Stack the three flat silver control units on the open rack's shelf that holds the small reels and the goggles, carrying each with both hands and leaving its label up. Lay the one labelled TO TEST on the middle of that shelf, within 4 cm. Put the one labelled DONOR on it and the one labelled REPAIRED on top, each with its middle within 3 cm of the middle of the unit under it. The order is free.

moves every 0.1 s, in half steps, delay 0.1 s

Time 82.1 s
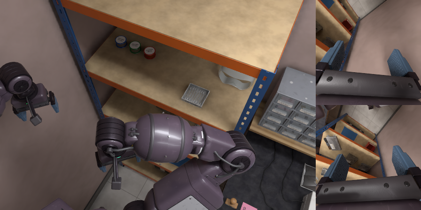C558 R462702326500600500404500471094e545685326 L394697368500600499405500470094e333666308

hold
R494492500506504500500 L506510500501508507500
R482480501518510503500 L515526500504522517500
R468464498529518508500 L527542498506536528500
R457452495539524511500 L534552496508548538500
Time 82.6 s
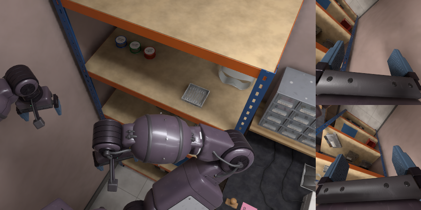C558 R460699327499600508403501476094e543683326 L396701368492600502402493480094e334666309

R451446489542524515500e458452496 L538558496508556544500e556494516
R448444483540522518500e459454494 L538558496507560546500e559494515
R448446479537520521500e458458496 L539554499508560544500e557496514
R447448476533516524494e458462496 L539552501508560544494e555500514
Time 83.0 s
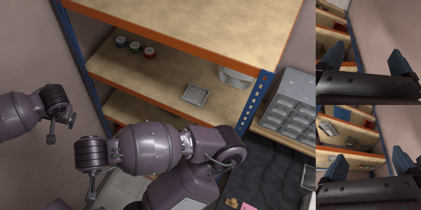C558 R450688324492593536401494492094e536674325 L404712367466593515408463517094e345665313

R447454472530512527500e464466494 L539548501508558544500e556500512
R448458468526506528486e464472498 L540546501506558543486e556500510
R453466468519502527500e470476501 L542544502506560543500e557500508
R454474469513498527491e473482504 L543544505508560544482
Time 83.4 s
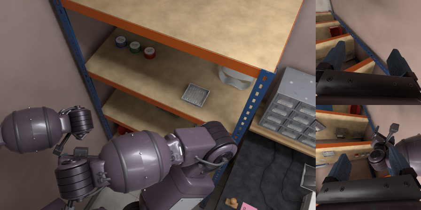C558 R439679318479581554403477496080e528667324 L412722367450578538438438548083e356665316

R457480472507494526500e481488505 L545542505508560544500
R461488473500490526491e485496511 L547540506508560544491
R467496480493486523500e493506517 L549540507508560544500
R474502485487482521491 L549540507511560543492
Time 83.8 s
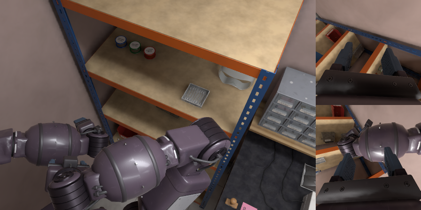C558 R432675313464575556408462492063e523664325 L420729368449561560478423560063e368666317

R481508494484480519500 L552540506511560543500
R487514501480478518491 L553540506511560541490
R496522509474476517500 L554542505511560541500
R505528519469476518490 L555544503511560541491e546508497
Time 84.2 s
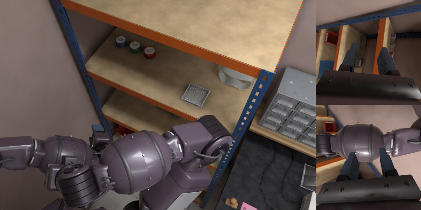C558 R427677311446574540417447484045e526668329 L432739369467540585533420551045e378668317

R515536532465478518500 L556546501511560541500e547508495
R523540539462480519500 L556546499512560539500e542510498
R521532534470486516500 L542536498510546530500e516518513
R510516519484492508500 L520518499505524515500e485526533
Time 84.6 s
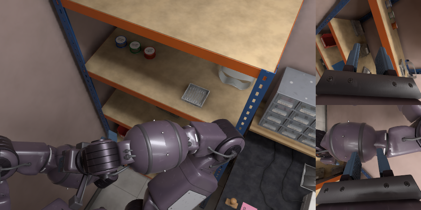C558 R430685318432572512427433488035e538683334 L443748370496527596571433522036e387670317

Le462534547
Le456538549
Le459544548
Le460544544
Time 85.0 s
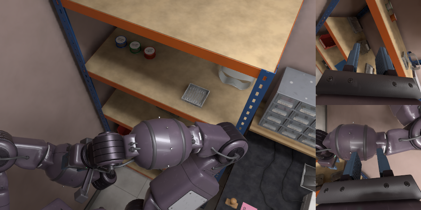C558 R431686319430571508429431489035e541687334 L444749369501526596574435517036e382676324

R502500501 Le463548543
R499502502500500500490 L500500500502502501489e466550540
R511520520486498507500 L514516497506520511500e482536527
R530542544467496517480 L537536493509542525480e497528518
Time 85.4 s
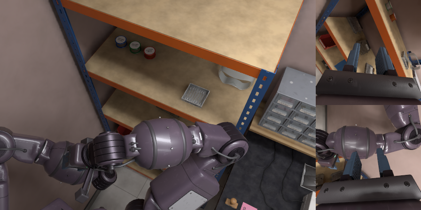C558 R431686319430571507429431489035e541687334 L444749369502526597575435516036e374686333

R545560564456500523500 L552550489513556533500e491542527
R550566570455506525477 L549552485513558531485e480552533
R541568568456514523500 L537550483513554527500e480548529
R538570565455520521493 L532546480514552525493e477546525
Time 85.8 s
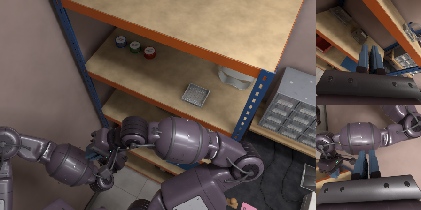C558 R439696330420560491439421509007e555702325 L453758368529522593586451485007e372694339

R545572566455528516500 L532544479513548520500e481542520
R548574567455534514500 L529542482512544518500
R547578564455538510500 L525540480512542513500
R548578563456542508500 L522534479511538511500e487526512
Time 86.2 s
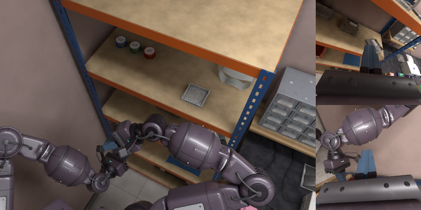C558 R449713346411544491457424548000e563711310 L460768363558520579580468449000e369701342

R551580561457544506500 L519532480511536509500e475544518
R555580561455546504500 L516532483510532506500e474542517
R558582558456548502500 L514528482511530504500
R563582553456550502500 L515524480512528503500
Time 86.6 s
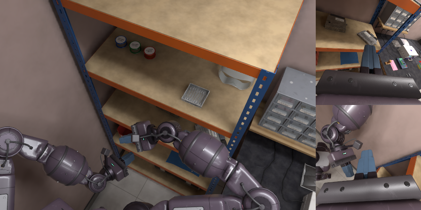C558 R460730358408540506481443580000e566714297 L464774359575518564566477429000e365708345

R566582546457550500500 L514522482511524500500
R569582543458550498500 L510522485509522499500
R573584538460552499500 L508520486509520499500
R577584533460552499500 L508518486512520498500
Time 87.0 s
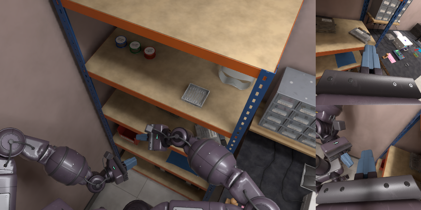C558 R473747367414544525512470595000e565712288 L466779355585514552553484417000e364714347

R581582524462552498500 L508516486512518498500
R583580518463552496500 L506516490510518497500
R586578511465552497500 L504516491510516497500
R589578504465552497500 L503516488510514496500
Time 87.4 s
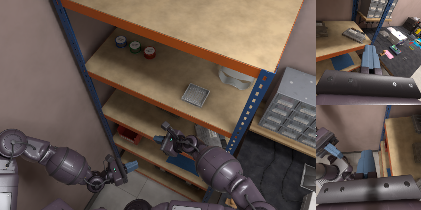C558 R488762372425552540542492590000e563706282 L468782353590510542543489411000e363720348

R592576496467550495500 L503514486510512496500e500522504
R594572491469550496500 L504514489510512496500
R593568484472550495500 L504514491510512496500
R591564477473550493500 L502516490510510497500
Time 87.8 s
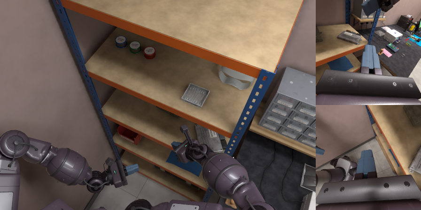C558 R509779371445566551575512566000e559699280 L468785350594503533534495406000e362724349

R579550476477542493500 L499512491508508497500
R560536479483532495500 L500508494505506498500
R535520488491518496500 L501506498503504499500
R515508495 L500502500
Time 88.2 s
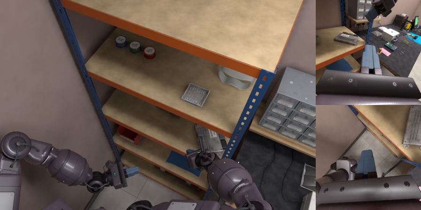C558 R524788366462575553590517541000e555693280 L469787349596500528528499404000e362729350

hold
hold
R487506506500494500500 L504478506499498508512
R475514514501488498500 L510456513495496517531
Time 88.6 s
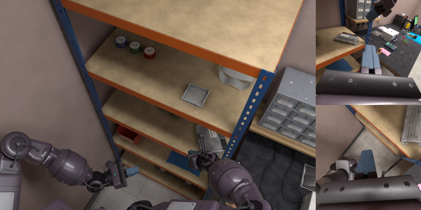C558 R524789366463576554590516540000e555692280 L468788349596501528528500404000e361729350

R461522521501482496500 L517434518491494527500e521380474
R453526524501478496500 L519424518489494532540e534360458
R449528525501476496500 L518414520488494534540e537348441
R453526524503476497500 L518416520489494532540e533360434
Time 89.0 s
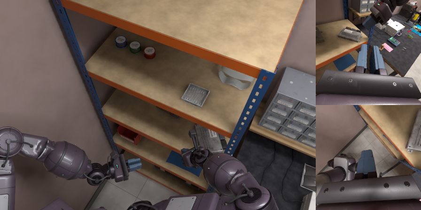C558 R516793370458576549584514552000e557695289 L472774352593520531532500405017e365708345

R460522518503480497500 L515430517491494527535e530390437
R471514514501486496500 L511450511494496521500e523422449
R484508508501492498500 L504474506496498511500e514458471
L501488503e504484489
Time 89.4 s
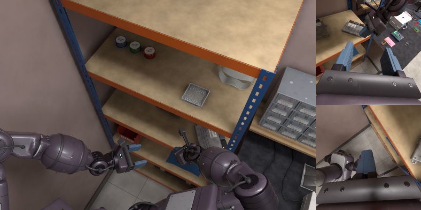C558 R509797374453577544577511562000e559698300 L474761355587538532535500406060e371685333

hold
hold
hold
hold
R500504500 L499506502e495510507
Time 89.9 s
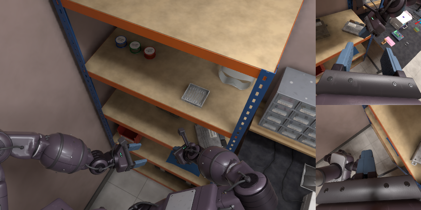C558 R509797374453576544577511563000e559699300 L474760356586539532535500406060e372683332

R499518502498500499500e499518502 L499520502e485532516
R499536502e499534504 L499538502e478558523
R499554502e498546506 L499554504498500499500e477572530
R499560502e499552508 L499558504e483576532
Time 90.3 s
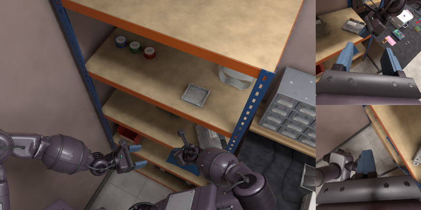C558 R509803374453577543577511563000e559702301 L474766356586539532535500406060e369689334

R500554500e498548506 L500552500e487566527
R500546500e496542500 L500546500e490556524
R501540498e493540497 L500540500500500500500e492550520
R498532499e491538490 L501534498e493544519
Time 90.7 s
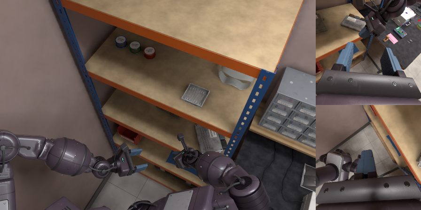C558 R509814374453577543577511563000e558712302 L474777356587539532535499406060e367703340

R500516500e492524484 L501516498502500501500e493528512
R501502498502500501500e494510487 L501500496e494510504
Re500500494
R501500498
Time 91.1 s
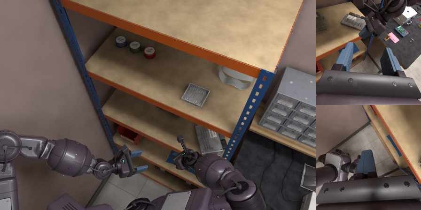C558 R509816374453577544577511563000e557717300 L474779356586538532535500406060e365709343

hold
hold
hold
R494500500500496500500
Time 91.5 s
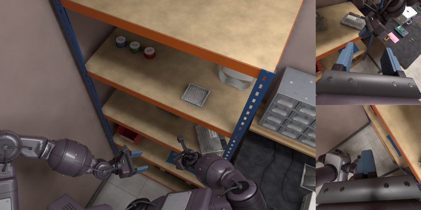C558 R509816374453577544577511563000e557717300 L474779356586539532535500406060e365709343

R486504503497492501500
R474506507496488500500
R465508507495482502500
R457508504495478502500e506520533
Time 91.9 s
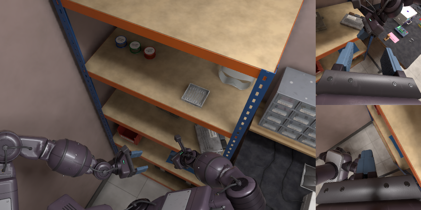C558 R505817375450577540573512567000e557718303 L474779356586539532535500406060e365709343

R450510506495474502500
R443512507495470502500
R435514506495468502500
R432516503493466501500
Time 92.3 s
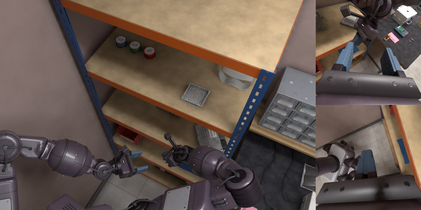C558 R494819376442577526558516580000e558722311 L474779356586539532535500406060e365709343

R429516499493464501500
R428516501494464500500
R428516501496464500500
R431514505498466499500
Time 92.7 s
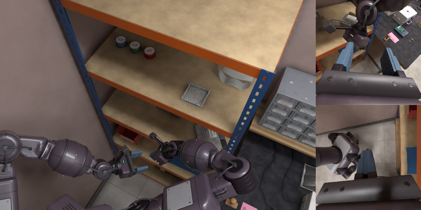C558 R480822376438578508537520591000e559732324 L474779356586539532535500406060e365709343

R433512505501470498500e499576556
R437512511503474497500e499584549
R443512514505480498500e499592540
R448506522507484499500e494594536
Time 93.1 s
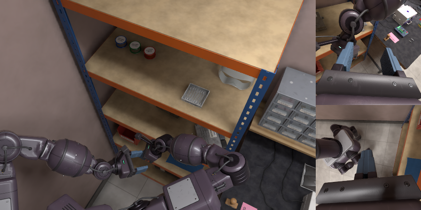C558 R466825378438579495517520597000e559747335 L474779356586539532535500406060e365709343

R454504529510492497500e493598527
R462498536512498498500e493598519
R471498540513506499500e492598510
R481494546513512499500e491596501
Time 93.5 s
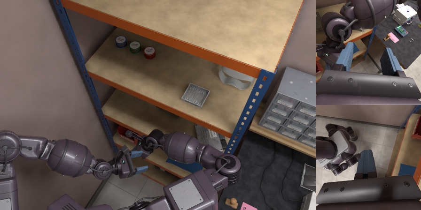C558 R457825384440580498513513598000e558767341 L474779356586539532535500406060e365709343

R493496549512518498500e490594494
R505492552512524498500e488588487
R515494549512528498500e488584482
R523494550509530499500e487578480
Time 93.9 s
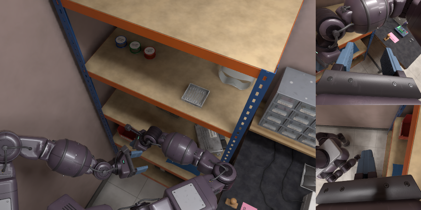C558 R457824394441580512526504596000e556786340 L474779356586539532535500406060e365709343

R531496547506532500500e488572476
R537496543504532500500e489564474
R540500535504532500500e489556474
R539500531502530501500e488548476
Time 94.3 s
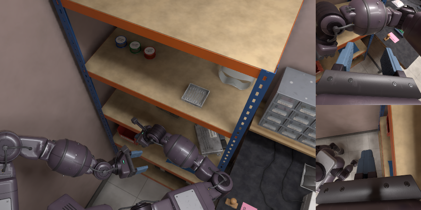C558 R463823403446579528547500588000e554801336 L474779356586539532535500406060e365709343

R538504524502526501500e490542477
R533502520502522501500e490532481
R525502512500516500500e493524486
R516500509500510500500e495514491
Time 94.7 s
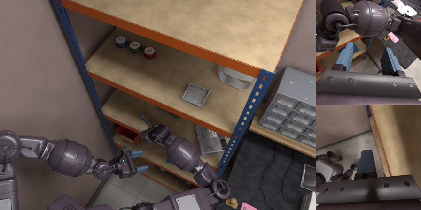C558 R471824408451579538562500579000e552809331 L474779356586539532535500406060e365709343

R509502504e498508495
R504502501500502500500
hold
hold
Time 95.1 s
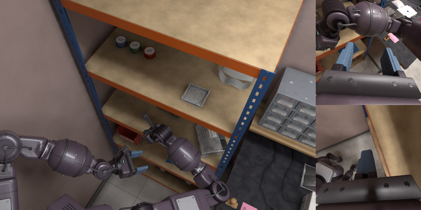C558 R472824409453579540564500577000e551811330 L474779356586539532535500406060e365709343

R506498513 L496510511503492499500
R515498528500502500500 L490522526504484495500
R525500545 L484534539507476492500
R528502552499504497500 L481540548508470490500
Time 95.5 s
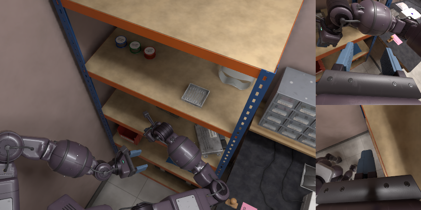C558 R474824411453579540565500576000e551811331 L473781358585537537540501408060e366710344

R531500556 L479542552510468491500e512550524
R533500557498504499500 L479544552511468489500e497576535
R534500559500504500500 L478544554511466489500e485602542
R534500561 L475546557511466489500e488602536
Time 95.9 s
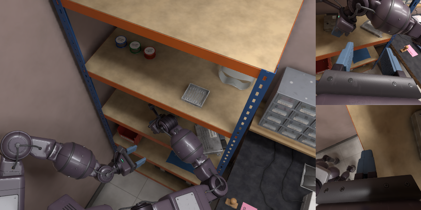C558 R481824424455580540567500574000e549809335 L469791369576527559561503421060e367721349

R536500566501502498500 L473550560511466489500e498586525
R542500571500504500500 L473556562511468489500e505580519
R545502581 L471562572511472489500e502580516
R545506585 L469564576511476489500e499580513
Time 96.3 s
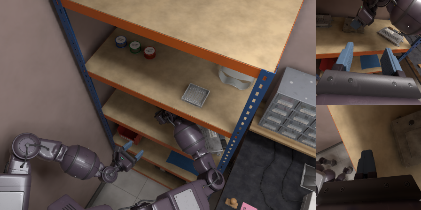C558 R489824438456580541568500573000e546807342 L464802381562517577578504437060e366740355

R545506585 L467564577511482489500e494576509
R546506583502498501500 L470566574508488490500e491572505
R546506583 L469566576507494492500e488568504
R545508585504496501500 L472566575505500493500e488566502
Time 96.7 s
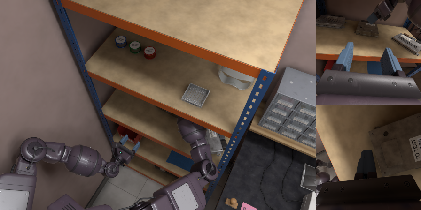C558 R498826455455579541568500574000e540805352 L457815397553507584585502447060e365756357

R544508583 L473564571505502493500e489564500
R542508577504496501500 L475560568507502494500e495560496
R534506561 L478552556504502495500
R524506547502498501500 L483536543503502497500
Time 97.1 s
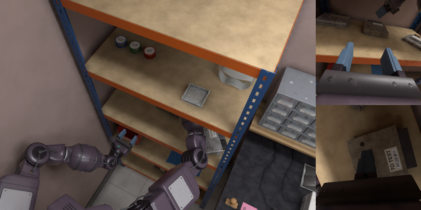C558 R507827471453578541565500576000e530800365 L452828412554501584584500446060e363769357

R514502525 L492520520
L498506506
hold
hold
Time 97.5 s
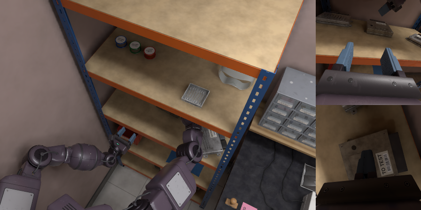C558 R509828476453578541565500576000e524796371 L450831416555500584584500445060e363774356

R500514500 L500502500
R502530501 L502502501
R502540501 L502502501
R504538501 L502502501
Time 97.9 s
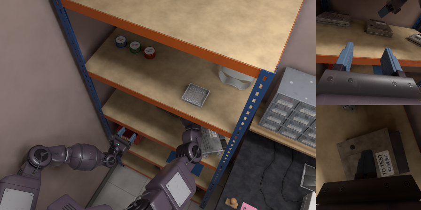C558 R509830476453578541565499576000e524797370 L450832416555500584584500445060e363774356

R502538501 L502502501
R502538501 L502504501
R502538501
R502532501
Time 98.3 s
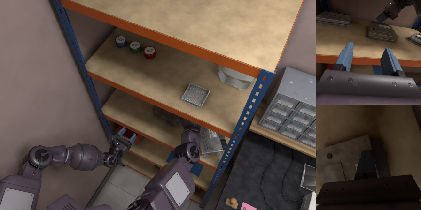C558 R510839476453578541565499576000e522799371 L451832416555500584584500445060e363775356

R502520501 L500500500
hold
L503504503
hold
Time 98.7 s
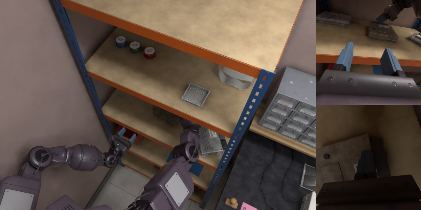C558 R510840476453577542565499576000e520799371 L451832415555500584584500445060e364775356

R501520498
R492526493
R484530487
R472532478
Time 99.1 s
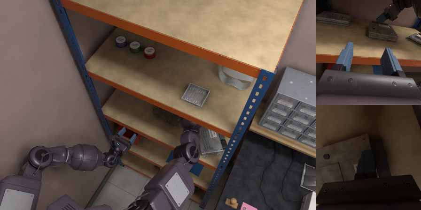C558 R510840476453577543565498576000e521800371 L451832416555500584584500445060e364775356

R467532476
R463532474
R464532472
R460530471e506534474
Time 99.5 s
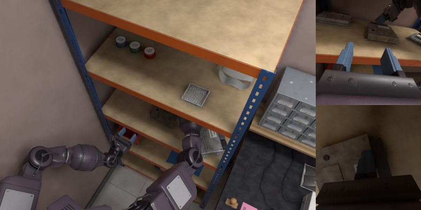C558 R504840472453577543565497576000e525804366 L451832415555500584584500445060e364775356

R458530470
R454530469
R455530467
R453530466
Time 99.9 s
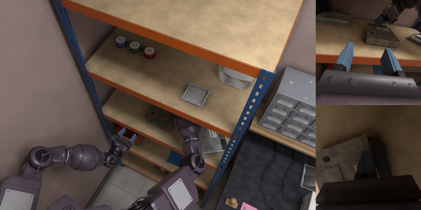C558 R497840466453577543565497576000e528808361 L451832415555500584584500445060e364775356

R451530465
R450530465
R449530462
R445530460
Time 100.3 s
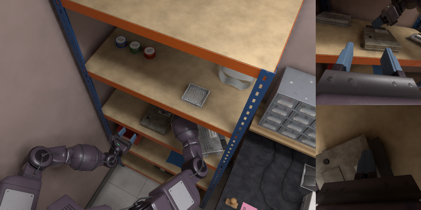C558 R489840460453577543565497576000e530811357 L451832415555500584584500445060e364775356

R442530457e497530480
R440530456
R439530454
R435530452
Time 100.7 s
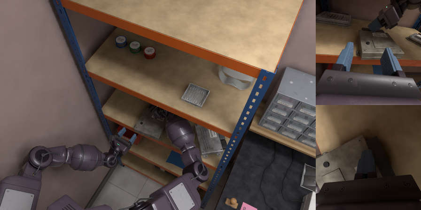C558 R479840453453577543565497576000e531815353 L451832415555500584584500445060e364775356

R433530451
R435530452
R440526456
R459512468
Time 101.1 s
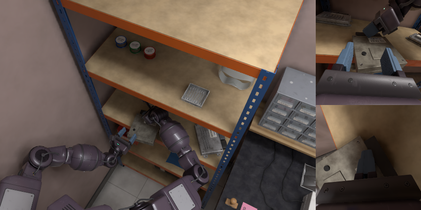C558 R467840444453577543565497576000e532818350 L451832416555500584584500445060e364775356

R476494484e493506501
R494470500496498500500
R504448510497496503500
R524452531494490504500 L498498499
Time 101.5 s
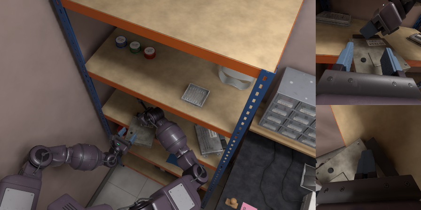C558 R464836442452578541565500576000e531819351 L451832416555500584584500445060e363775356

R540478551491486505500 L498502499
R551498566491482507500 L497506501
R554506569490480509500
R554508569490480509500 L498502499
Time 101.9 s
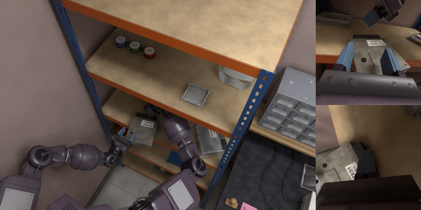C558 R472832452445578531556507582000e529812358 L451832416555500584584500445060e363775356

R552510569491482507500 L498502499
R545512559493484506500
R538508545494488504500 L498502499
R523506524
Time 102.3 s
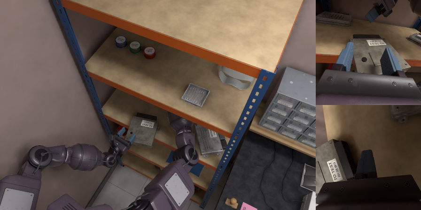C558 R482833465438576519545515588000e520804369 L450832416555500584584500445060e363775356

R508502507498498499500
R500504500
R500502500500500500500
hold
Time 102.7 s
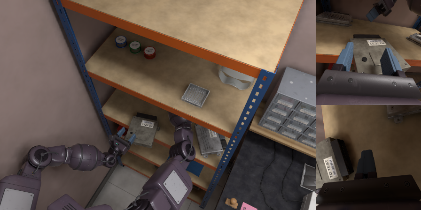C558 R484834467437576517543516589000e517801373 L450832416555500584584500445060e363775356

R499502497 L501502496
R493504491499492497500 L509502484500492500500
R486510481498486495500 L516504470500484500500
R480512475498480495500 L524504458498478499500
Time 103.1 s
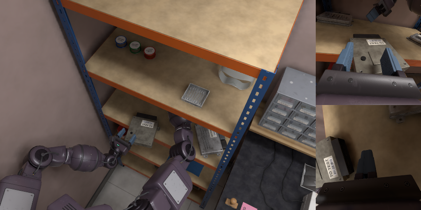C558 R483834466437577514540516590000e517801373 L451833414552500585585500448060e363775356

R481514473498480495500 L524504458500476500500e535516495
R478512474498478495500 L524506456500476500500e540518492
R480514475498480495500 L523508460500476500500
R481520477497482497500 L521518465500480500500
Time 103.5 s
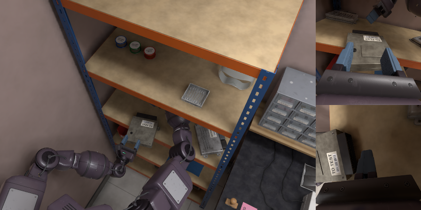C558 R478837461439579504527516595000e516802373 L456833405537500593593500463060e370779355

R485530479497486497500e488518497 L516530472500484500500
R489538485499492497500 L510542485500490500500
R496540490 L505546498e510550485
R499536493500498500500 L500544504e498556484
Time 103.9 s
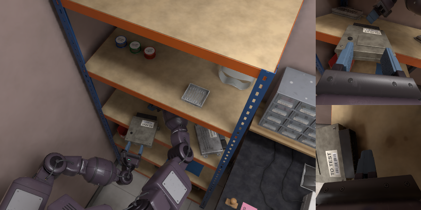C558 R476843457441580498520516597000e515805372 L459840400528500596596500472060e376786353

R500530496 L500538504
R499516497 L501524513
R500508496 L504510521500504500500
R498502495 L504502527500504500500
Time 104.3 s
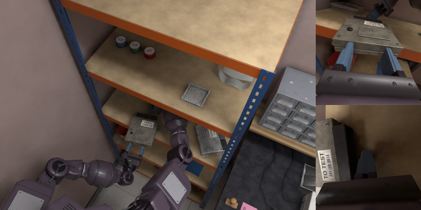C558 R476847456441580498519517597000e514807371 L459846402528500596596500472060e377794350

R496500494 L503500529500504500500
R496500488 L506500528
R496502479 L507500526e500510496
R493502474 L506500522500502500500e496516494
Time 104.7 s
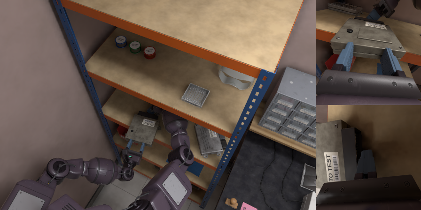C558 R475848454441580498519517597000e515808370 L460846408530500595595500470060e378794350

R491500475 L505500519e496516494
R488504476 Le501508496
L504496523
hold
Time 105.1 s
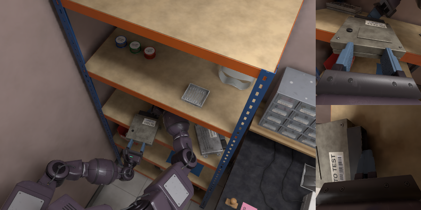C558 R475847452441580500521516597000e519810367 L461847407531499595595500469060e376798349

hold
R487500484 L502484527497500501500
R487490484 L503474525
R487480484 L502464527
R488476482 L503464525
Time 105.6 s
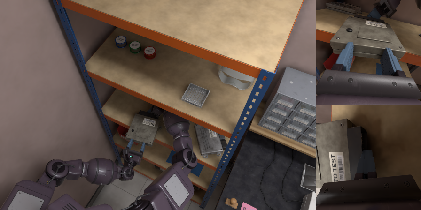C558 R475846452441580499521516597000e519810367 L461846407531500595595500469060e376797349

R487478484 L503466525
R487482484 L504470527
L502478527
R487498484
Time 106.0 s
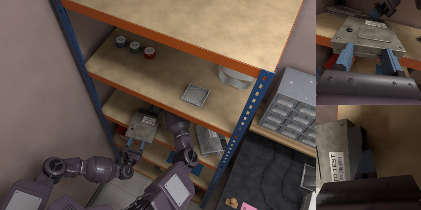C558 R475841452441581500521516597000e520808367 L461841407531500595595500469060e374794351

L502490527
hold
hold
R488486482 L504472523
R490472477498498499500 L503456519500502500500
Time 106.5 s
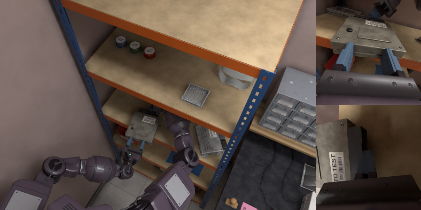C558 R475840452441581500521516597000e520808367 L461840407531500595595500469060e374793351

R500466457498506499500 L502454501500508500500
R511478431497512501500 L505466478499516502500
R520488409497518501500e574530418 L507476462499522502500e475466514
R523494399497522501500 L508482454499526502500
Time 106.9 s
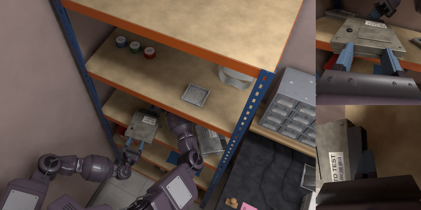C558 R477834446441581503526516595000e528807362 L460834403536500593593499464060e370789353

R524498393497524501500 L509486450499526502500
R525496391497524501500 L512486449501528503500
R527494390497524501500 L518484449502528501500
R531492392497524501500e563502392 L522482451500528500500e495470507
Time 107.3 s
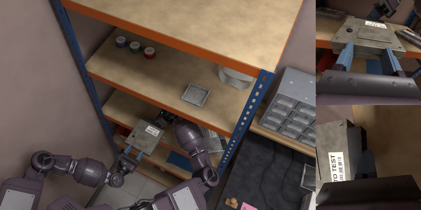C558 R485832429442581514544516589000e543811343 L460832389553500585585499447060e363784354

R535490393497524501500e555498391 L529478454499528502500
R537486397497526501500e549494388 L534476458499530502500
R541482398497526501500e543490388 L542474461499532502500
R545480400497526501500 L545470462501532503500
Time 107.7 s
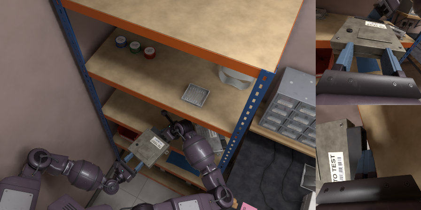C558 R495830410446580525561516578000e555810321 L463829376569500572572499431060e361780355

R548476403499526502500 L554466463501532503500
R550476404497528501500 L559464466501532503500
R550472408497528501500 L564462470500532500500
R551470411497528501500 L568462471500532500500
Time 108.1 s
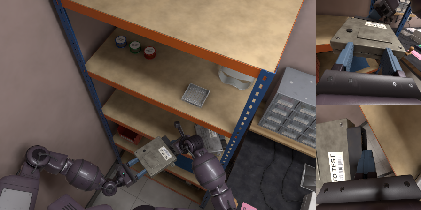C558 R509825392453580536576516563000e562807297 L469824366583500556556500417060e361775356

R551468411499528502500 L572460471501532503500e542464502
R551468411499528502500 L575458470501532503500e547464502
R551468411499528502500 L577458469501532503500e548470500
R549468412497528501500 L579460469500532500500e546480497
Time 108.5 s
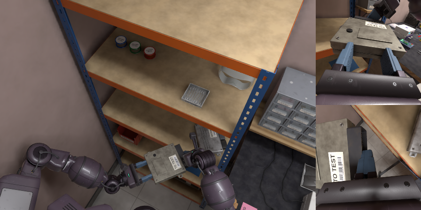C558 R523819376462580546588516545000e561806274 L479818359593500536536500407060e365769357

R548468414497528501500 L579458469500532500500
R543468416500528500500 L580460468501530503500
R532474431500522500500 L572466471501526503500
R517480448499516502500 L560472479500518500500
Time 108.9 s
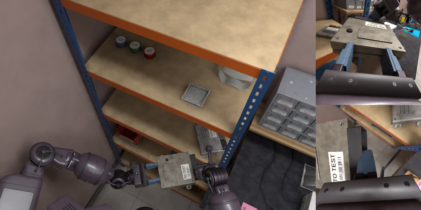C558 R535813361472580552595516526000e555804253 L489812354599500516516499401060e370767357

R500488474 L544482488500510500500
R487494490499500502500
hold
hold
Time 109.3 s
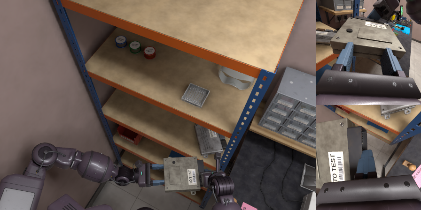C558 R542810352478580556598516515000e552802245 L495809350600500504504500400060e373768356

R478498500
R479490498e502500505 L526482495502498501500e509516493
R479474498501496503500e507490505 L526466495e492536482
R477456499e510478506 L524448495e486538471
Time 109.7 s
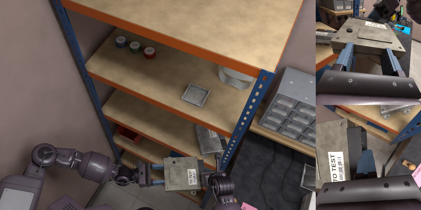C558 R542809352478580556598516515000e552802245 L495808350600500504504500400060e372769356

R477444499e515466510 L523436496502500501500e492522467
R478442500e515462510 L523436496e502508468
R480448503e513462510 L525444497e509498471
R478454502e510464508 L523450496498498499500e515492474
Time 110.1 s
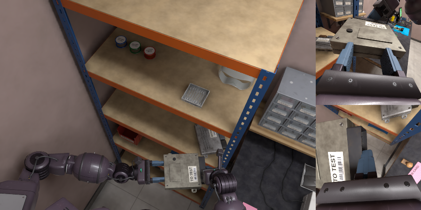C558 R542797352478580556598517515000e554796246 L495796350600500504504501400060e365776350

R478454500500496500500e507464509 L523450496e518486477
R478454502e507464509 L525450497e521482480
R480464503e501468507 L524458499e523484481
R480478503e497476503 L525474497e525492482
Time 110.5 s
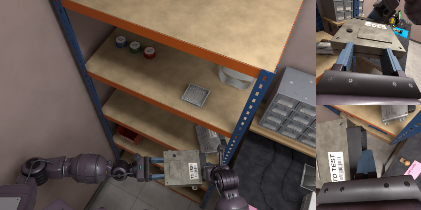C558 R542788352479580556598516514000e556788248 L495787350600500504504501400060e363777344

R480492501e497490503 Le525492491
R478500500499496502500e499502504
Le524478510
hold
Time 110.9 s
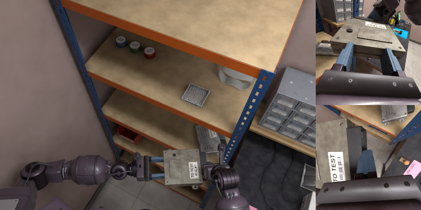C558 R542787352478581555598516514000e555785247 L495786350600500504504500400060e363780340

hold
hold
hold
R480498501
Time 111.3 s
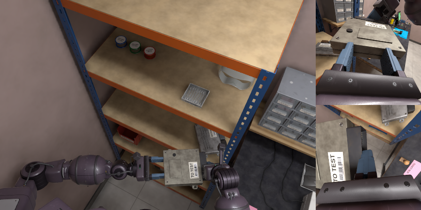C558 R542787352478581555598516514000e555785248 L495786350600500504504500400060e363779340

Re490530515
Re480554529
Re473564534
Re472562536
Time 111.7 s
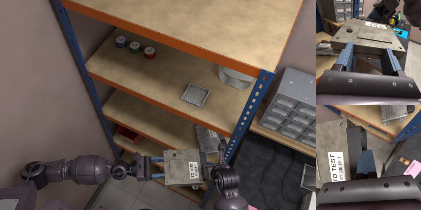C558 R542787352478581555598516514000e553789250 L495786350600500504504500400060e363779341

Re471560540
R477494504502494501500e477548540 L520488497498498499500e523460518
R469484513502488501500e498522542 L513478499498492499500e521414534
R461472521502484501500e516498545 L506466500500488500500
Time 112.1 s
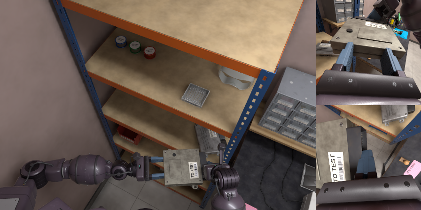C558 R542786352478581555597516515000e548800257 L495785350600499505505500400060e363778341

R457466526502480501500 L501458503500484500500
R455464527500480500500 L501456503499484502500
R454462529499478502500 L500456504499482502500
R452462528499478502500 L498456506500482500500
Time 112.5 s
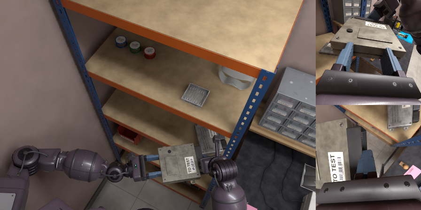C558 R537780358473581552595516525000e553798266 L491779351599500516516500401060e362757348

R452460528502478501500e537456543 L497456507502482501500
R449460529502478501500e541444538 L497454507502482501500
R449458529499478502500e535448547 L497452507500482500500
R448458528499476502500 L499450508500482500500
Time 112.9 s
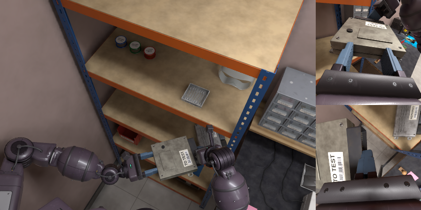C558 R531772364466581549591516537000e560789274 L486771351596500528528500404060e361743350

R447456530500476500500 L497450512500482500500
R445456530500476500500 L496450511502480501500
R443454529500476500500 L496448511502480501500
R443452529501474503500 L497446514501480503500
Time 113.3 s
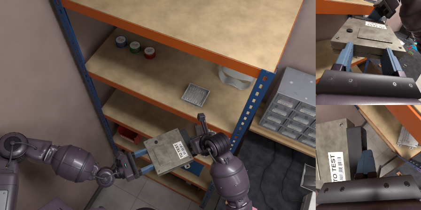C558 R524763371460581543585516549000e565781286 L481762352591499542542500409060e360732350

R443452529499474502500 L496444516500480500500
R440450530500474500500 L495444517500480500500e512440492
R439448529500474500500 L494444519500480500500e513440490
R437448528502474501500 L494442519502478501500
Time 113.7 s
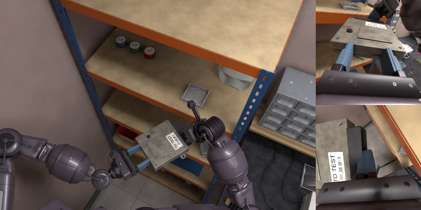C558 R516754379454581536577516562000e568771300 L476753353584500555555499416060e360721349

R437446528502472501500 L494440521502478501500
R435444528500472500500 L493438523500478500500
R432442529499472502500 L492438525500478500500
R430442530499470502500e484430571 L491438527502476501500
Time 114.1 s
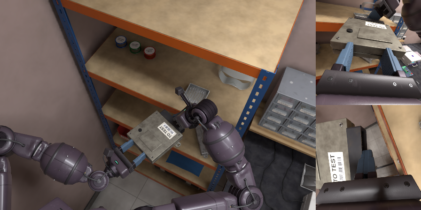C558 R507745385449581529567516572000e568758313 L472744355575500567567499425060e360710347

R430440530502470501500 L492436529502476501500
R432442529502472501500 L494438532502478501500
R441450524500474500500 L497444535500482500500
R447456520500478500500e479438541 L498452536500484500500
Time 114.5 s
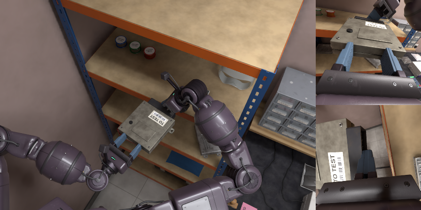C558 R496734394444581519553517583000e565742326 L467732357561500579579500439060e361701344

R452460522499480502500e476452542 L501456539502486501500
R457464526501480503500e472466547 L503460546502486501500
R462466530501482503500 L505464552503488499500
R463466533502482501500 L505464558501488498500
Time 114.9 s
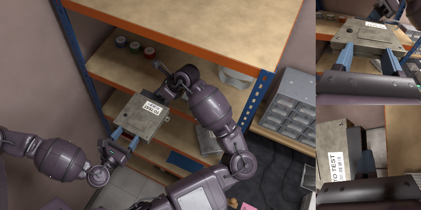C558 R489725402442581511540517590000e560731334 L465724362550501587587500450060e362695341

R469470550502484501500 L509466575501488498500
R477476568501484503500 L515472597500490500500
R494492579 L524488611
R508506581501496503500 L531504616
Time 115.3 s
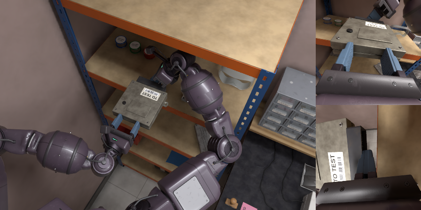C558 R486720416441581506532517593000e550733350 L466719374542501591591500458060e363694341

R523518572502502501500 L538518610501506498500
R533524563502506501500 L541522603501510498500
R535530557501508503500 L540528598501512498500
R533532557501508503500 L538528597500512500500
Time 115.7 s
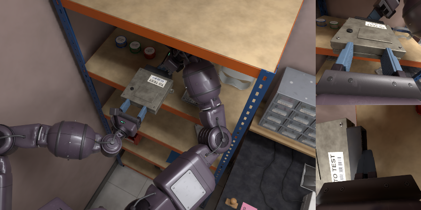C558 R493725433442581508536517592000e542734358 L472724391546500589589500454060e366700343

R530530553501508503500 L537528595500512500500
R529528551502508501500 L537526590501512498500
R526528547502508501500 L537526584501510498500
R524530547502506501500 L536526581500510500500e540568512
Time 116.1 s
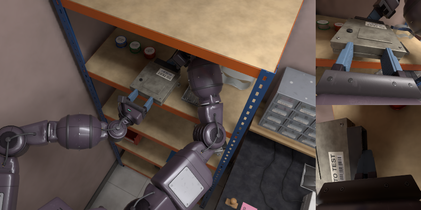C558 R503732446443581513544517588000e537734362 L478731406554500584584500446060e370710346

R519536538501504503500 L533532574500508500500
R510542530501504503500 L527540562498506499500
R498544514 L521542543
R491542501502498501500 L515540528
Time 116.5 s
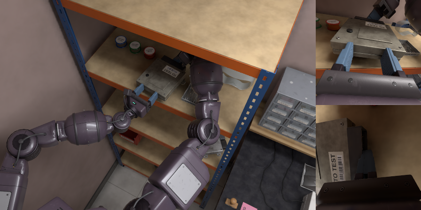C558 R509740455443581516549517586000e533734366 L482739417559500581581500441060e374722348

R486538492 L512536518
R484530491 L510528517
R482518491 L510514517500498500500
hold
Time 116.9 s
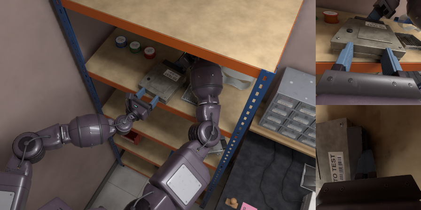C558 R510747455444581517549516586000e534738365 L482746418559500581581500441060e376729349

L508498516
hold
R484500491 L508498516500498500495
R487498499 L501496507
R493498506 L493496495500498500489
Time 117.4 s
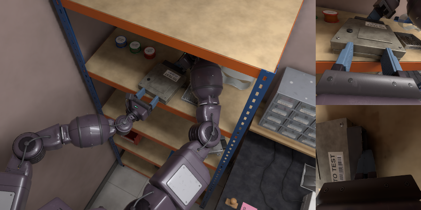C558 R510748455444581517549516586000e534739365 L482746418559500581581500441060e376729349

R501496513 L485494483
R510494517 L481494473
R511484515 L481484473
R506470511 L485470479
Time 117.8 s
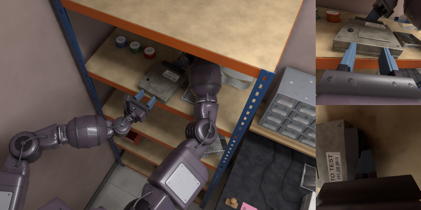C558 R510747457443581516547517586000e530737368 L480746415558500581581500442049e373728349

R502452505 L489452480500502500500
R498442499 L490442477
R483446482500504496500 L495444464500506500500
R465458464501506492500 L502456447499512502503
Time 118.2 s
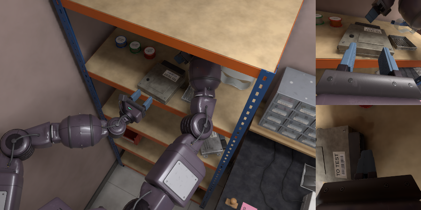C558 R511739459443580516547517587000e526730370 L477737410559500581581500441049e368721349

R450476447502506490500 L509472435497516503500
R439488437502506490500 L514482428497518503504
R431498431500506489500 L514490424499518504500
R430500428500506489500e539516468 L514494424499520504500e493486497
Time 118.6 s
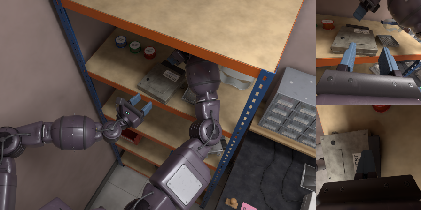C558 R502733450449584519552513584000e535733364 L478730398566502575575500434053e364714348

R428500428500506489500 L514492422497520503500e485478494
R426498427501508487500 L515492420497522503503
R427498425501508487500 L514490417497522503500
R425500424501506487500 L514492417497522503500
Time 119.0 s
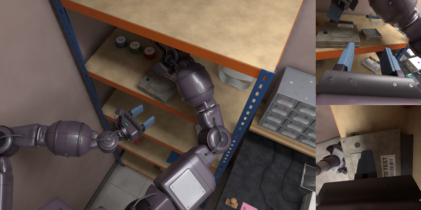C558 R487733435457588522557507582000e542735358 L481729382576505565565500424056e361710347

R424506426502508490500 L517494416497524503500
R422514427503508493500 L518496417497526503503
R423532434508510497500 L521498420496528500500
R426550444512510503500 L524500424494532498500
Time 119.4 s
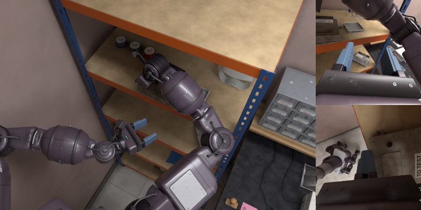C558 R472734420465590526562501578000e544733356 L484728365586508551551500414059e360706345

R434572460518512509500 L528506436494536493500
R443588475522512515500 L529510449493536491500
R454602490524510521500 L528512464492536488500
R463606500527510524500 L526512474492534488500
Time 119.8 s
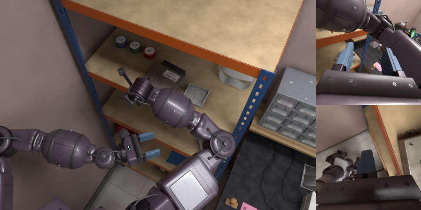C558 R459744411465586537568496574000e546739354 L489728352594507532533496406059e360713347

R469606507528510526500 L523514479492534488500
R472606510528508526500 L523516481493534486500
R473604508528508526500 L525514482493532486500
R475602507526508526500 L524514484492530488500
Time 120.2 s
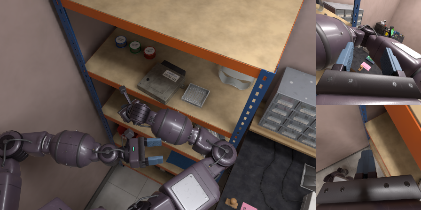C558 R451768412453568557574495567000e550754349 L495731346600499506505487401059e362730350

R479586504523508522500 L519510486494526489500
R485566505517508516500 L513510488495522491500
R491538505511504509500 L507506494
R497516503 L503502497499504497500
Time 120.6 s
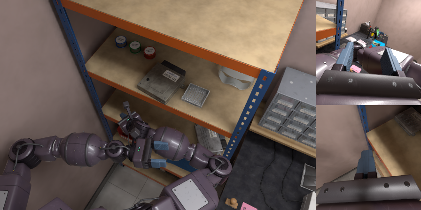C558 R447786412448550569578496562000e548775342 L499733343599491487486483402059e367745350

hold
hold
hold
R499504502e494520498 L500506500
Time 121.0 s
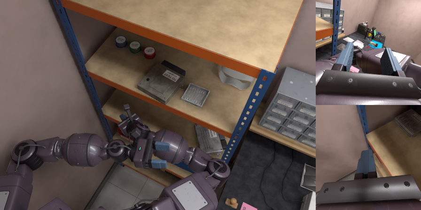C558 R446788413447548570578496562000e547778341 L499734343598490485484483403059e368746350

R499516502e488548493 L500516500e499514502
R500532500e485572490 L499530502e500528504
R500542500e484582491 L499540504e500542506
R500554500e482590491 L499552504497500501500e499554508
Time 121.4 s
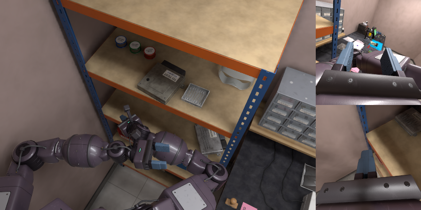C558 R446790413447548570578496562000e545786340 L499736343598490485484483403059e367749350

R499562502498500499500e481594488 L499560502e501562509
R499558502e484582491 L499556502e500556511
R499552502e489570496 L499548502e501548513
R500542500e493560501 L499540502e500540515
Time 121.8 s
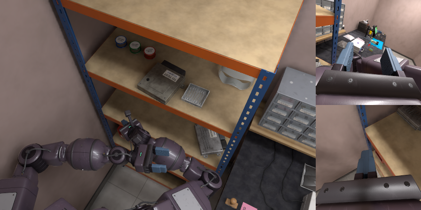C558 R446803413447549569578497562000e542804338 L499748343598490485484482403059e367761352

R500546500e493562501 L499542502498500499500e501542518
R500546500e493564501 L501544503e501542520
R500550500498500499500e491566501 L501546503e502542522
R499546502e492562503 L499544502e501540524
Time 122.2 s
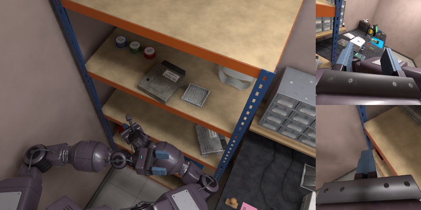C558 R446813413447549569578496562000e541817338 L499757344598489486484481403059e367770355

R500546500e492562503 L497542501e500538526
R498544499e494562504 L499542502e501536529
R500546500e490566503 L500544500e503536529
R499540502e490566503 L501544498e504532532
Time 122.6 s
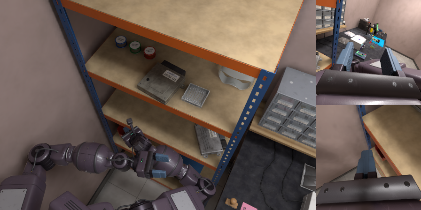C558 R446822413448550569578497562000e539829338 L499766344598489486484481403059e367778361

R500540500e488566502 L501542498e504528532
R498534499502500501500e488566504 L501538496e506522533
R501528498e489564506 L502532494502500501500e508514533
R500514500502500501500e486554507 L502520494e508500529
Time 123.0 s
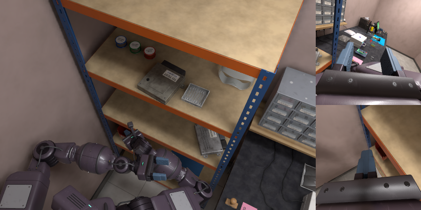C558 R446831413448550569578497562000e537843338 L499775344598489486484481403059e368784367

R500500500504500501500e486536503 L500508494504502501500e505490515
R499492497e490516498 L500500494
hold
hold
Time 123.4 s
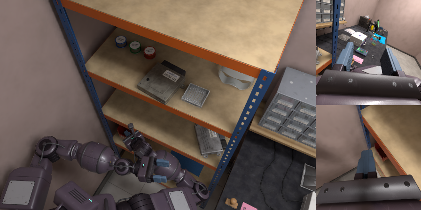C558 R446831413447547570578496562000e535851340 L499777343598490485483483403059e370783371

hold
hold
Le501512498
Le501524498
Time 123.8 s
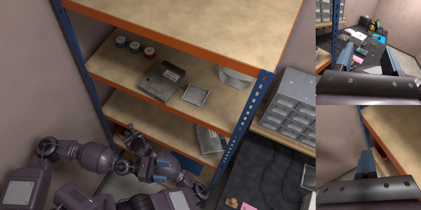C558 R446831413447548570579496562000e535851339 L499777343598490485483483403059e370783371

Le501532498
hold
L500498500e503528499
Le503532497
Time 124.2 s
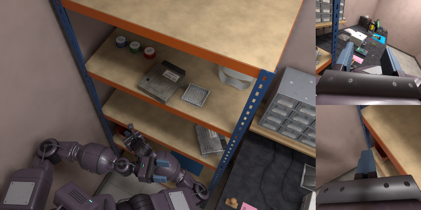C558 R446832413447548570579496562000e535851339 L499777343598490485483483403059e370788370

hold
Le503526497
hold
Le504534495
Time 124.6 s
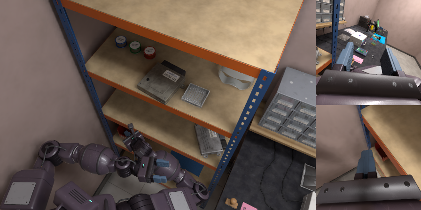C558 R446831413447548570579496562000e535851339 L499777343598491485483483403059e370793370

L499500502501498498500
Le506538491
L500500500e506536491
Le508538490
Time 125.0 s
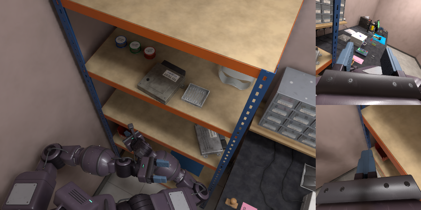C558 R446831413447548570579496562000e535851339 L499777343598490485484483403059e371799369

Le509542489
Le512546486
Le514552482
R502502505498502499500 Le516552481
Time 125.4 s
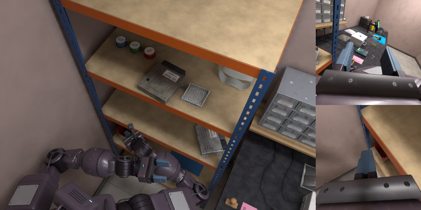C558 R446832413447548570579496562000e535851339 L499777343598490485484483403059e373808367

R509500525496508499500 L501490503497502501500e510522491
R516498552492516499500 L500478504497504501500e504484506
R524498579488524497500 L500466506497506503500
R530500596486528497500 L500462506497506503500
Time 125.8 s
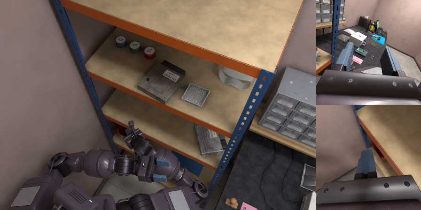C558 R448831418451550572582497558000e533850343 L499775343598490484482482403059e375812365

R533498606486530497500 L500458506497506503500
R533498606486532497500 L500460506494506504500
R528498606486528497500 L500464506494506504500e490428513
R526498607488524497500 L500468504497506503500e490434509
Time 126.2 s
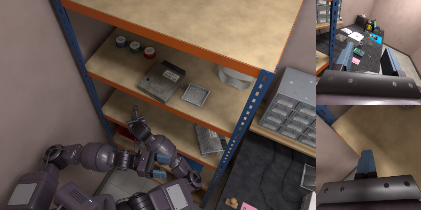C558 R454831438468558575592500540000e527848356 L499767344598492480479479405059e373798369

R524498607490518498500 L501474503e491438505
R522496606492514499500 L499478502499504502500e490442504
R516498606494510498500 L499484502e492456503
R513498607496508499500 L500488504497502501500e495470502
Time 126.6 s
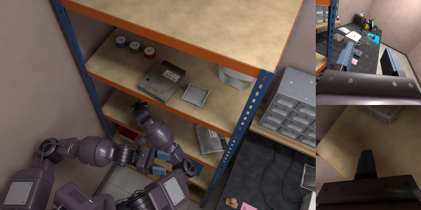C558 R458831457478564574596501528000e519842369 L500762345597494477476477406059e372784370

R511498606 L501492503e500490500
R510496603 L500494500e503508499
R508496603501498498500 Le504522500
R506496602501496498500 Le505524498
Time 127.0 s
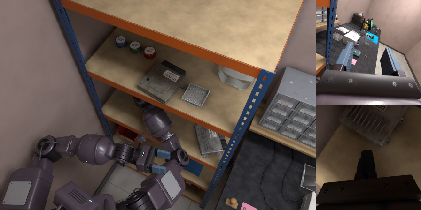C558 R461831481482566573597501524000e511835380 L499760345597494476475475406059e371782370

R506498602502496501500
R506496597504496501500
R504498592503496499500
R505498590503496499500 L499500502
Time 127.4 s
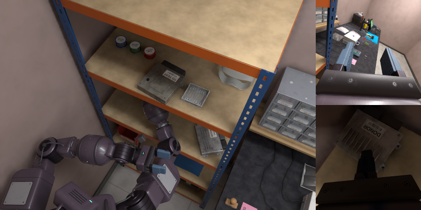C558 R463830502480566573597501526000e500825391 L499759345597494476475475406059e372784370

R505498579
R502498564502498501500
R502498538
R500500515
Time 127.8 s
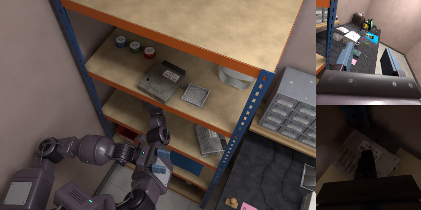C558 R463830518479566572596500528000e487812400 L499759346597494476475475406059e372784370

hold
hold
R500514500
R502528501500498500500
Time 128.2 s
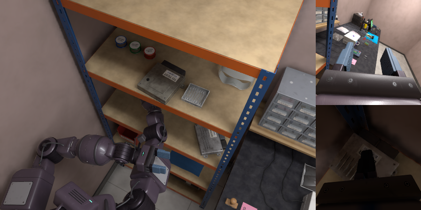C558 R464830520479565573596500528000e485809401 L499759346597494476475475406059e372784370

R502540501
R502536501
R502536501
R502536501
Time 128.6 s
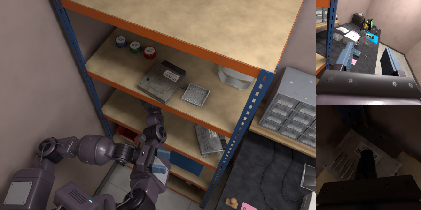C558 R464836520478565572596500529000e484811401 L499759346597494476475475406059e372784370

R502538501
R500534500
R503530499
hold
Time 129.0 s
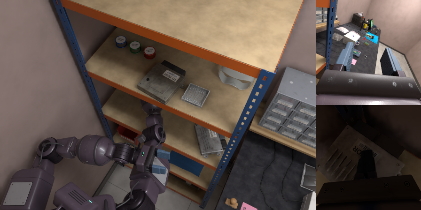C558 R464840520478564573596500529000e483812400 L499759345597494476475475406059e372784370

R504530501
hold
R503530499
R504532489 L500500504499500502500
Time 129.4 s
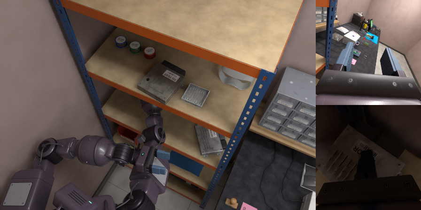C558 R464840520478564574596500529000e483812400 L499759345597494476475475406059e372785370

R505532476494502498500e527550481 L500504506501498503500
R506532468 L499510508500494504500
R505532467494502498500 L496514509501492507500e495504502
R506530464494504498500 L494514509501490509500e496514500
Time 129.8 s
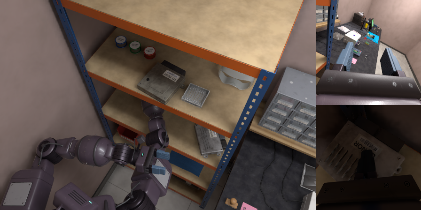C558 R464840516478563574596500528000e488819397 L499761345597495478477475406059e371785370

R508530460 L495514507501490509500
R506530464 L496518511499490508500
R503530465494502500500 L493518512499488508500
R503530454 L493516506501488509500
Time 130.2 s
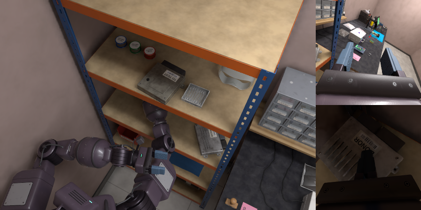C558 R465840510480563575596499527000e495825392 L497764347599501485485474405059e371789370

R506530453493504497500 L493516506501488509500
R506528453 L494520510501488509500
R506528453494504498500 L492520510501488509500
R505528455 L494520510500488511500
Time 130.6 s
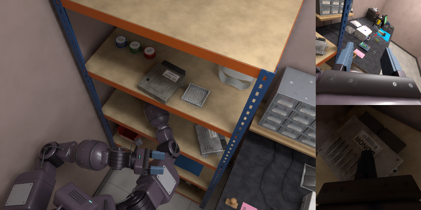C558 R465840501482563575597499525000e502831387 L496767348600507493495474404059e371795370

R504526452494502500500 L492520510500486511500
R504526452494504500500 L491522511502486512500
R505526450 L489524511502486512500
R506526448494504498500 L488524513500486511500
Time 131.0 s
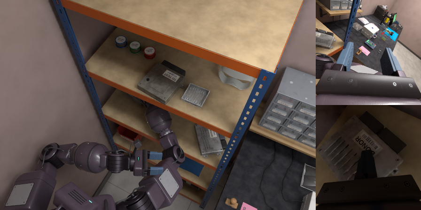C558 R466840494482563575597500523000e508835382 L494771350599513501505474404059e370797369

R505524446 L488524513500484511500e501512498
R505524446494504500500 L489524511499484513500e503508499
R505524446494504500500 L489526511501484513500e503504499
R504524443 L488526513501482513500
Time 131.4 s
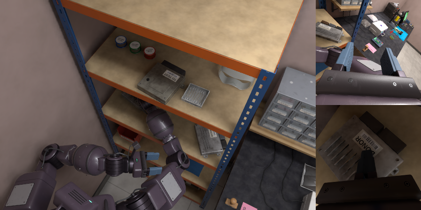C558 R467840482485563576598500520000e513839376 L491776352597522513518476405059e370799369

R505522439494504498500e519526463 L488528513501482513500
R506522438 L487528512499482513500
R504522437494504500500 L486530514500482515500
R505522435494504500500 L486530514500480515500
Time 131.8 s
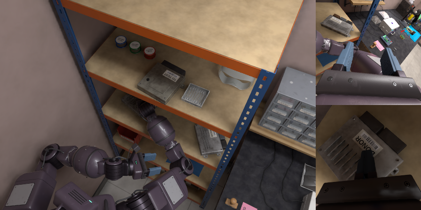C558 R468840471487563576598499518000e518843369 L489781354592531525532478408059e370799369

R506520431496506500500 L486530514500480515500
R505520429496506499500 L484532513500480515500
R506520427 L481532514500480515500
R505518429494504498500 L482534512500480515500
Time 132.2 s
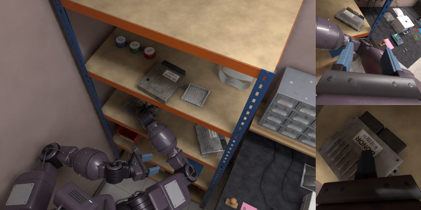C558 R469840458489563577599500514000e523847361 L485787356584540537547483413059e370797369

R505516433494504500500 L484532513500480515500
R502506451 L490522509500486511500
R501490470496502500500 L493514506500492506500
R501470487
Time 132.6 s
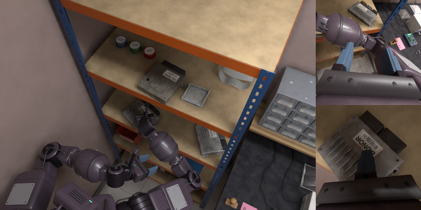C558 R469840445491564576599500512000e527849354 L482793358574547548559488420059e371795370

R500456494
R501470498
R500492500
hold
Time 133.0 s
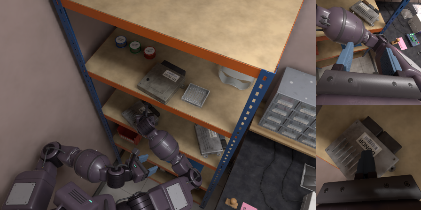C558 R469833443491565576599500511000e528846357 L482793358573548549560489421059e372795370

hold
R500502500
hold
hold
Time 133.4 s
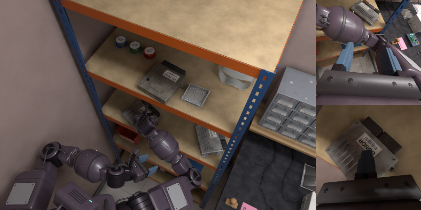C558 R469833443491565575599500511000e528846357 L482793358573548549560489421059e372795370

R499506502 L499504502
hold
hold
hold
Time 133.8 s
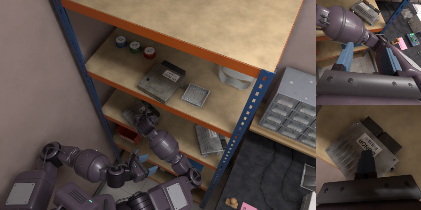C558 R469834444491565575599500511000e528846357 L482794358573548549560489421059e371795370

R501500498 L500500500
R501484498502500501500e503484499 L501488496502500501500e495458496
R501462498e506458496 L502470494e487404488
R501440498504500500500e509434495 L503450493504500501500e479362477
R501438496e507428494 L500444494e478358469
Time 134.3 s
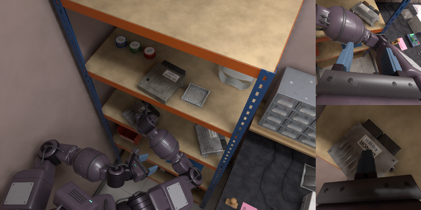C558 R469830444491564576599500511000e528843357 L482791358573548549560490421059e370786369

R500450500e505434493 L499448502e479374468
R501462503e503442493 L498456506e483394467
R500470500498500499500e502446490 L499464504e487408469
R500470500498500499500e502446490 L499464502498500499500e487408467
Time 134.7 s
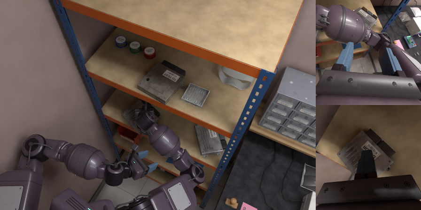C558 R470818444491564577599500511000e529829355 L482780358572548550560491421059e366760362

R499480502e501448487 L498472506e489412468
R501496503496500500500e503462488 L497488507496500500500e493430475
R500508500e502484494 Le496464488
hold
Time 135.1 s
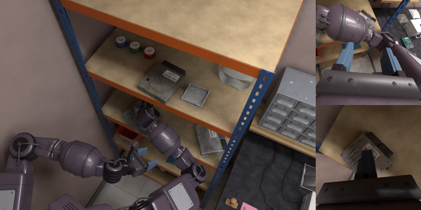C558 R470813444492565576599500511000e530819353 L482774358573548549560490421059e364742356

hold
hold
R505498504500498500500 L494514509508494497500
R507508514500494500500 L488536525513486494500
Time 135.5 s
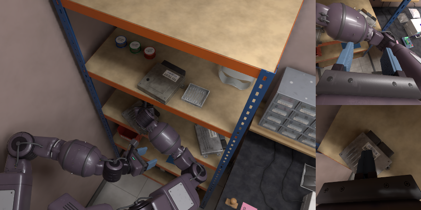C558 R469815444492565575599500511000e530819353 L482775359573549549560489421059e364741356

R510516523497490501500 L481558542519480490500
R514518525497488503500 L478562549523476490500
R516514526497486503500 L475566550528474490500
R514518525497486501500 L475566550528474490500
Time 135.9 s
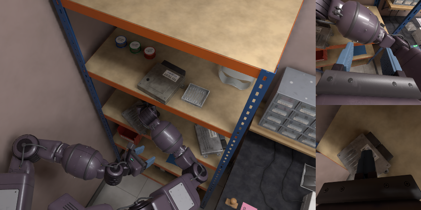C558 R471817448487566574599501517000e531818353 L478784366568538563569495428059e364753358

R513518527497488501500 L473568550526474489500
R513518527497488503500 L473566550526474489500
R514514525497488503500 L474564548528474490500
R516516526497486501500 L475564546529474488500
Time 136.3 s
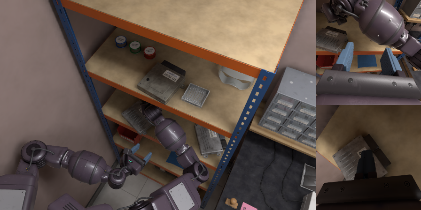C558 R474821453479568571597503526000e532816353 L473798376557520580581502442059e364768358

R514518525497486501500 L473566545527474487500
R514518525497488503500 L472566547526474489500
R513518527495486502500 L471568551528474490500
R517518528495484502500 L468572554528476490500
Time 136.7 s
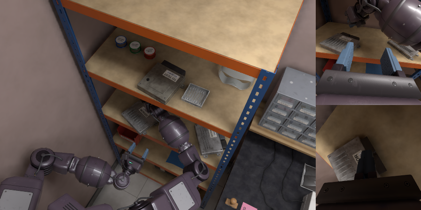C558 R477825458472569567594505535000e532815355 L468811385542499591591504458059e367783356

R518520531495482502500 L465576561526480489500
R516520530497480503500 L462576567522484489500
R517520528495478502500 L459572574516494493500e509540484
R516520524494476504500 L460566577508504497500e497524490
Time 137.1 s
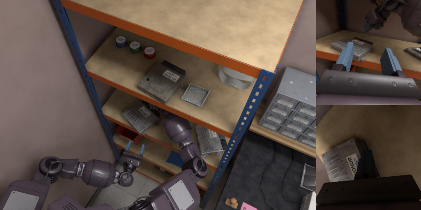C558 R480828464463571560589507546000e530812358 L461826398528479594596504472059e371796351

R515514521494474504500 L461554581500518500500e483504500
R512514518492474503500 L465544576492528503500e474490507
R510508513495478502500 L470528570487532506500
R506508507496480500500 L477518557484534508500
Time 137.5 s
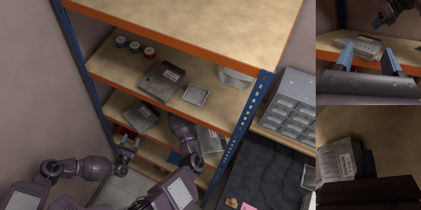C558 R483832468453572551580512559000e527810362 L454837411534476591594503466059e368798351

R507506505496482500500 L480512550484536508500
R504504506495482502500 L481510548484536508500
R505506504495484502500 L479512547484534508500
R505506504497484503500 L480510544484532508500
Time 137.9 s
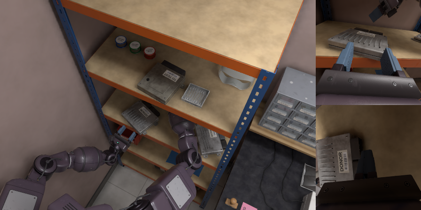C558 R485833470445573540570515570000e523807366 L449841424559488580581503441059e363792353

R505504504497486501500 L483508536486526507500
R503502503497490501500 L487506527490520504500
L494504515
R501500498500498500500 L498500506497504501500
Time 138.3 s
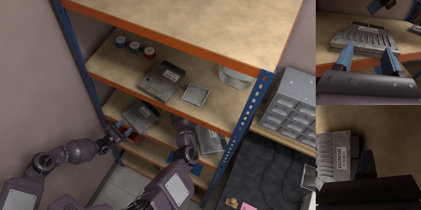C558 R486834471440573532563518576000e520805370 L445843432574499568568500426059e363788354

R501500498
hold
hold
hold
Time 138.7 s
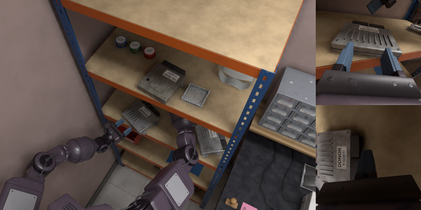C558 R486834471440573532562518576000e520805370 L445843433575500566566500425059e363788354

hold
R502498501
hold
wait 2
R492518493 L503504499
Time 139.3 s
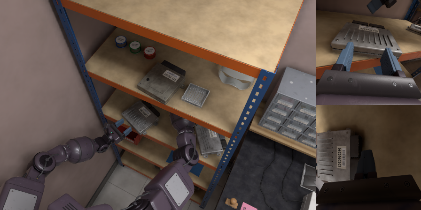C558 R486834471440573532562518576000e520805370 L445843433575500566566500425059e363788354

R486536486501500503500 L503508499
R484550485 L504510500
R490546492 L503510503
R493542495 L503510503
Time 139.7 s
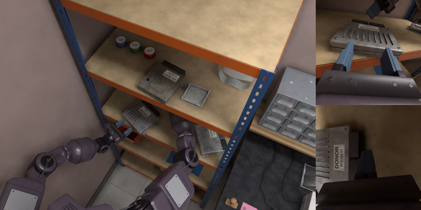C558 R484841469439573532562518576000e521808368 L445844433575500566566500425059e364789354

R495536496 L504508501
R492520493 L510504508
R486508486 L514502512
R483500482 L519500516
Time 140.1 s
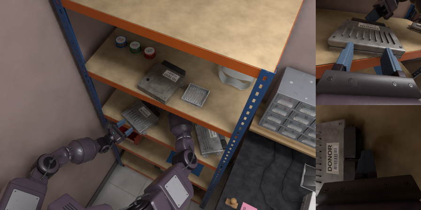C558 R482847467439573532562518576000e519811366 L447846434575500566566500425059e366791353

R481500484 L519500516
R483500484 L517502516
R479502483 L517502516
R476502484 L519500516
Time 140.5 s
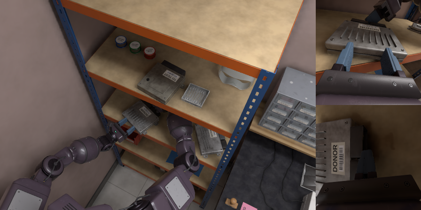C558 R481847465441573534564516575000e522813364 L449846436576500565565500424060e370793352

hold
R475494488 L519492516
R475484488 L519480516
R476476486 L519470516
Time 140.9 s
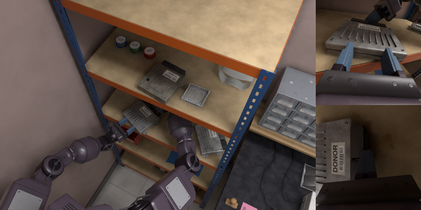C558 R481846465442573535565515575000e523813363 L449846436576500565565500424060e371793352

R474470483 L518462514
R474472483 L518464514
R474478485e495502502 L519468516e520478504
L519478516
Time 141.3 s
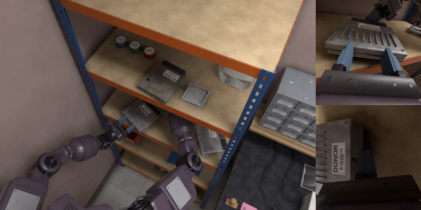C558 R481841465442573536565515575000e524811363 L449841436576500565565500424060e368789354

R474496485
L520488515
hold
hold
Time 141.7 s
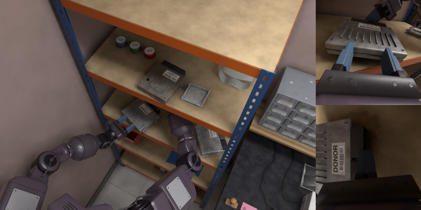C558 R481840465442573536565515575000e524811363 L449840436576500565565500424060e368786355

R476482484 L520474515
R480468481497494503500 L520458510500498500500
R491462464497502503500 L523454501500506500500
R504474441496510505500 L528464485499514502500
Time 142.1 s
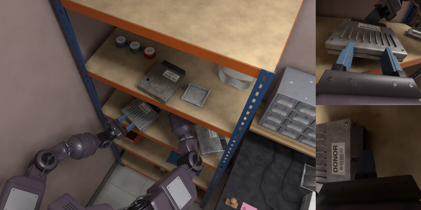C558 R481836464442573536565515574000e525810363 L449835435576499565565499424060e366784355

R516484422496518505500 L536474474501522503500
R522488414498522506500e567516419 L541480469502526501500
R523490406496524505500e566514412 L544486462500528500500
R524490404496524505500 L547484459500528500500
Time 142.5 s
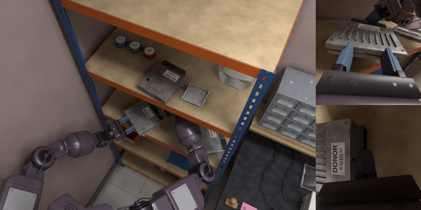C558 R489833451449573546577515562000e538812351 L452832428587500550550500413060e365778357

R524488402499522504500 L551482454500526500500
R523484399499520504500 L556478447502524501500
R523480399498516506500 L561474440500520500500
R523476399498512506500e543492410 L562472437500518500500e526466500
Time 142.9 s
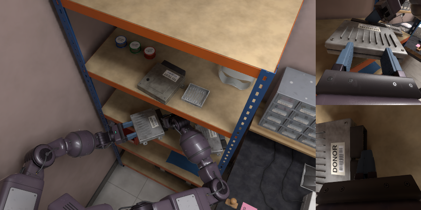C558 R498830433459573555588515545000e551811332 L457830418595500533533500405060e366773357

R525474400498510506500 L564468431500514500500e525466502
R525472400498508506500 L566466427500512500500e522466500
R523468401499504504500 L568462422500510500500e517468500
R523466401499502504500 L569460420501508498500e518470499
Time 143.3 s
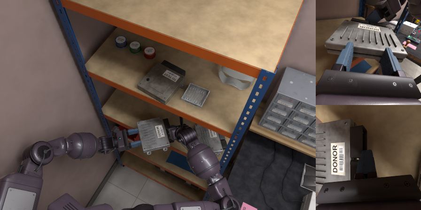C558 R508825414465573559592516535000e559808313 L465825403597500523523500403060e367766358

R524466402498500506500 L570460418501506498500e522472498
R524464402498500506500 L570458416502506501500
R524464402499500504500 L570458416502506501500
R522464403499500504500 L569458416501506498500
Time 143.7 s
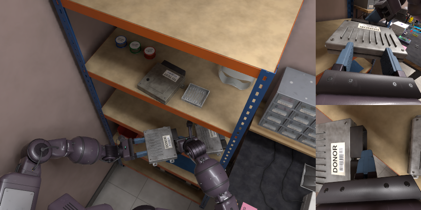C558 R517819396468573560594516531000e563805292 L474818387598501518518500402060e368760358

R522466403498500506500 L569460416501508498500e536478495
R524464404500500506500 L569458416500508500500e541476495
R524464402500500504500 L571456414e532494496
R524464404500498504500 L569458416500506500500e518518499
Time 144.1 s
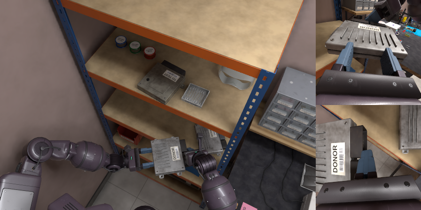C558 R527812377471573562595516526000e562803271 L483811370599500514514500401060e371755357

R520466407500498504500 L565458419501508498500e520526499
R520468413500500504500 L564462422501508498500e524530499
R514472428 L559466433e525528497
R503478445500498504500 L549472449500504500500e523526496
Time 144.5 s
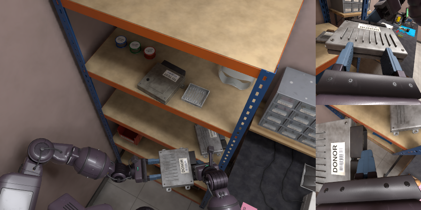C558 R536805359473573563596516523000e556800251 L492805354599500510510500401060e371759357

R490488470 L535482473e521516496
R481496488 L528490490
hold
hold
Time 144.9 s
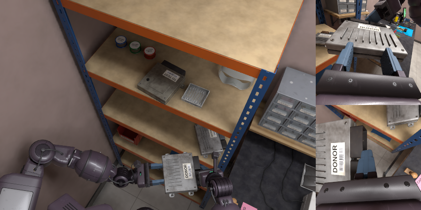C558 R538803354474573563596516521000e552799243 L494803349600500509509500400060e372763357

hold
R477496499 L522492498
R477490499e502502505 L522484498e507516494
R477474497e505498509 L523468496e496526488
R477458497502492505500e509490510 L523452496503500499500e493522480
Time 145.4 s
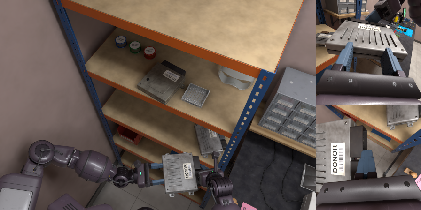C558 R538802354474573563596516521000e552799243 L495802349600500509509500400060e371763357

R477446497e512480513 L523440496e496508477
R479442498e516474515 L522436498e501496477
R477448499500494504500e513472516 L522442500e505492478
R476454501e510474513 L522450500e510490480
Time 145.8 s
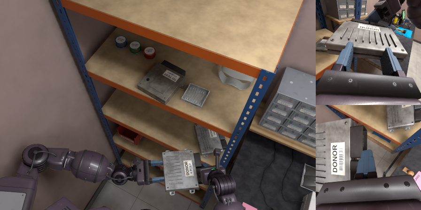C558 R538791353474572564596516522000e554795245 L495790349600501509509501400060e366765353

R477462499e506474511 L522458500e512490481
R478462500e504472510 L522456500498500499500e516486483
R478458500499494504500e504470512 L522454498e515484484
R478454500e504468512 L522450498e516476487
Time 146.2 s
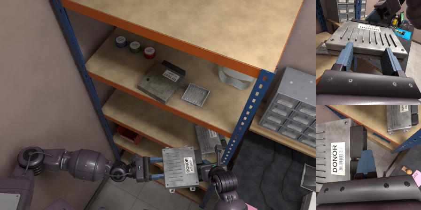C558 R538783353474573564596516522000e556789246 L495782349600501508508501400060e364763350

R477456499e502468512 L522452498e518478488
R478458500e500470511 L522454500499500497500e519478490
R476466501e496474509 L522462500e519482490
R478478500e491484505 L522474498e519494490
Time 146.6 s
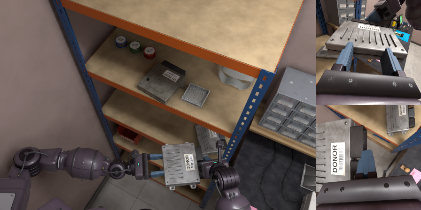C558 R538775354474573563596516521000e556781248 L495774349600500508508500400060e363758347

Re492498503 Le519502495
hold
hold
hold
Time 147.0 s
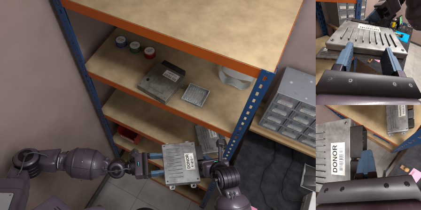C558 R538773353474573563596516521000e555779248 L495773349600500509509500400060e363758346

hold
R468490509500486504500 L513484499500494500500
R458482518500480504500 L506476500500488500500
R451476525500476504500 L499472502500482500500
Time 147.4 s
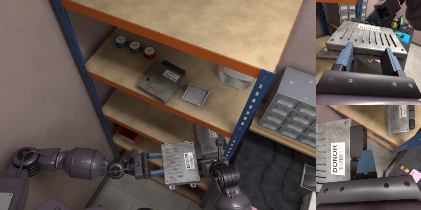C558 R537772355472573562596516524000e556779249 L494771349599500511511500401060e363756347

R448476527500474504500 L497470501501482498500
R446472528500472504500 L497468503501480498500
R445470530500472504500 L495466507501480498500
R442470532499470504500 L494464509500478500500
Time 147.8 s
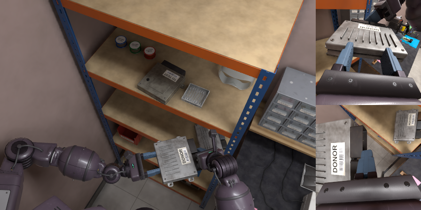C558 R531767361464573558592516537000e561776258 L489767349597500525525500403060e362742349

R437468533499468504500 L492462510500476500500
R433466533499466504500 L490460509501474498500
R430464534499464504500 L488460513501474498500
R426462539499464504500 L486458518501472498500
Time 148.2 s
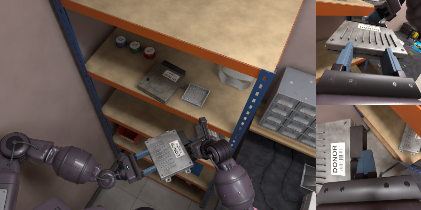C558 R522761369454573550583516553000e567770272 L483761350590500543543499410060e362732350

R423460542500462504500 L484456524503472499500
R417458544499460504500 L482454527503470499500
R412458546499460504500 L479452530503468499500
R408458547499460504500 L477452536500468500500
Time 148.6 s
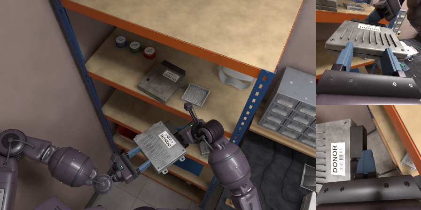C558 R510754379444573538569516570000e570761290 L476753352578500562562500422060e362725350

R407458549499460504500 L475454542502468501500
R405456548499460504500 L475454546503470499500
R407458544497462503500e481400596 L474456548503472499500
R419464534497468503500e478404575 L481462546501476498500e496482499
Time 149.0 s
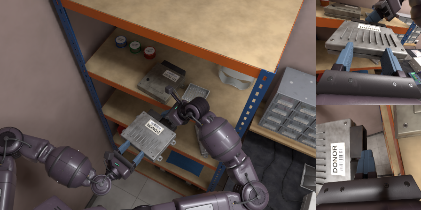C558 R495746392436573524550516585000e569746311 L468745357561501579579500439060e362719349

R435472523499474504500e479426556 L488468540503482499500e499480497
R446478515499478504500e476458553 L493474538503486499500
R449478514499478504500e474468554 L492474540502488501500
R446478515497478503500e472492560 L489474543503488499500
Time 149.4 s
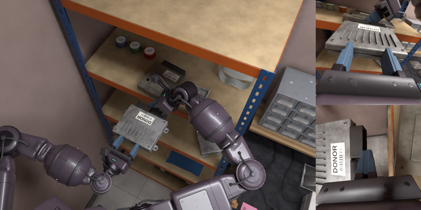C558 R485742399434573515538516591000e565731324 L464741361549501587587500451060e363716349

R444476516497478503500e466514568 L486474544503486499500
R444476516497478503500 L486474546503486499500
R444476521497476503500 L487472549502484501500
R439472534497474503500 L482468562500482500500
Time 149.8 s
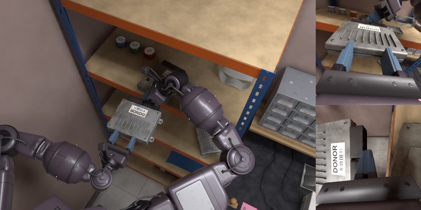C558 R477738405432573507527516595000e558731337 L460737365539501592592500461060e362714349

R430464550499470504500 L479460578501478498500
R441460565499474504500 L483458595503480499500
R462460573497480503500 L494458605503486499500
R499466573497492503500 L513464611503500499500
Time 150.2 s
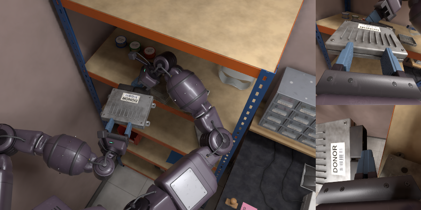C558 R466732418432574496512517598000e544736357 L456731375525501597597500475060e362711348

R529472568499502504500 L529472609501510498500
R553482556499512504500 L543480602501518498500
R566488544499518504500 L549486591501524498500
R571492533499520504500 L551492581503528499500
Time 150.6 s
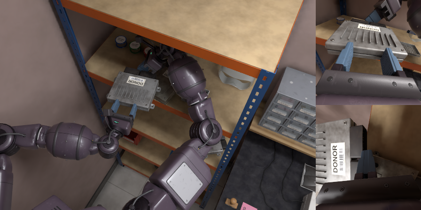C558 R474727436433574500518517597000e534733365 L462726394530501595595500470060e362710348

R570494528499520504500 L551494577503528499500
R568496525499520504500 L552496575501526498500
R566496524499520504500 L554496574501526498500
R565496522499520504500 L555496572501526498500
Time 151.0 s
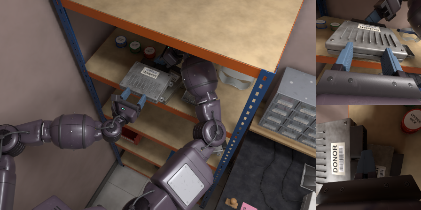C558 R491727445434574512535516592000e537730362 L471726406548501588588501452060e364713348

R559496520499518504500 L553496571501524498500
R551504518499516504500 L551504566501522498500
R543514515499514504500 L546514562501520498500
R525528508499506504500 L537526547499514497500
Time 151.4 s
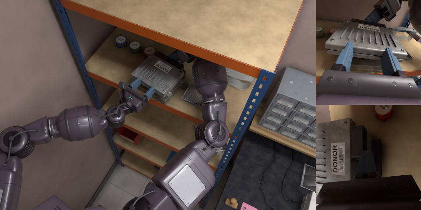C558 R506728452437574524550516585000e539728361 L480727417562500579579501438061e370717349

R503536497498500506500 L524534531
R487536490 L514534519
R483530489 L511530515
R481516488 L511516515
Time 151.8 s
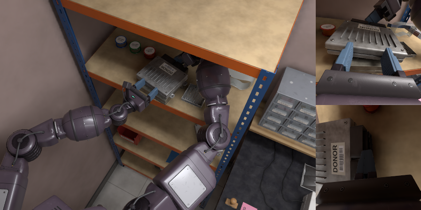C558 R511736453438574526554516582000e541731359 L483735420566501575575500434060e373724349

hold
R481498488
hold
R482498491 L509496515499498497495
R486498497 L502496505
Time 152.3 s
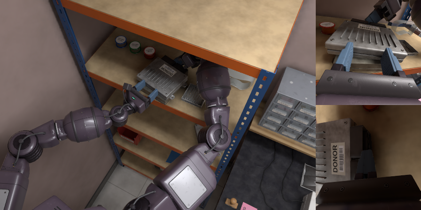C558 R511738453438573527554516582000e541732359 L483737420566500575575501434060e374727349

R492496503 L491496494499498497489
R503496510 L483494484
R512494513 L480492475
R514484512 L480482475
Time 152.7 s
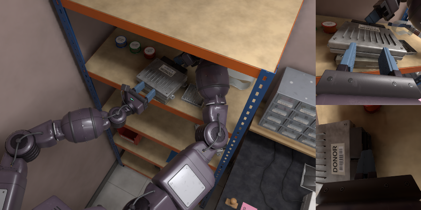C558 R511737455436573524552518584000e539732361 L480736418565500576576500435049e372726350

R509468510 L484470481
R502452505 L487454484
R497444501501500498500 L489444480
R479448487500502494500 L494446467499502504500
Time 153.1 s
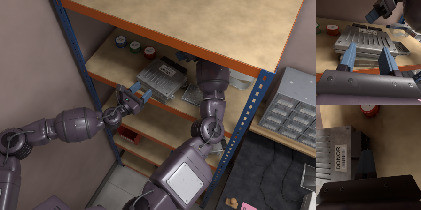C558 R512730456435573524551518584000e535728364 L477729414565500576576499435049e366721350

R461460473499504491500 L498458456496500505503
R441478459499506487500 L505476444494500509500
R430492450498506484500 L508492437492500510504
R421502444499506482500 L511500435492500510500
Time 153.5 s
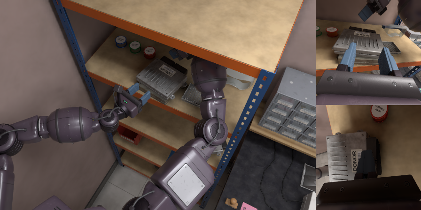C558 R503723451442577526555514582000e538725362 L477722404565505576576501435053e364710348

R417504443498506484500 L509502435492500510500
R417504445498506484500 L511500435492500510500
R417502445497506481500 L512500432492500510503
R416502442497506481500 L512502432490500509500
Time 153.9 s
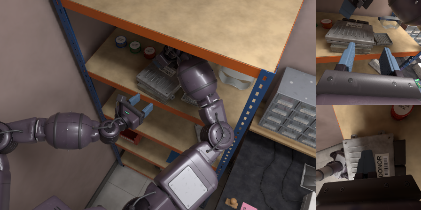C558 R487724439453584527560508580000e542724357 L479722391564514575576502435056e364701345

R416504440498506484500 L511502431490500509500
R416512440500508485500 L511500431492500510500
R418524441503510486500 L509502430492500510503
R426542442507512492500 L505504433489500511500
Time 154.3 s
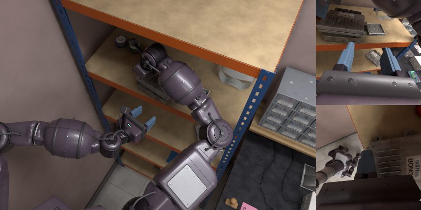C558 R469725427465589529565501576000e541722358 L481722377563522574576503435059e367693343

R436560446512514498500 L502504441490502509500
R452578453516518504500 L501504451491504507500
R468592461520518508500 L498506462491504507500
R483602472523518513500 L493506474493504506500
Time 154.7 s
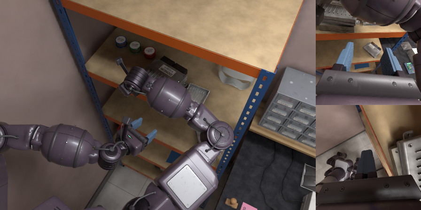C558 R457738416469586541573494568000e542725357 L482723365563531571574503433059e369687340

R495604476526518517500 L490506481494504504500
R498606478527520518500 L489508485494504504500
R500606478527520518500 L490508487494504504500
R499604480527518519500 L490508487494506504500
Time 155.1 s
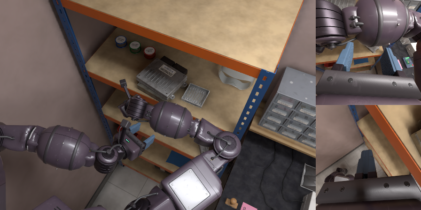C558 R456760411467573560582491556000e550733350 L480724361564536568573502431059e367685339

R501598481525516519500 L490508487494506504500
R502582486522514515500 L491506490
R501562487517512511500 L493504491497502503500
R500534494
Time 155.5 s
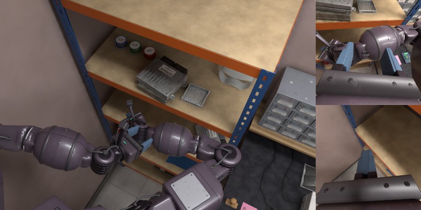C558 R456778407466558574589493546000e553747344 L478726359565540565570501429059e365684338

R501514498504502501500
hold
hold
R500498500
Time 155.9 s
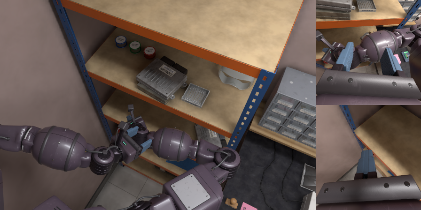C558 R456781407467556576589493544000e553753342 L477726358565541564570501429059e364683338

hold
hold
R498498499
hold
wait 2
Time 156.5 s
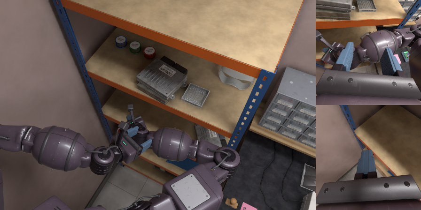C558 R456781407467556576589493544000e553753343 L477726358565541564570501429059e364683338

R500502500e499514497 L500502500
R500512500e497542492 L500510500e501506498
R500526500e494572489 L500524500e501516496
R500540500e492590488 L500540500e501530496
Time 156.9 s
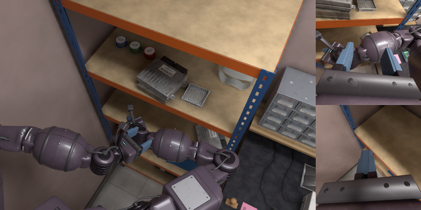C558 R456782406467556576589493544000e553756342 L477727358565541564570501429059e365684338

R502552501e490600487 L499552502e502542501
R499560502e490602487 L499556504498500499500e502548505
R499558502e489594489 L500554504e501548509
R500552500500500500500e491580494 L499550502e501546509
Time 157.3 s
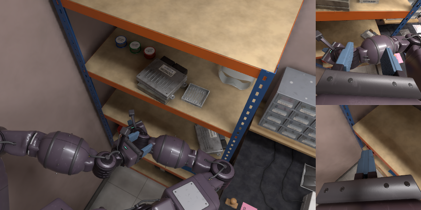C558 R456792407467556576589493544000e551776339 L477736359565541564570501429059e365692338

R500548500e493574497 L499546502e500546511
R500546500498500499500e492572499 L499546502e499546513
R499546502e492570499 L499544502e500546515
R499544502e493564501 L499542502498500499500e500542515
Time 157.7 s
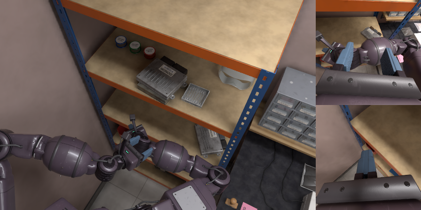C558 R456802407467556576589493544000e550792338 L477746359565541564570500429059e365702341

R500544500e493568501 L500544500e501544518
R498544499e493572501 L500544500e503548520
R500548500e491576501 L500546500e503550525
R499546502e489580500 L502544501e505550526
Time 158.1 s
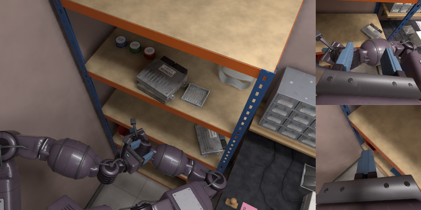C558 R456813407467557575590494544000e548806338 L477757359565542564570500429059e365711344

R500540500e487580499 L501542498502500501500e507546526
R501526498502500501500e488572504 L501530496e506538522
Re486558503 L502514494502500501500e506522513
R501498498 L502502494502500501500e503504503
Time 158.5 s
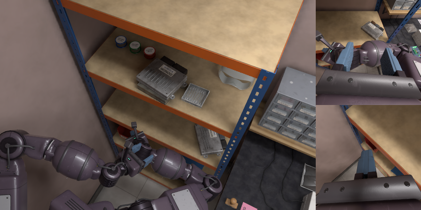C558 R456819407467556576590494544000e546821338 L477764359565541564570500429059e366720349

R500494500502500501500e491514496
hold
hold
hold
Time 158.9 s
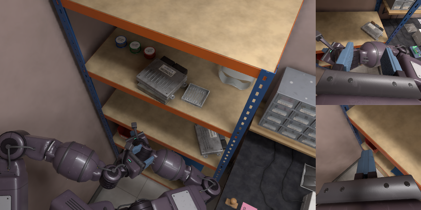C558 R456819406467555576590493544000e544826338 L478763358565541564570501429059e367721350

Le500512506
Le497524514
Le494538521
Le495546524
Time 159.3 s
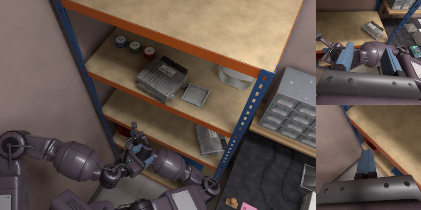C558 R456819406467556576590493544000e544826338 L478764358565541564570501429059e367723351

R515496500504504501500 L494508509498496499500
R538490496509510504500 L487520521496488500500e497526512
R568486497514516508500 L477534540492480503500e496524511
R589482499517520511500 L469548554490472504500e496524511
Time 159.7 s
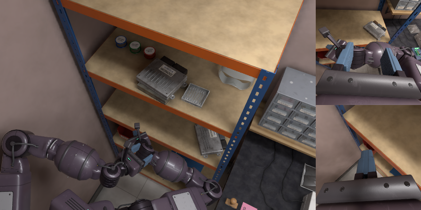C558 R461818406469552580592493540000e546826335 L476766361561543567574500432059e366730354

R603480501517524511500 L463556559488468502500
R609480503515528510500 L462556556491466501500
R607492507509532510500e513510421 L462560551494466500500
R604502514499534508500 L463558548497466497500
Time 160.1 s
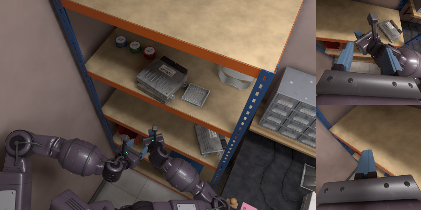C558 R479814406478542588597497525000e553826316 L469776371547548574585497448059e365735357

R597510517491534507500 L465556538500468494500
R588514518484532507500 L469550528505472493500
R577520518481532505500e503492503 L471546523507474494500
R570522520479532504500e505488515 L475542520509476493500
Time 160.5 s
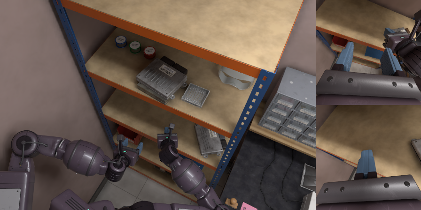C558 R499815409497545589600503503000e554827308 L462787379531547583594494468059e366742359

R563522519477530504500 L476538516509478493500e507540509
R560524518475528503500 L478540513509480493500e503562514
R557522519475528503500 L478536513509480493500e504562512
R557522519477528504500 L480534511509482493500e503558508
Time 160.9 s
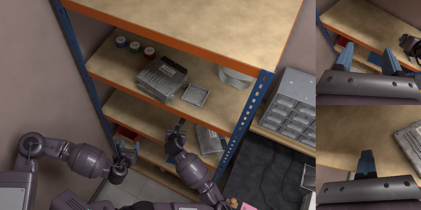C558 R514821414515561578598504479000e555824312 L457796383519539590598490484059e368751361

R559522520476528505500 L482530508509482493500e505550504
R559522520476528505500 L482530508509482495500e507540503
R561524520478530506500 L484530508509484495500e507534503
R563522521481530505500 L485526509509486495500e503538503
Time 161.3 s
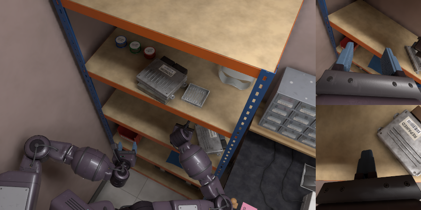C558 R526825418526573563591502459000e555822318 L453803385508533594599486496059e369761362

R565520522483530506500 L487520506506488496500e501534503
R564518524484530507500 L490518504503492497500
R565516526486530507500e501478530 L494512504503494497500
R565516526488530508500e508464529 L497508503
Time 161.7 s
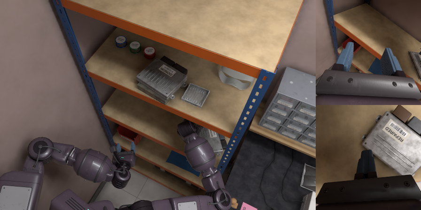C558 R539830422534582547580500441000e554820324 L451807386503529596599484502059e369768363

R566512524490530509500e506468528 L498502499
R561514525492530510500
R554512526494526509500e497484529
R544510520496520505500e504472523
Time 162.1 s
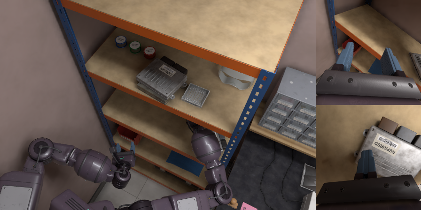C558 R552833428537587533566500425000e555815330 L450807386502528596598483503059e369768362

R530504512497514503500e507472514
Re504484506
hold
hold
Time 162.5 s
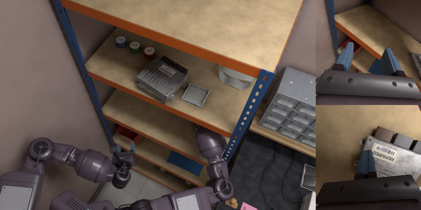C558 R557834430538588528560500420000e555810334 L450807386502528596598483503059e369768362

R501500498
hold
hold
R500502500
L500500500
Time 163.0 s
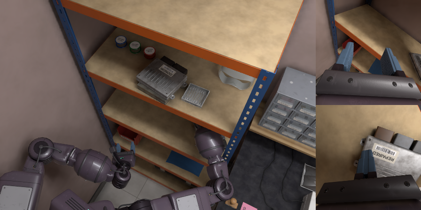C558 R557834430538588528560500420000e555810334 L450807386502528596598483503059e369768362

hold
hold
hold
hold
Re488526504
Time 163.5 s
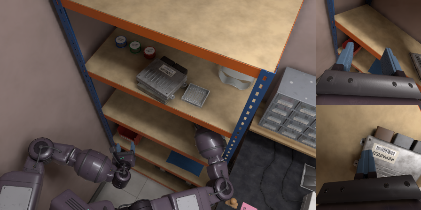C558 R557834430538588528560500420000e555810333 L450807386502528596598483503059e369768362

R502500501e474548507
Re466558510
Re462554513
Re462552515
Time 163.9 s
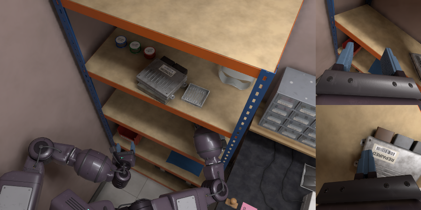C558 R557834430538588528560500420000e551818335 L450807386502528596598483503059e369768362

Re465544512
hold
hold
hold
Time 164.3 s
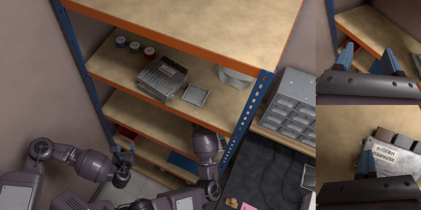C558 R557834430538588528560500420000e545826337 L450807386502528596598483503059e369768363

hold
R500504500
R503516497e508496490
R506530496e516488481 L500500500
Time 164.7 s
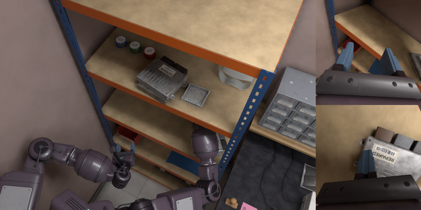C558 R557834430538588528560500420000e545826337 L450807386502528596598483503059e369768362

R510538496e522484477
R508538497e523482479
R508538497e523480481
R505534498e519480484
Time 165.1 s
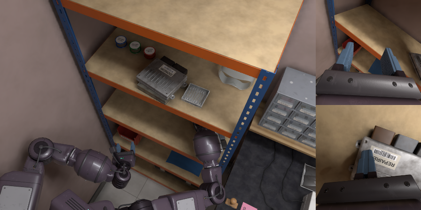C558 R559841429538588528560500420000e549823333 L450808386502528596598483503059e369768363

R505520498e513486490
hold
hold
hold
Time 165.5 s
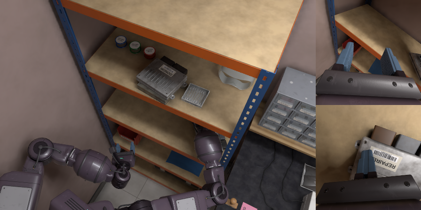C558 R559843429538588529560501420000e552820332 L450808386502528596598483503059e369769363

R494528500498498499500
R484534502 L503502503
R470534505497496501500 L504504506502502501500
R464536509497494503500e496502505 L503508508504502501500
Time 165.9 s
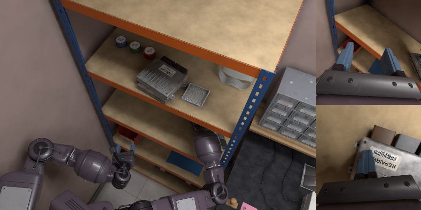C558 R557843429539587530561501421000e552820332 L450807386502528596598483503059e369768363

R463536511497494501500e503490503 L504508510503502503500
R464536509497494501500e500496506 L507508509503502503500
R458536509497492503500 L505510509504504501500
R454536512497492503500 L504510510504504501500
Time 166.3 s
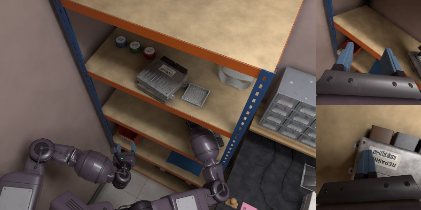C558 R551843431538587532564500423000e552817333 L451809387503525597599484501059e370769362

R454536512497492503500 L506508511504504501500
R455536510497494503500 L507508509504504501500
R452536511497492503500 L504510510504504501500
R450536512499492504500 L504512510503504503500
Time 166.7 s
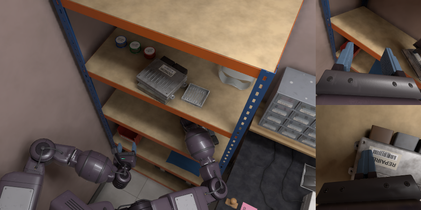C558 R542843433537587533568499426000e551818336 L452811388506523597599485498059e370769362

R450536512499492504500 L506510511503504503500
R450536512497492503500 L507510509504504501500
R447536513497492503500 L506512511506504502500e502512501
R445536514497492503500 L506514511506504502500e500518500
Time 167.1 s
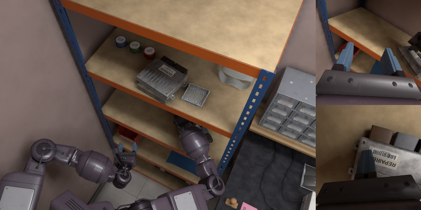C558 R533843435535587535572499430000e548819339 L452813389508520598599487495059e371769362

R443536514497490503500e482510517 L506514511503504503500e500516500
R442536515497490503500e490498520 L506510511504504501500
R441536513499490504500e488502519 L506512511506504502500
R440536515499490504500 L506514513506504502500e498518499
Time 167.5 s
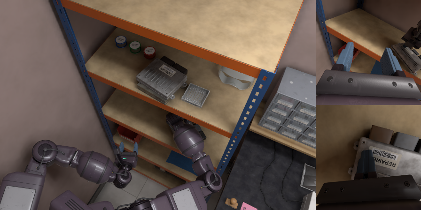C558 R524843437533587537575499434000e546818344 L453815390510517598599488492059e371772362

R438536516497490503500 L506514513505504504500e496518499
R436536515497490503500 L506514511506506502500
R433536516497490503500 L507514514506506502500
R433536516497490503500e474510526 L507516514506506502500
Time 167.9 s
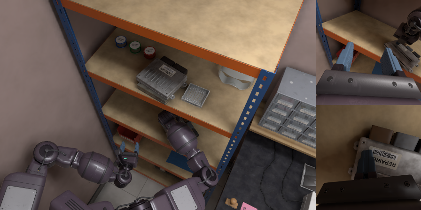C558 R513843439530587539579499439000e542819349 L455817392513513598599491488059e371775362

R430536517497488503500e479498530 L506516513506504502500
R429536516497488503500e475504529 L506516513506504502500
R428536518497488503500 L507518514505506504500
R423536519497488503500 L507516514505506504500
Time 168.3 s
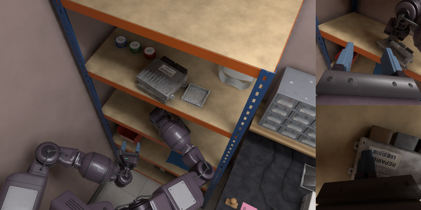C558 R499843442527587541584499446000e538818355 L456820394517509598598493484059e372776362

R423536519497486501500 L507518514506506502500
R422536518497486501500 L507518514506506502500
R419536519497486503500e461504532 L507518514507506503500
R416536520497486503500e461498534 L507518514507506505500e499518497
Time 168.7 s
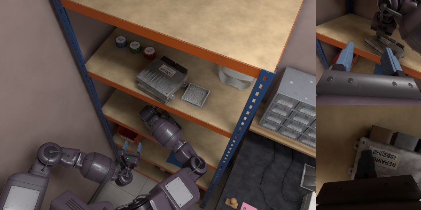C558 R487843445524587543588499452000e531819362 L457823395520505598598496480059e373778362

R422536518499488502500e460504529 L507520514505506504500e494526498
R431532515499490502500e458514524 L506518513504506501500e492528499
R452516511497492503500 L503510510504504501500e496516500
R474496507 L501506507
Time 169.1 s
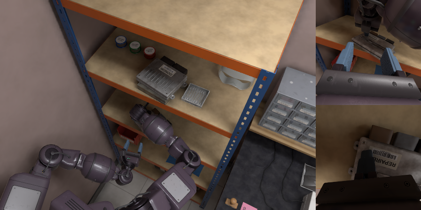C558 R472843448520587544591499459000e524818369 L459826397524501597597499476059e373782361

R491474505499494502500 L500502504500502500500
R502452505503490503500 L501502503500504500500
R512456503503484503500 L503506499500506500500
R518478503503482503500 L504514501500506500500
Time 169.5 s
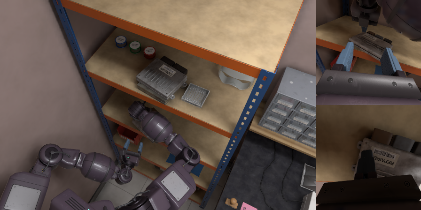C558 R470838450517588544593500464000e523816371 L459827398526501597597500474059e372783362

R517498505503480503500 L504518506500506500500
R517500505502478505500 L502514505500506500500
R518502503502478505500 L503512503500508500500
R520502504502478505500 L503514503500508500500
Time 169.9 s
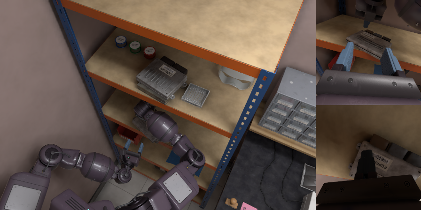C558 R474834450507587548598504479000e529813368 L460829399531500595595500469059e372783361

R519504506503478503500 L503516503500508500500
R519504506503476503500 L503514503498506499500
R518504503502476505500 L503512503498508499500
R518502503502476505500 L505514504499508502500
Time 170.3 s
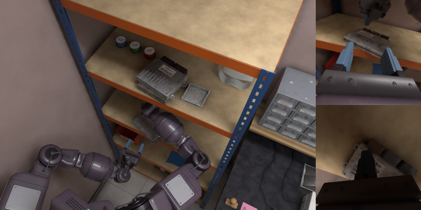C558 R478834451496586550600507495000e534811364 L460831400536500593593500464059e371784361

R520502504502476505500 L503516503499508502500
R520502504502476505500 L505514504500508500500
R520502504502474505500 L503512503500508500500
R520502504503474503500 L503514503500508500500
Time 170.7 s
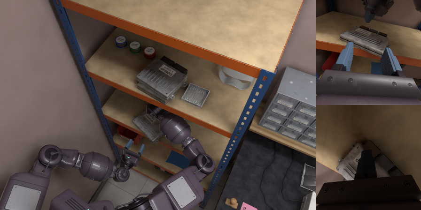C558 R482834452484585550599511512000e539810360 L461834400541501591591500459059e371784361

R522502505504474506500 L503514503500508500500
R523504503504474506500 L505514504500508500500
R522502505504472506500 L505514504500508500500
R521502502502472505500 L505514504500510500500
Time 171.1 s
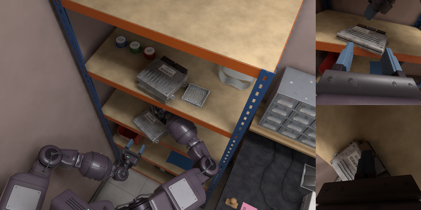C558 R486834453472583548594514531000e542809357 L462836401546501589589500454059e370785361

R523500503502472505500 L505514504500510500500
R525500503504472506500 L505514504500510500500
R525502503504470506500 L505516504499510502500
R525502503504470506500 L505516504499510502500e503500499
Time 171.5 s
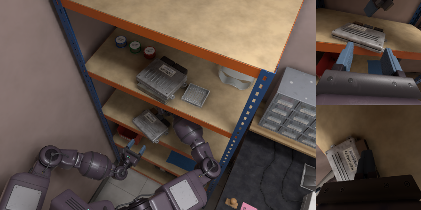C558 R491834454459580543585517549000e544808355 L463839402552500585585500448059e370786361

R525500503504468506500 L502516505500510500500e503500499
R527500502504470506500 L505516504500510500500
R525500502502474505500 L503514503500508500500
R519502501503478503500 L503510503500506500500
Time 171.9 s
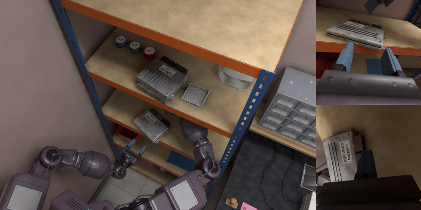C558 R496834454448577536572518567000e544808355 L464842403558501581581501442059e370786361

R510500502 L502506501500504500500
R504500501500496500500
R500500500 L500502500
hold
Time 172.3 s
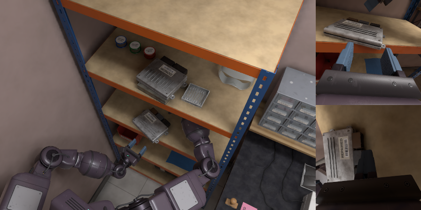C558 R498834454444576532567519572000e543809356 L464843403560501580580501440059e370787361

R500504500500500500500 L499502504
R498506499502498501500 L498502521500506500500
R496510500505496504500 L495502539500512500500
R495514502507496505500 L491502555498516499500
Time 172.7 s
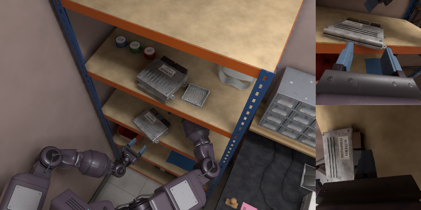C558 R498835454443576532566518573000e543809356 L464843406562500578578501438059e370787361

R495516502507496505500 L492502557499518497500
R493516501507494505500 L495504556501518498500e498504499
R494520500505494504500 L495506550500516500500
R496530500503496503500 L498506538500512500500
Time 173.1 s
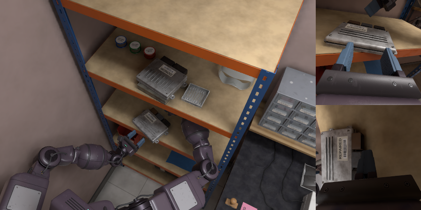C558 R496838454440572533562517576000e542812355 L463844417571500570570500429059e368788361

R496540499 L499508523
R494542498 L502510512500502500500
R497536497 L504508506
R490520492 L508504507
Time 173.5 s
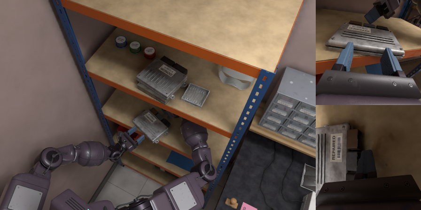C558 R496845454438571533562517577000e541816354 L463845422574500567567500426059e369789361

R484508485 L514502512
R483500484 L517500516
R484502485 L518502514
R484502485e502510490 L516500515
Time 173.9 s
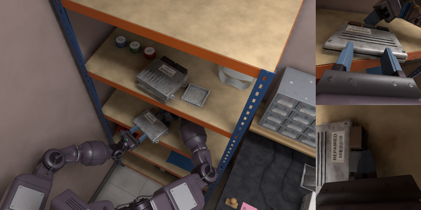C558 R493847452439571534562517577000e541817352 L465846424574500567567500426059e372791360

R481502484 L515500517
L517500518
R479500487 L517498518
R479494487 L517490518
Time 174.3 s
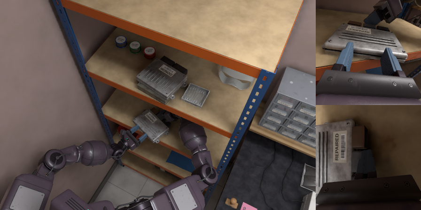C558 R493847451440572536563515576000e542818351 L466846424575500566566500425059e372792360

R479484487 L517480518
R479476487 L517470518500498500500
R477472487 L517462516
R478476485 L517462516e517476500
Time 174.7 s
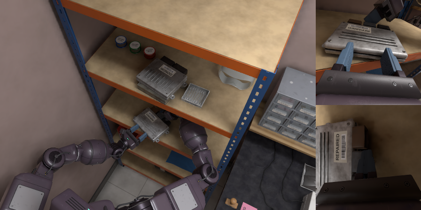C558 R493843451440572536563515576000e543816351 L466843424575500566566500425059e371790360

R479480487 L517466516
R479490487
L517484516
R477502487
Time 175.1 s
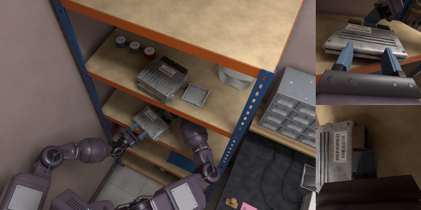C558 R493839451440572536563515576000e543814351 L466840424575500566566500425059e371786361

hold
hold
R478484485 L516472513
R475468481499492504500 L514456508501496498500
R467464465499486504500 L512450486501488498500
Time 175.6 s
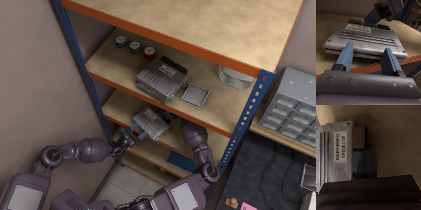C558 R493838451440572535563515576000e544814351 L466839424575501566566500425059e370785361

R455476445497478503500 L508462458501480498500e505464504
R445488428497470503500 L504474437501472498500e510468502
R440494418496466505500 L501482429500470500500
R437496410496464505500 L499486422500470500500
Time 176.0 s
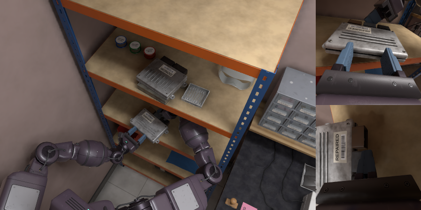C558 R489833444437572529555515582000e546812350 L464833414566500575575500434060e368778362

R439496404497464503500 L500484420501470498500
R448496399499468504500 L504484420501474498500e527506496
R462492392499476504500e524508451 L509480419503482499500e532502496
R484484386496488505500e537502431 L517476421502494501500e517514496
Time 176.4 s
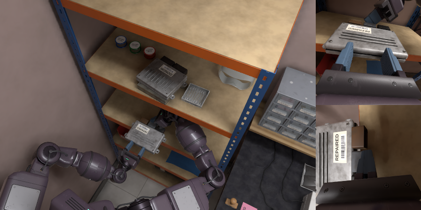C558 R480831428433573515536515592000e549812345 L462831394549501587587500451060e371779362

R504480383496498505500e546492413 L526472424500506500500e501524496
R526478388497510503500e549484395 L534468436501518498500
R543476394497520503500 L541464447501526498500
R552476403496528505500 L546464460503534499500
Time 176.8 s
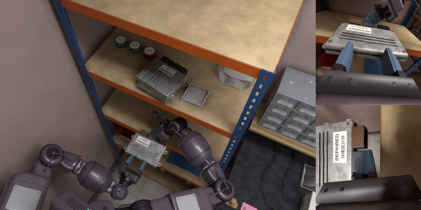C558 R483827409432572515536515592000e558809329 L465827374549501587587500451060e373782361

R556476410496532505500 L551468471501538498500e492480503
R558476416497534503500 L553468480501540498500e483494504
R557474417497536503500 L557466482500542500500e488488504
R556474419498536506500 L559464483501542498500e499472504
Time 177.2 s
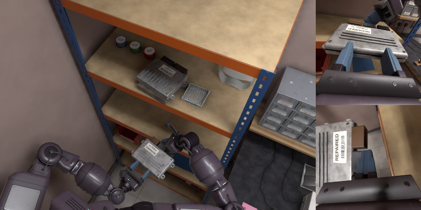C558 R497822393438572531557515581000e564807303 L472822364568501573573500432060e372779362

R555474418498536506500 L561466482501540498500
R552476420499536504500 L563468482501540498500
R550474419499536504500 L566466481500542500500e506488500
R546474419499534504500 L568466480500542500500e503508499
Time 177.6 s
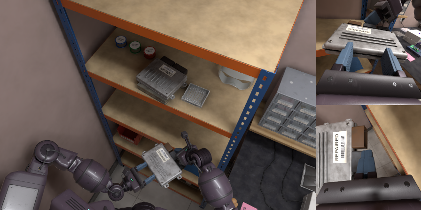C558 R513817379449572547577515562000e562808279 L480817358586500552552500414060e370774362

R545474421499534504500 L569466478500540500500e510512497
R540476423499534504500 L572466477501538498500e521506496
R538476427500534504500 L572468477501538498500
R525480437500528504500 L564472481500532500500
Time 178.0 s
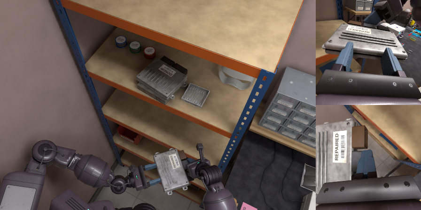C558 R525812366461572558590515542000e555808256 L489812353596500529529500404061e369775362

R512486453500520504500 L554478485500522500500
R495492474 L541486490500512500500
hold
hold
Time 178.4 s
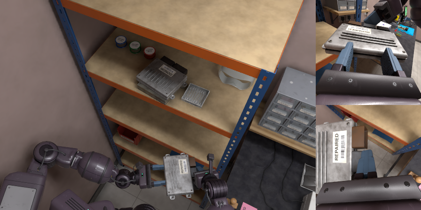C558 R534809355474571565596515523000e548807244 L496808350600501509509500400061e370777362

R477498499499496504500
R477498499
hold
hold
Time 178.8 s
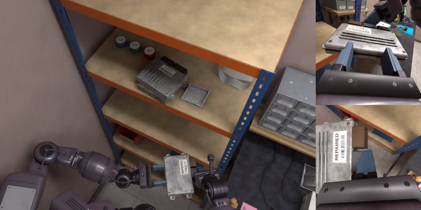C558 R535808354474572565596515522000e548807244 L496808350600501508508500400061e370777362

L524492499
R477492499500496504500 L524484499e518502492
R477478497502496505500e506502507 L525472497503500499500e512502486
R475464497e513496510 L525458497e510496476
R477454497e518486514 L525446497e509484471
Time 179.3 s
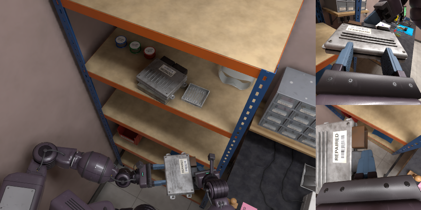C558 R535805354474571566596515522000e549806244 L496805349600501508508501400061e369778361

R477444499500494504500e524476516 L525438497e512472470
R477444499e523472518 L524438499e513468473
R476450501e519472516 L522444498e515472474
R476456501e514474514 L523450501e514476476
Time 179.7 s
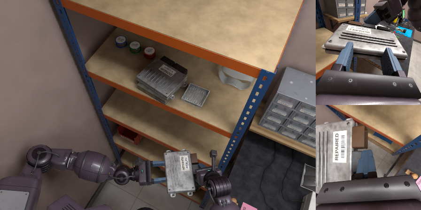C558 R535794354473571566596515523000e553801246 L497794349600501508508501400061e367773356

R476456501e512472513 L523450501e518476477
R477456499e510470513 L524452499e517474479
R477458499e508470512 L522452498e518472481
R477458499e508468512 L524452499e519470484
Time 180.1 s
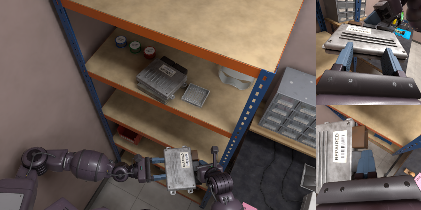C558 R535785354473571566596515523000e555795248 L496785349600501508508501400061e365768351

R476462501499496504500e506470511 L523456501e520472487
R476464501e504470512 L523458501e520474487
R476460501e504468512 L523454501499498497500e522470489
R477458499e502468512 L524454499e523466492
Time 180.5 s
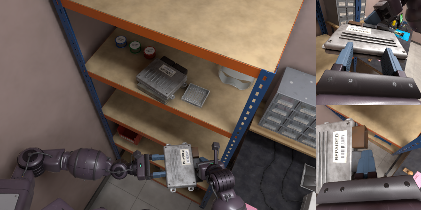C558 R535778354474571565596516522000e556788249 L496777350600501508508501400061e365763348

R477460499e500470511 L524456499e522464494
R477466499e497472507 L524460499e524470495
R477472499e493476506 L524466499e524476495
Re491490505 L524478499e523486496
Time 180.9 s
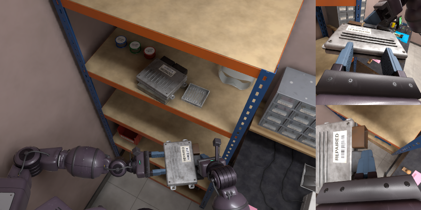C558 R535770354474571565596516522000e556781250 L496769350600500508508500400061e364757347

hold
hold
hold
R477496497499494502500
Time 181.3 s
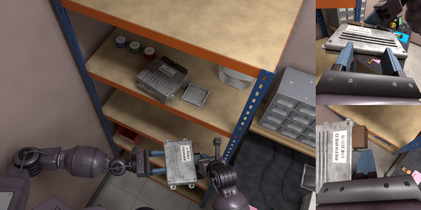C558 R535769354473571565596516522000e555780250 L496768350600501508508500400061e364756347

R477496499
R472496506499492504500 L518492499501494498500
R462496515500486504500 L510490502501488498500
R454492522500480504500 L502486505500484500500
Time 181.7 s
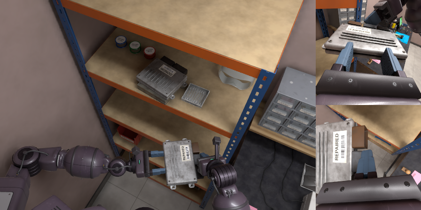C558 R534769355473572564596515523000e556779251 L496768350600500509509500400061e364755347

R450490527499476502500 L497484507500480500500
R447490530499474502500 L494484509501478498500
R444490531499472504500 L494486510501478498500
R440490532499472504500 L491484511501476498500
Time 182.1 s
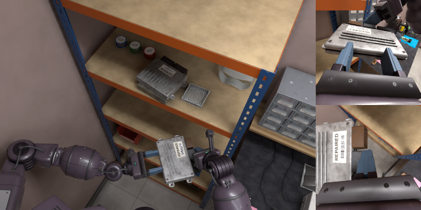C558 R528767361464572560592515537000e560778259 L491767351597500524524500403061e363745349

R437488533499470504500 L490484515500474500500
R434484536500468504500 L487478516502474501500
R430480539499466504500 L485474520503472499500
R426472539499466502500 L485466522501470498500
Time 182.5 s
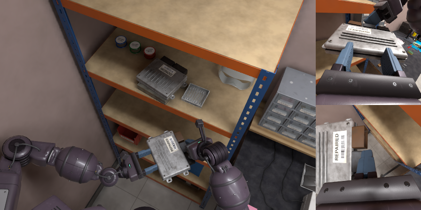C558 R519765369453571552583516553000e564774272 L485764352591501541541500409060e361738350

R422464539499464502500 L481458525501468498500
R417454540499462504500 L478448528502468501500
R414448541499462504500 L476442531502466501500
R414440541499462504500 L478434534503466499500
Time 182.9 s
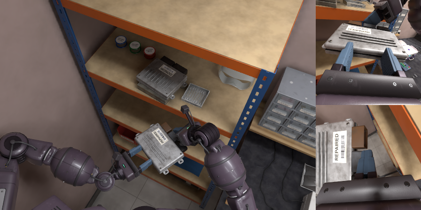C558 R507757379443572540569516570000e568767291 L477757355579501561561500421060e361732350

R415434539499462502500 L479430537503468499500
R415428535499462502500 L479424537503468499500
R416426531497464501500e482418603 L478422539503470499500
R422430527497468503500e480416587 L482424538503472499500
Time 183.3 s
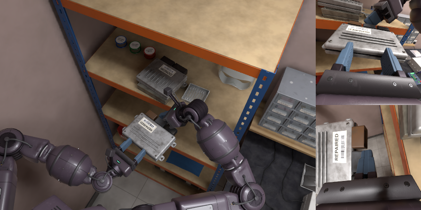C558 R493744390435572525550515585000e568752312 L470744358562501578578500438060e361723350

R433438522497472503500e481416568 L486432540502478501500
R441442517497474501500 L488438540502480501500e502458494
R448444518499478502500 L491440544503484499500e498460495
R454444522499480502500 L494440552503486499500
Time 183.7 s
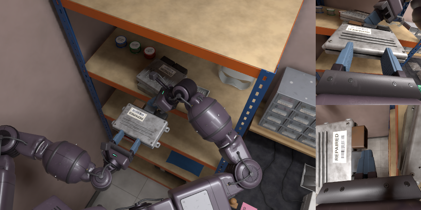C558 R482732397432572513534516593000e564736328 L465731362548501588588500452060e362715349

R459452527497482503500e457500573 L495446554502486501500
R465446538497484503500e447512584 L500442569503488499500e500482496
R474444554499486502500e439508587 L504440586503490499500e496474494
R490448567499492502500 L513444602503498499500
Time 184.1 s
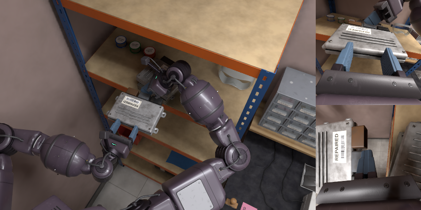C558 R477722407431572506525516595000e556733342 L464721370539501592592500461060e362709348

R510460571499502504500 L522458610501506498500
R531474568499508504500 L535472611501512498500
R543486565499514504500 L543484608503518499500
R547496560500516504500 L544494604503520499500
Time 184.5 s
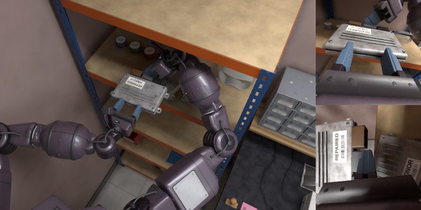C558 R482715424431572508528516594000e546731354 L468714388542501591591500458060e361706347

R547500554501518503500 L544500600501522498500
R546502551499518502500 L543500595501522496500
R545500548499518504500 L544500593501520496500
R541504547499518504500 L546502590501518498500
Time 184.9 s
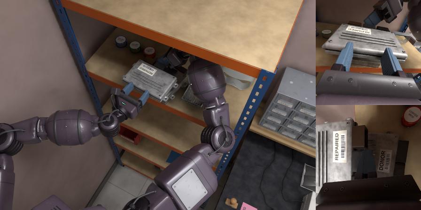C558 R495716437434572519542516589000e544729357 L475715404556500583583500444061e363710348

R538504544500516504500 L545502587501518498500
R532510539500514504500 L541508579501516498500
R525518534500512504500 L538516571501514498500
R511528520500506504500 L530528553499508497500
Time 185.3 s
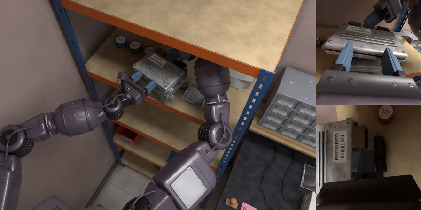C558 R506719448437572528554516583000e541727359 L481718418567501574574501433061e370714349

R498536506 L523536535
R487536495499498502500 L516536519
R482530491 L513530516501498498500
R483518489500496504500 L511518515501498498500
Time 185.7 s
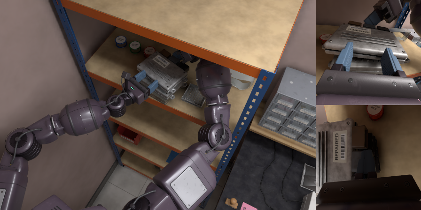C558 R509726451438572530558515580000e541729359 L484725422569501572572500431061e374721349

R483508489
hold
L512494513
hold
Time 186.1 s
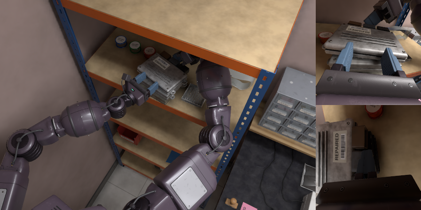C558 R509728451438572531558515580000e542731358 L484727422570501572572501430061e374724349

hold
R480498490 L512498513
R480502490 L512502513
R482504491
R482502491
hold
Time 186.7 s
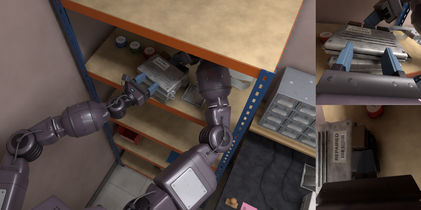C558 R509729451438572531558515580000e542731358 L483728422570501572572501430061e374724349

hold
R487500495 L505500509501498498496
R493500501 L496500499
R500500506 L489498491
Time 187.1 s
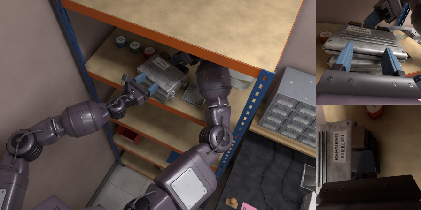C558 R509729451437572531557516581000e542731358 L483728422570501572572501430061e374724349

R506498511 L483498482501500498490
R511496511 L480496479
R511498511 L481498482
L489500489
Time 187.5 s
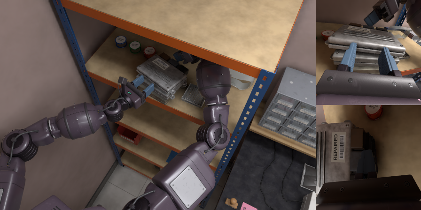C558 R510728453436571529556517581000e540731360 L480727419569500572572500431049e370724350

hold
R502500501
hold
hold
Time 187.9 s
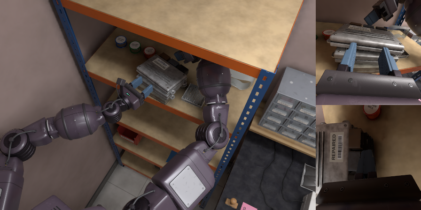C558 R510729454436571529556517581000e539730361 L479727418569500572572500431049e368724350

R501478503 L494500493
R501454503 L487500484
R496436499500502500500 L481502477
R487438495500508500510 L482508475498500499504
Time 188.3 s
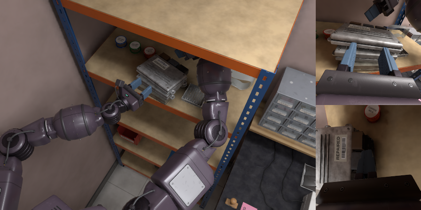C558 R511723454436571529556517581000e538728362 L478727416569500572572500431049e366724350

R470454484503516499508 L493522474
R449472471504524500510 L507534473499502502507
R436486461504530500500 L516542472
R429492456504532501515 L518542471499502502503
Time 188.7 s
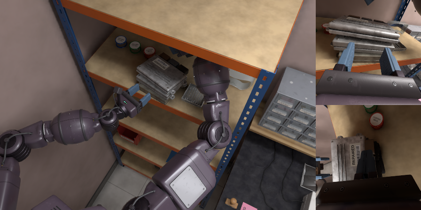C558 R503714450441571538566515574005e541725359 L477732410570501572572500430056e362727350

R426496455506532502500e533508466 L518544473497502501500
R426500455506532502507e527500470 L517546474497502501504
R426500455506534502500e521494476 L519548473497502501500
R426496455506534502505e513484484 L517546474499502502504
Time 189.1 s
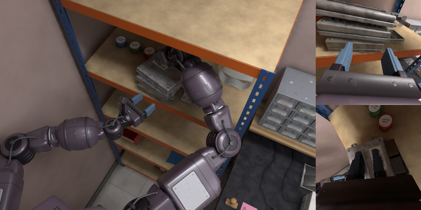C558 R488714441451568554581513557020e548726352 L480741405570502571571500430063e364733350

R426500453504534501500 L518548473499502504500
R430498454504536501506 L517546474499502502503
R436502455502536501500 L518548473497502501500
R440504456500536500507 L516548472497504501504
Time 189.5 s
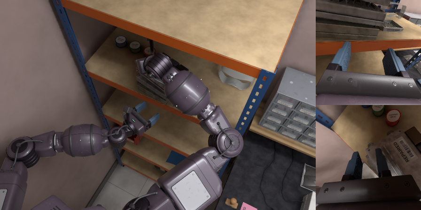C558 R474713432465566567592512536031e549723350 L484751399571503570570500429070e366739349

R446506457498536499500 L513548473
R454510458496536499508 L510548474500504500504
R467514459494536498500 L510548474500504500500
R477518461492536499508 L508546475500506500504
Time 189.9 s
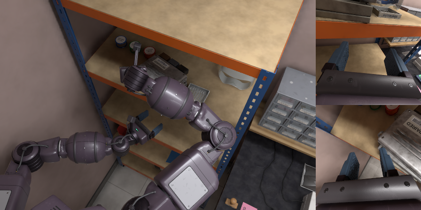C558 R463715423483567572599511512046e543721356 L487761394573504568568500427078e368747348

R489520463490534498500 L503544475500506500500
R501524466486532497508 L500542478501508498504
R515528469484532498500e491488505 L497540480501508498500
R524530473482530497507e500472494 L497538481503508499503
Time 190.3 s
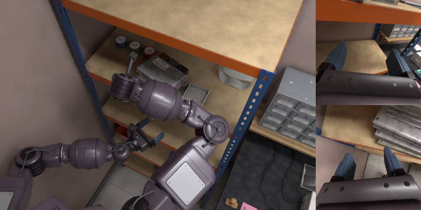C558 R462719415502573569599510487062e538720361 L487769389576504564565500424086e367755346

R529530475480530496500e510468487 L494534483503508499500
R531532476479528498507e508470486 L493532484501508496503
R532538480481528499500e510478485 L493532486501508496500
R534544486484528498504e513480484 L494530487503506499500
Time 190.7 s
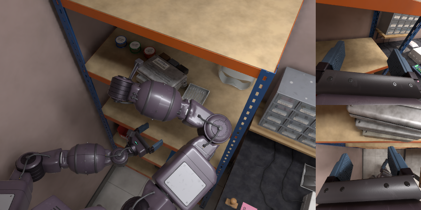C558 R468726410516581556594505466076e539715359 L486776385580501560560499420092e365763344

R534552490488528497500e513484484 L496524488503506499500
R532558496493526497500e512490486 L496518490
R526562504497522497500
R521560513501518496500 L498504499
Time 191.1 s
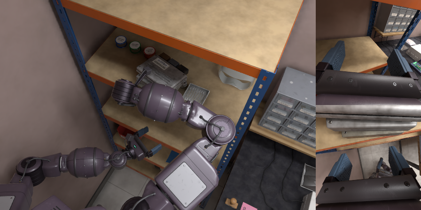C558 R474735408526584547587501451080e541712356 L485781383582500558558500418092e363769342

R518556514503514497500
R515544510505510498500
R509526506503506499500
hold
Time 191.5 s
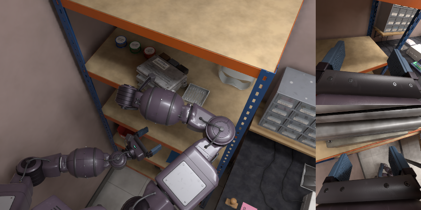C558 R478747411533583545581500441080e542715356 L485781383582500558558500418092e362770342

L500500500
hold
hold
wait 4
R506498507
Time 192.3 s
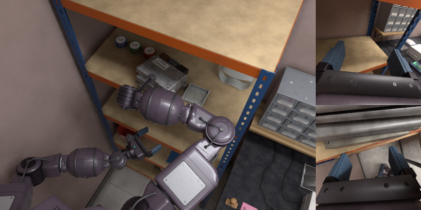C558 R478747411534583545580500441080e542716356 L485781383582500558558500418092e363770342

R513498516
R515500521
R515500521
R518500520500496500500
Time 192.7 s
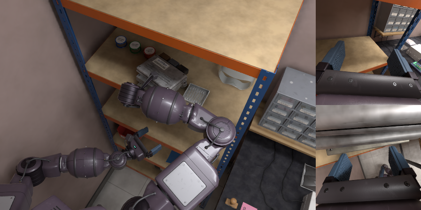C558 R480747414533583545581500441080e543716356 L485781383582500558558500418092e363770342

R528500526500494500500
R535502531500492500500
R535504536500492500500
R533504535500492500500
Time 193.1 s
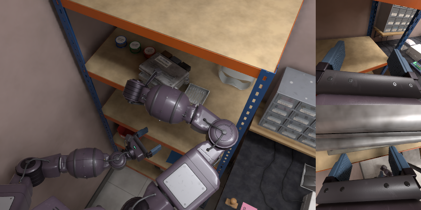C558 R484747418531583547584500445080e545715353 L485781383582500558558500418092e363770342

R528500531502492501500
R527498528502492501500
R528500531500492500500
R530502534501492498500
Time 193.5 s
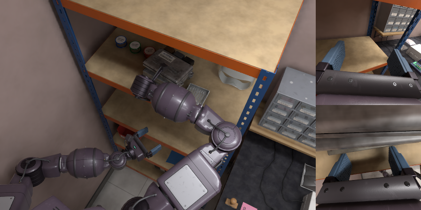C558 R490747424528583549587500450080e547715351 L485781383582500558558500418092e363770342

R527502535501492498500
R525500534500492500500
R523500535
R520500536
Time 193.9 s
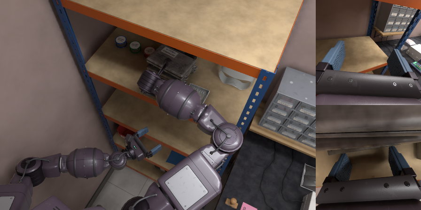C558 R494747430525583550589500455080e548715350 L485781383582500558558500418092e363770342

R516502535
R512502524
hold
R503500503
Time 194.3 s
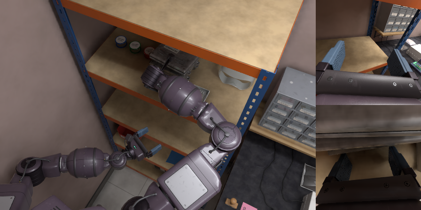C558 R497747435525583550590500455080e547716351 L485781383582500558558500418092e363770342

hold
R500498500
R493492484
R482484465503498499503
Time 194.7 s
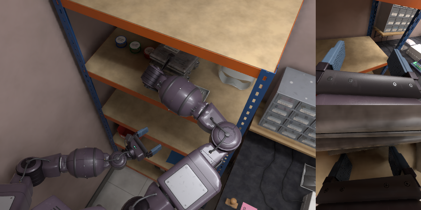C558 R497747435525583550589500455080e547716351 L485781383582500558558500418092e363770342

R474476446508498497500
R470472440514500493507
R469470438519500490500e510476480
R468468435524498488511
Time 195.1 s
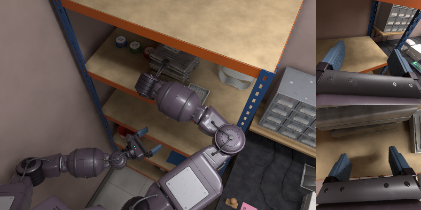C558 R492742424527578556590500456082e549714348 L485781383582500558558500418092e363770342

R466464428527498487500
R465464426527498487503
R468468435524498488500
R475476451519500490500
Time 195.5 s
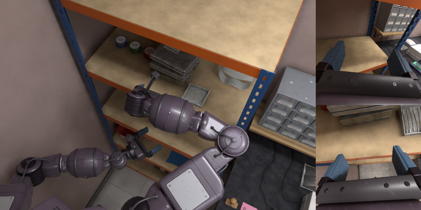C558 R485734410533564570591500458094e550710345 L485781383582500558558500418092e363770342

R487486473511500494500
R495494491
hold
hold
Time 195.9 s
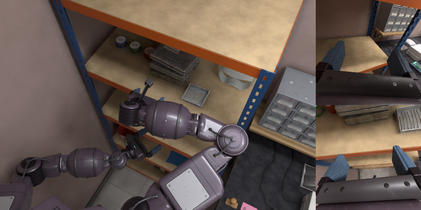C558 R482732405535557574591500458094e550709345 L485781383582500558558500418092e363770342

hold
hold
hold
hold
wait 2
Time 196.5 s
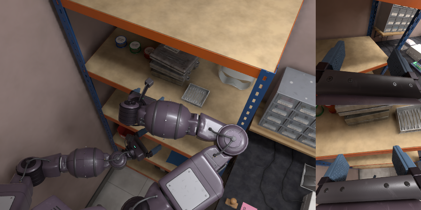C558 R482732405535558574591500458094e550709346 L485781383582500558558500418092e363770342

hold
hold
hold
hold
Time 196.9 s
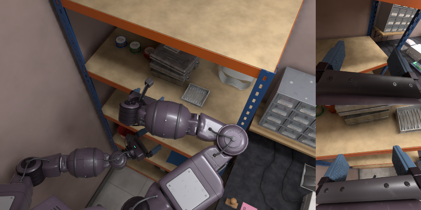C558 R482732405535558574591500458094e550709346 L485781383582500558558500418092e363770342

hold
hold
hold
hold
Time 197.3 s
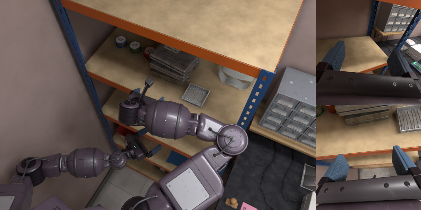C558 R482732405535558574591500458094e550709346 L485781383582500558558500418092e363770342

done
